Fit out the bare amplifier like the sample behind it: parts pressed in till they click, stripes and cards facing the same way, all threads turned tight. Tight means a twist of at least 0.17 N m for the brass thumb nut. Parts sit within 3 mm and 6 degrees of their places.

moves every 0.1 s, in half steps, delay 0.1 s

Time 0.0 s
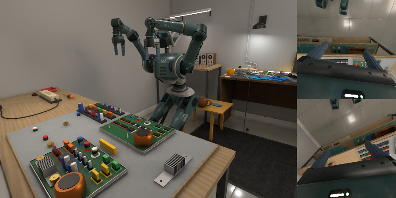C518 R445517571500600500556500417110e466481640 L504525525499600500557500418110e576489515

hold
B501501501
B503504503
B506508506
B508512510
B511516514
B514520516
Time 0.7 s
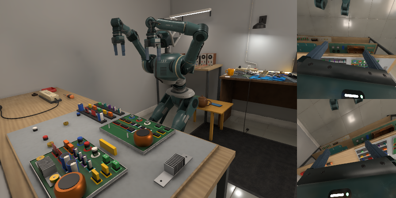C518 R446517566500600500557500418110e466481635 L505525520499600500558500419110e578489512

B516523519
B518526522
B520529524
B522532525
B523534527
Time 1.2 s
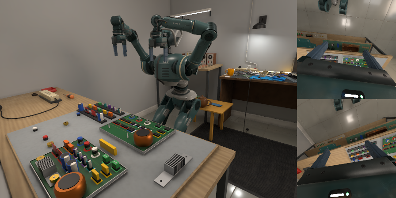C518 R450517542500600500563500423110e465481613 L513525502499600500564500423110e586489499

B524536530
B525537531
B526539531
B527539532
B527539532
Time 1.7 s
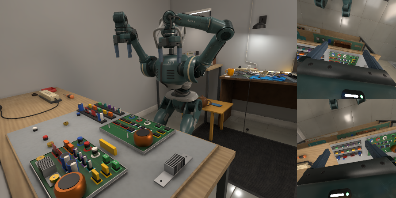C518 R461517508500600500571500430110e467481580 L527525475499600500572500431110e600489481

B526539532
B526538531
B525537530
B524535529
B523533527
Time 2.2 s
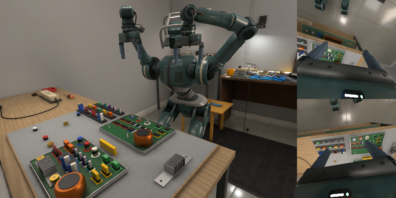C518 R476517474500600500579500439110e474481546 L546525449499600500580500440110e618489463

B521531525
B519529523
B518526521
B516522519
B513518516
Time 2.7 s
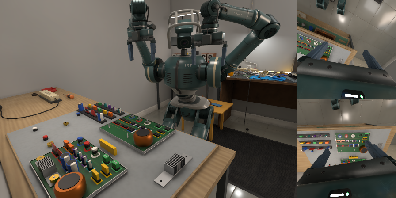C518 R490517448500600500585500447110e482481519 L563525429499600500585501448110e633489450

B510515512
B508511509
B505507506
B502503503
hold
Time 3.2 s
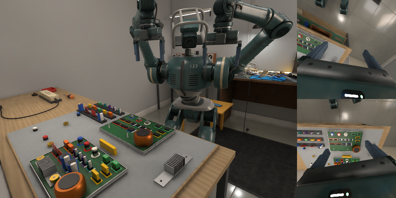C518 R498517436500600500587500451110e486481508 L571525421499600500588501452110e640489445

hold
hold
hold
hold
E487502
E460508
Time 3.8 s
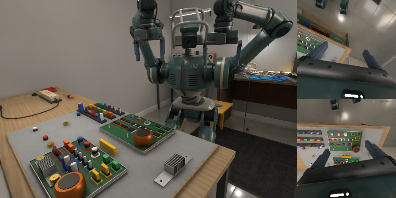C518 R498517436500600500587500451110e486481507 L571525421499600500588500452110e640489445

E426514
E396520
E377523
E373524
E384522
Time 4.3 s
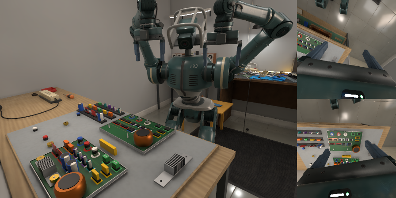C518 R498517436500600500587500451110e486481507 L571525421499600500588500452110e640489445

E411517
E447510
hold
hold
hold
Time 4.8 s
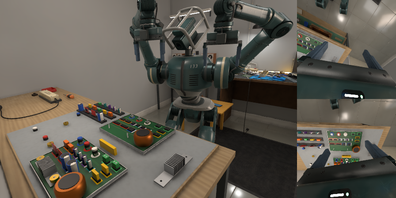C518 R498517436500600500587500451110e486481507 L571525421499600500588500452110e640489445

hold
hold
hold
R476500515500512500460e474502514
R446502531500526500460e450504532
R416510547500534500460e428508550
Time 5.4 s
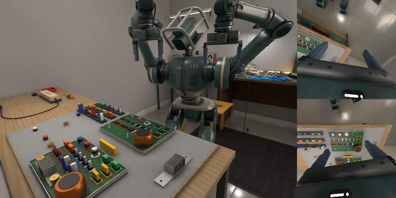C518 R494517438500600500584500445105e484481509 L571525421499600500588500452110e640489445

R401518559500540500460e422510563
R393528563500546500460e418520568
R393534563500550500460e419530566
R394538561500554500460e425536565
R394542561500556500461e430544561
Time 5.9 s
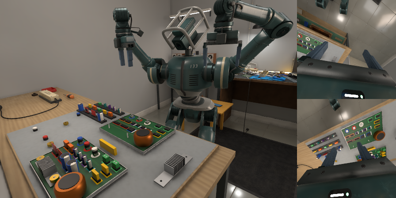C518 R467524455501600500554500416060e463486525 L571525421499600500588500452110e640489445

R396546563502558501500e436552560
R398552559502560501500e442556558
R402558557500562500500e446562555
R405564556500562500500e453562555
R410574553500560500500e461562551
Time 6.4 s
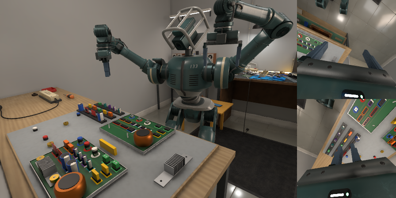C518 R440538471501600500501500400025e446500542 L571525421499600500588500452110e640489445

R417584548502558501500e464566546
R431598538502554501500e468570541
R447608529499552502500e472572534
R464612522499548502500e478570529
R479606513500542500500e485558519
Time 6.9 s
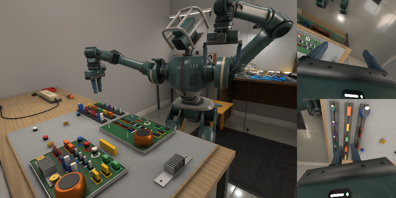C518 R421565482500600500450500413025e436519554 L571525421499600500588500452110e640489445

R489584505500536500500e489544509
R496560502500530500500e493532507
R500530500500516500500
hold
hold
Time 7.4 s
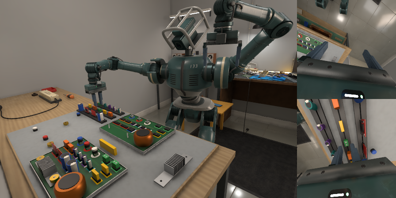C518 R419582483500600500430500428025e433530556 L571525421499600500588500452110e640489445

R500500500500500500500
hold
R501508498
R501516498
R501526498
R500532500
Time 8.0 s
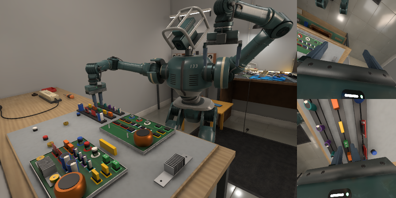C518 R420583483500600500430500428025e433530556 L571525421499600500588500452110e640489445

R500530500
R500526500
R500514500
hold
hold
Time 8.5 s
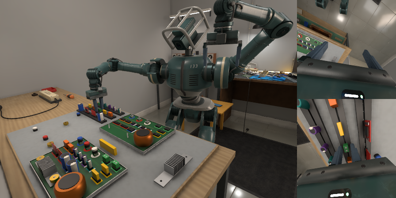C518 R420590483500600500430500429025e433532556 L571525421499600500588500452110e640489445

R500500500500500500475
hold
hold
hold
hold
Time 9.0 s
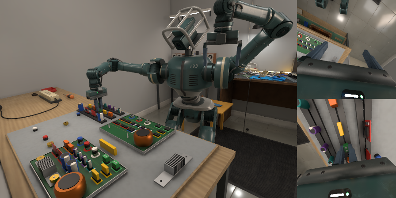C518 R420590483500600500430500429013e433532556 L571525421499600500588500452110e640489445

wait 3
R500484500
R505468496
R524454482
R548448465
R572458447500500500500
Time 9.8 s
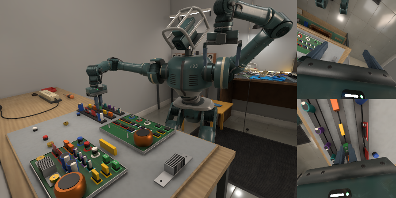C518 R422584481500600500430500429012e433530555 L571525421499600500588500452110e640489445

R588472434
R596484429
R596488429e514464425
R596492429e519464421
R596494429e524468417
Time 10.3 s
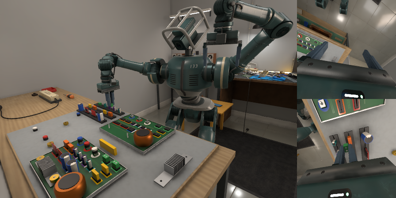C518 R444576464499600501430500429012e435521538 L571525421499600499588500452110e640489445

R596496429e531472415
R597496427
R596496429
R596498429
R596500429
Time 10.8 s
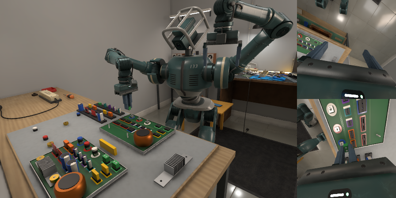C518 R470575445499600501430500429012e444514514 L571525421499600500588500452110e640489445

R596502429e563492417
R596504429499498497500e568496420
R596506429
R593510432498500499500
R588516436
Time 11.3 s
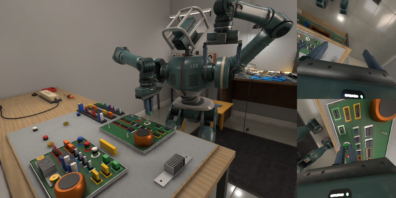C518 R496575425500600501430501428012e462513490 L571525421499600499588500452110e640489445

R572526447
R550534461
R523532480
R504524493
R498514499
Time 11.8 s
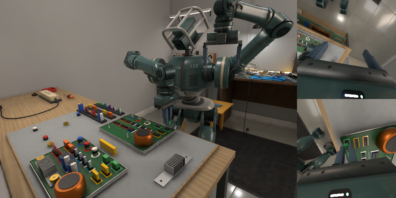C518 R513582413500600500430500428012e477519478 L571525421499600500588500452110e640489445

hold
hold
hold
R496500502
R494500501
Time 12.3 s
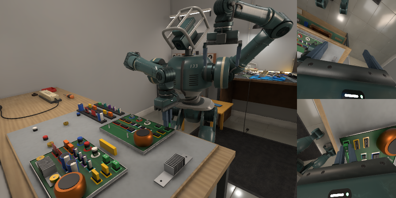C518 R512584413500600500430500428012e477520477 L571525421499600500588500452110e640489445

hold
R500502500
R500508500
R500512500
R500514500
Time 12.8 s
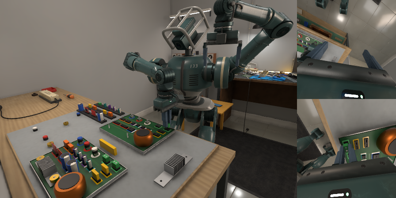C518 R512585413500600500430500428012e476520478 L571525421499600500588500452110e640489445

R499518502
R499524502
R499530502
R499532502
R499536502
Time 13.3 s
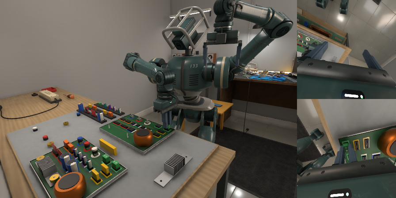C518 R512587413500600499430499429013e476521477 L571525422499600499588500452110e640489445

hold
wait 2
R499514502
R499500502
R499496502
hold
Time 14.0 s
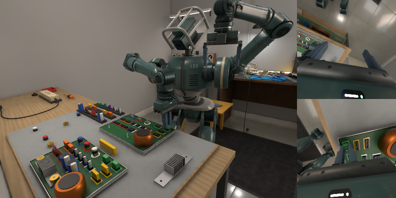C518 R512587413500600500430500428012e476521477 L571525421499600500588500452110e640489445

hold
hold
R500500500
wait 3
R500500500500500500510
hold
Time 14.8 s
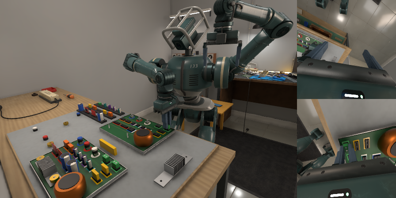C518 R512587413500600500430500428012e476522477 L571525421499600500588500452110e640489445

hold
hold
R500498500
R499484502
R498468503
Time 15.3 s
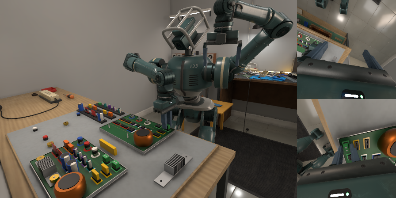C518 R512586413500600500430500428022e476521477 L571525421499600500588500452110e640489445

R475462519
R445466543500500500497
R421476560
R410486570
R404494575
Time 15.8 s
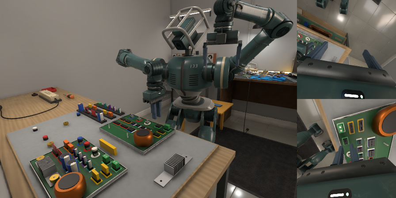C518 R499578423500600499430500428019e465516486 L571525421499600500588500452110e640489445

R403496577502500501500e429490585
R403496577
R404496575
R404498575
R404500575
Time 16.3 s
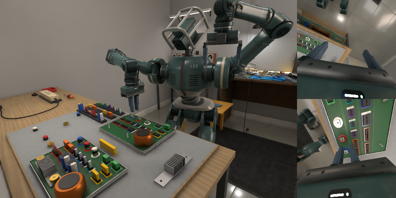C518 R473577444500600499430500428019e446515510 L571525421499600500588500452110e640489445

R404500575e461516594
R403500577e470516595
R404500575
R402502574501502503500
R402502574
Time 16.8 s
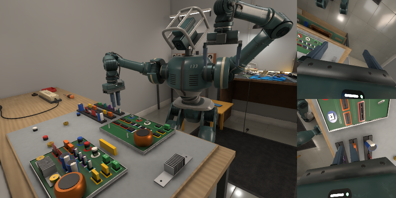C518 R447577465501600500430500428019e435521536 L571525421499600500588500452110e640489445

R404502575
R404502575
R404502575e503526564
R403504577
R406506576
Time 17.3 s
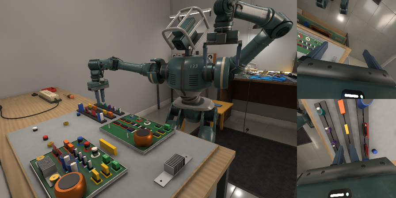C518 R421578485500600499430500429019e433530557 L571525421499600500588500452110e640489445

R409510571
R418514565
R436518549
R459522533
R479516517
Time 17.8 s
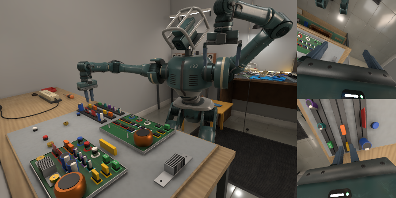C518 R400582502500600500430500429019e435538567 L571525421499600500588500452110e640489445

R492506504
hold
hold
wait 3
R501500498
hold
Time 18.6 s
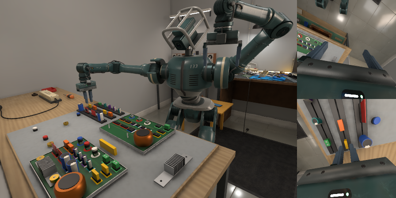C518 R399583503500600500430500429019e435539568 L571525421499600500588500452110e640489445

hold
hold
R500516500
R501530498500498500500
R501532498
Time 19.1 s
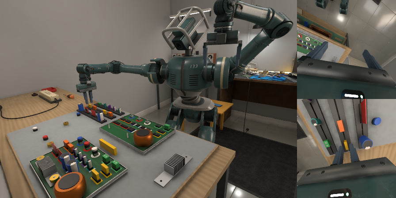C518 R399585503500600500430500429019e435539568 L571525421499600500588500452110e640489445

R500524500
R499514502
hold
R500500500
R500500500500500500480
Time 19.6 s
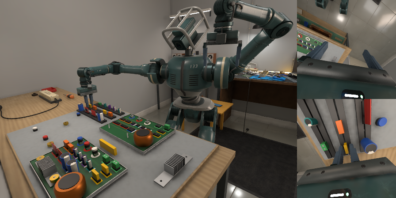C518 R399590503500600500431500428019e435540568 L571525421499600500588500452110e640489445

hold
R500500500
hold
hold
hold
R500484500
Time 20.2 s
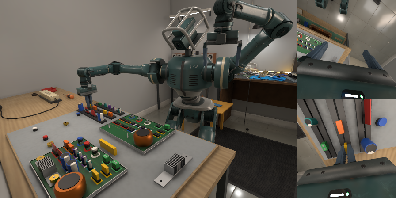C518 R399590503500600500431500428008e435540568 L571525421499600500588500452110e640489445

R505468496
R527454475
R549448451e494468469
R571458427e493462457
R586472415e494458448
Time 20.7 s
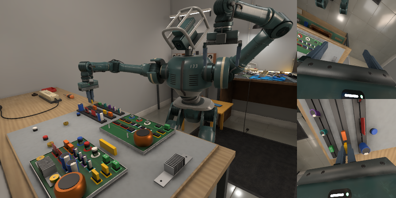C518 R406580496500600500430500428008e434536565 L571525421499600500588500452110e640489445

R592484410
R592488410
R592492410
R593494408
R593496408e512464410
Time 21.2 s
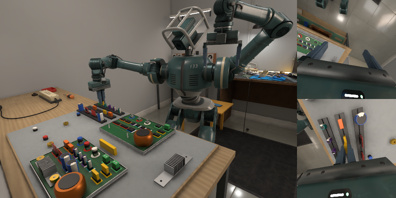C518 R430576471499600500430500428008e433526548 L571525421499600499588500452110e640489445

R593496408e520464405
R592496410e526470404
R592498410499500497500e532478401
R592498410e540482401
R593498408e550486401
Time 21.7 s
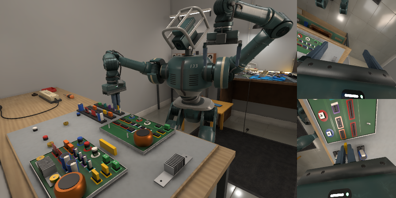C518 R455575446500600501430501428008e439517522 L571525421499600499588500452110e640489445

R592500410
R592502410
R592504410
R592506410
R589510410
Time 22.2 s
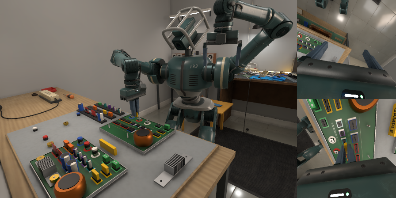C518 R480575421500600501430501428008e456516495 L571525421499600499588500452110e640489445

R586516415
R571526430
R549532448
R523530472
R504524491
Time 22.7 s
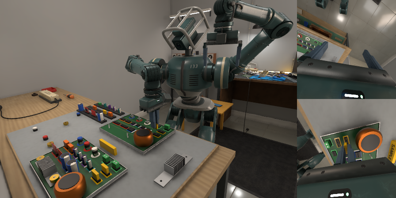C518 R499581403500600501430500428008e478524475 L571525421499600499588500452110e640489445

R498514499
hold
hold
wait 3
R497500501
hold
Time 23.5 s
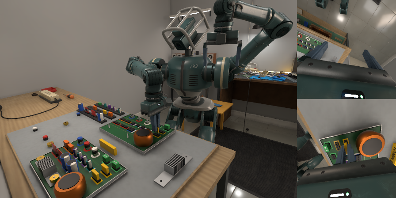C518 R499583402500600500430500428008e479526474 L571525421499600500588500452110e640489445

hold
hold
R500502500
R503504499500502500500
R503508499
R500512500
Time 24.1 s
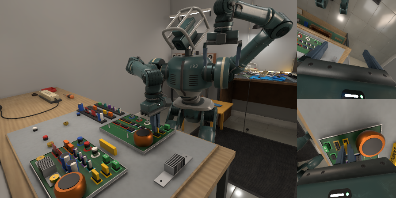C518 R499584402500600500430500429008e479526474 L571525421499600500588500452110e640489445

R500516500
R500518500
R500524500
R500528500
R500532500
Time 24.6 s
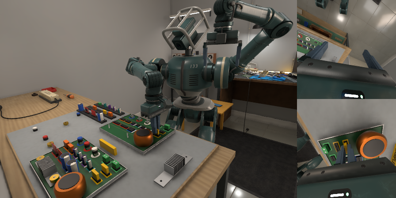C518 R499586402500600499430499429008e479527474 L571525422499600499588500452110e640489445

R500534500
R500532500
hold
hold
R500514500e502496501
R500500500e503490502
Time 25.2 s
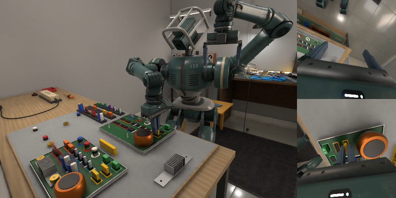C518 R499586402499600499430499429008e479528474 L571525422499600499588500452110e640489445

R500496500
hold
hold
hold
R500500500
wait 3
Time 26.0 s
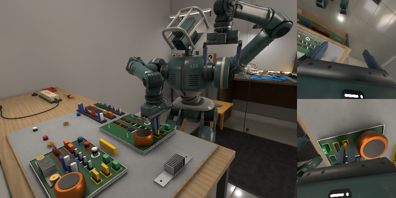C518 R499586402500600500430500429008e479526474 L571525421499600500588500452110e640489445

R500500500500500500510
hold
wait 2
R500498500
R500484500
R499464502
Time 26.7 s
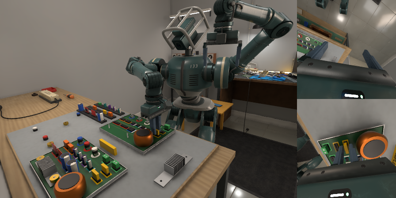C518 R499586402500600500430500429018e479526474 L571525421499600500588500452110e640489445

R479458520
R456462545500500500503
R434474566
R422486578
R417494581
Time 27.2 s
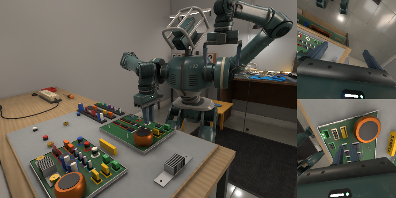C518 R491577411500600500430500429021e469519482 L571525421499600500588500452110e640489445

R417496581
R416498583e432488584
R416500583
R417502584
R416502583
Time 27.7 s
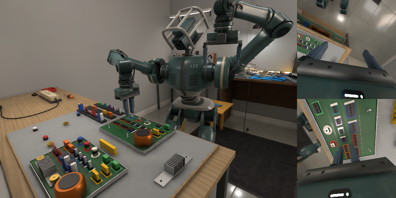C518 R468576433500600499430500429021e448516505 L571525421499600500588500452110e640489445

R417502581
R417504581e466512590
R417508584502500501500
R418508583
R422512578
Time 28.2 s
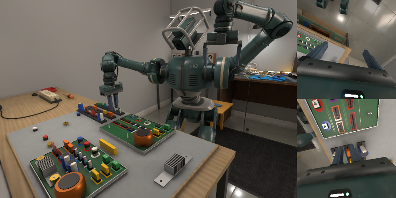C518 R446577456500600500430500429021e436520530 L571525421499600500588500452110e640489445

R430516569
R448522552
R468526534
R484518516
R495506504
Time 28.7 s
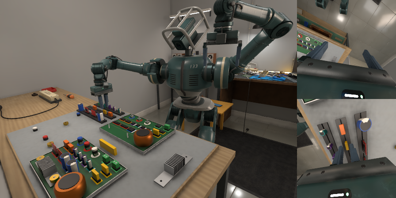C518 R430582473500600500430500428021e433528547 L571525421499600500588500452110e640489445

hold
hold
R500516500
R500530500e500500500
R500532500
R500522500
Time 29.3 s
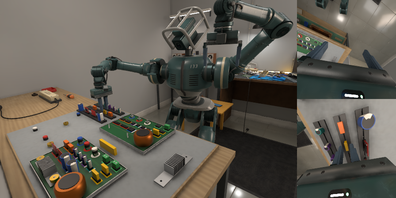C518 R430587473500600500430501429021e433528547 L571525421499600500588500452110e640489445

R499514502
R500504500
hold
R500498500499500502479
R500500500
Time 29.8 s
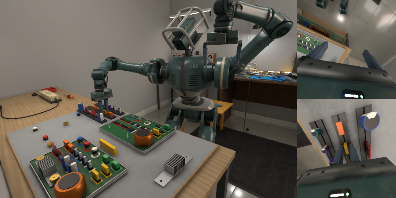C518 R430590473500600500430500429021e433529547 L571525421499600500588500452110e640489445

R500500500500500500500
hold
hold
hold
R500484500
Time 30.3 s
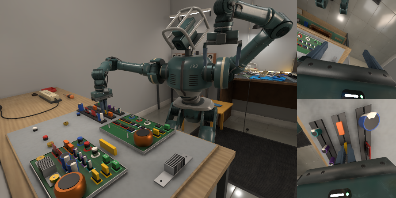C518 R429590473500600500430500429008e433529548 L571525421499600500588500452110e640489445

R505468496
R524450478
R551444457
R574454436
R590470423e520460417
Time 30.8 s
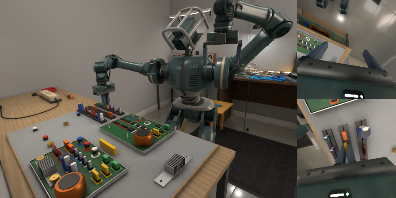C518 R437579467499600500430500429008e434525543 L571525421499600500588500452110e640489445

R599484417e527462405
R600488415e532470406
R600492415e540476404
R600496415e547482404
R600498415e554488404
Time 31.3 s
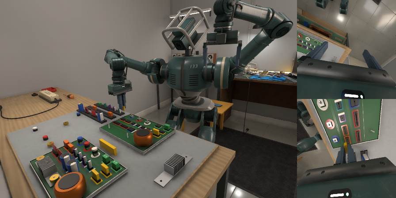C518 R463575444499600501430500429008e442516518 L571525421499600499588500452110e640489445

R599498417e561492406
R599500417e568498409
R597504416499500497500e576506411
R597510416
R594516421
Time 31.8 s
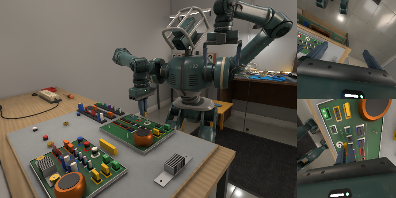C518 R490575421500600501430501429008e460514492 L571525421499600499588500452110e640489445

R574526436
R553536453
R524534475
R507526493
hold
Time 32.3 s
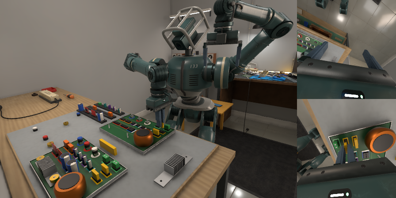C518 R505582408500600500430500429008e477521477 L571525421499600500588500452110e640489445

R497504501
hold
hold
R500502500
R501506498
R501510498500498500500
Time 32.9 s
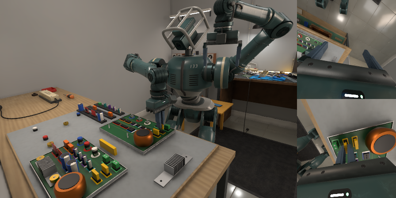C518 R504584408500600500430500429008e476522477 L571525421499600500588500452110e640489445

R500512500
R499514502
R499518502
R500524500
R500530500
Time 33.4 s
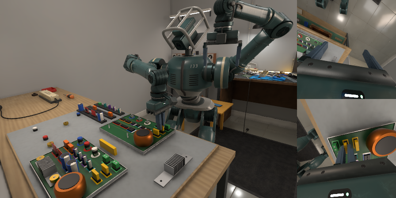C518 R505585408500600499430500428008e476523477 L571525421499600499588500452110e640489445

R500536500
R500540500
R500540500
R500536500
hold
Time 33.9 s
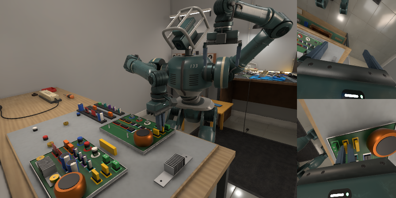C518 R505586408500600499430499428008e476524476 L571525422499600499588500452110e640489445

hold
R500514500
R500500500
R500496500
hold
hold
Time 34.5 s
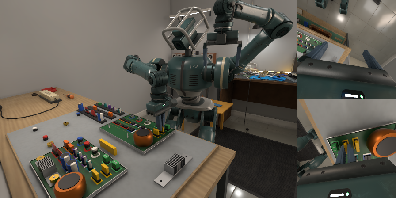C518 R505586408500600500430500428008e476524476 L571525421499600500588500452110e640490445

hold
R500500500
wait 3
R500500500500500500510
hold
hold
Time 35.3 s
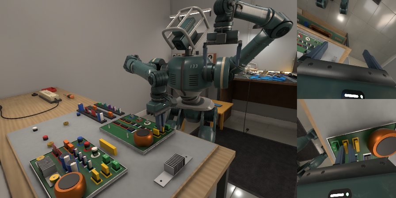C518 R505586408500600500430500428015e476524476 L571525421499600500588500452110e640489445

hold
R500500500
R500484500
R498464503
R479458524
R451464552500500500507
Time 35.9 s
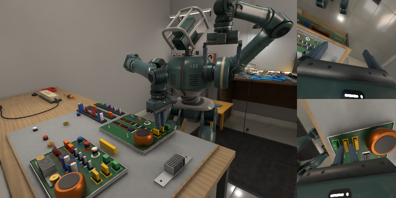C518 R504583408500600500430500428018e476522477 L571525421499600500588500452110e640489445

R427476576
R417486589
R413494594
R412496595e424488596
R413498594502500501500e433492600
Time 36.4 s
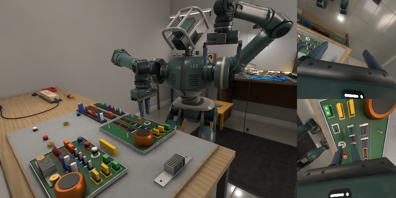C518 R486577428500600500430500428025e455516496 L571525421499600500588500452110e640489445

R415500595e438502603
R412500595e444510609
R412502595
R412502595
R412502595
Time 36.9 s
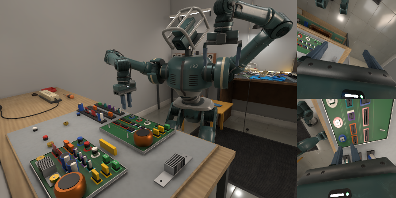C518 R463577454500600500430500428025e439517525 L571525421499600500588500452110e640489445

R412504595
R412504595501500503500e488538608
R412504595
R412504595
R411508594
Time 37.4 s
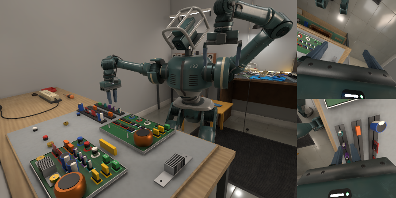C518 R440577480500600499431499428025e434528554 L571525421499600500588500452110e640489445

R411510594502502501500
R416512590
R423516586
R441522566
R459526543
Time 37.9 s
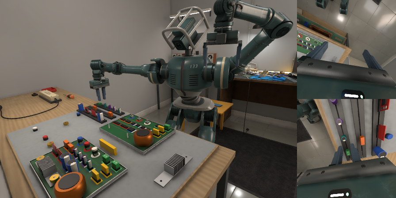C518 R418581504500600499430499428025e437543575 L571525421499600500588500452110e640489445

R479520520
R493508507
hold
hold
hold
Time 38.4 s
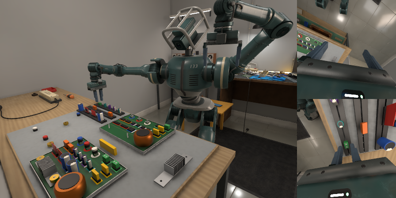C518 R413584510500600500430500428025e439546579 L571525421499600500588500452110e640489445

hold
hold
R499500497
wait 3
R501514503
R501528503
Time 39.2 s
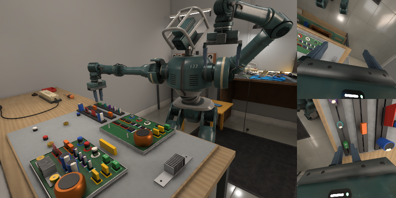C518 R413585510500600500430500428025e439546578 L571525421499600500588500452110e640489445

R500530500
R500522500
hold
hold
hold
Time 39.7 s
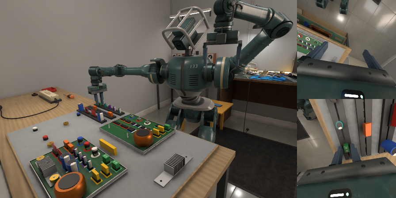C518 R413590510500600500430500428025e439547579 L571525421499600500588500452110e640489445

R500500500500498500475
hold
hold
hold
hold
hold
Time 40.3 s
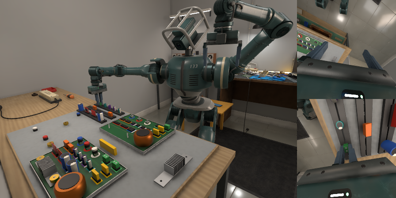C518 R413590510500600500431500428012e439547579 L571525421499600500588500452110e640489445

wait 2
R500484500
R503468495
R524454475
R548448453
R571456430
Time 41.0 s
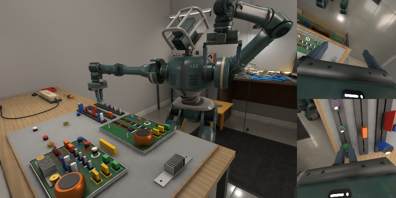C518 R416583507500600500431500428012e438545577 L571525421499600500588500452110e640489445

R584472414e482440437
R590484409
R592486410
R594492409
R593494408
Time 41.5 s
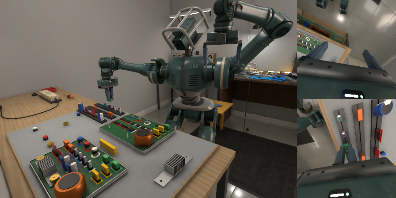C518 R439576484499600501431500428012e434531560 L571525421499600499588500452110e640489445

R593496408e507450399
R593496408499502497500e517450396
R592498410e526456392
R593500408e533464392
R591500407
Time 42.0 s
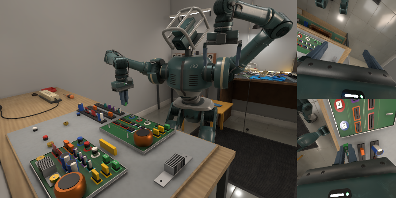C518 R464575460499600501430500429012e437517532 L571525421499600499588500452110e640489445

R591500407
R593502408
R592506410
R590510409e571500405
R586514411e576506411
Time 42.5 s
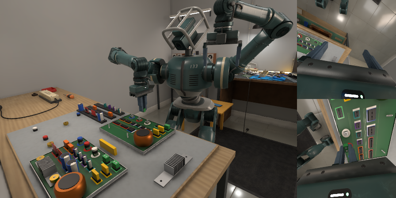C518 R489576435499600501430500429012e451513502 L571525421499600499588500452110e640489445

R569524429498500499500e564516430
R549534448e545522451
R524532471
R507524490
R498514499
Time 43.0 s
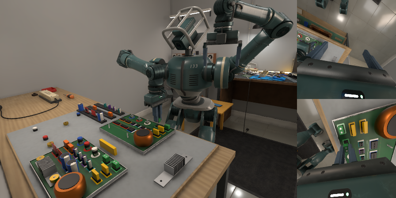C518 R503583421500600501430500429012e466517485 L571525421499600500588500452110e640489445

hold
hold
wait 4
R499500502
hold
hold
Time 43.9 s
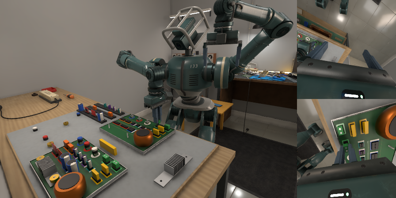C518 R502584421500600500430500429012e466518485 L571525421499600500588500452110e640489445

hold
R500502500
R502506501
R502510501
R500512500
R500516500
R500518500
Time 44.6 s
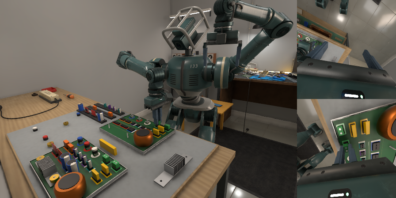C518 R502586421500600500430500429012e466519485 L571525421499600500588500452110e640489445

R500522500500500500500
R500526500
R500530500
R499530502
R499532502
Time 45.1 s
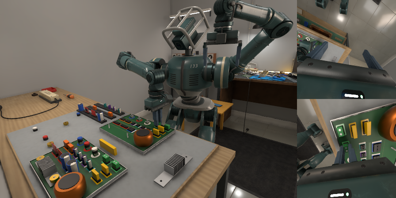C518 R502587421500600500430500429012e466519484 L571525422499600499588500452110e640489445

hold
hold
R499514502
R499500502
R499496502
hold
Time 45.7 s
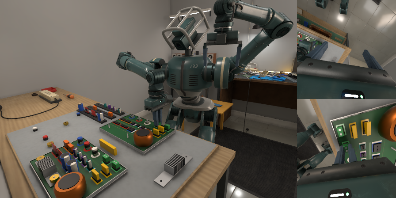C518 R502587421500600500430500429012e466519484 L571525421499600500588500452110e640489445

hold
hold
R500500500
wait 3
R500500500500500500510
hold
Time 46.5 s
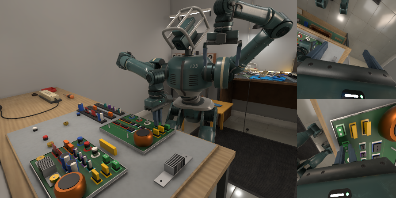C518 R502587421500600500430500429012e466519484 L571525421499600500588500452110e640489445

hold
hold
R500498500
R499484502
R498468503
R479460520
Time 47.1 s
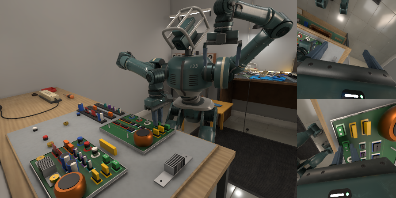C518 R502586421500600500430500429022e466519485 L571525421499600500588500452110e640489445

R458462542500500500504
R436474563
R423484576
R417492581
R417496581e441496593
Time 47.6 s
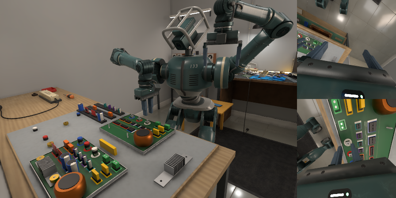C518 R490578434500600500430500429026e453514498 L571525421499600500588500452110e640489445

R417500581
R418500583
R416502583
R417506581
R423508576e474526593
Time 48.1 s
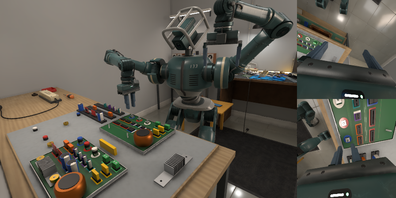C518 R467577456501600500430500428026e439517525 L571525421499600500588500452110e640489445

R430512569501500503500e482526584
R448518552e489524560
R468524534
R483518515
R494508506
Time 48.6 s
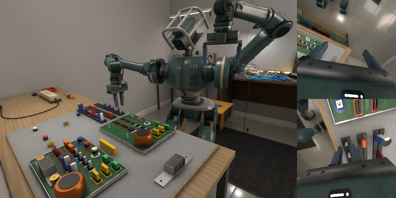C518 R452581472500600499430499428026e434524545 L571525421499600500588500452110e640489445

hold
hold
R500514500
R500530500
R499532502
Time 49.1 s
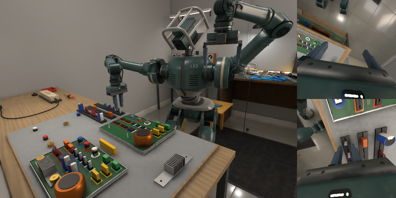C518 R451585473500600500430500428026e433525545 L571525421499600500588500452110e640489445

R500522500
R500512500
hold
hold
R500500500500500500480
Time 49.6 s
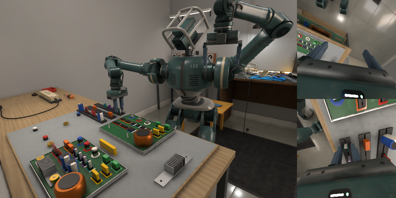C518 R451589473500600500430500428026e433527545 L571525421499600500588500452110e640489445

hold
hold
hold
hold
hold
R500484500
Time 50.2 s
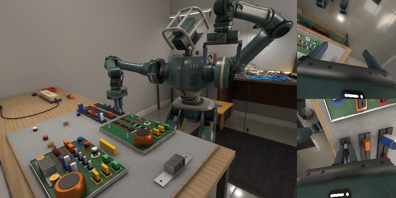C518 R451589473500600500430500428014e433527545 L571525421499600500588500452110e640489445

R503468495
R519454472
R539452445
R557462418e523454407
R568476401e533458392
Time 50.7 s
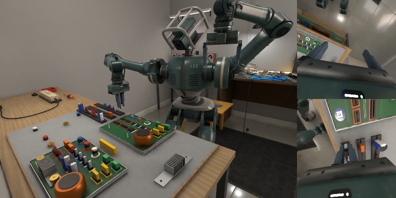C518 R457579465499600500430500428014e434523539 L571525421499600499588500452110e640489445

R572486396e541472385
R573492395e548480388
R573496395498500499500e555488392
R573500395e563498395
R572504396498500499500e569506400
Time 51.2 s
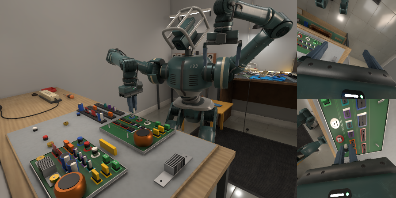C518 R476576437499600501430500429014e447515508 L571525421499600499588500452110e640489445

R568508401e574514407
R556518417e564522425
R538528439e548526446
R519530467498500499500e524520471
R504524491
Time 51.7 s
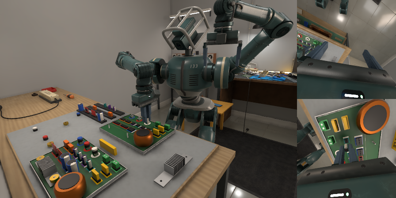C518 R491580415500600500430500428014e464519485 L571525421499600499588500452110e640489445

R498512499
R497504501
hold
hold
R499504502500502500500
R499508502500504500500
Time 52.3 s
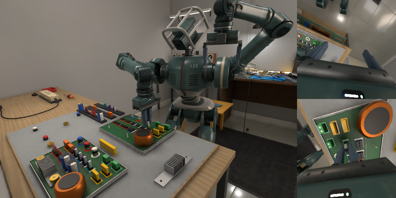C518 R491583414500600500430500429014e465521484 L571525421499600500588500452110e640489445

R500510500500504500500
R500512500
R500514500
R500520500
R500524500
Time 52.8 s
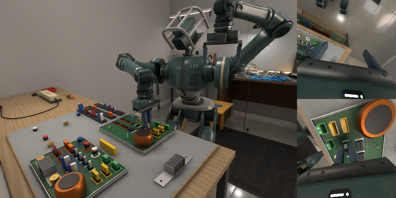C518 R491585414500600499428499430014e465521484 L571525421499600499588500452110e640489445

R500530500
R499534502
R499534502
R499532502
hold
hold
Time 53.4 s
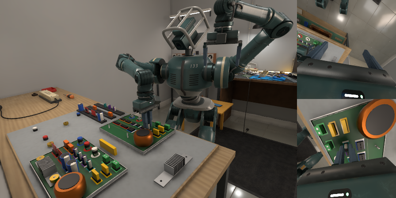C518 R491586414500600499428499430014e464522484 L571525422499600499588500452110e640489445

R499516502
R499500502
R499498502
R499496502
hold
hold
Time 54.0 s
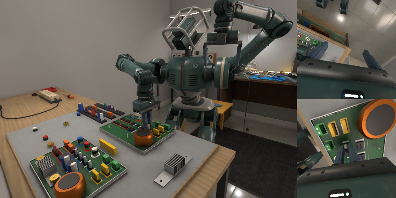C518 R491586414500600499429500430014e464522484 L571525421499600500588500452110e640489445

R500500500500500500500
hold
hold
hold
R500500500500500500510
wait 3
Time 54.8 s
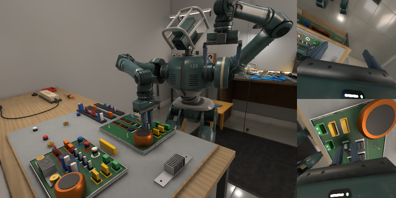C518 R491586414500600499429500430024e464522484 L571525421499600500588500452110e640489445

R500498500
R499482502
R498462503502502501500
R477454513
R451456530500500500517
R424466545500498500500
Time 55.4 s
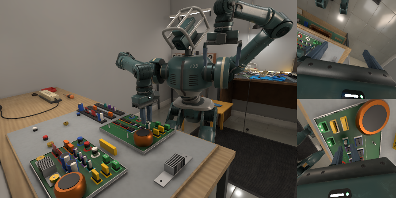C518 R489579416500600500428500430024e464519486 L571525421499600500588500452110e640489445

R408480554
R403490558
R400494560
R400496560500498500500e452500571
R401500559
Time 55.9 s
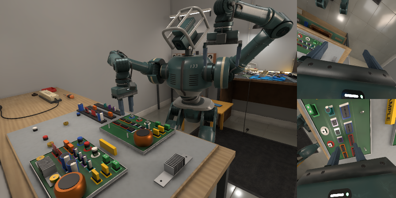C518 R465574430500600500429500430041e448518503 L571525421499600500588500452110e640489445

R402502560
R401504561
R407506556502498501500
R416512550
R438518538
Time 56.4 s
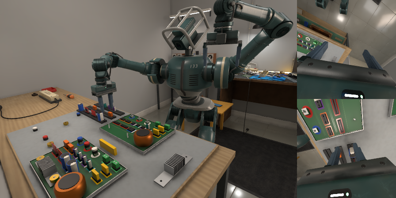C518 R439574446500600500430500429041e438521521 L571525421499600500588500452110e640489445

R460522524
R481516511e498502511
hold
R500500500
hold
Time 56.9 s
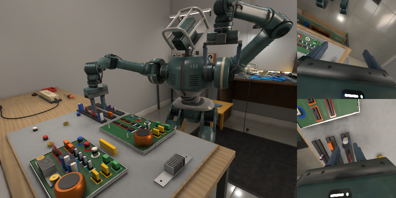C518 R429579453500600500430500428041e436523527 L571525421499600500588500452110e640490445

hold
hold
hold
R503502499
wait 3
R498518499
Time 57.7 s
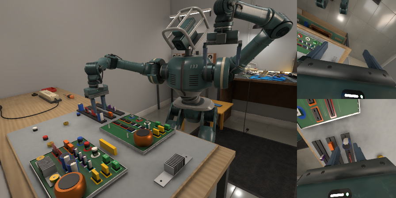C518 R429579453500600500430500429041e436523527 L571525421499600500588500452110e640490445

R497536501
R497540501
R500530500
R500516500
hold
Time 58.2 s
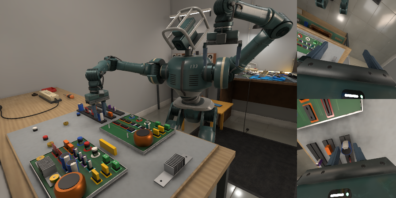C518 R429587453500600500430500428041e435526527 L571525421499600500588500452110e640490445

hold
R500500500500500500477
hold
hold
hold
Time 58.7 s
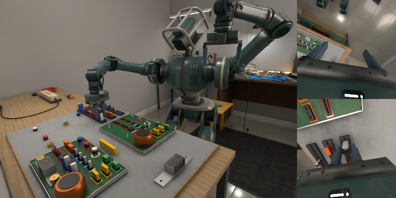C518 R429587452500600500430500428029e435526527 L571525421499600500588500452110e640490445

hold
hold
R500484500
R505468496
R526454479
R548450460
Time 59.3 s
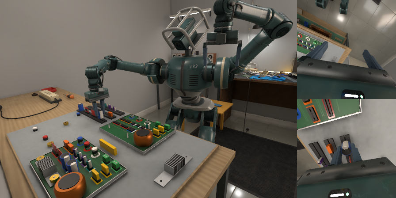C518 R430582452500600500430500429028e435525526 L571525421499600500588500452110e640490445

R572460440
R587476428e536474428
R594488421e543478421
R594492421
R596496422
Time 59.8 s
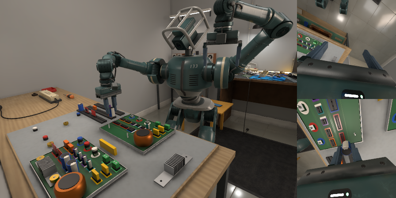C518 R451574434499600500430500429028e444519510 L571525421499600499588500452110e640489445

R594498424
R593502422498500499500
R588508426
R574518439
R553528456
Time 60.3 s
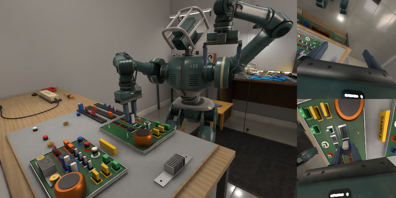C518 R476575413500600500430500429028e460520488 L571525421499600499588500452110e640489445

R526528476
R507522493
R500514500
hold
hold
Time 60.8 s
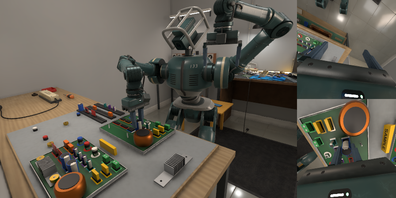C518 R481581409500600500430500429028e466524482 L571525421499600500588500452110e640489445

hold
hold
hold
R499498502
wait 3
R501502498
R501506498500502500500
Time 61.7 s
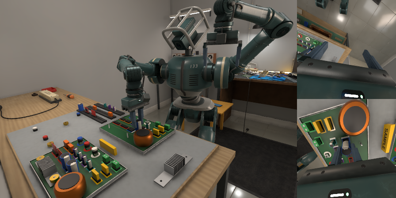C518 R481581409500600500430500429028e466524482 L571525421499600500588500452110e640489445

R501510498
R500512500
R500514500
R499518502
R499522502
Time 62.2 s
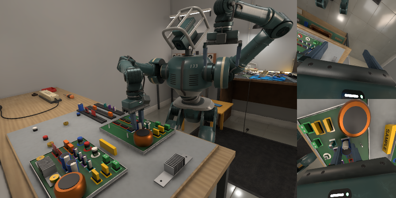C518 R481582408500600499429499429028e466525482 L571525421499600499588500452110e640489445

R499530502
R500534500e502508497
R500534500
R499532502
hold
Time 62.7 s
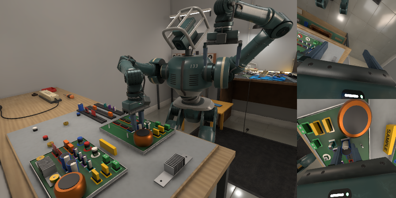C518 R481584408499600499429499429028e466525482 L571525422499600499588500452110e640489445

hold
R499514502
R499500502
R499496502
hold
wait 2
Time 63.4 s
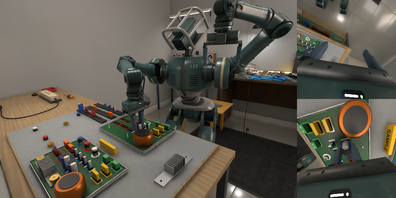C518 R481584408500600500430500429028e466525482 L571525421499600500588500452110e640490445

R500500500500500500500
hold
hold
hold
R500500500500500500510
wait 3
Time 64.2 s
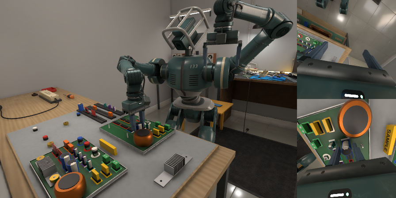C518 R481584408500600500430499429038e466525482 L571525421499600500588500452110e640489445

R500498500
R499478502
R498452503500502500500
R486446529
R468456563
R448474593
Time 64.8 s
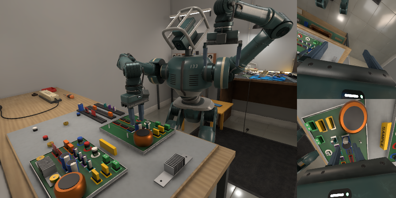C518 R480576411500600499429499430038e465521484 L571525421499600500588500452110e640489445

R439488609503498499489
R438498615
R437502616e433494614
R438506618500500500500
R438508618
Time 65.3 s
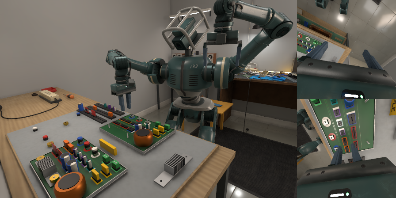C518 R464572439500600500430500429027e444516511 L571525421499600500588500452110e640490445

R437510616
R435512618
R440520611
R444526602e489542603
R459534576502498501500
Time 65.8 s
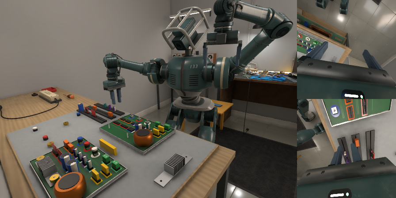C518 R448575470500600499430499429027e434524544 L571525421499600500588500452110e640490445

R476538547
R488528521
hold
hold
R500500500
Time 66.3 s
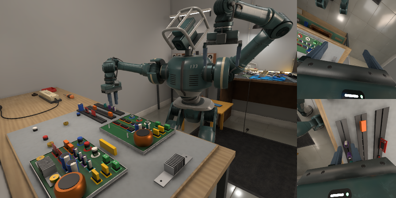C518 R442582482500600499430500428027e433531556 L571525421499600500588500452110e640490445

hold
R500512500
R500528500
R500532500
R500526500
R500516500
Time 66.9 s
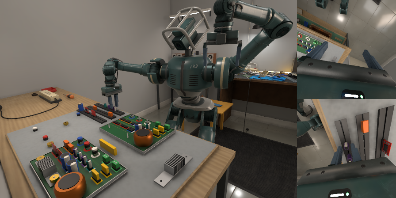C518 R442587482500600500430500428027e433532556 L571525421499600500588500452110e640490445

hold
hold
R500500500500500500480
hold
hold
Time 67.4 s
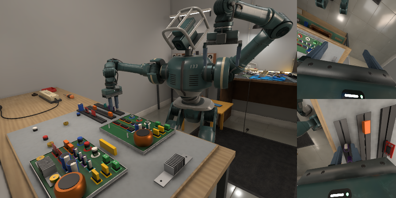C518 R442589482500600500430500428025e433533556 L571525421499600500588500452110e640490445

hold
hold
hold
R500484500
R503468495
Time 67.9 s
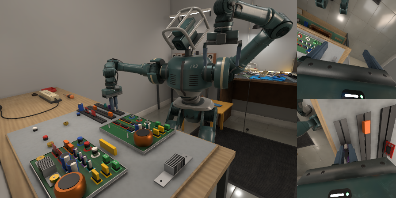C518 R442589482500600500430500428014e433533556 L571525421499600500588500452110e640490445

R517456475
R534452453e504456447
R551462428
R562478414
R566488409
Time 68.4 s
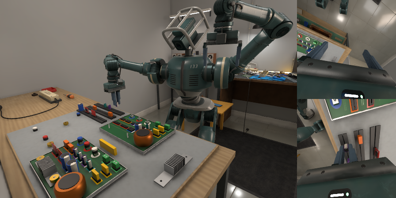C518 R450578470500600500430500428014e434525545 L571525421499600499588500452110e640489445

R567492407
R567494407e535472398
R566496405e542476398
R565498406e547486401
R567500407e552494405
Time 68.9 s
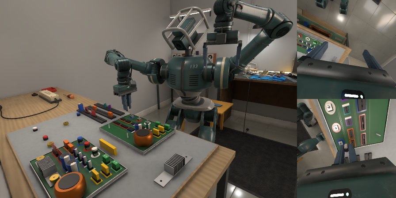C518 R468576444499600500430500428014e442517517 L571525421499600499588500452110e640490445

R566504409498500499500e556502410
R561508413e558508416
R547520430
R533526450
R518526473
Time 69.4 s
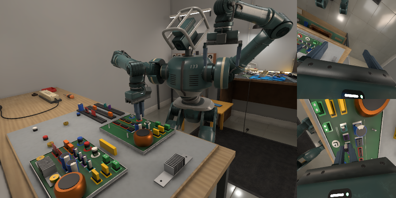C518 R483579422500600500430500429014e457518493 L571525421499600500588500452110e640490445

R506522492
R498514499
hold
hold
hold
R501502503500502500500
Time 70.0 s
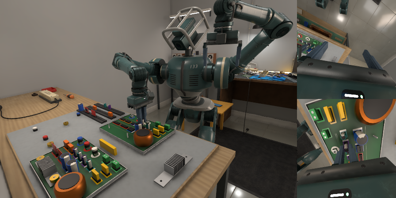C518 R485583420500600500430499428014e459520490 L571525421499600500588500452110e640490445

R501506503500504500500
R500510500500504500500
R500514500
R500516500
R500518500
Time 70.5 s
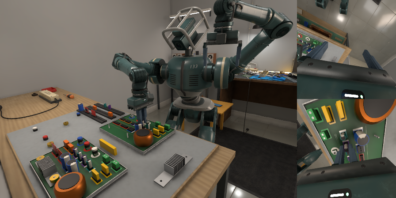C518 R485585420500600499428499430014e458521490 L571525421499600500588500452110e640490445

R500524500
R499530502503500499500
R499528502
R499532502
hold
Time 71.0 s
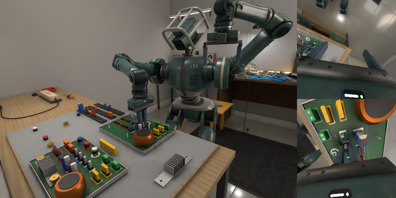C518 R485586420500600499429499430014e458522489 L571525422499600499588500452110e640490445

hold
R499516502
R499500502
R499496502
hold
hold
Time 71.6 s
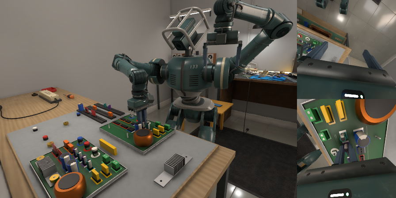C518 R485586420500600500429500430014e458522489 L571525421499600500588500452110e640490445

hold
R500500500500500500500
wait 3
R500500500500500500510
hold
hold
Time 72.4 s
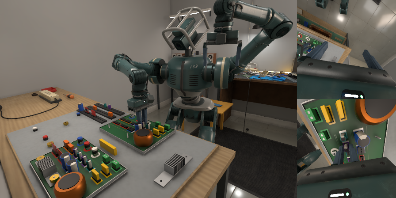C518 R485586420500600500429500430022e458522489 L571525421499600500588500452110e640490445

hold
R500498500
R499482502
R498462503
R475454519
R446458541500500500517
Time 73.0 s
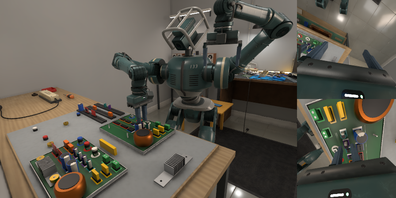C518 R484581421500600500429500430024e458520490 L571525421499600500588500452110e640490445

R419470559
R407482568
R401490573502500501500
R398494574e453502584
R398496574e459504586
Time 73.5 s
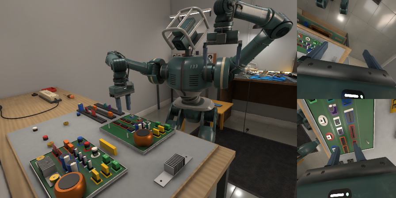C518 R461575438500600500429500430041e445518508 L571525421499600500588500452110e640490445

R399496575
R399496575
R399498572
R398500574502498501500
R399500575e488518569
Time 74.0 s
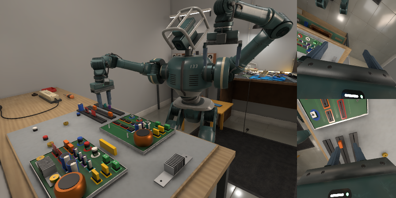C518 R434574458500600500429500429041e435522531 L571525421499600500588500452110e640490445

R399500575e492516562
R401500573e495518554
R399502572499500502500e495520547
R398506574e496518538
R404508571
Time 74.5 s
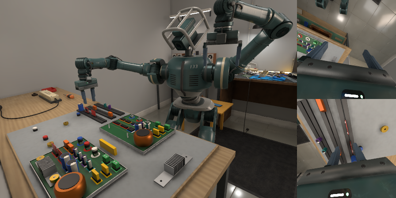C518 R407574479500600499430500429041e433528547 L571525421499600500588500452110e640490445

R413512565502498501500
R433516549
R454520532
R476514515
R492506504
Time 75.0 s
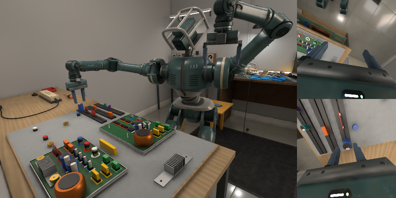C518 R388578493500600500430500428041e432532552 L571525421499600500588500452110e640490445

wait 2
R500500500
hold
R500502500
R501510498
R501520498
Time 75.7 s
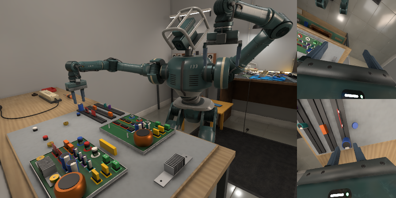C518 R388579493500600500430500428041e432532552 L571525421499600500588500452110e640490445

R500528500
R500530500
R500528500
R500520500
R500510500
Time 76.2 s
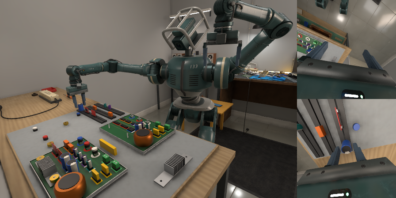C518 R388586493500600500430500428041e432534553 L571525421499600500588500452110e640490445

hold
R500500500500502500477
hold
R500500500500500500500
hold
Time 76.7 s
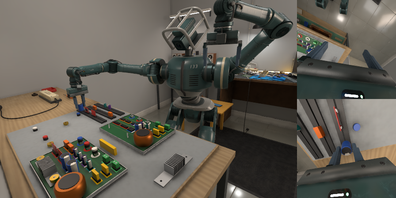C518 R388587493500600500430500429030e432535553 L571525421499600500588500452110e640490445

hold
hold
R500484500
R503466499500502500500
R513448487500518500500
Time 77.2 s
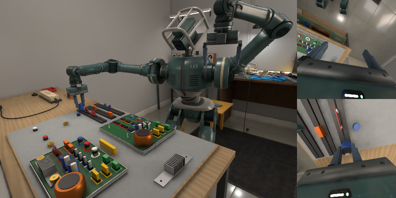C518 R388585493500600500430500429028e432534553 L571525421499600500588500452110e640490445

R528438476500538500500e505472489
R549444456500552500500
R566458441500560500500
R577476431500568500500
R579484428498576499500
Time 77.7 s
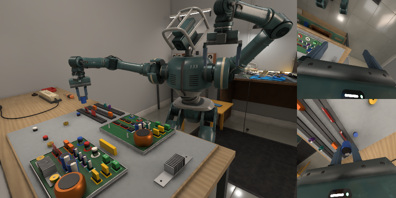C518 R400571482499600500407500464028e433528549 L571525421499600500588500452110e640490445

R581490429498582499500e506474458
R581494429498586499500e508474455
R581496429498592499500e512474450
R579498428499596497500e515474445
R578500430498596499500e517474442
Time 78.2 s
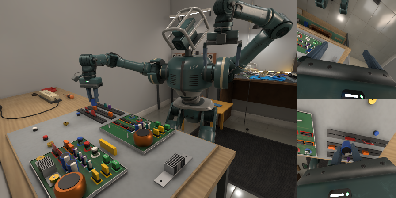C518 R422569462499600500409499542028e435522537 L571525421499600500588500452110e640490445

R581502429498596499500e522476438
R581504429498596499500e527476434
R579504428498596499500
R578506430498594499500
R580508431499590497500
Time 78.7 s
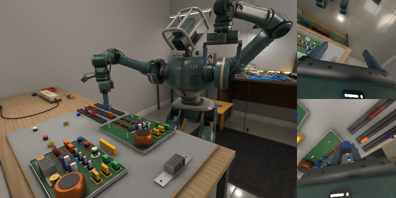C518 R443570443499600500476500597028e442515519 L571525421499600500588500452110e640490445

R581508429499584497500
R580510431500580500500
R577514431500574500500
R571520437498566499500
R558528450498556499500
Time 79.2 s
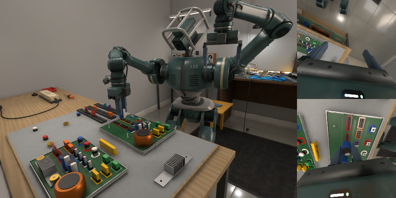C518 R465573424500600500548500588028e455512499 L571525421499600499588500452110e640490446

R539532466498544499500e532506463
R519530482500526500500
R506522494
R500514500
hold
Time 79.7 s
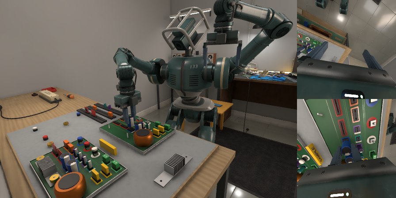C518 R472580417500600500570500571028e462514490 L571525421499600500588500452110e640490445

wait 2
R497502501
R498504499
R500508500
R500510500
R500514500
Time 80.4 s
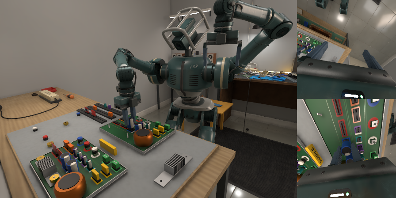C518 R472582417500600500570500572028e461515490 L571525421499600500588500452110e640490445

R498516499
R498522499
R498528499500500500500
R498530499
R497528501
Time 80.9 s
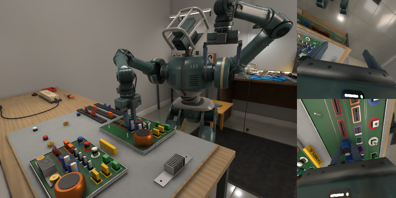C518 R472584417500600500570500571028e461516490 L571525422499600499588500452110e640490445

R497530501
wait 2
R497514501
R497498501
R497496501
hold
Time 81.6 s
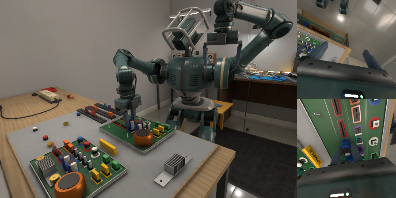C518 R472584417500600500570500571028e461516490 L571525421499600500588500452110e640490445

hold
hold
R500500500500500500500
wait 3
R500500500500500500510
hold
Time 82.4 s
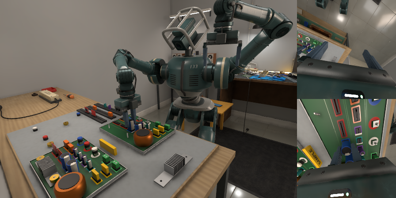C518 R472584417500600500570500571028e461516490 L571525421499600500588500452110e640490445

hold
hold
R500498500
R500478500
R498452503499500502500
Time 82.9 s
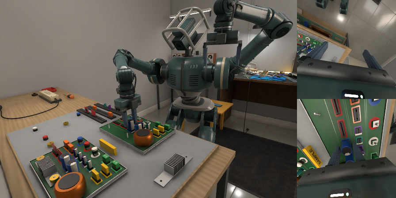C518 R472583417500600500570499571038e461516490 L571525421499600500588500452110e640490445

R483446529
R463458559
R444474588
R438486603500500500489
R437496609
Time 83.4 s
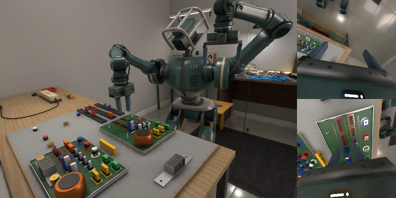C518 R463572432500600499570501571038e454509503 L571525421499600500588500452110e640490445

R434500610
R433502611503500499500
R433504611e454536611
R433506611e458556614
R433508611502500501500e468564613
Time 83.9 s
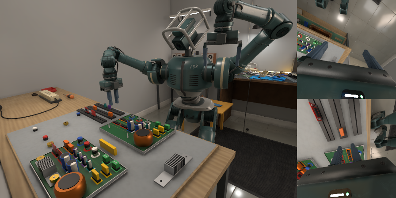C518 R446573462500600499570500572027e439512533 L571525421499600500588500452110e640490445

R433508611
R433512611
R437518605
R443526596
R457532572
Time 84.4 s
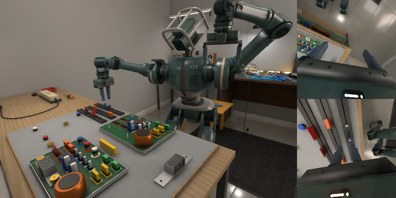C518 R429576491501600499570500572027e435530563 L571525421499600500588500452110e640490446

R473536544
R486526522
hold
hold
hold
R501516498
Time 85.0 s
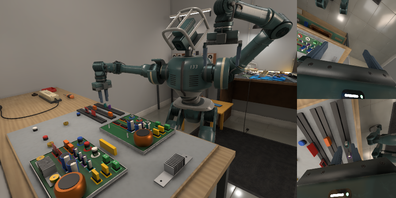C518 R424582499500600500570500572027e436540572 L571525421499600500588500452110e640490446

R501530498
R501532498
R500526500
R500514500
hold
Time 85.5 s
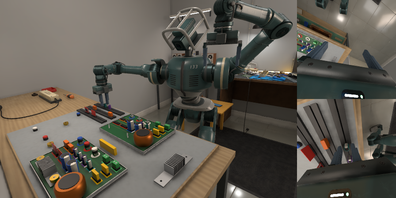C518 R425588499500600500570500572027e436541572 L571525421499600500588500452110e640490446

hold
R500500500500500500480
hold
hold
hold
hold
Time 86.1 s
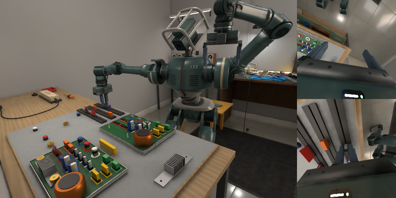C518 R425589499500600500570500572015e436541572 L571525421499600500588500452110e640490446

hold
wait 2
R500484500
R501468498500496500500
R509456487500482500500
R521454473500464500500
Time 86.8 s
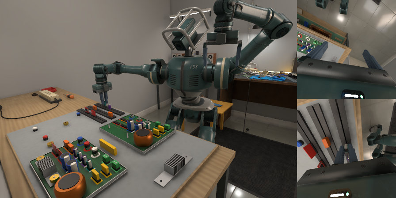C518 R425585498500600500568500574014e436541572 L571525421499600500588500452110e640490446

R534460456502448501500
R546472442502440501500
R553482432500432500500
R552486429498424499500
R554490430498418499500
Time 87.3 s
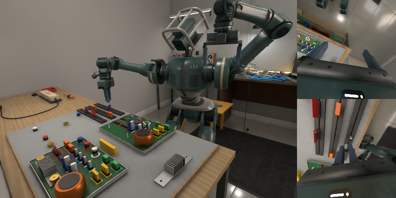C518 R436576484500600501520499598014e434530560 L571525421499600499588500452110e640490446

R554492430500414500500
R552494429500410500500
R552496429500408500500
R554496430498406499500e511478426
R554498430498404499500e516480426
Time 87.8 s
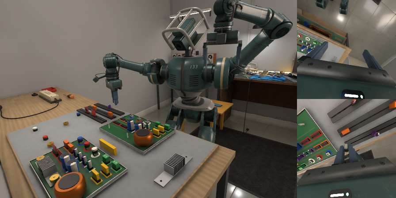C518 R450574465500600501440499580014e435522540 L571525421499600499588500452110e640490446

R554498430500404500500
R553500432500406500500
R553500432498408499500
R554502430497412501500
R552506429499416502500
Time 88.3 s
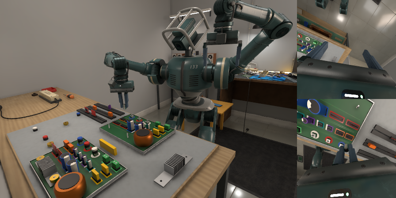C518 R464574446500600500400500505014e440520518 L571525421499600499588500452110e640490446

R551508431500420500500e536502428
R549512437498428499500
R545516443498436499500
R534524456500446500500
R522530471499456502500
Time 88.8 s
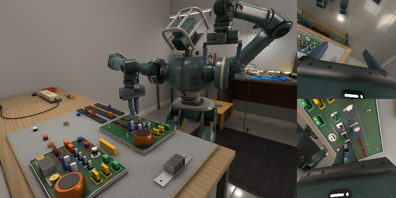C518 R477577429500600501419501441014e449522499 L571525421499600499588500452110e640490445

R509528487497474501500
R503524495498490499500
R500514500
hold
hold
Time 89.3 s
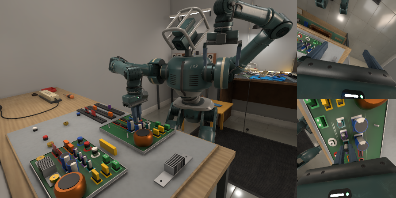C518 R479583426500600500430500429014e451526495 L571525421499600500588500452110e640490445

R500502500500504500500
R500506500500506500500
R500510500
R500512500
R500514500
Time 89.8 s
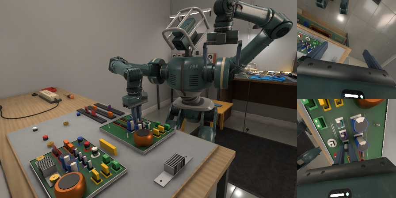C518 R479584426500600500428500430014e451526495 L571525421499600500588500452110e640490445

R500518500
R499524502
R499530502
R499532502
R499536502
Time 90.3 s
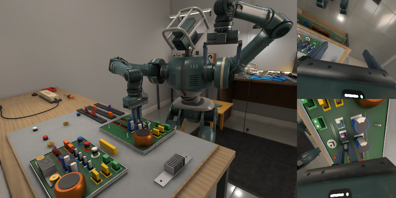C518 R479585426500600499428499430014e451527495 L571525422499600499588500452110e640490445

hold
R499532502
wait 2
R499514502
R499500502
R499496502
hold
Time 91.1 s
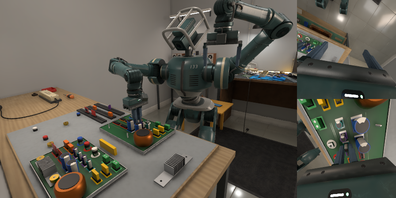C518 R479586426500600500428500430014e451527495 L571525421499600500588500452110e640490445

hold
hold
R500500500500500500500
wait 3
R500500500500500500510
hold
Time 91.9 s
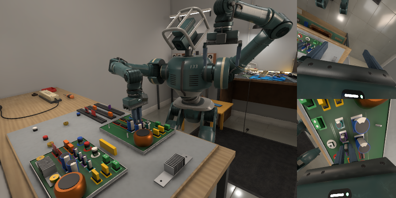C518 R479586426500600500428500430014e451527495 L571525421499600500588500452110e640490445

hold
hold
R500498500
R499482502
R498460503502502501500
R482454527
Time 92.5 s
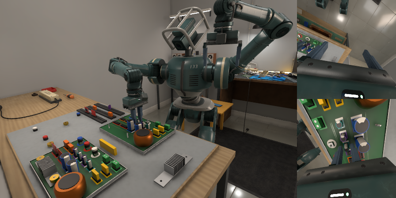C518 R479584426500600500428500430024e451527495 L571525421499600500588500452110e640490445

R462460554500500500503
R441474578
R431486593500498500500
R426494600
R425498601e457510611
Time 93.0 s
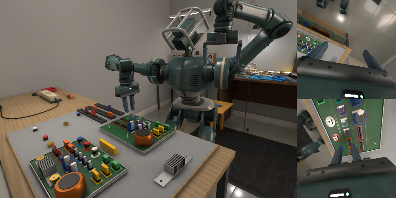C518 R468576442500600500428500430027e441524511 L571525421499600500588500452110e640490445

R427502603502498501500e467514610
R427502603e474522610
R426504600e482530610
R426508600e491534607
R431514596502498501500
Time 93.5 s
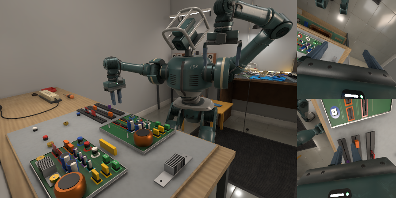C518 R448576469500600499429500429027e433529542 L571525421499600500588500452110e640490445

R438516586
R452522564
R469528542
R486522522
hold
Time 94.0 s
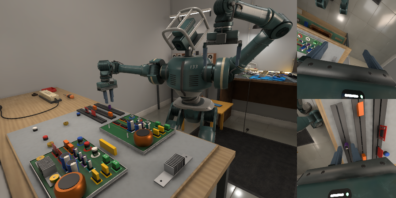C518 R434581489500600500430500429027e434539563 L571525421499600500588500452110e640490446

hold
hold
R498516499
R497530501500498500500
R497532501
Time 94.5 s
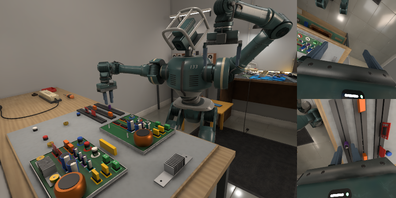C518 R434583490500600500430500429027e434539564 L571525421499600500588500452110e640490446

R500526500
hold
R500504500
hold
R500500500500500500480
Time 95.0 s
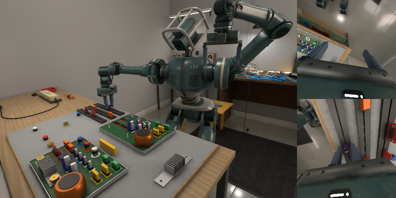C518 R433589490500600500431500428027e434541564 L571525421499600500588500452110e640490446

hold
hold
hold
hold
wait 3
R500484500
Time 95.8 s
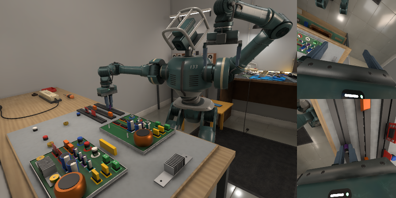C518 R433589490500600500431500428014e434541564 L571525421499600500588500452110e640490446

R501468498500504500500
R507462490500520500500
R513464480500536500500
R523470465500550500500e494474465
R534478453500560500500e495468451
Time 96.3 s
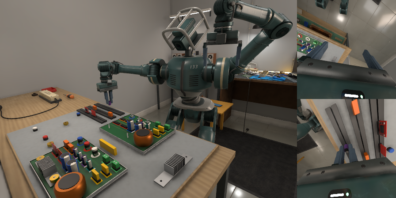C518 R435581487500600500418500442014e433538562 L571525421499600500588500452110e640490446

R538484446498570499500e496470445
R539490445498576499500e498474446
R538492443498582499500e500474442
R539492442498586499500e503474437
R541494443499590497500e506476437
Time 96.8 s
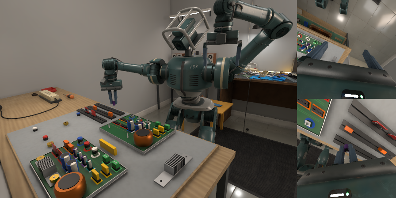C518 R445577472500600500400500508014e432531547 L571525421499600499588500452110e640490446

R541496443499594497500e510476439
R541498443500596500500e512476438
R541498443500596500500e516476441
R541498443498596499500e520474441
R538498443498596499500
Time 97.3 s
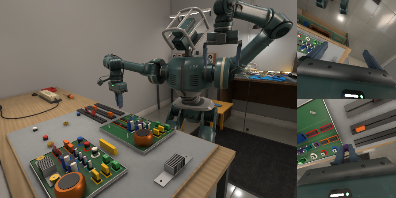C518 R456576457500600500443500582014e435524530 L571525421499600500588500452110e640490446

R539500442500592500500
R541502443500590500500
R539502445498584499500
R538504446498580499500
R536508450500572500500
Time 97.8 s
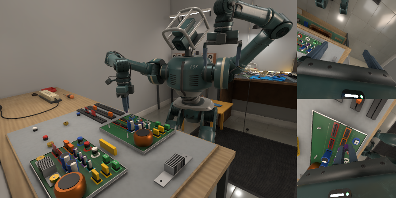C518 R467576441500600500523500597014e442519513 L571525421499600499588500452110e640490446

R532512456500566500500
R522516467498556499500
R514520478498546499500
R508522488500526500500
R502522497
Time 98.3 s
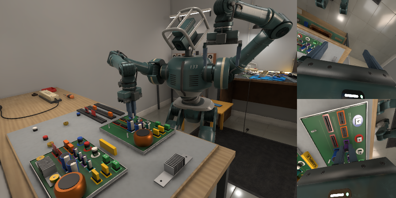C518 R473580432500600500569500573014e449518502 L571525421499600499588500452110e640490446

R500514500
R499504502498500499500
hold
R500500500500500500500
hold
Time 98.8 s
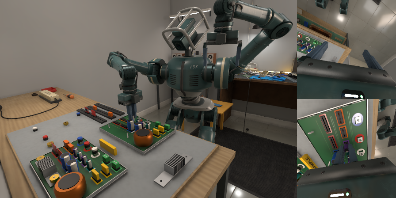C518 R473583432500600499570500572014e449519502 L571525421499600500588500452110e640490446

R500504500
R500506500
R500510500
R500512500
R500514500e501498498
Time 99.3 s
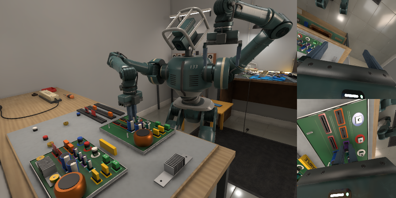C518 R473584432500600500569500572014e449519501 L571525421499600500588500452110e640490445

R498518499
R498524499
R498530499
R497536501
R497540501
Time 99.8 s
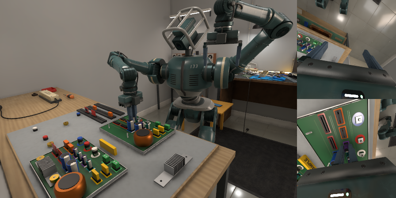C518 R473585432499600499570501572014e449519501 L571525422499600499588500452110e640490445

hold
R499532502
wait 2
R499514502
R499500502
R499496502
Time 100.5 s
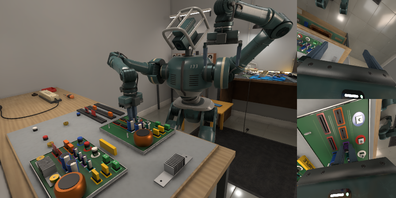C518 R473586432500600499570501572014e449520501 L571525421499600499588500452110e640490445

hold
hold
hold
R500500500500500500500
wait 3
R500500500500500500510
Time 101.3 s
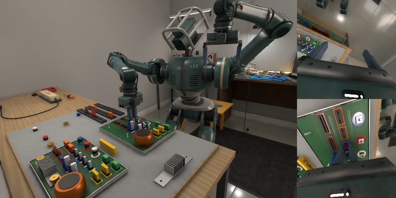C518 R473586432500600500569500572014e449520501 L571525421499600500588500452110e640490445

hold
hold
hold
R500498500
R499482502
R496462502
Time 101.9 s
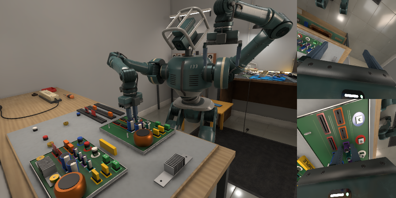C518 R473586432500600500569500572024e449519501 L571525421499600500588500452110e640490445

R474452514
R444456533
R413470550
R398482559502500501491
R390492564
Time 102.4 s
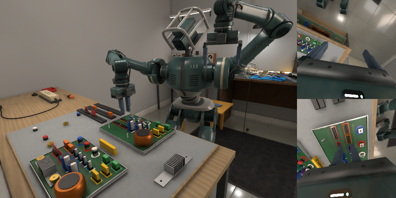C518 R462576438500600499569500572024e444517511 L571525421499600500588500452110e640490445

R390496564
R390500564
R390502564e480516566
R397508561e486514558
R406512555
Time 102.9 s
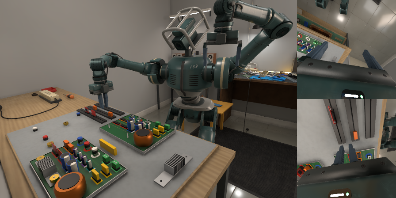C518 R433575456500600500569500572015e436521530 L571525421499600500588500452110e640490445

R428518543
R452524528
R477520513
hold
R500500500
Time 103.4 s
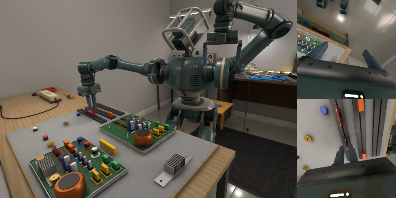C518 R416579466500600500569500572015e434526538 L571525421499600500588500452110e640490445

hold
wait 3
R501500498
hold
hold
hold
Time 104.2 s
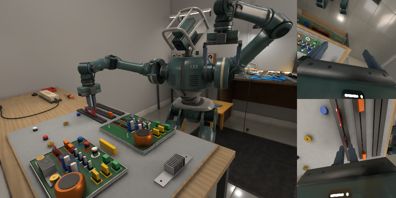C518 R416579466500600500569500572015e434526538 L571525421499600500588500452110e640490446

R500508500500502500500
R500518500
R500526500500502500500
R500530500
R500528500
R500522500
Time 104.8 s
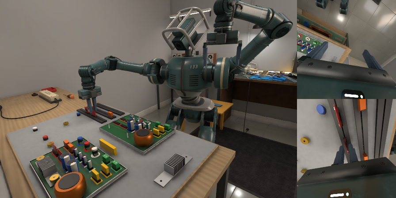C518 R416584466500600500570500571015e433527538 L571525421499600500588500452110e640490446

R500512500
hold
hold
R500500500500500500485
hold
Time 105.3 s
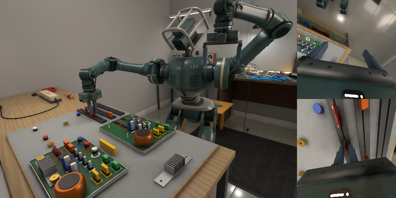C518 R416587466500600500570500571015e433529538 L571525421499600500588500452110e640490445

hold
hold
hold
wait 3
R498486499
R502468497
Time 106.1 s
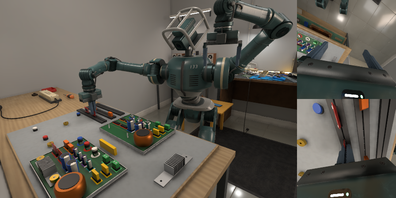C518 R416587466500600500570500571003e433529538 L571525421499600500588500452110e640490445

R521454483
R545450465
R566460445
R581476434e520470441
R586488430
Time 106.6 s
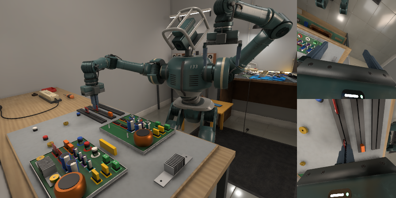C518 R425577458500600500570500571003e435524532 L571525421499600499588500452110e640490445

R588492429
R589494427
R589498427
R587502428498498499500
R581508434
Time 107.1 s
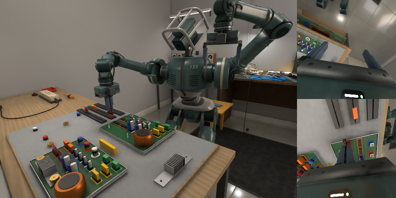C518 R448574439499600500571500571003e443519513 L571525421499600499588500452110e640490446

R564518447
R547528462
R525530481
R507524493
R500512500
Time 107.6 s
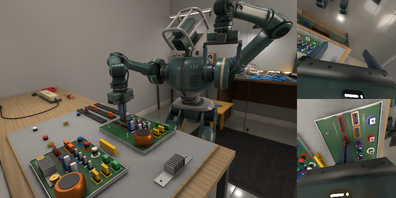C518 R463580426499600500570500572003e450520499 L571525421499600500588500452110e640490446

R499504502
hold
hold
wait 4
R497502501
R497504501
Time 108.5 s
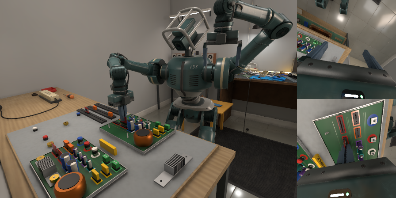C518 R463581426500600500570500572003e450521499 L571525421499600500588500452110e640490446

R500508500
R500512500
R500516500
R498518499
R498522499
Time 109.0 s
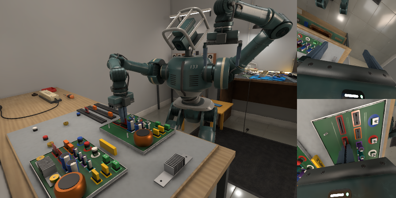C518 R463583426500600500570500572003e449522499 L571525421499600499588500452110e640490446

R498526499e499504497
R498528499
R498530499
hold
R497530501501500498500
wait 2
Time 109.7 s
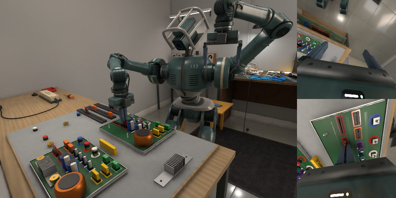C518 R463584426499600500570501571003e450522499 L571525422499600499588500452110e640490445

R498514499
R498500499
R498496499
hold
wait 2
R500500500500500500500
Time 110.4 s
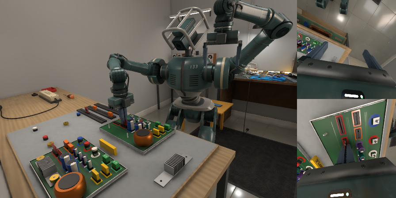C518 R463584426500600500570500572003e450522499 L571525421499600500588500452110e640490445

hold
hold
hold
R500500500500500500510
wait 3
R500498500
R500478500
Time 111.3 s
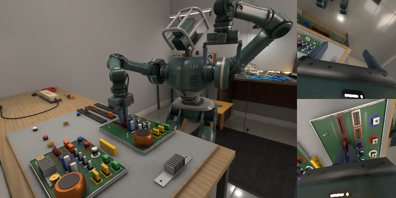C518 R463584426500600500570499571013e450522499 L571525421499600500588500452110e640490445

R499452502499500502500
R486446522
R468458548500500500511
R449476572
R441492588
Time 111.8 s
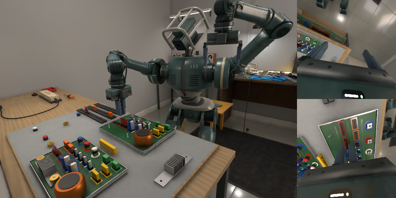C518 R460575431500600500570500571014e448517505 L571525421499600500588500452110e640490445

R438504593
R438512593
R442520586
R450528575
R467536553
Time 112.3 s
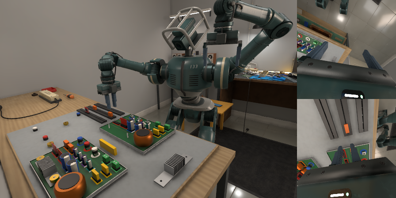C518 R444576455500600500570500572024e436521530 L571525421499600500588500452110e640490445

R481538528
R492526512
hold
hold
hold
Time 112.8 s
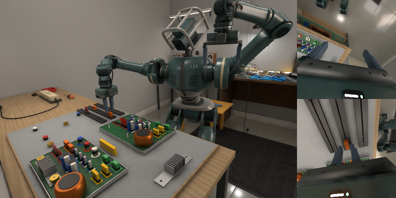C518 R439583463500600500570500572024e434525538 L571525421499600500588500452110e640490445

hold
R501516498e501496498
R501530498
R500530500
R499524502
R500514500
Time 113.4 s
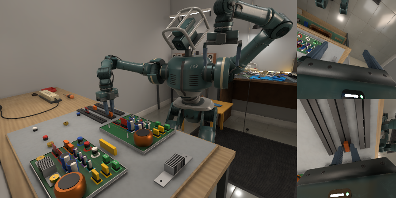C518 R440588463500600500570500572024e434526537 L571525421499600500588500452110e640490445

hold
hold
R500498500500500500476
hold
hold
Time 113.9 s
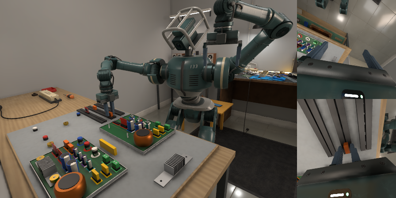C518 R440589463500600500570500572019e434526537 L571525421499600500588500452110e640490445

hold
hold
hold
R500486500
R502468497
R519454482
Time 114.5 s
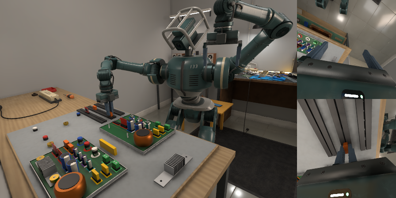C518 R440588463500600500570500572011e434526537 L571525421499600500588500452110e640490445

R541450465
R561462445
R576478433
R582492427
R578500430e536480421
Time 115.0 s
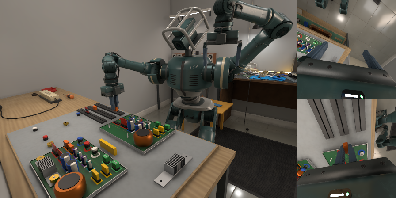C518 R452578452500600500570500572011e438520525 L571525421499600499588500452110e640490445

R562514443
R545522458
R523526480
R506524494
R499514502
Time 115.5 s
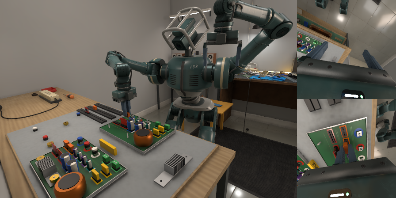C518 R466581438500600500570500571011e445518509 L571525421499600500588500452110e640490446

hold
R500500500
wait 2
R500502500
R502506501
R502510501
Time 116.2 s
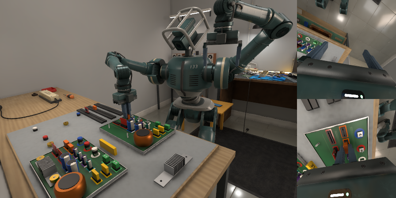C518 R466584438500600500570500571011e444519509 L571525421499600500588500452110e640490445

R500512500
R500514500
R500518500
R500526500
R500532500
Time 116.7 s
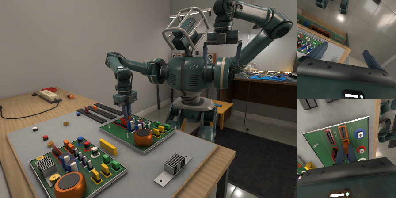C518 R467585438500600499570501572011e444520509 L571525422499600499588500452110e640490445

R498538499
R498544499
R498544499
R500536500
hold
hold
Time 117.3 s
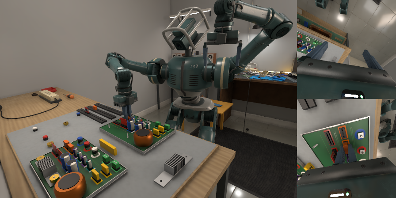C518 R466586439499600500570501571011e444521508 L571525422499600499588500452110e640490445

R500516500
R500500500
R500496500
hold
hold
hold
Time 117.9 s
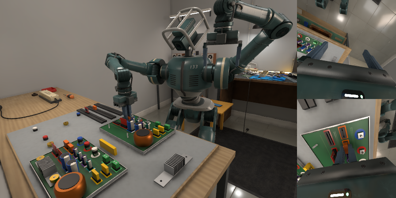C518 R466586438500600500570500572011e444521509 L571525421499600500588500452110e640490446

R500500500
hold
hold
hold
R500500500500500500510
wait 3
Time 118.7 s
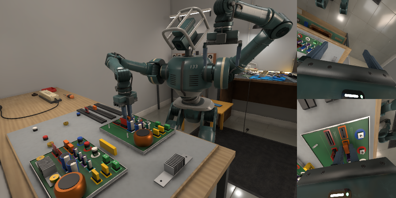C518 R466586438500600500570500572022e444521509 L571525421499600500588500452110e640490446

R500498500
R500482500
R497464501
R476456515
R446456534
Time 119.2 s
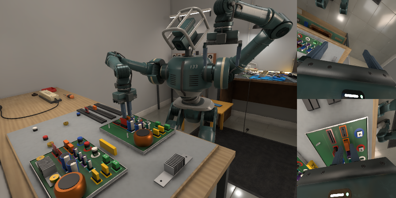C518 R466581439500600500570500572021e444519509 L571525421499600500588500452110e640490445

R421468550
R405482559500500500494
R396492563
R396494563
R396496563
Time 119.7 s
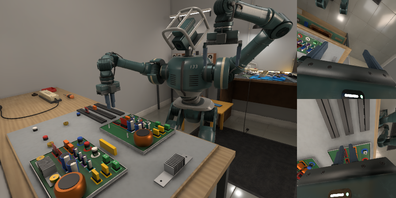C518 R442575454500600500570500572015e437520526 L571525421499600500588500452110e640490445

R395500564e487514559
R396502565
R397502564
R402508560501500503500
R411514554
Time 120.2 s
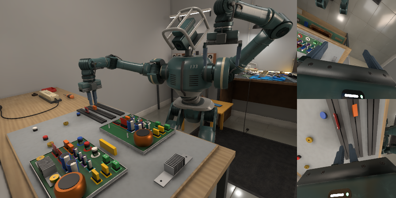C518 R414575471501600500570500572015e433526542 L571525421499600500588500452110e640490445

R434518540
R456522526
R477518513
hold
hold
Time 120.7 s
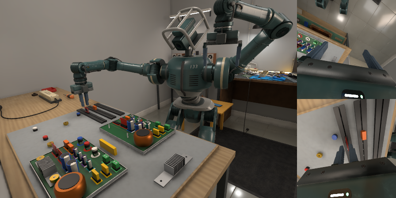C518 R401580479500600500570500572015e433530547 L571525421499600500588500452110e640490445

hold
hold
hold
R501500498
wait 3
R500518500
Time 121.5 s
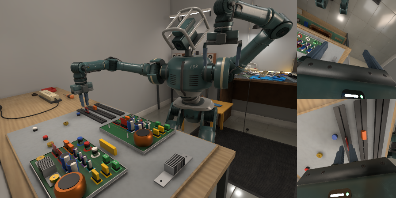C518 R401580479500600500570500572015e432530547 L571525421499600500588500452110e640490445

R502536501
R500540500
R500530500
R500516500
hold
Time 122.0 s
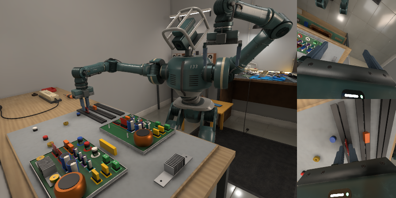C518 R401587479500600500570500572015e432532547 L571525421499600500588500452110e640490445

hold
R500500500500500500484
hold
hold
hold
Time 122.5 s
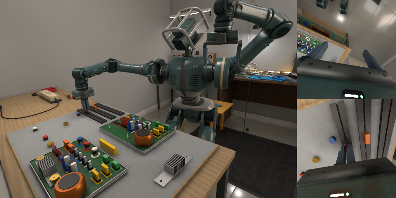C518 R401588479500600500570500572004e432532547 L571525421499600500588500452110e640490445

hold
hold
R501484498
R501468498500498500500e504484498
R509462494500482500500
R516464487500462500500
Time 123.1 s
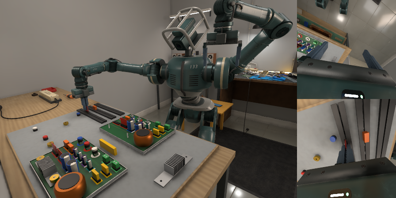C518 R401584479500600500569500572003e432531547 L571525421499600500588500452110e640490445

R531470475500448500500
R542476466500440500500
R548484460502432501500
R551490460502424501500
R551492460500418500500e504486472
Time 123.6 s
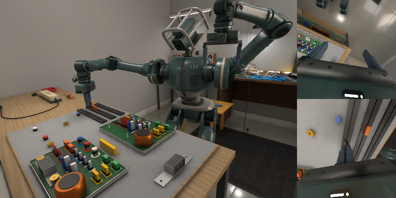C518 R410577472500600500527500596003e433528543 L571525421499600500588500452110e640490446

R552494458498414499500
R552494458500410500500
R549496458500408500500
R549496458500406500500
R551498460500404500500
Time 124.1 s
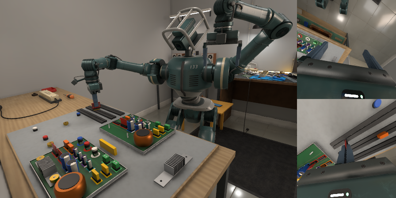C518 R424575460500600500448500585003e434526534 L571525421499600500588500452110e640490446

R552498458500404500500e509492461
R552500458500406500500e511492462
R552500458500408500500e512496457
R551502460500412500500e512500457
R549502458500418500500e513500458
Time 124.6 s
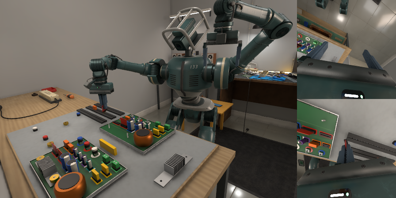C518 R438575449500600500401500513003e437524523 L571525421499600499588500452110e640490446

R548504460498422499500e513504458
R543508464498428499500e513504463
R537512470499434502500
R530516477499444502500
R520520484500454500500
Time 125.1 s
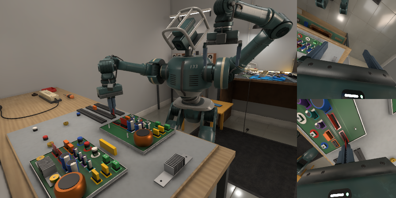C518 R450576439500600500416500445003e440525513 L571525421499600499588500452110e640490445

R510522492500474500500
R501522498
R500514500
hold
hold
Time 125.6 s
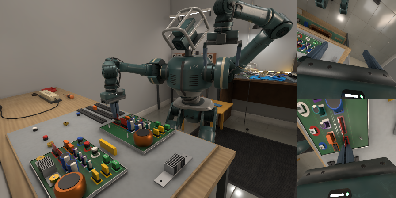C518 R453581437500600500430500429003e441528510 L571525421499600500588500452110e640490445

hold
R499502502
R499506502500498500500
R499510502
R499512502
R500514500
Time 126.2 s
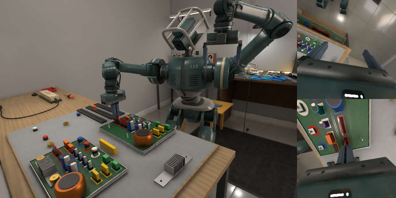C518 R453583437500600500430500428003e440528510 L571525421499600500588500452110e640490445

R500516500
R500522500
R500528500
R500530500
R500534500
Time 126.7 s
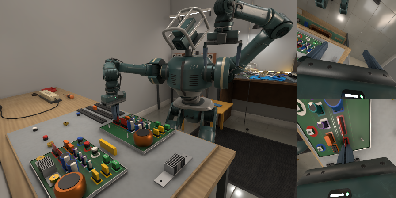C518 R453585437499600499430499428003e440529510 L571525422499600499588500452110e640490445

R500536500
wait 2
R499516502
R499500502
R500496500
hold
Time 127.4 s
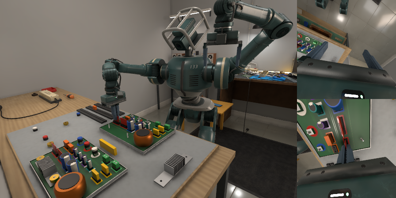C518 R453585437500600500430500428003e440529510 L571525421499600500588500452110e640490445

R500496500
hold
R500500500
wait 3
R500500500500500500510
hold
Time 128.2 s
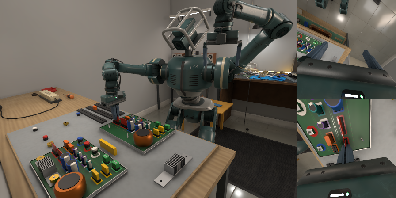C518 R453585437500600500430500428003e440529510 L571525421499600500588500452110e640490445

hold
hold
R500498500
R500478500
R499452502
R483448522
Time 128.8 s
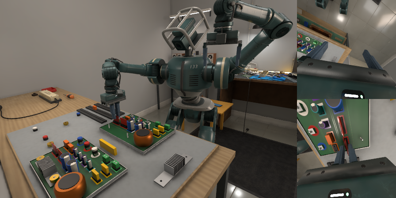C518 R453581437500600500430500428013e440529510 L571525421499600500588500452110e640490445

R463458548500500500511
R443474570
R434488584
R430498590
R429502592
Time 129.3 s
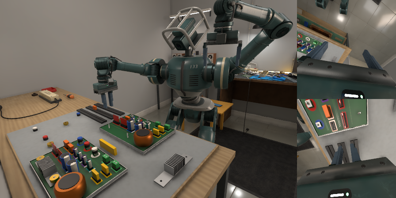C518 R440573453500600499430499428024e435527525 L571525421499600500588500452110e640490445

R428504589
R428506589e493514582
R428510589
R430514590
R434520584
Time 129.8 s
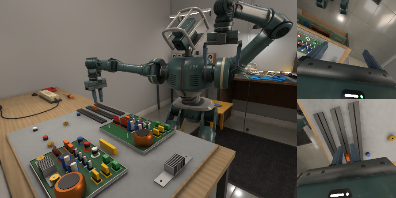C518 R421575478500600499431500428024e432532549 L571525421499600500588500452110e640490445

R441526574
R459532550
R477534528
R489524512
hold
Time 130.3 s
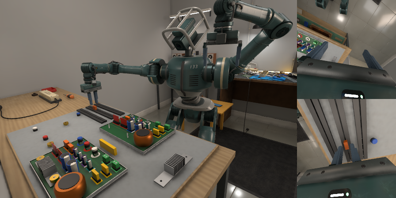C518 R410583492500600500430500428024e433539562 L571525421499600500588500452110e640490445

hold
hold
R500514500
R500530500500502500500
R500532500
R500524500
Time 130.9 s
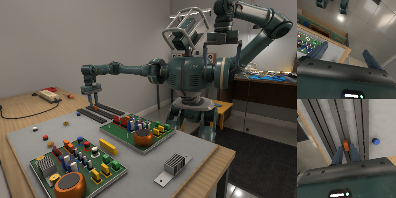C518 R410586493500600500430500428024e433540563 L571525421499600500588500452110e640490446

hold
R500504500
R500500500500500500476
hold
hold
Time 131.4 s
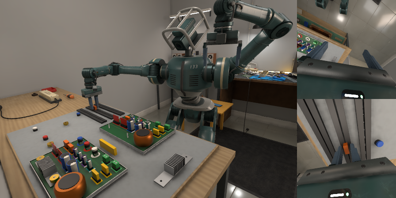C518 R410590493500600500430500429021e433541563 L571525421499600500588500452110e640490446

hold
hold
hold
R500484500
R505468496
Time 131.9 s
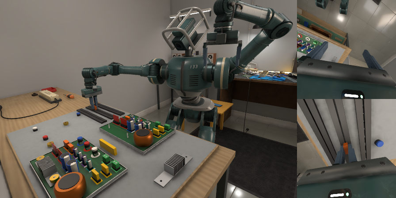C518 R410589493500600500430500429011e433541563 L571525421499600500588500452110e640490446

R524454478
R546450456
R571462434e495468451
R584476421
R590486416
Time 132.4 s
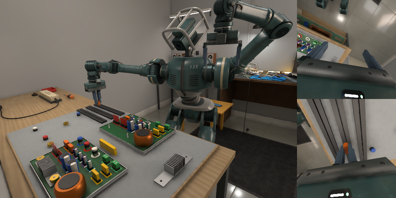C518 R421578482500600500430500429011e432536556 L571525421499600500588500452110e640490446

R590492416
R592496417
R592498417e511474416
R590504416e518474408
R585508420e522482413
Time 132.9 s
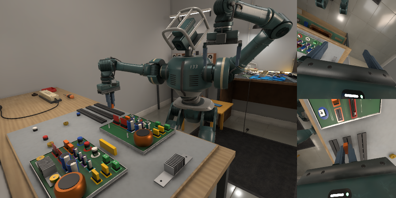C518 R446577459500600500430500429011e433529534 L571525421499600499588500452110e640490446

R571518434e521494425
R551526452e516502448
R526528476
R507524493
R500514500
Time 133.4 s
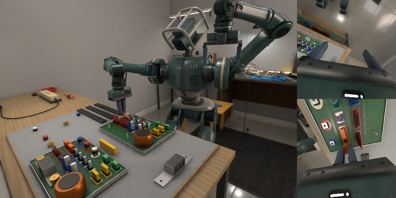C518 R459582446500600500430500429011e438527517 L571525421499600500588500452110e640490445

hold
hold
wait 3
R497500501
hold
R499500502
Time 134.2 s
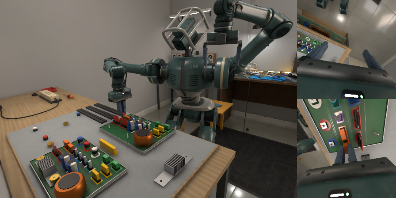C518 R459583446500600500430500429011e438528517 L571525421499600500588500452110e640490445

hold
hold
R500502500
R502506501500498500500
R502510501
R500512500
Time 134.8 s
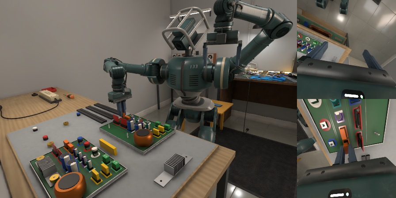C518 R459584446500600500430500428011e437528517 L571525421499600500588500452110e640490445

R500514500
R502518501
R502524501
R502532501
R501538503
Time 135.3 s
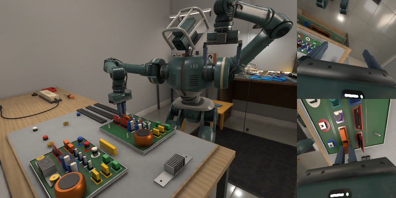C518 R459586446499600499430498428011e437529517 L571525422499600499588500452110e640490445

R499540502
R499540502
hold
hold
hold
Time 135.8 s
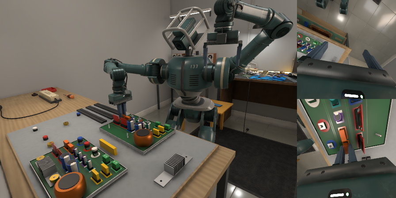C518 R459587446499600499430499428011e437530517 L571525422499600499588500452110e640490445

R501516503
R501500503
R501496503
hold
hold
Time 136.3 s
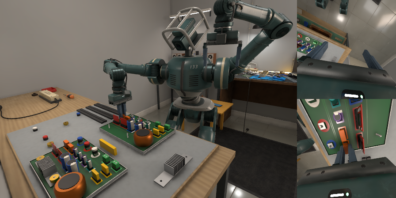C518 R459587446500600500430500428011e437530517 L571525421499600500588500452110e640490445

hold
R500500500500500500500
hold
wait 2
R499500502500500500510
hold
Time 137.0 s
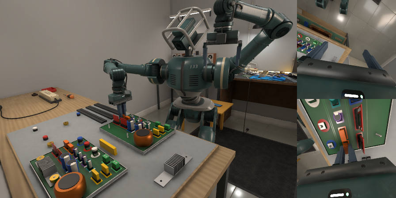C518 R459587446500600499430499428011e437530517 L571525421499600500588500452110e640490445

hold
hold
R501498498
R502482501
R499462502
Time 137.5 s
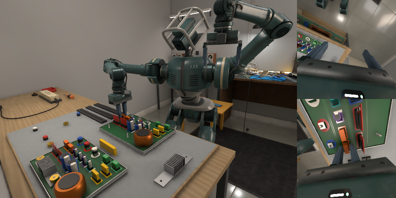C518 R459586446500600500430499428021e437530517 L571525421499600500588500452110e640490445

R475450512501512498500
R443450524501526498509
R414464539500538500500
R395482545500544500500
R386494549502552501500
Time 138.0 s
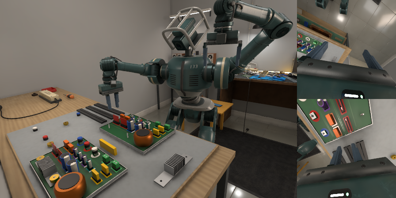C518 R445575452500600500417500445030e436527524 L571525421499600500588500452110e640490445

R385498550502558501500e490506551
R385502550500560500500e493504546
R385506550500560500500
R385510550500560500500
R387514550502560501500
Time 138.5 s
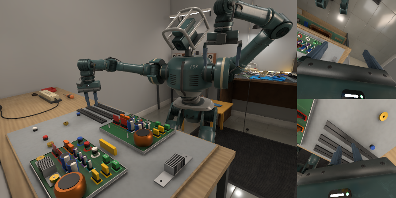C518 R414575466501600500400501496030e433530537 L571525421499600500588500452110e640490445

R394524547501556503500
R405532542499550502500
R432538529500544500500
R464540514502536501500
R485530504501520503500
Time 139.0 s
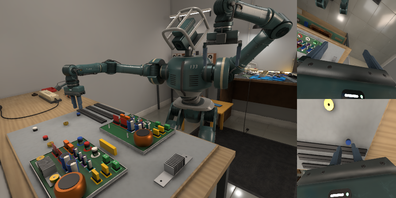C518 R390583477501600500410501543030e432534539 L571525421499600499588500452110e640490446

R494512501499508502500
hold
hold
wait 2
R501500498
R502500497
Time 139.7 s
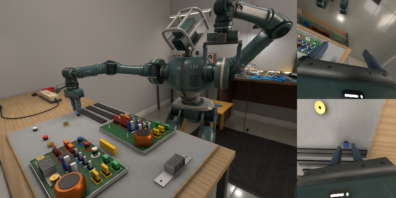C518 R389586477500600500413500549030e432535539 L571525421499600500588500452110e640490446

hold
hold
hold
R502516501500498500500
R501532503
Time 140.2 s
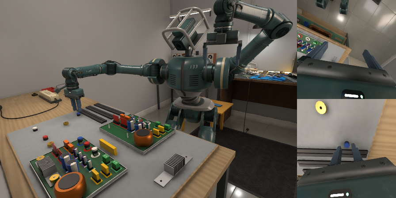C518 R389586477500600500413500549030e432535538 L571525421499600500588500452110e640490445

R499532502
R499524502
R500514500
hold
hold
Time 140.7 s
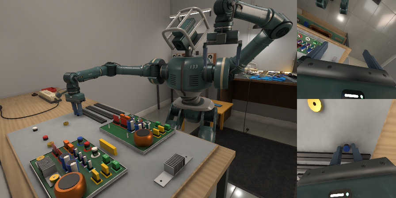C518 R389592477500600500412500548030e431537539 L571525421499600500588500452110e640490446

R500500500500500500478
hold
hold
hold
hold
hold
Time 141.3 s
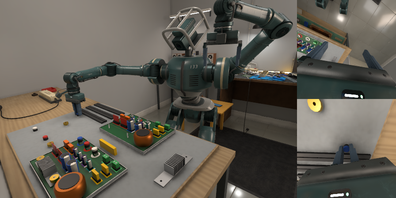C518 R389592477500600500412500548018e431537539 L571525421499600500588500452110e640490446

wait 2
R500488500
R506472499
R530452491e503478507
R558442481e503472509
R588448472e503476509
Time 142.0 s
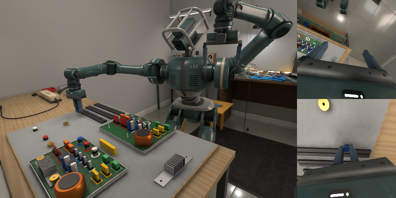C518 R394585476500600500412500548018e431535540 L571525421499600500588500452110e640490445

R610464465
R621478463
R624484462
R625488461
R625492461e506482466
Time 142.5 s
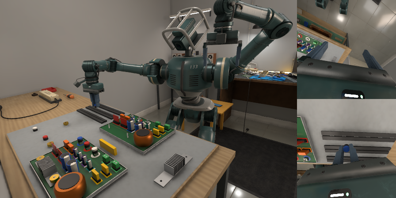C518 R424577466499600500412499548018e432531541 L571525421499600500588500452110e640490446

R623494460e509478458
R625496461e513476448
R623500460e516480441
R618506464e519480438
R598516469499500497500
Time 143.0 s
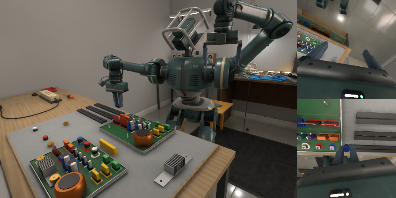C518 R457576455499600500412499548018e435525528 L571525421499600500588500452110e640490445

R572526478
R539528488
R512522496
R500514500
hold
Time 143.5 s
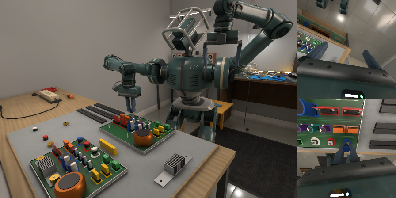C518 R470582451500600500412500548018e438524519 L571525421499600500588500452110e640490446

hold
hold
R498502499
R498504499
R498508499
R500510500
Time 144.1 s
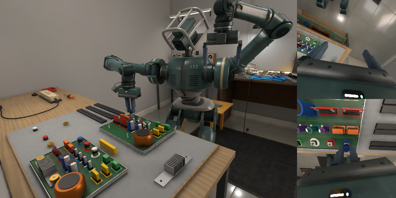C518 R470583451500600500412500548018e438525519 L571525421499600500588500452110e640490446

R500510500
R500508500
R500506500
hold
hold
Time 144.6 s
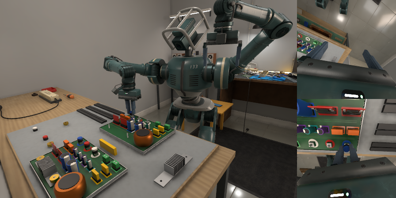C518 R470585451500600500412500548018e438526518 L571525421499600500588500452110e640490446

R500500500
hold
R500508500
R500514500
R500518500
R500522500
R500528500
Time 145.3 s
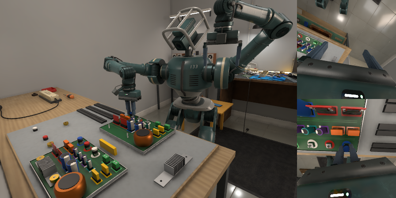C518 R470586451499600499412500548018e438527518 L571525421499600499588500452110e640490445

R500534500
hold
hold
hold
R500514500
R500500500
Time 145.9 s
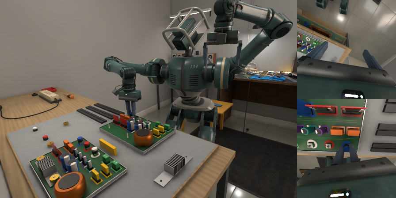C518 R470586451499600499412500548018e437527518 L571525422499600499588500452110e640490445

R500496500
hold
hold
hold
R500500500
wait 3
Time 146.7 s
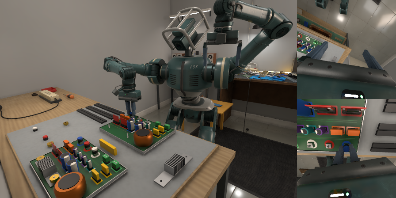C518 R470586451500600500412500548018e437527518 L571525421499600500588500452110e640490446

R500500500500500500510
hold
hold
hold
hold
R500486500
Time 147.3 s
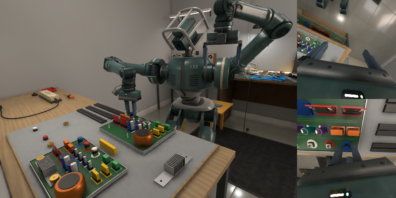C518 R470586451499600500412500548028e438527518 L571525421499600500588500452110e640490446

R500466500
R500454500
R500452500
R500456500
R500460500
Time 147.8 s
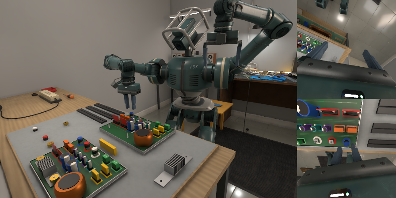C518 R470576451500600499412500548028e438524519 L571525421499600500588500452110e640490446

R500474500
hold
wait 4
R500502500
hold
hold
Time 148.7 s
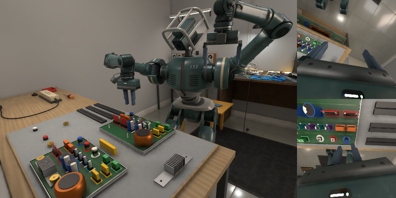C518 R470572451500600500412500548028e439522519 L571525421499600500588500452110e640490446

hold
B500499502
B501495511
B503489525
B506482540
B508476553
B509472562
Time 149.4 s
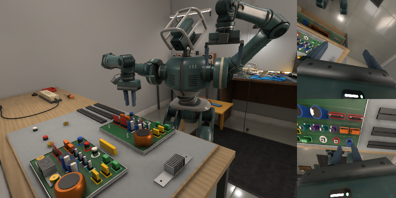C518 R471572446500600500409500542028e435522511 L574525423499600499591500458110e641490452

B510469569
B510467572
B510467572
B510469569
B509472563
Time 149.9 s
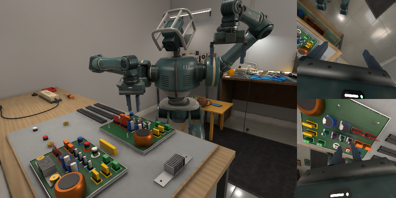C518 R477572427500600500402500518028e426522481 L582525431499600499598500482110e640490476

B508476554
B506481542
B504487529
B502494514
hold
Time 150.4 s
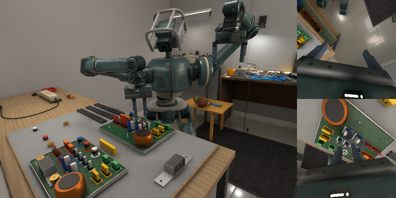C518 R484572415500600500400500499028e424522458 L587525438500600499600500501110e635490493

hold
hold
hold
R473496500500500500503
R444494499
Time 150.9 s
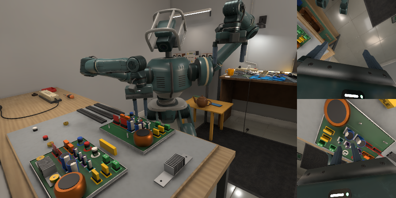C518 R485572414500600499400500498028e424522458 L588525438500600499600500501110e635490494

R414494498
R393496500
R382498501
R379500500
R381502499e460520554
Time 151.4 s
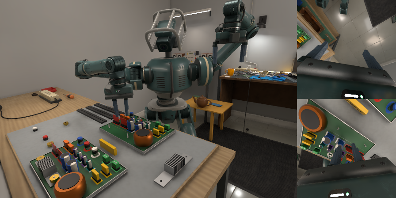C518 R461571414500600500400500498031e412527469 L587525438500600499600500502110e635490494

R380502497e467516550
R380502497e471520546
R381504499e478516540
R379506500
R379506500
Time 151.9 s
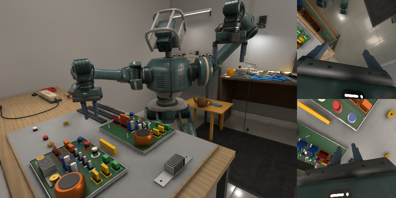C518 R429572414501600500400501498031e403532483 L587525438500600499600500502110e635490494

R381510499
R383512498
R383514498
R386520499
R396530498499500503500
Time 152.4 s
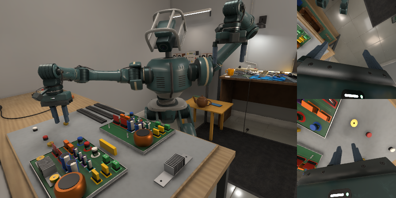C518 R396575414501600500400501498031e400536487 L587525438500600499600500502110e635490494

R411540497
R443544497
R471540496
R490524498
hold
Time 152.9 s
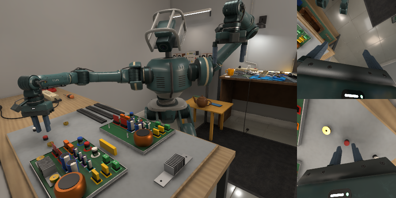C518 R376584414500600500400500498031e401538485 L587525438500600499600500502110e635490494

hold
R501500497
hold
R502502499
R502516499
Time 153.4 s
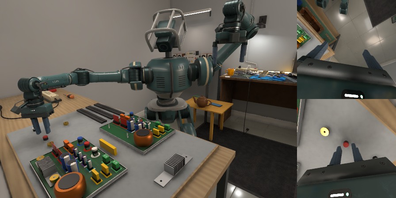C518 R376586414500600500400500498031e401539485 L587525438500600499600500502110e635490494

R503530496
R501532497
R502524499e499496498
R500514500e499498498
hold
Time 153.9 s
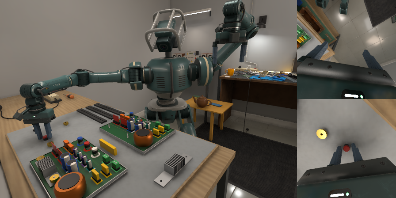C518 R377592414500600500400500498031e401539485 L587525438500600499600500501110e635490494

hold
R500498500500500500478
hold
hold
hold
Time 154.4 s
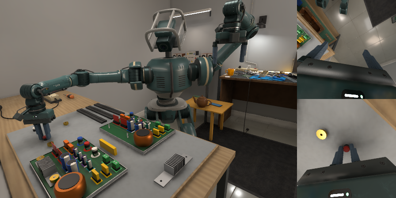C518 R377592414500600500400500498019e401540485 L587525438500600499600500502110e635490494

hold
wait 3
R500488500
R505474502
R526452507
R550438515
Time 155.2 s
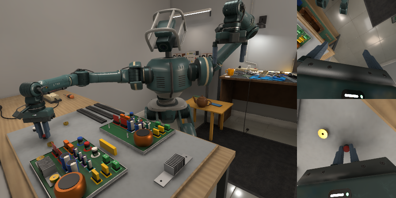C518 R377589414500600500400500498018e401539485 L587525438500600499600500502110e635490494

R580444522
R606460530
R617474533
R619480532
R622486533
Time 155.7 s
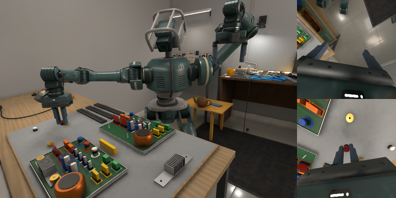C518 R400577420499600499400499498018e398539493 L587525438500600499600500502110e635490494

R623490532e501490502
R623494532e504484494
R623494532
R623496532
R623498532
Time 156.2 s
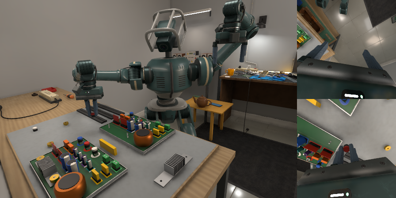C518 R432574429499600499400499498018e398536493 L588525438500600499600500502110e635490494

R624500534
R624504534e528466448
R623510532e535462440
R618514531503500496500e540464437
R596526526
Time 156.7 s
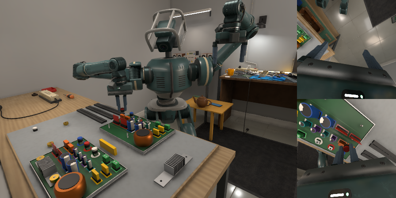C518 R465574437499600499400499498018e405529480 L587525438500600499600500501110e635490494

R567536518
R538534508
R514526502
R503514501
hold
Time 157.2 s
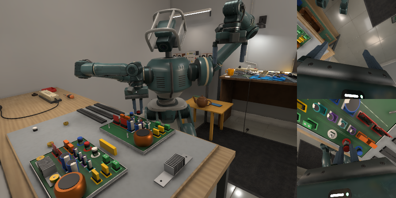C518 R480581441500600500400500498018e411526470 L588525438500600499600500502110e635490494

hold
hold
R499502498
R500504496
R501504497
R500504500
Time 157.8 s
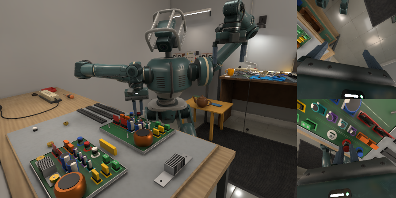C518 R480582441500600500400500498018e411527470 L587525438500600499600500502110e635490494

R500506500
R500510500
R500510500
R500510500
hold
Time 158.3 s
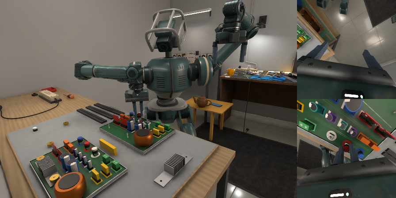C518 R480584441500600500400500498018e411527469 L587525438500600499600500502110e635490494

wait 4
R500498500
hold
hold
hold
R500508500
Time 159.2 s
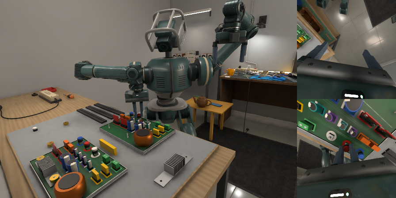C518 R480585441500600500400500498018e411528469 L587525438500600499600500502110e635490494

R500516500
R500520500
R500522500
R500528500
R500534500
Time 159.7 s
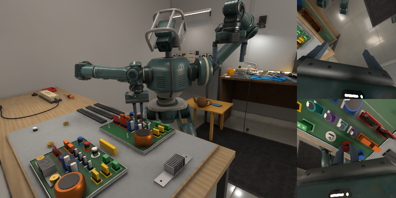C518 R480586441500600499400500498018e411528469 L588525439500600499600500501110e635490494

hold
hold
hold
hold
R501514502
R501498502
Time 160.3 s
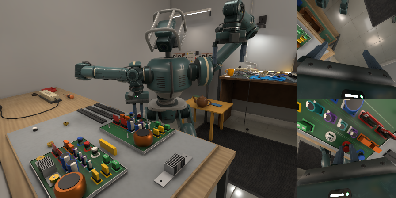C518 R480587441500600499400500499018e411529469 L588525439500600499600500502110e635490494

R501494502
hold
hold
hold
R500500500500500500500
hold
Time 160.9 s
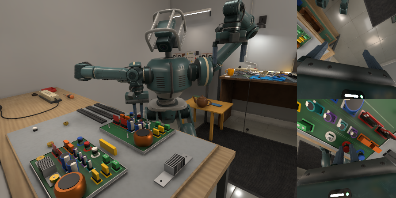C518 R480587441500600500400500498018e411529469 L587525438500600499600500502110e635490494

hold
hold
R500500500500500500510
hold
hold
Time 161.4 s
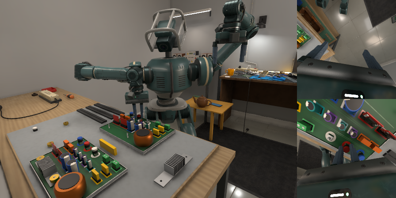C518 R480587441500600500400500498024e411529469 L587525438500600499600500502110e635490494

hold
R500498500
R501484502
R498468501
R470458499
R435456499500500500503
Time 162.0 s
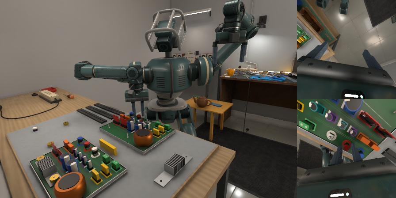C518 R480583441500600500400500498028e411528470 L587525438500600499600500502110e635490494

R403466499
R386480496
R377490494
R375494495
R376496497
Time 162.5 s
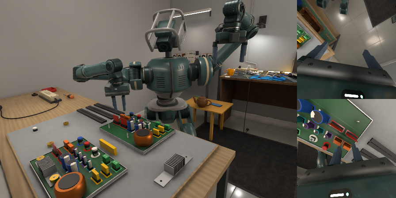C518 R455575440501600500400501498031e400535489 L587525438500600499600500502110e635490494

R376498497
R375500495
R375502495500500504500
R375502495
R373502496
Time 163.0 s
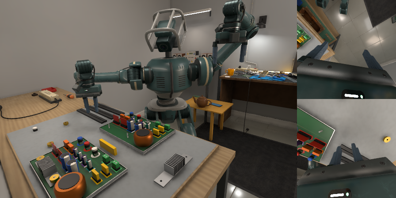C518 R422575440501600500400501498031e395544505 L587525438500600499600500502110e635490494

R373504496
R375506495
R375508495
R374508494
R376510493
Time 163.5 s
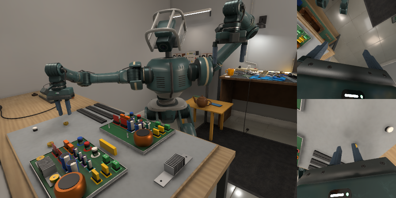C518 R388576439501600500400501498031e395546509 L587525438500600499600500502110e635490494

R377514494
R385520493e506480459 Le498500501
R394526494
R421528495
R452536497
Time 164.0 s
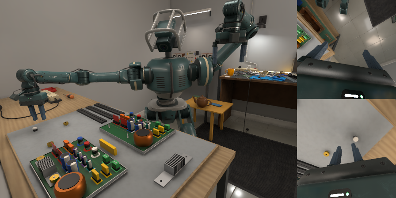C518 R356580438501600500400501498031e396541499 L587525438500600499600500502110e635490494

R476526496
hold
hold
hold
hold
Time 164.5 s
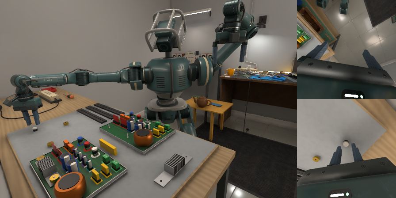C518 R350585438500600500400500498031e397541495 L588525438500600499600500502110e635490494

hold
R503512496500498500500
R504522494
R502526495
R501522497
R500518500
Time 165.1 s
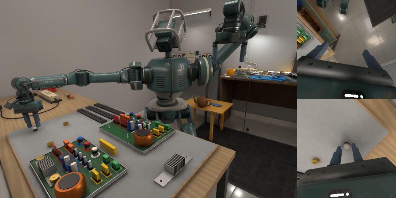C518 R350589437500600500400500497031e397542495 L587525438500600499600500502110e635490494

R498516501
hold
R500502500
hold
R500500500500500500478
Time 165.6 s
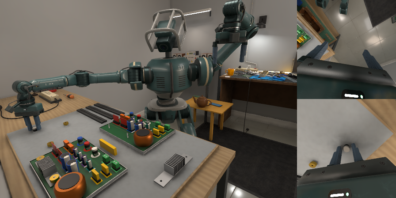C518 R350592437500600500400500497031e397543495 L587525438500600499600500502110e635490494

hold
hold
hold
hold
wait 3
R500488500
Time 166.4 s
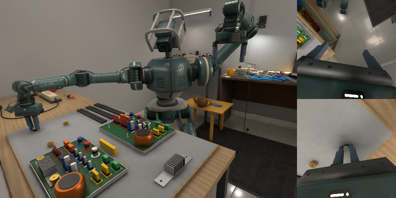C518 R350592437500600500400500497018e397543495 L587525438500600499600500502110e635490494

R504474500
R530452498
R562440498
R593446498
R614462497
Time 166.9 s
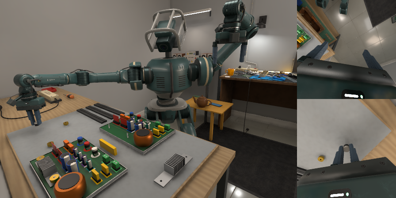C518 R357583437499600500400499497018e396542499 L587525438500600499600500502110e635490494

R625474496
R630482496
R630488496
R631490495
R631492495
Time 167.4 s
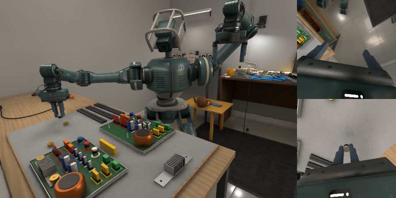C518 R390576436499600500400499497018e395545506 L587525438500600499600500502110e635490494

R631494495
R633496494e507480470
R633496494e509470460
R633496494
R633498494
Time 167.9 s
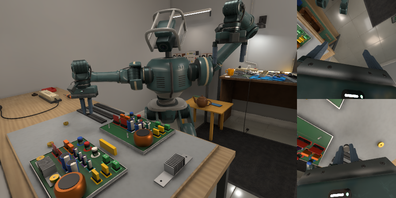C518 R425574434499600500400499497018e396540499 L587525438500600499600500501110e635490494

R634500496
R634502496
R634504496e544458418
R634506496500498496500e553456418
R631508495e560460419
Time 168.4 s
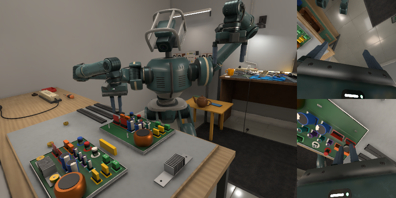C518 R460573433498600500400498497018e404531480 L587525438500600499600500502110e635490494

R625514496501500497500
R606526497
R579534497
R541534497
R513526500
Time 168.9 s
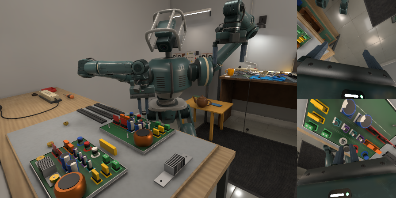C518 R489578431499600500400499497018e420524460 L588525438500600499600500502110e635490494

R503514501
hold
hold
hold
R499502498
R500504496
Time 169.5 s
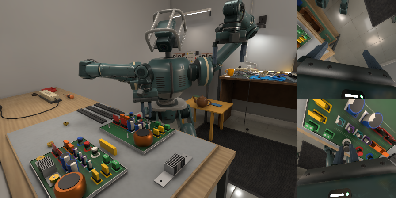C518 R491582431500600500400500497018e421525459 L587525438500600499600500502110e635490494

hold
R500504500
R500506500
R500510500
R500510500
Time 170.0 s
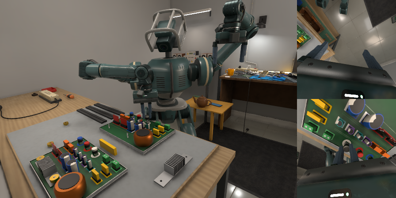C518 R490583431500600500400500497018e421526459 L587525438500600499600500502110e635490494

R500510500
hold
hold
hold
R500508500
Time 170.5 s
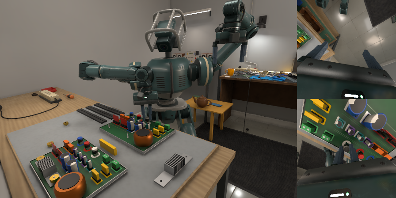C518 R491585431500600500400500497018e421527458 L587525438500600499600500502110e635490494

R500514500
R500518500
R500526500
R500532500
R500536500
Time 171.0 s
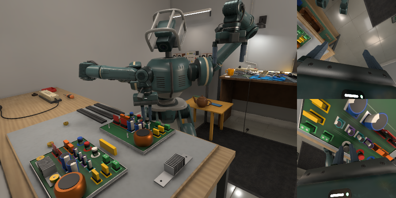C518 R490586431500600499400500497018e421527458 L587525439500600499600500501110e635490494

hold
hold
hold
hold
R501514502
R501500502e501492502
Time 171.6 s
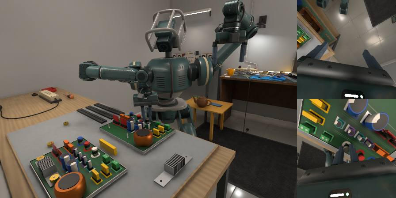C518 R490587431500600498400500497018e421528458 L588525439500600499600500502110e635490494

R501496502
hold
hold
hold
R500500500500500500500
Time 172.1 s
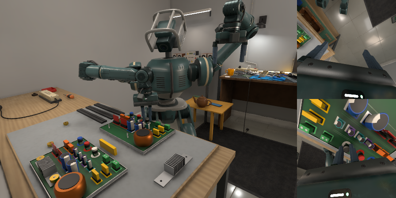C518 R490587431500600499400500497018e421527459 L587525438500600499600500502110e635490494

hold
hold
hold
R500500500500500500510
hold
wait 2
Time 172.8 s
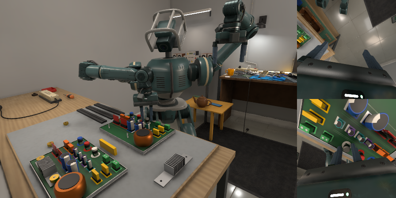C518 R490587431500600499400500497028e421527459 L587525438500600499600500502110e635490494

R500498500
R501484502
R501468502502500499500
R500456500
R500452500
R500454500
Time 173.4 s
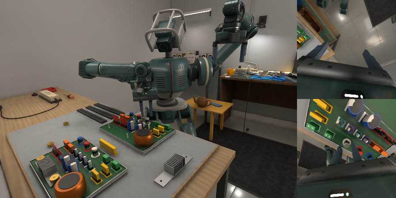C518 R490579431500600500400500497028e421525459 L587525438500600499600500502110e635490494

R500458500
R500474500
hold
hold
hold
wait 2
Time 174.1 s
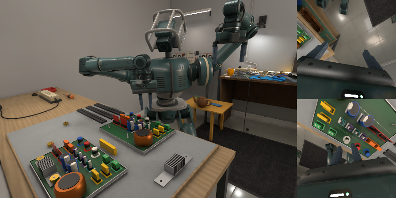C518 R491572431500600500400500497028e422521460 L587525438500600499600500502110e635490494

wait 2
B502502500
B508507500
B516515500
R501502497 B524523500
B528527500
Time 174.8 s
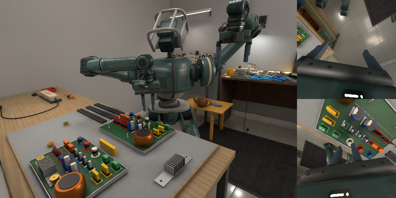C518 R495572426500600500400500497028e425521457 L592525434500600499600500502110e638490490

B527526500
B522521500
B514514500
hold
hold
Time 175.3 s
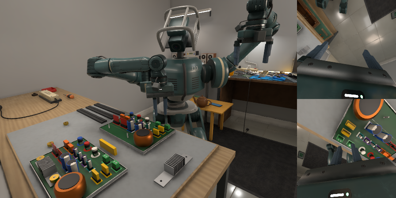C518 R506572415500600500400500497028e437521444 L603525422500600499600500502110e650490478

hold
hold
hold
hold
hold
E488500
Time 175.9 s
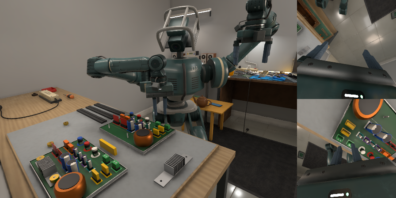C518 R506572415500600500400500497028e437522445 L603525423500600499600500502110e650490478

E465500
E441500
E432500
E447500
hold
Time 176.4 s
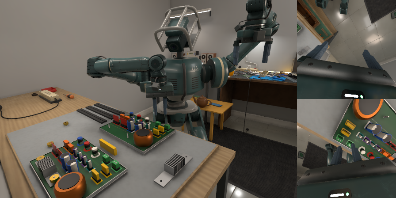C518 R506572415500600500400500497028e437521445 L603525423500600499600500502110e650490478

hold
hold
hold
hold
hold
R502496473500510500518
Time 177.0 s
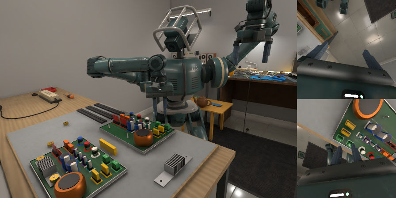C518 R506572415500600500400500497028e437522445 L603525423500600499600500502110e650490478

R506492442500522500500
R509492411500530500500
R511496390500536500500
R513500380500540500500
R513502377500542500500
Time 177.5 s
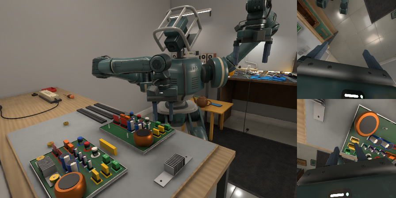C518 R508571394500600500402500522046e445521438 L603525423500600499600500502110e650490478

R511508376500544500500
R510514377497544500500
R510524388497542500500
R509534405499540501500
R507542435499534501500
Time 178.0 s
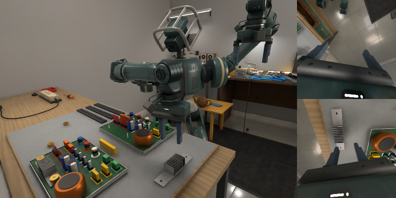C518 R510574363500600501419500558046e467525426 L603525423500600499600500502110e650490478

R504542466497526500500
R499526487499514499500
hold
R501500499
hold
R500502500
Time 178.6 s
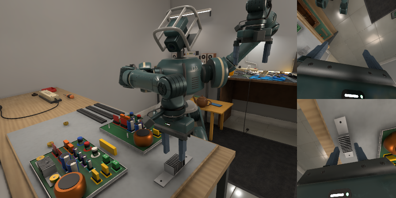C518 R511581356500600501429500570046e477531423 L603525423500600499600500502110e650490478

R503510497
R504520496
R503526497
R500530500
R500526500
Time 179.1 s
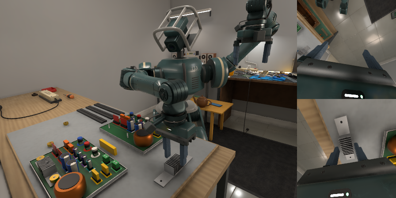C518 R511586356500600501429500570046e477532422 L603525423500600499600500502110e650490478

R500520500
R500512500
hold
hold
R500498500499500501477
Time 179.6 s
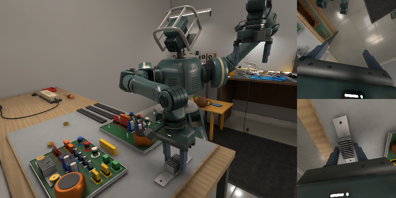C518 R511589356500600501429500570046e477535422 L603525423500600499600500502110e650490478

hold
hold
hold
hold
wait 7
R500488500
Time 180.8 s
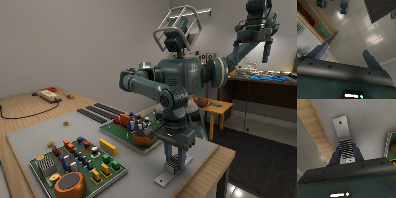C518 R511589356500600500429500570035e477534422 L603525423500600499600500502110e650490478

R497472503501498499500
R483446517500484500500
R465430536500466500500e441456523
R444436560499452499500e404456536
R426454579500444500500e384466550
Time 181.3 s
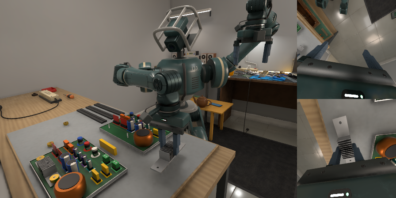C518 R506577361500600500418500557035e471528424 L603525423500600499600500502110e650490478

R415470587500438500500
R413480591501432501500
R413486591501426501500
R413488591501424501500
R412492593501426501500
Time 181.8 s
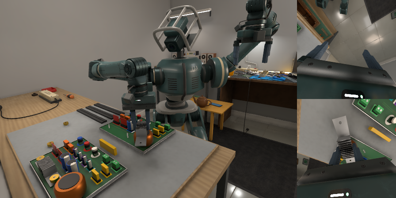C518 R484571385500600499400500497035e440525441 L603525423500600499600500502110e651490478

R413496591500428500500
R415504590501434501500
R417510587501440501500
R435524571501448501500
R454536550501458501500
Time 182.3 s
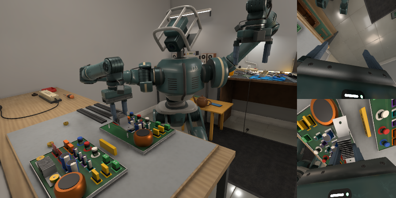C518 R462572409500600499420500440035e419533465 L603525423500600499600500502110e651490478

R475536524503476500500
R491526508
R499514501
hold
hold
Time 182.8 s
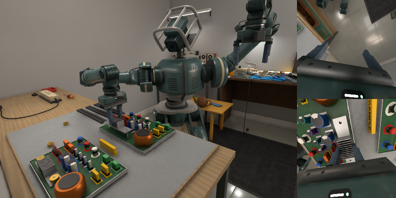C518 R457579414500600500430500429035e415538473 L603525423500600499600500502110e651490478

hold
R501504499
R501508499
R501508499
R500508500
R500508500
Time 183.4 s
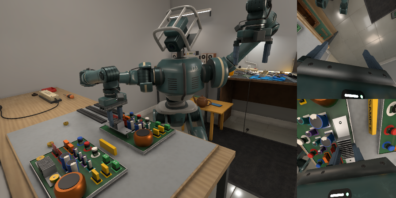C518 R458580414500600500430500429035e415538473 L603525423500600499600500502110e651490478

R500508500
hold
hold
hold
R500508500
R500518500
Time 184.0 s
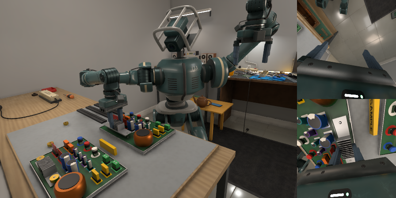C518 R458582414500600500430501429035e414539473 L603525423500600499600500502110e651490478

R500520500
R500516500
R500510500
R500504500
hold
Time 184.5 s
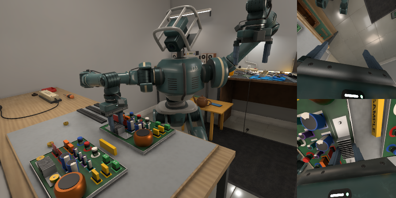C518 R458586414500600501430501429035e414540474 L603525423500600499600500502110e651490478

R500502500
hold
hold
R500500500
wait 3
R500500500500500500510
R500500500500500500509
hold
hold
R500488500
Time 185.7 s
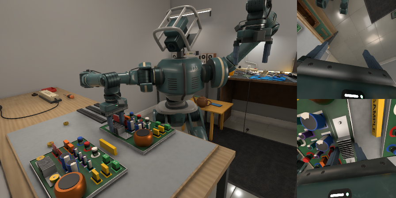C518 R458586414500600501430501429045e414540474 L603525423500600499600500502110e651490478

R500460500
R487442498
R459450492
R425466486
R401484481500498500500
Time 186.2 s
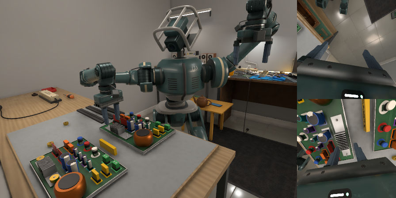C518 R452576413500600501430501429044e414538474 L603525423500600499600500502110e651490478

R389494476499498501491
R386502476499500501500
R386506476
R386510476
R386512476e503494489
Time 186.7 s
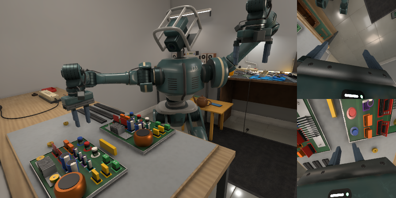C518 R422575407501600500430501428035e413540478 L603525423500600499600500502110e651490478

R387516475e506490478
R392520476e509492472
R403530479e511496468
R423536483
R452540488
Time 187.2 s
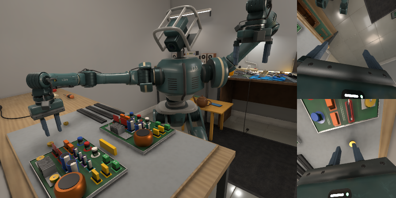C518 R394581401501600500430501429035e415539472 L603525423500600499600500502110e651490478

R478534494
R492518497
R499506499
hold
hold
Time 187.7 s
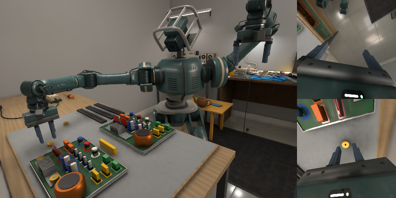C518 R389586400500600500430500428035e416540469 L603525423500600499600500502110e651490478

hold
R503510500
R506518500
R504520502
R501520501
R500516500
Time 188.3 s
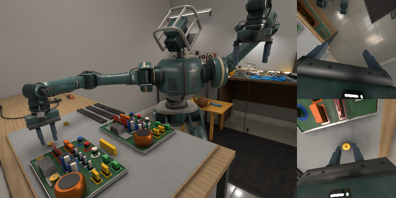C518 R390589400500600500430500428035e415541470 L603525423500600499600500502110e651490478

R500512500
R500506500
hold
hold
R500500500500498500482
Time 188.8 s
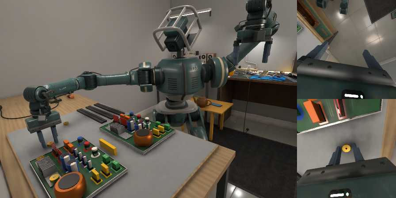C518 R390592401500600500430500428035e415542471 L603525423500600499600500502110e651490478

hold
R500500500500500500500
hold
hold
R500500500500500500493
R500500500500500500504
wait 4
R500488500
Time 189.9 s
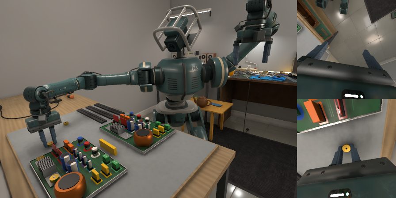C518 R390592401500600500431500428024e415542471 L603525423500600499600500502110e651490478

R503476500500498500500
R514460500500482500500
R528452501500462500500
R551456501500446500500
R571466502500436500500
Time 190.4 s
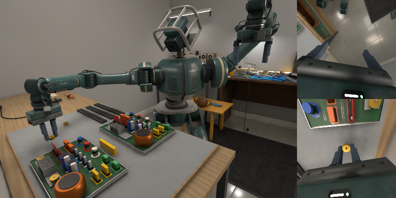C518 R394583401500600500446500416024e415540471 L603525423500600499600500502110e651490478

R582476502501428501500
R585480502500422500500
R585484502500416500500
R585488502501412499500e501492501
R586492500501406499500
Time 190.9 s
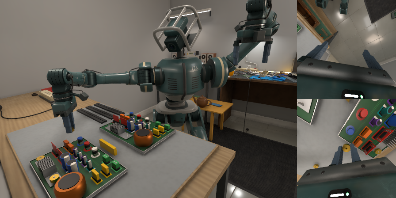C518 R416577401499600500516500401024e414540474 L603525423500600499600500502110e651490478

R585492502500404500500
R586494503500404500500
R586494503500406500500
R586496500500406500500
R586496500500408500500e512488475
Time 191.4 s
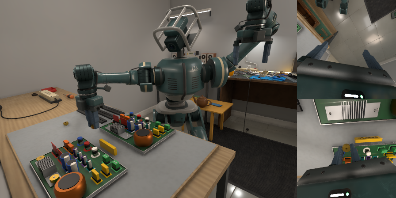C518 R440575401500600500587500451024e415538471 L603525423500600499600500502110e651490478

R588498502500412500500e516484468
R585500502500418500500e516490468
R579506502501426499500e518492466
R574510502500434500500
R559516501500442500500
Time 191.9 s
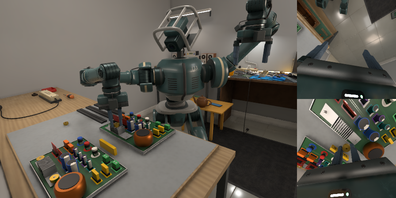C518 R462576402500600500597500526024e420535462 L603525423500600499600500502110e651490478

R541522502500454500500
R520524500500474500500
R506520500
R500512500
hold
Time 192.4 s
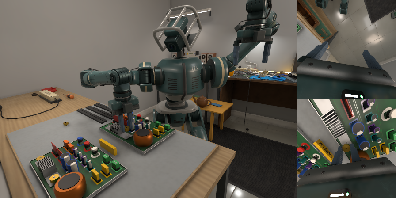C518 R470581402500600500586500552024e422536458 L603525423500600499600500502110e651490478

hold
R499504499
R500508497
R500510497
R500510500
R500510500
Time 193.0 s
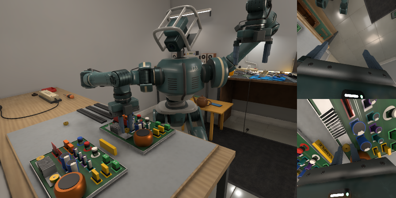C518 R470583402500600500586500551024e422537458 L603525423500600499600500502110e651490478

R500508500
hold
hold
hold
R500506500
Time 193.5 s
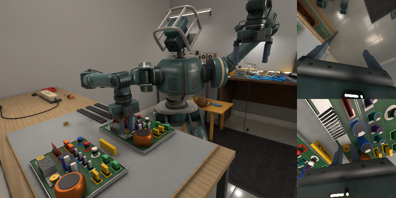C518 R470584402500600500586500551024e422537458 L603525423500600499600500502110e651490478

R500512500
R500512500
R500508500
hold
R499504499
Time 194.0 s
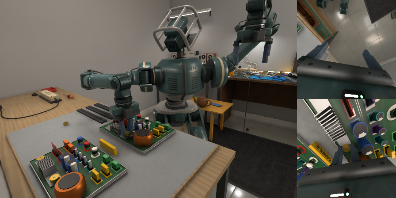C518 R470587402500600500586500551024e422538458 L603525423500600499600500502110e651490478

hold
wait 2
R499502499500544500500
R500502500500590500500e498492504
R500502500500608500500
R500502500501610499500
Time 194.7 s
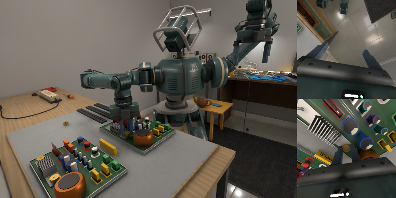C518 R470587402500600500599500511024e422538458 L603525423500600499600500502110e651490478

R500502500500608497500
R500502500499608499500
R500502500501608499500e500496500
R500502500501610499500
R501502499499610499500
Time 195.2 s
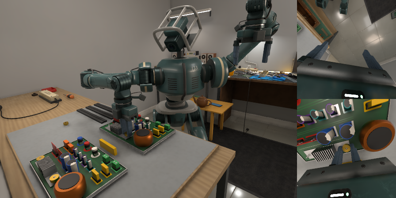C518 R470587402500600501562501421024e422537458 L603525423500600499600500501110e650490478

R501502499499608499500e500494503
R501502499500608500500
R501502499500608500500
R501502499499608499500
R501502499499610499500
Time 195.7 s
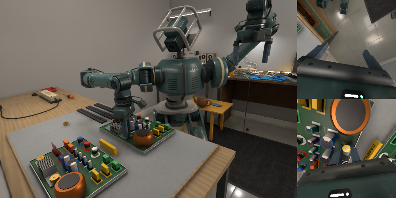C518 R470587402499600500466500406024e422536458 L603525423500600499600500502110e650490478

R501502499499610499500e500492503
R501502499499608499500
R500502497500608497500
R500502497500608497500
R500502497500608500500
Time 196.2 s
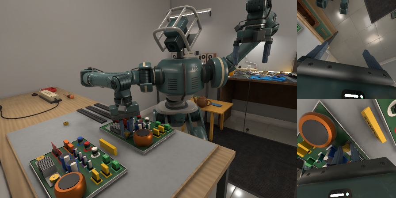C518 R470587402500600500402500480024e422535459 L603525423500600499600500502110e650490478

R500502497500610500500e503494497
R500502497500610500500
R500502497500610500500
R500502497499608499500e500492503
R500502497499608499500
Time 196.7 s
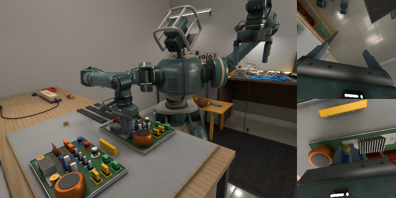C518 R470587402500600500432500573024e422535458 L603525423500600499600500502110e650490478

R499502499500610500500
R499502499500610500500
R499502499499608499500
R499502499499602499500e500494503
R499502499500564500500
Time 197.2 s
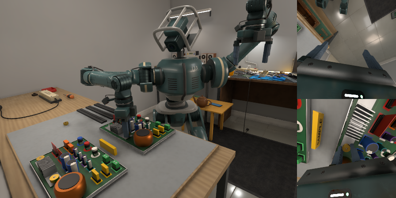C518 R470587402500600500525500597024e422533459 L603525423500600499600500502110e651490478

R499502499500524500500
hold
hold
R499502499500450500510
R499500499500402500509
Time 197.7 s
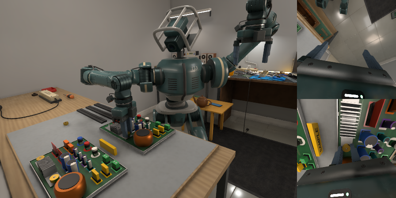C518 R470587402500600500540500592024e422533459 L603525423500600499600500502110e650490478

R499500499500384500500
R501498501499384501500e499500501
R501498501499384501500
R500500500500384500500
R499502499500384500500
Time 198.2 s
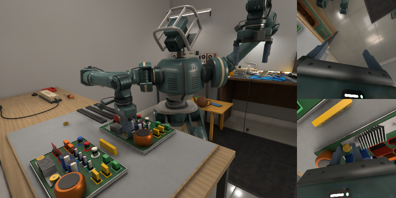C518 R470587402500600500439500579033e422534459 L603525423500600499600500501110e651490478

R500500500499386501500e499502501
R499500501499386501500
R500500500500384500500
R500500500500384500500e500502500
R500500500499384501500
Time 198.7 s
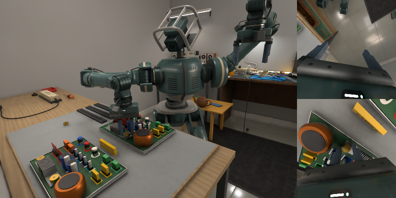C518 R470587402500600500401500483033e422535458 L603525423500600499600500502110e651490478

R500500500499384501500
R500500500500384500500
R500500500500384500500e500500500
R500500500500386500500
R500500500500384500500
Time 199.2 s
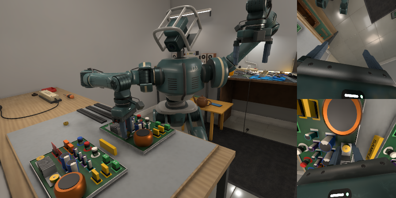C518 R470587402500600500469500405033e422536458 L603525423500600499600500502110e651490478

R500500500499384501500
R500500500499384501500e500500500
R500500500499384501500
R500500500500384500500
R500500500500384500500
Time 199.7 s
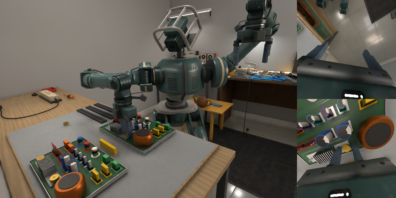C518 R470587402500600500569500428033e421537458 L603525423500600499600500502110e651490478

R500500500499384501500e501498499
R500500500499386501500
R500500500499386501500
R500502500501392501484
R500500500501432501500
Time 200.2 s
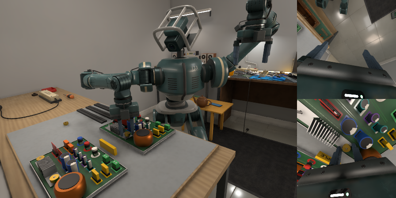C518 R470587402500600500597500526032e421538458 L603525423500600499600500502110e651490478

R501500499500476500500
R500500500
hold
hold
R500500500500544500504
R500500500500590500500e498490504
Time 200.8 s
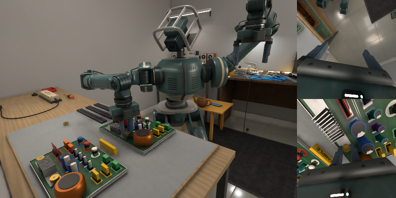C518 R470587402500600500589500545023e422538458 L603525423500600499600500502110e651490478

R500500500500606500500
R500500500500608500500
R500500500501608499500
R500500500501608499500
R500500500500608500500e498492504
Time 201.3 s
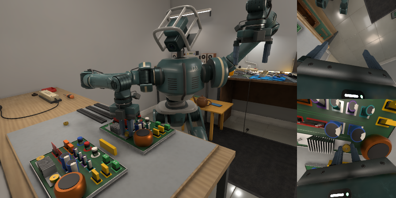C518 R470587402500600500590500456023e422537458 L603525423500600499600500502110e651490478

R500500500499608499500
R500500500499610499500
R501500499501608499500
R501500499501608499500
R501500499499608499500e498492504
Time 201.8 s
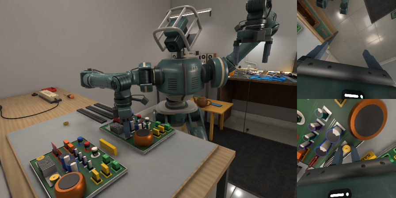C518 R470587402500600501510501400023e422537458 L603525423500600499600500502110e650490478

R501500499500608500500
R501500499500608500500
R501500499499610499500
R501500499499610499500
R501500499500608500500e500496500
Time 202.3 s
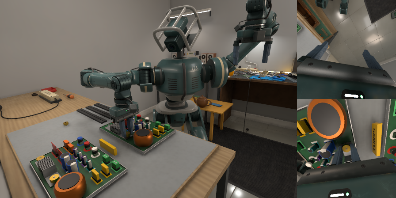C518 R470587402500600500420500440023e422536458 L603525423500600499600500502110e650490478

R501500499500608500500
R501500499500608500500
R501500499499608499500e500492503
R500500500499608499500
R500500500501608499500
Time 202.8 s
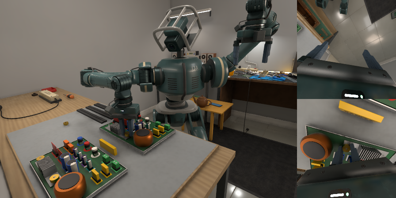C518 R470587402500600500406500535023e422535458 L603525423500600499600500502110e651490478

R500500500501608499500
R501500499499608499500
R500500500499608499500e500494503
R500500500501610499500
R499500499501610499500
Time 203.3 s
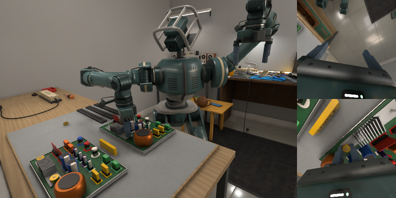C518 R470587402500600500480500598023e422534459 L603525423500600499600500502110e651490478

R499500499500600500500
R500500500500564500504
hold
hold
hold
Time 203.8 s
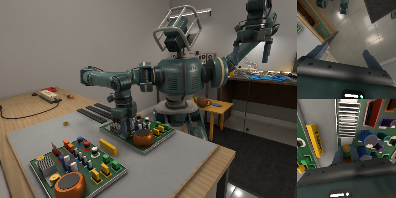C518 R470587402500600500547500588022e422533459 L603525423500600499600500502110e651490478

hold
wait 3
R500500500500452500510e500492503
R500500500500404500500
R500500500500386500500
R500500500500384500500
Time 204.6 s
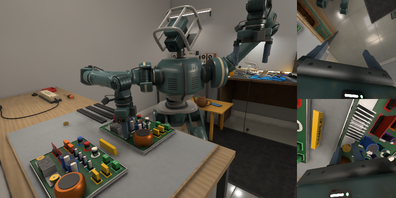C518 R470587402500600500504500600032e422533459 L603525423500600499600500502110e651490478

R500500500499382501500
R500500500499384501500e500500500
R500500500499384501500
R500500500500384500500
R500502500500382500500
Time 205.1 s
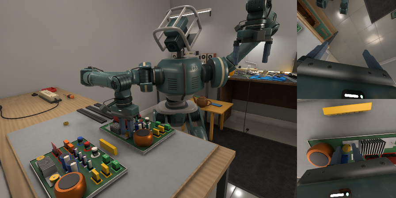C518 R470587402500600500413500549032e422534459 L603525423500600499600500502110e650490478

R500500500499382501500
R500500500499384501500e500500500
R500500500500384500500
R500500500500384500500
R499500501500384500500
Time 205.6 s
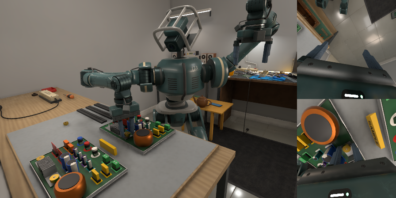C518 R470587402500600500416500445032e422536458 L603525423500600499600500502110e651490478

R500500500499384501500e500500500
R500500500499384501500
R501500499500382500500
R500500500500384500500
R500500500499384501500e501500499
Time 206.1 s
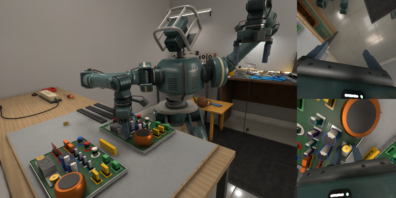C518 R470587402500600500509500400032e422537458 L603525423500600499600500502110e651490478

R500500500499382501500
R500500500500382500500
R500500500500384500500e500500500
R500500500499384501500
R500500500499384501500
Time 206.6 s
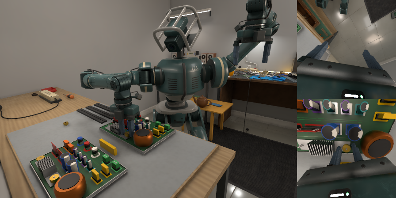C518 R470587402501600500593500462032e421537458 L603525423500600499600500501110e651490478

R500502500500384503500
R500500500500392500485e500498500
R500500500500432500500
R500500500500476500500
R500500500
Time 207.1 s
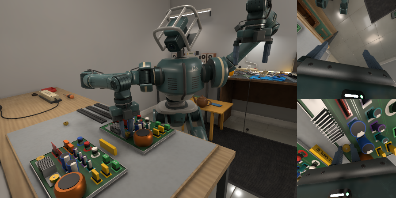C518 R470587402500600500590500544023e421538458 L603525423500600499600500502110e651490478

R500500500500500500500
R500500500500500500494
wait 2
R500500500500544500500
R500498500500590500500
R500498500500608500500
R500498500501608499500
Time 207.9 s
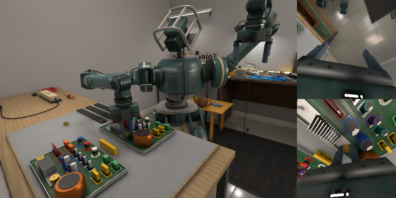C518 R470587402500600500599500514022e421538458 L603525423500600499600500502110e651490478

R500498500501608499500e500490503
R500498500501608499500
R500498500501608499500
R500498500501608499500
R500498500500608500500
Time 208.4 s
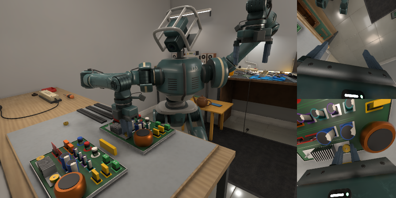C518 R470587402500600500564500424022e422537458 L603525423500600499600500502110e650490478

R500498500500608500500
R500498500500608500500e498490504
R500500500500608500500
R500500500499608499500
R500500500499608499500
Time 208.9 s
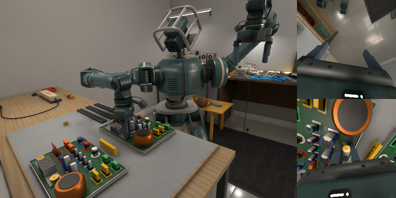C518 R470587402500600500469500405022e422536458 L603525423500600499600500502110e650490478

R500500500501610499500
R500500500501610499500e501494499
R500500500501608499500
R500500500499608499500
R500500500499608499500
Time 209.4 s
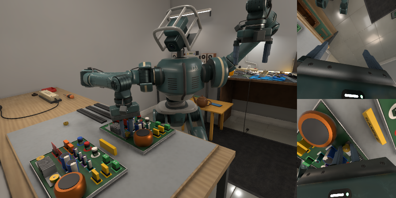C518 R470587402500600500403500476022e422535458 L603525423500600499600500501110e651489478

R500500500501608499500e501492501
R500500500501608499500
R500500500501608499500
R500500500500608497500
R500500500499610499500
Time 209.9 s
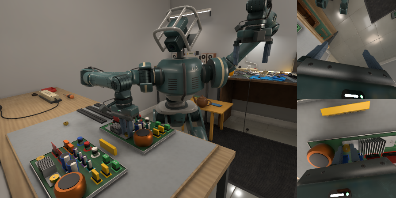C518 R470587402500600500428500569022e422534459 L603525423500600499600500502110e650490478

R500500500500608500500e500490503
R500500500500608500500
R500500500501608499500
R500500500501600499500
R500500500500564500500
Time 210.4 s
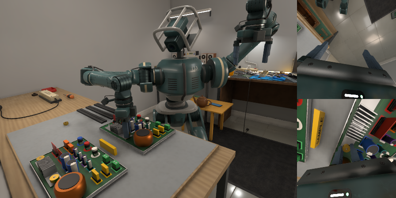C518 R470587402500600500521500598022e422533459 L603525423500600499600500502110e650490478

R500500500500524500500
hold
hold
R500500500500452500510
R500500500500402500500e499500501
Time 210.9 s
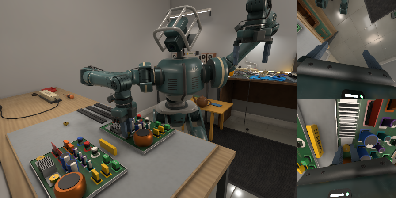C518 R470587402500600500548500588022e422533459 L603525423500600499600500502110e650490478

R500500500500384500500
R500498500500384500500
R500500500499384501500
R500500500499382501500e499502501
R500500500500382500500
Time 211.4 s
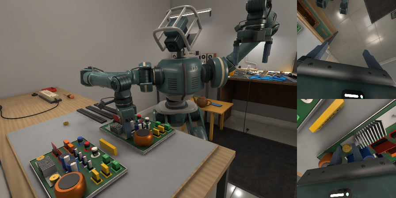C518 R470587402500600500451500587032e422534459 L603525423500600499600500502110e651490478

R500500500500384500500
R500502500500384500500e500502500
R500500500499384501500
R500498500499384501500
R500500500500384500500
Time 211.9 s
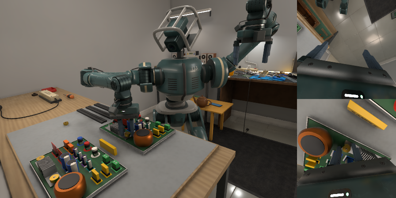C518 R470587402500600500400500497032e422535458 L603525423500600499600500502110e650490478

R500500500500384500500e500500500
R500500500500382500500
R500500500499382501500
R500502500499384501500
R500500500500384500500e500500500
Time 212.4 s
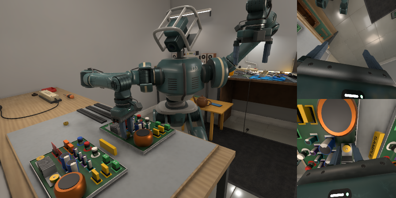C518 R470587402500600500457500410032e422536458 L603525423500600499600500502110e650490478

R500500500500384500500
R501500499500384500500
R500500500500384500500
R500498500499382501500e500498500
R499500501499384501500
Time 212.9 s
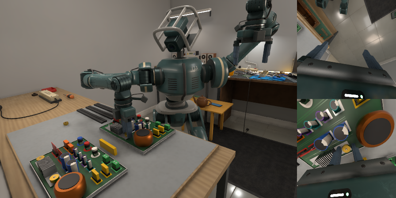C518 R470587402500600500560500420032e422538458 L603525423500600499600500502110e650490478

R500500500499384501500
R500502500500384500500
R500500500500384500500e501500499
R500500500499390501485
R500500500499432501500
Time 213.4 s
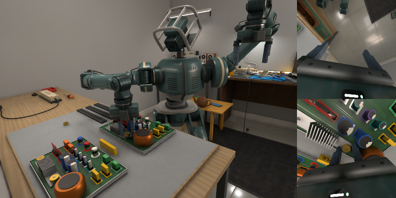C518 R470587402501600500599499516032e421538458 L603525423500600499600500502110e651490478

R500500500501476501500
hold
R500500500500500500500
R500500500500500500494
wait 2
R500500500500546500500
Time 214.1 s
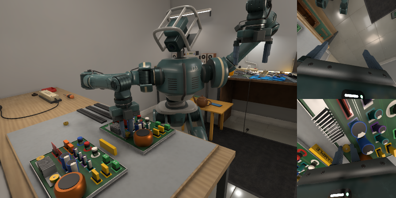C518 R470587402500600500589500545022e421538458 L603525423500600499600500502110e651490478

R500498500500590500500
R500498500501606499500e501496499
R500498500501608499500
R500498500500608500500
R500498500500608500500e498490504
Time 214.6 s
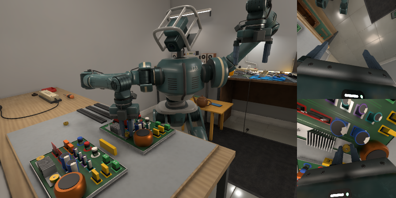C518 R470587402500600500597500474022e422538458 L603525423500600499600500501110e651490478

R500498500499608499500
R500498500500608497500
R500498500500610497500
R500498500500610500500
R500498500500608500500
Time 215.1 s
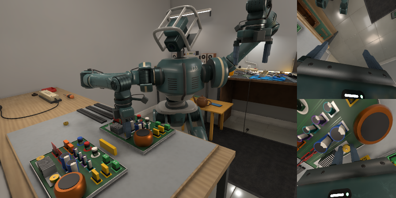C518 R470587402500600500529500404022e422537458 L603525423500600499600500502110e651490478

R500498500500608500500e500490503
R500498500501608499500
R500498500501608499500
R500500500500608500500
R500500500500608500500
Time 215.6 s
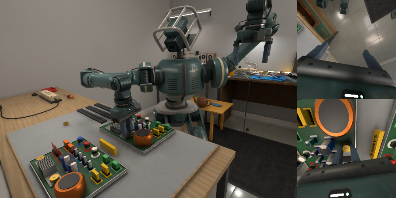C518 R470588402500600500434500425022e422536458 L603525423500600499600500502110e650490478

R500500500500608500500e498490504
R500500500500610497500
R500500500500608497500
R500500500501608499500
R500500500501608499500
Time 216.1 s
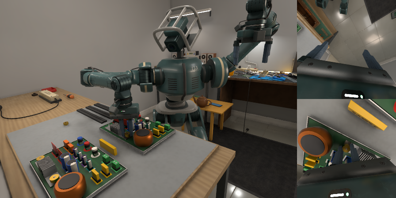C518 R470588402500600500401500516022e422535459 L603525423500600499600500502110e650490478

R500500500500610500500
R500500500500610500500e500490503
R500500500500608500500
R500500500500608497500
R500500500500608497500
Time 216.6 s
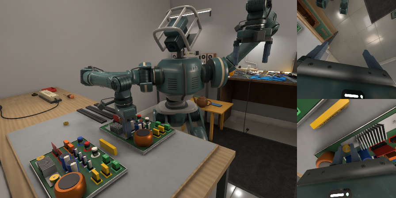C518 R470588402500600500461500592022e422534459 L603525423500600499600500502110e650490478

R500500500500608500500
R500500500500602500500e500490503
R500500500500564500500
hold
hold
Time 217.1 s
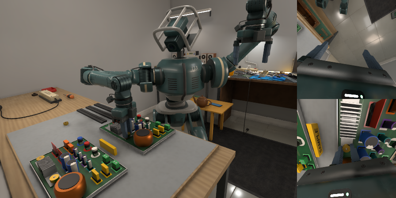C518 R470588402500600500546500589022e422532459 L603525423500600499600500502110e650490478

R500500500500500500500
hold
R500500500500492500510
R500500500500452500500
R500500500500410500500
R500500500500392500500
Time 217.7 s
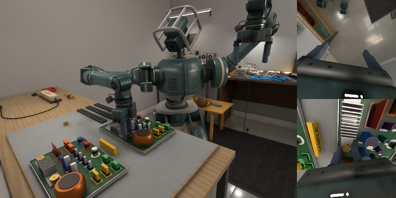C518 R470588402500600500534500594032e422533459 L603525423500600499600500502110e651490478

R500500500500388500500
R500500500499386501500e500500500
R500500500499386501500
R500500500499386501500
R499500499500386500500
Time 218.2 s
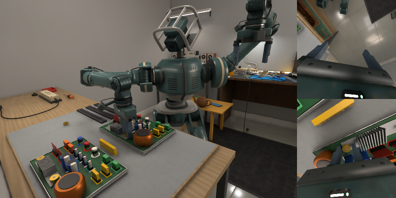C518 R470587402500600500436500577032e422534459 L603525423500600499600500502110e651490478

R500500500500386500500
R500500500499386501500e500500500
R500500500499388501500
R500500500500388500500
R500500500500386500500
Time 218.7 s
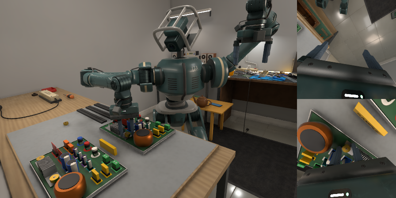C518 R470587402500600500402500481032e422535459 L603525423500600499600500502110e651490478

R500500500499386501500e501500499
R500500500499386501500
R500500500500386500500
R500500500500388500500
R500500500499388501500e500500500
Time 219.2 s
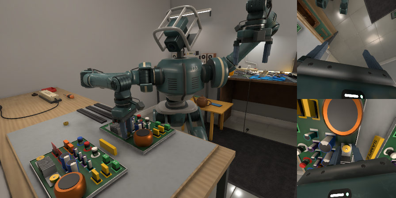C518 R470587402500600500469500405032e422537458 L603525423500600499600500502110e651490478

R500500500499386501500
R500500500500386500500
R500500500500386500500e500500500
R500500500499394501485
R500500500499434501500
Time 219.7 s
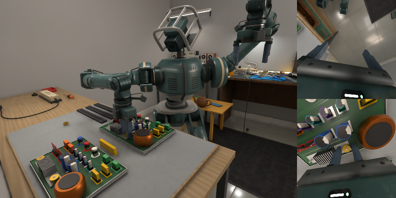C518 R470588402501600500568500427032e421537458 L603525423500600499600500501110e651490478

R500500500500476500500
hold
hold
R500500500500500500494
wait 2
R500500500500544500500
R500500500501588499500
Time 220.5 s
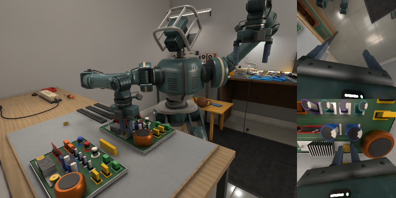C518 R470587402500600500587500450022e421537458 L603525423500600499600500502110e651490478

R500500500501604499500
R500500500501604499500e500490503
R500500500501604499500
R500500500501604499500
R500500500500604500500
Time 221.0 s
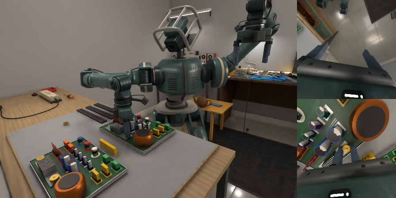C518 R470588402500600500514500401022e422536458 L603525423500600499600500502110e650490478

R500500500500604500500
R500500500501604499500
R500500500501604499500e500490503
R500500500501604499500
R500500500500604500500
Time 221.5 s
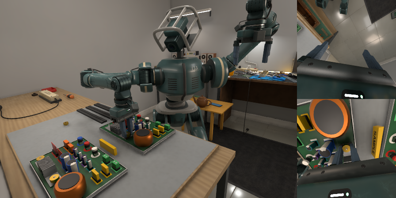C518 R470588402500600500426500432022e422536459 L603525423500600499600500502110e650490478

R500500500501604499500
R500500500501606499500
R500498500501604499500
R500498500500604500500e500490503
R500498500500604500500
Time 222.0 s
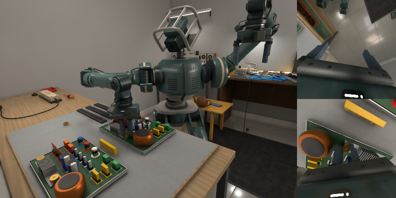C518 R470588402500600500403500523022e422535458 L603525423500600499600500502110e650490478

R500498500499604499500
R500498500499606499500
R500500500500478500500
hold
hold
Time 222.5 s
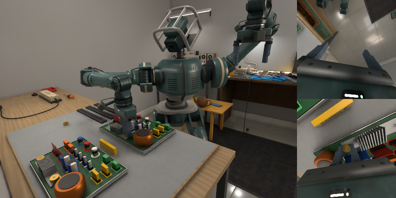C518 R470588402500600500436500577022e422535459 L603525423500600499600500502110e650490478

hold
hold
R500500500500514500500
R500500500500528500500
R500500500500524500500
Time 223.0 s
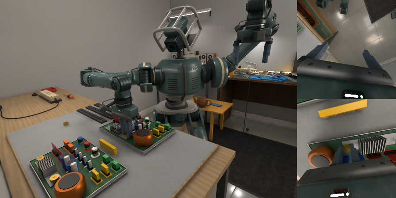C518 R470588402500600500427500568022e422535459 L603525423500600499600500502110e650490478

hold
hold
R500500500500502500510
hold
hold
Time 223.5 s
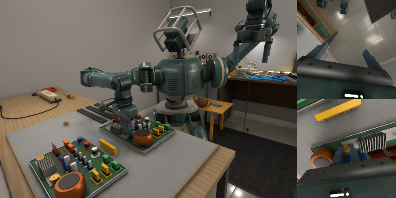C518 R470588402500600500434500575026e422535459 L603525423500600499600500502110e650490478

hold
R500496500
R500480500e503486500
R500464500
R501452501
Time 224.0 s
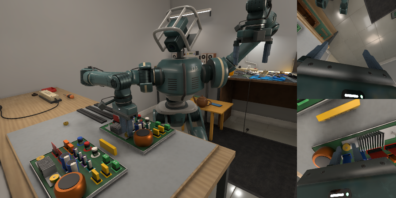C518 R470585402500600500434500575032e422534459 L603525423500600499600500501110e650490478

R501448501
R500450500
R500458500
R500474500
hold
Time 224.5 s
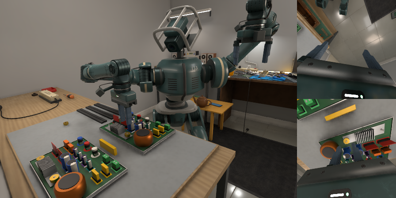C518 R470572402500600500434500575032e423530459 L603525423500600499600500502110e650490478

hold
hold
B499501495
B496503482
B492506464
B489509449
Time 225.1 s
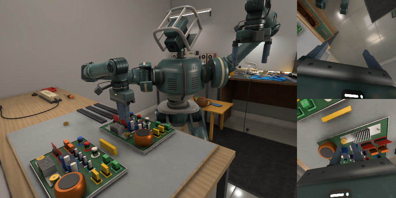C518 R467572406500600500437500578032e423529462 L601525422500600499600500498110e650490476

B488510441
B488511440
B489509447
B492507461
B496503480
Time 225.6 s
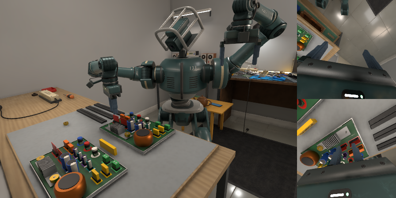C518 R453572430500600500454500589032e420529494 L587525418500600499597500477110e646490462

hold
hold
hold
hold
R495500501500500500503
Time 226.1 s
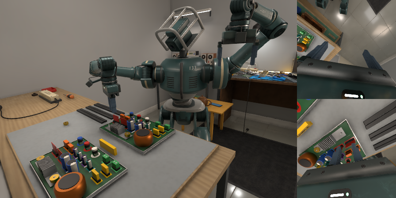C518 R451572432500600500456500590032e421529499 L585525418500600499597500476110e645490459

R474496505
R446492512
R416494519
R394500525
R386504527
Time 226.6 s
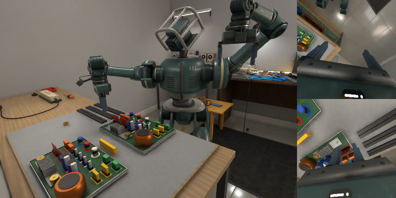C518 R437571436500600500456500590035e419532505 L585525418499600499597500475110e645490459

R383504527
R381508526
R381512526e497506524
R384516526
R387522525
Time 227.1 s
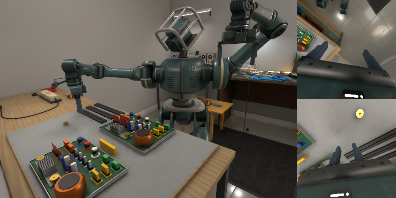C518 R406573443501600500456500590035e417536514 L585525418499600499597500476110e645490459

R398538522
R417548517
R447550510
R476546504
R493528500
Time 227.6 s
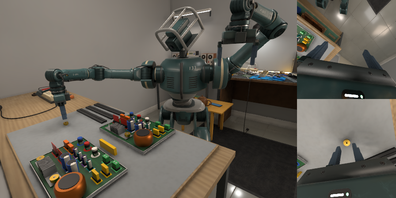C518 R384584448501600500456500590035e416539515 L585525418499600499597500475110e645490459

hold
hold
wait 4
R501500498
hold
hold
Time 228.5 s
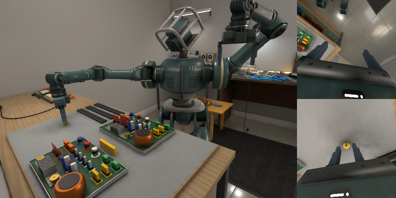C518 R384586448500600500456500590035e416540515 L585525418500600499597500475110e645490459

hold
R502514501
R503528499
R502530501
R502522501
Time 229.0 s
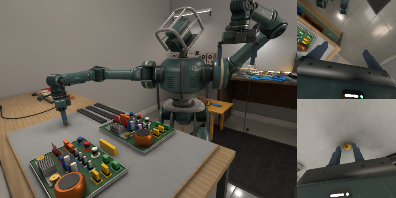C518 R384590448500600500456500590035e416541515 L585525418500600499597500475110e645490459

R500512500
hold
R500500500
R500500500500500500482
hold
hold
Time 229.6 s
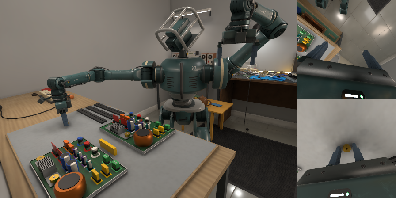C518 R384592448500600500456500590035e416541515 L585525418499600499597500475110e645490459

hold
hold
hold
R500488500500500500494
R502476501500496500500
R504468500500480500500
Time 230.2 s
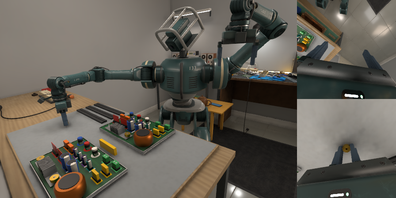C518 R384592448500600500456500590023e416541515 L585525418500600499597500475110e645490459

R508466498500464500500
R519466493500450500500
R528468489501442503500
R537474485501434503500e501488498
R544480485500428500500e501488498
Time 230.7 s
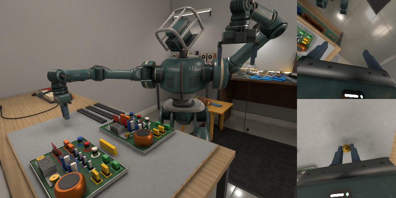C518 R388583447500600500427500568023e416539515 L585525418500600499597500475110e645490459

R547484484501422498500e502492497
R547488484501418498500e501496494
R548488482500414500500e501496491
R548490482500408500500e502492489
R548492482500406500500
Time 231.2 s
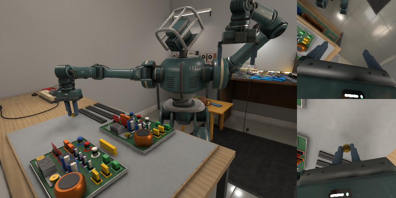C518 R401578442500600500400500501023e417537514 L585525418500600499597500475110e645490459

R550494483500404500500
R550494483500400500500
R548494482500400500500
R548494482500400500500
R550496483500400500500
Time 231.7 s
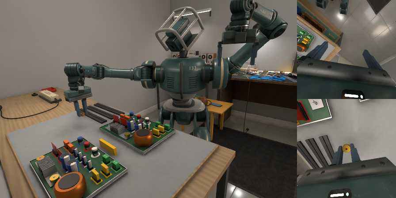C518 R414577437500600500439500421023e417536510 L585525418499600499597500475110e645490459

R551496482500400500500e504490481
R548498482500402500500e505488480
R548498482500404500500
R550498483500406500500
R551498482500410500500
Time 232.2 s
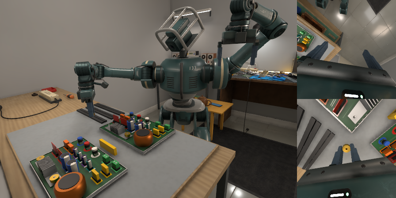C518 R427576433500600500527500404023e418535505 L585525418500600499597500475110e645490459

R548502482500416500500
R545504483500420500500
R542504485499424502500e507494476
R537506485499432502500e507492481
R532508489500438500500e506496483
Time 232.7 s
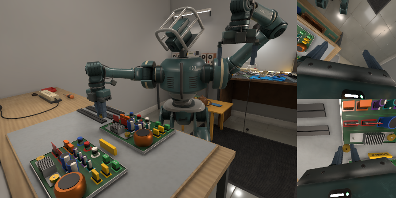C518 R440576428500600500587500451023e420534498 L585525418500600499597500475110e645490459

R523514493500446500500
R516518493500456500500
R509522496500474500500
R503522499
hold
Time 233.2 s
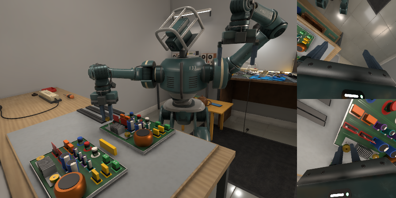C518 R446580426500600500600500494023e421535495 L585525418500600499597500475110e645490459

hold
R500500500
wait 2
R500504500
R500508500
R500510500
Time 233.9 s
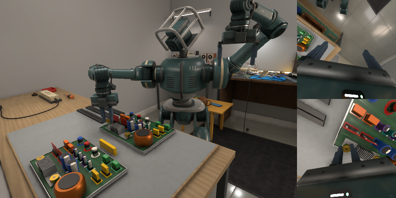C518 R446582426500600500600500494023e421535495 L585525418499600499597500475110e645490459

R500508500
R500508500
R500508500
hold
hold
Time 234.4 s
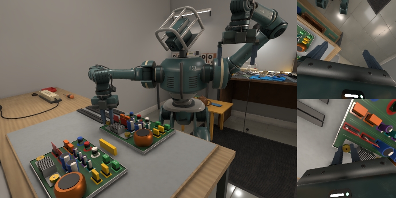C518 R446585426500600500600500494023e421536495 L585525418499600499597500475110e645490459

hold
R500506500
R500512500
R500512500
R500508500
R500504500
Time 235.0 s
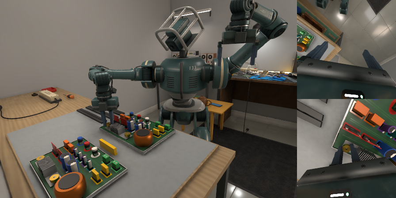C518 R446587426500600500600500494023e420537496 L585525418500600499597500475110e645490459

R500504500
hold
hold
R500504500500544500500
R500504500501586498500e501492503
R500504500501604498500
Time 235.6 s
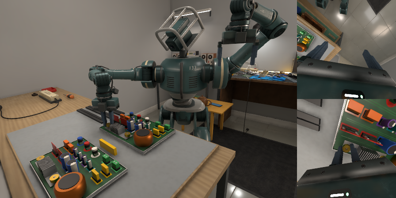C518 R446587426500600500596500472023e420537496 L585525418499600499597500475110e645490459

R500504500500606500500
R500504500498606499500
R500504500499606497500
R500504500501606498500
R500504500500606500500e501496498
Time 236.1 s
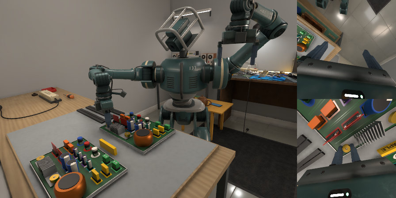C518 R446587426500600500531500405023e420536496 L585525418499600499597500475110e645490459

R500504500500606500500
R500504500501606498500
R500504500499606497500e501492503
R500504500500606500500
R500504500500608500500
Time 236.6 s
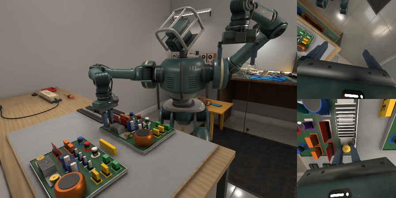C518 R446587426500600500438500421023e421535496 L585525418499600499597500476110e645490459

R500504500500606500500
R500504500500606500500
R500504500501606498500
R500504500501606498500e501494498
R500504500500606500500
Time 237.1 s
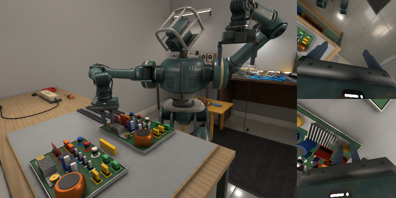C518 R446587426500600500400500508023e421535496 L585525418499600499597500475110e645490459

R500504500500606500500
R500504500498606499500
R500504500501606498500e502492501
R500504500501606498500
R500504500500606500500
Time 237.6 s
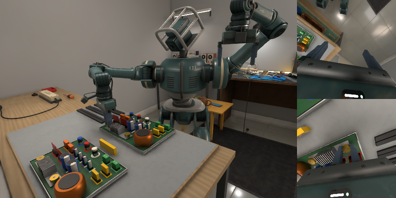C518 R446587426500600500451500587022e421533496 L585525418499600499597500476110e645490459

R500504500500606500500
R500504500501606498500
R500504500499606497500e502490501
R500504500498606499500
R500504500500598500500
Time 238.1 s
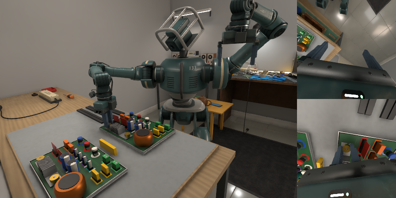C518 R446587426500600500546500589022e421532496 L585525418499600499597500475110e645490459

R500504500501562498500
hold
R500504500500504500500
hold
hold
R500502500500452500510
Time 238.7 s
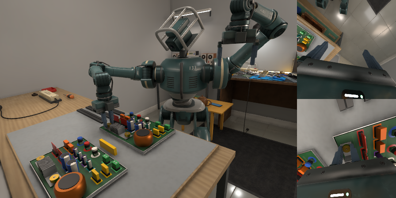C518 R446587426500600500575500566022e421531496 L585525418499600499597500475110e645490459

R500500500500404500500
R500500500500384500500
R501498498499384502500e501498498
R500500500499384502500
R500500500500384500500
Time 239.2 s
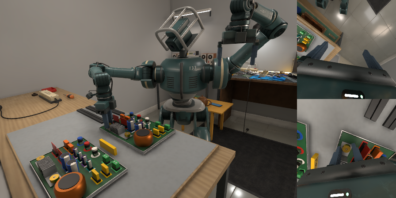C518 R446587426500600500507500600032e421532496 L585525418499600499597500475110e645490459

R500500500502384501500
R500500500499384502500
R500500500499382502500e499502502
R500500500500384500500
R501500498500384500500
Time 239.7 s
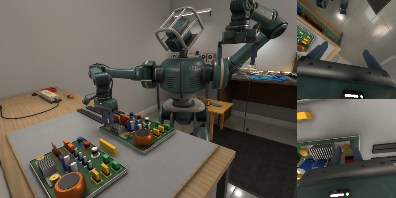C518 R446587426500600500415500552032e421534496 L585525418499600499597500475110e645490459

R500500500499384502500
R500500500499384502500e500500500
R500500500502384501500
R500500500500384500500
R500500500500384500500
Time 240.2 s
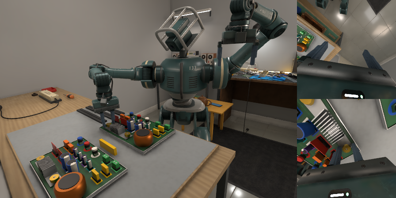C518 R446587426500600500414500449032e421534496 L585525418499600499597500475110e645490459

R500500500499384502500e500500500
R500500500499384502500
R500500500500384500500
R500500500502382501500
R500502500501384503500
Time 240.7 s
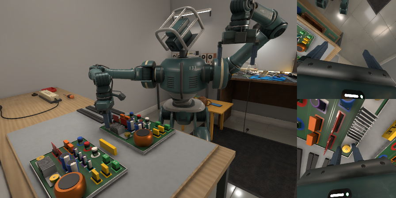C518 R446587426500600500505500400032e420536496 L585525418499600499597500475110e645490459

R500500500499384502500e500500500
R500500500500384500500
R500500500500384500500
R500500500500384500500
R500500500500392500485e501498498
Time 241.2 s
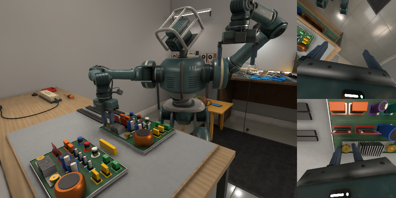C518 R446587426500600500591500459032e420537496 L585525418499600499597500475110e645490459

R500500500500432500500
R500500500499474502500
hold
hold
R500500500500500500494
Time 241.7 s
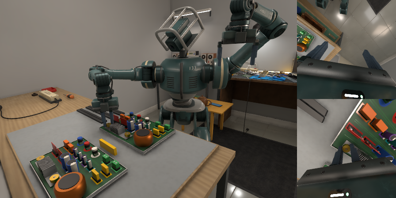C518 R446587426500600500599500510022e420537496 L585525418499600499597500475110e645490459

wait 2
R500500500500546500500
R500498500500590500500
R500498500501606498500
R500498500501608498500e501494498
R500498500501608498500
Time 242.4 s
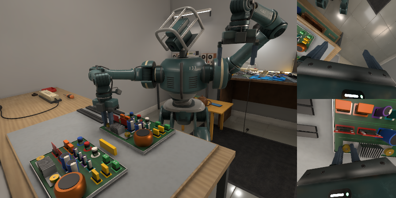C518 R446587426500600500586500450022e420537496 L585525418500600499597500475110e645490459

R500498500501608498500
R500498500500608500500
R500500500498610499500e501492503
R501500498498608499500
R501500498500608500500
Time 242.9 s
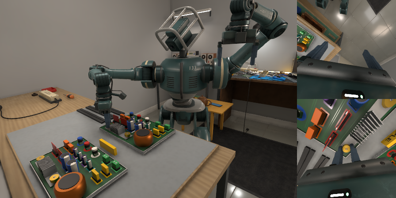C518 R446587426500600500502500400022e421536496 L585525418499600499597500476110e645490459

R501500498498608499500
R501500498498608499500
R501500498498608499500e501490503
R501500498498608499500
R501500498498608499500
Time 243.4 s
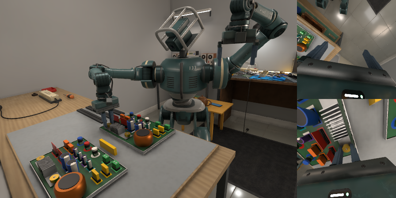C518 R446587426499600500417500444022e421535496 L585525418500600499597500475110e645490459

R501500498498608499500
R501500498498608499500
R501500498498608499500e500494504
R501500498498608499500
R501500498498608499500
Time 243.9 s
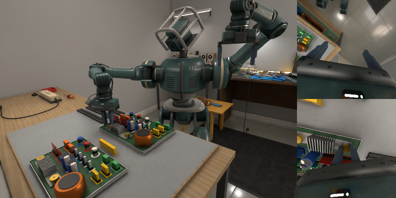C518 R446588426499600500409499541022e421534496 L585525418500600499597500475110e645490459

R499500497498608499500
R499500497498608499500e501492503
R498500499498608499500
R498500499498610499500
R498500499498610499500
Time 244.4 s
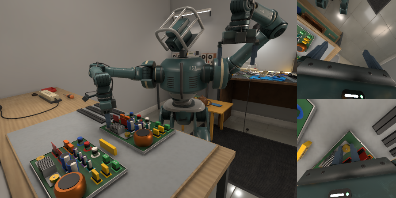C518 R446588426499600501486499599022e421532496 L585525418499600499597500475110e645490459

R498500499498608499500
R498500499498608499500e501492503
R500500500498600499500
R500500500498564499500
hold
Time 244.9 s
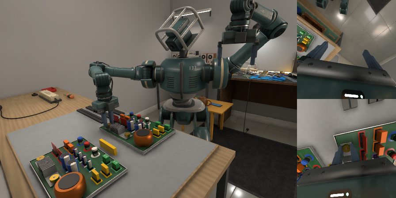C518 R446588426500600500573500569022e421531496 L585525418500600499597500475110e645490459

hold
hold
R500500500500452500510
R500500500500404500500
R500500500499384502500e499502502
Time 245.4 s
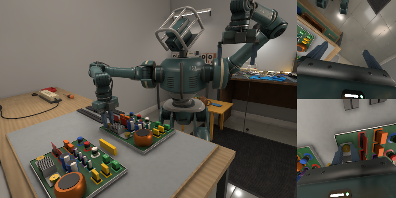C518 R446588426500600500558500582027e421532496 L585525418500600499597500475110e645490459

R500500500499384502500
R500500500500384500500
R500500500500384500500
R500500500500382500500e500502500
R500500500499382502500
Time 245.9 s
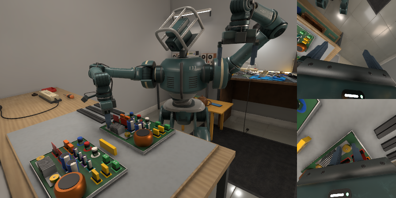C518 R446587426500600500455500589032e421533496 L585525418499600499597500475110e645490459

R500500500499384502500
R500500500502384501500
R500500500502384501500e500498500
R501500498499382502500
R500500500497384501500
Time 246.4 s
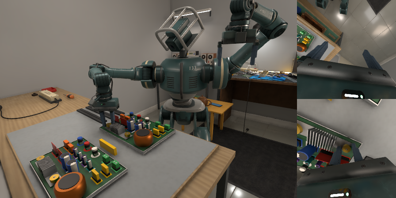C518 R446587426500600500400500501032e421534496 L585525418500600499597500475110e645490459

R500502500500384500500
R500500500500382500500
R500500500500382500500e501498498
R500500500499384502500
R500498500499384502500
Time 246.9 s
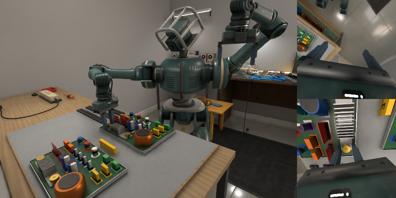C518 R446588426500600500453500412032e421535496 L585525418499600499597500475110e645490459

R500500500502384501500
R500500500502384501500
R500502500500384500500e500500500
R500500500499384502500
R500498500499384502500
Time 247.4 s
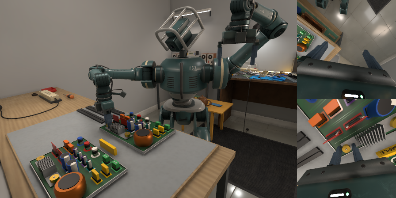C518 R446588426500600500556500417032e421536496 L585525418500600499597500475110e645490459

R500500500500382500500
R500502500500384500500
R500500500499392502485e501498498
R500500500499432502500
R500500500500474500500
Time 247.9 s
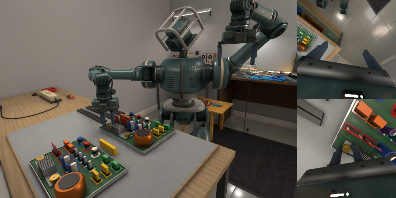C518 R446587426500600500600500505027e420537496 L585525418499600499597500475110e645490459

hold
hold
R500500500500502500494
hold
hold
R500500500501544498500
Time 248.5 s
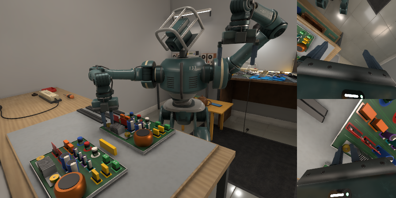C518 R446587426500600500599500510022e420537496 L585525418499600499597500475110e645490459

R500500500501590498500
R500500500501608498500
R502500501501608498500e501496498
R502500501501608498500
R502500501499608497500
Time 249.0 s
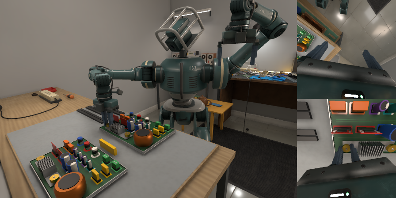C518 R446587426499600500581500441022e420537496 L585525418500600499597500475110e645490459

R502500501499608497500e501492503
R503500499499608497500
R503500499499608497500
R503500499499608497500
R503500499499608497500
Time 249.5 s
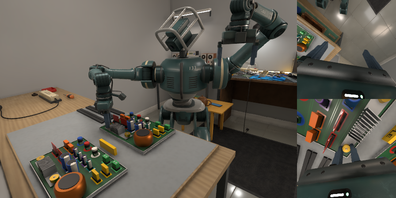C518 R446588426499600500493500400022e421536496 L585525418500600499597500475110e645490459

R501500498498608499500e501494498
R501500498498608499500
R501500498498608499500
R501500498498608499500
R501500498498608499500e502492501
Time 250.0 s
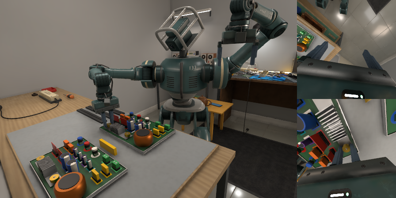C518 R446588426500600501412500453022e421535496 L585525418500600499597500475110e645490459

R501500498498608499500
R501500498498608499500
R501500498498608499500
R499500497498610499500e501492503
R499500497498610499500
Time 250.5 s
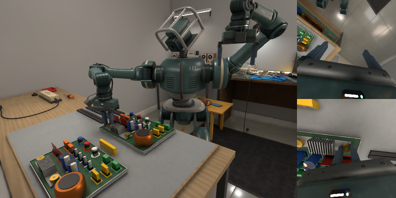C518 R446588426499600500413499550022e421534496 L585525418499600499597500475110e645490459

R499500497498608499500
R499500497498608499500
R499500497498608499500
R498500499498608499500e501492503
R498500499498608499500
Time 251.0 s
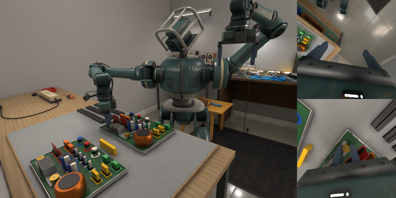C518 R446588426499600501496499600022e421533495 L585525418499600499597500475110e645490459

R498500499498608499500
R498500499498602499500
R500500500498564499500
hold
R500500500500504500500
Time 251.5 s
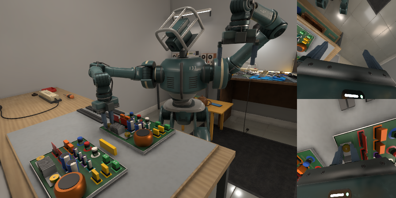C518 R446588426500600500574500567022e421532496 L585525418500600499597500475110e645490459

hold
hold
R500500500500452500510
R500500500499402502500e499500502
R500500500499384502500
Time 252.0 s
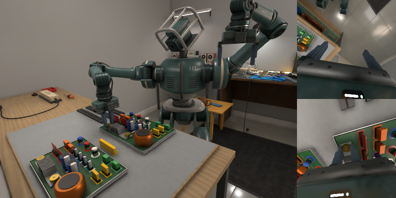C518 R446588426500600500566500575026e421532496 L585525418499600499597500475110e645490459

R500500500500384500500
R500502500500384500500
R500502500500384500500e500502500
R500500500501384503500
R500498500499382502500
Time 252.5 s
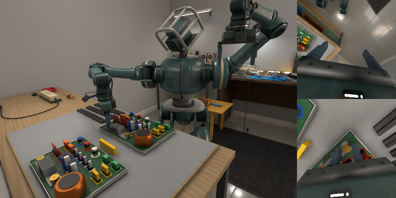C518 R446588426500600500465500594032e421533496 L585525418499600499597500476110e645490459

R500500500500382500500
R500502500500384500500e500500500
R500500500499384502500
R500498500499384502500
R500500500502384501500
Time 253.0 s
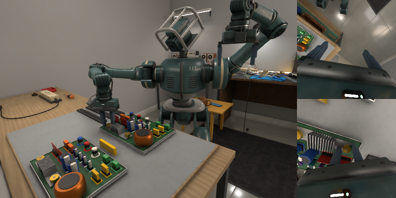C518 R446588425500600500401500511032e421534496 L585525418499600499597500475110e645490459

R500500500500384500500
R500500500500384500500e500500500
R500500500499382502500
R501500498499384502500
R500502500500384500500
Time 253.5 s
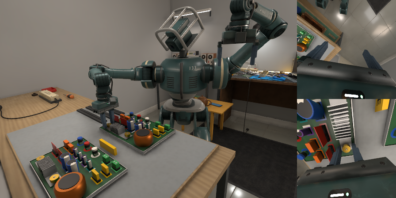C518 R446588425500600500444500417032e421535496 L585525418500600499597500475110e645490459

R500500500500384500500e500500500
R500500500502382501500
R500500500499382502500
R500502500499384502500
R500500500500384500500
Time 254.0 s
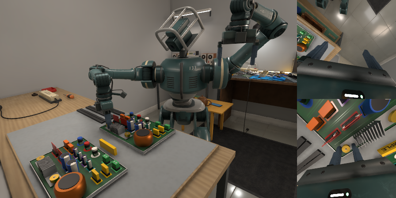C518 R446588425500600500548500412032e421536495 L585525418499600499597500475110e645490459

R500500500502384501500e501498498
R500500500499384502500
R500498500499392502485
R500500500500432500500
R500500500500474500500
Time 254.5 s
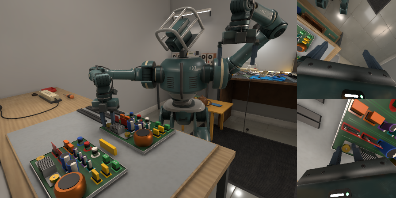C518 R446588426500600500600500499030e420537496 L585525418499600499597500475110e645490459

hold
hold
R502500501500502500494
hold
hold
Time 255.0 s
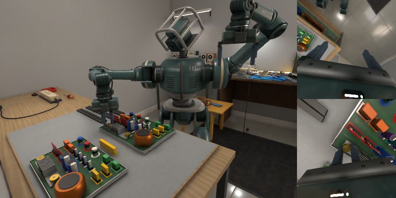C518 R446588425500600500599500510022e420538496 L585525418500600499597500475110e645490459

R502500501501544498500
R502500501501590498500e502492497
R502500501501606498500
R502500501501608498500
R502500501501608498500
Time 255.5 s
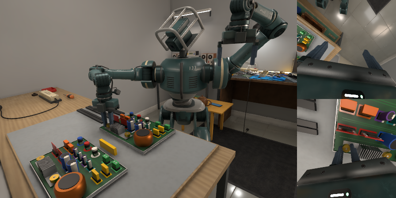C518 R446588425499600500591500459022e420537496 L585525418500600499597500475110e645490459

R502500501499608497500
R503500499499608497500e501490503
R503500499499608497500
R503500499499608497500
R503500499499608497500
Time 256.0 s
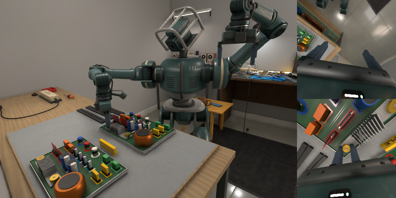C518 R445588426499600500513500401022e421535496 L585525418500600499597500475110e645490459

R503500499499608497500
R504500498498608499500
R504500498498608499500e501490503
R502500497498608499500
R502500497498608499500
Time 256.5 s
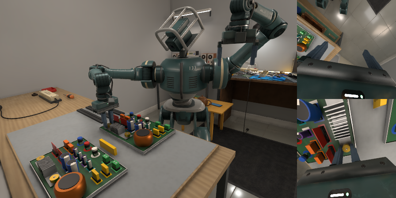C518 R446588426499600501423500436022e421535496 L585525418500600499597500475110e645490459

R502500497498608499500
R502500497498608499500
R502500497498610499500e501492503
R500500496498610499500
R500500496498608499500
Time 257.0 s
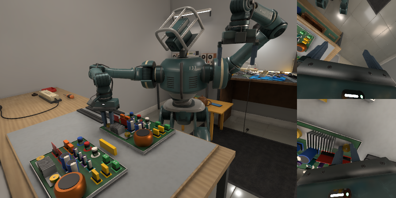C518 R446588426500600501405499531022e421534496 L585525418500600499597500475110e645490459

R500500496498608499500
R499500497498608499500
R499500497498610499500e501492503
R499500497497610501500
R499500497497608501500
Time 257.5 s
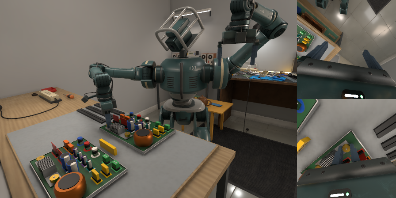C518 R446588426500600501476499597022e421533495 L585525418499600499597500475110e645490459

R498500499498608499500
R498500499498608499500
R498500499498600499500e501492503
R498500499500564500500
R500500500500524500500
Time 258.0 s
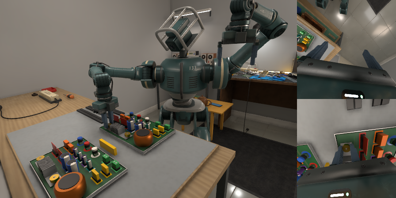C518 R446588426500600500568500573022e421532496 L585525418499600499597500475110e645490459

hold
hold
R500500500499450502510
R500500500499400502500
R500500500500382500500
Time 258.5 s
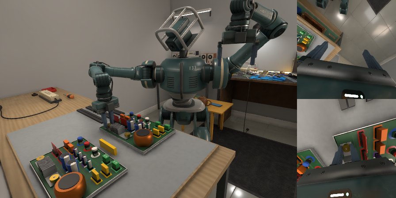C518 R446588426500600500565500576024e421531496 L585525418499600499597500475110e645490459

R500500500500382500500e500502500
R500500500499382502500
R501500498499380502500
R500502500502380501500
R500500500500382500500e499500502
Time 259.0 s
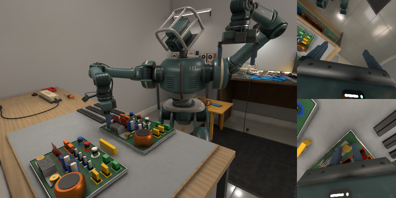C518 R446588425500600500462500592032e421533496 L585525418499600499597500475110e645490459

R500500500500382500500
R500500500499380502500
R500502500499382502500
R500500500500382500500
R500500500500380500500e500500500
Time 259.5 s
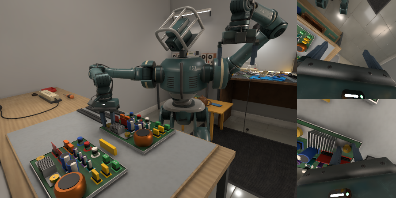C518 R446588425500600500400500507032e421535496 L585525418500600499597500475110e645490459

R500500500499382502500
R500498500499382502500
R500500500502382501500
R500500500500380500500e501500498
R500500500500380500500
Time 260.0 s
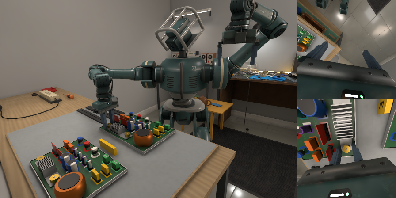C518 R446588425500600500449500414032e421536495 L585525418499600499597500475110e645490459

R500500500499382502500
R500500500499382502500
R500502500502382501500
R500500500500388500485e501496498
R500500500500430500500
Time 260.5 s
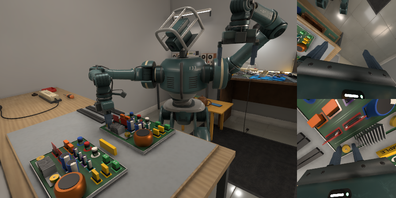C518 R446588426500600500555500416032e420537495 L585525418499600499597500475110e645490459

R500498500500476500500
R503500499500496500500
hold
R503500499500500500494
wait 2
R503498499500546500500
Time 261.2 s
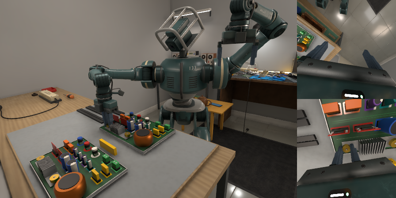C518 R446588426500600500578500438022e420536496 L585525418500600499597500475110e645490459

R503498499500592500500
R503498499500608500500
R503498499500610500500
R503498499498612499500
R503498499499612497500e501490503
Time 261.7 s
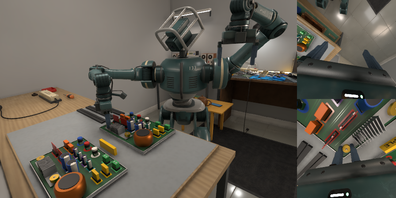C518 R446588426500600500517500401022e420536496 L585525418500600499597500475110e645490459

R503498499499610497500
R502498497498610499500
R502498497498610499500
R502498497498610499500
R501498498498610499500e501490503
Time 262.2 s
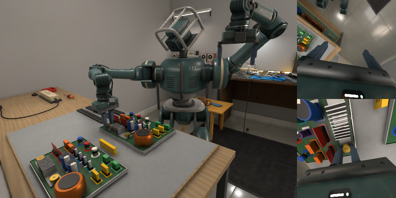C518 R446588426500600500425500434022e421535496 L585525418500600499597500475110e645490459

R501498498498610499500
R502498497498610499500
R502498497498610499500
R502498497498610499500
R501498498498610499500
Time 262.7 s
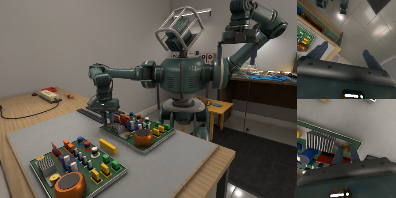C518 R446588426499600501405499530022e421534496 L585525418500600499597500475110e645490459

R501498498498610499500e501492503
R501498498498604499500
R500500500500490500500
hold
hold
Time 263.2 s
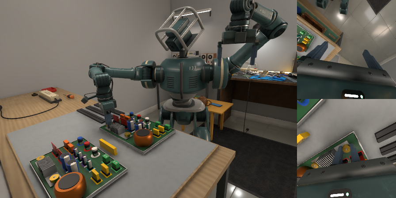C518 R446588426500600500444500583022e421533496 L585525418500600499597500475110e645490459

hold
hold
R500498500500514500500
R501498498498528499500
R501498498498524499500
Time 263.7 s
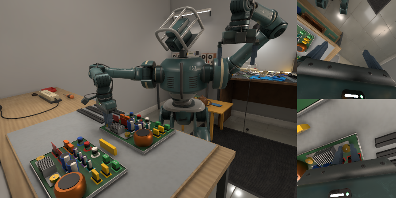C518 R446588426500600500441499581022e421534496 L585525418500600499597500475110e645490459

hold
hold
R500498500500502500510
hold
R500498500
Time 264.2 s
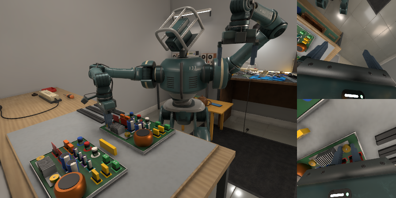C518 R446588426500600500446500584030e421534496 L585525418500600499597500475110e645490459

hold
R500496500
R500478500
R502458501
R502438504
R503424507
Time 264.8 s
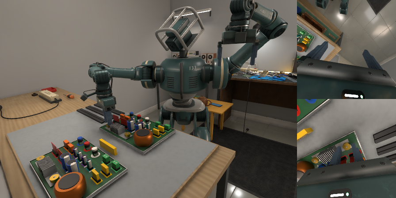C518 R446583426500600500447500585032e421532496 L585525418500600499597500475110e645490459

R509416520
R516414531500500500518
R523420547e502470524
R529432557
R529446564
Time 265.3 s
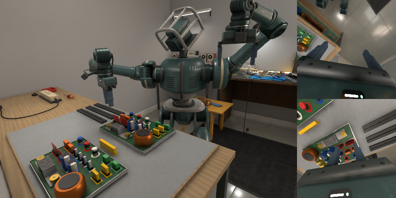C518 R449561432500600499447500585046e422525499 L585525418500600499597500476110e645490459

R530458563
R526472553
R520484540
R510492522
hold
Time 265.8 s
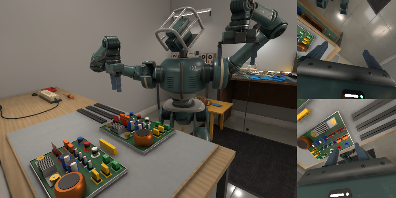C518 R457551447500600499447500585050e421524507 L585525418499600499597500475110e645490459

hold
hold
hold
hold
hold
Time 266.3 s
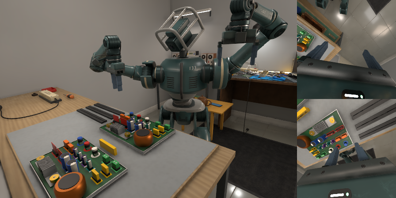C518 R457550448500600500447500585050e421524507 L585525418500600499597500475110e645490459

hold
hold
hold
hold
hold
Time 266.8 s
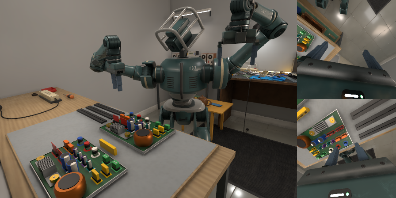C518 R457551448500600500447500585050e421524507 L585525418500600499597500475110e645490459

done
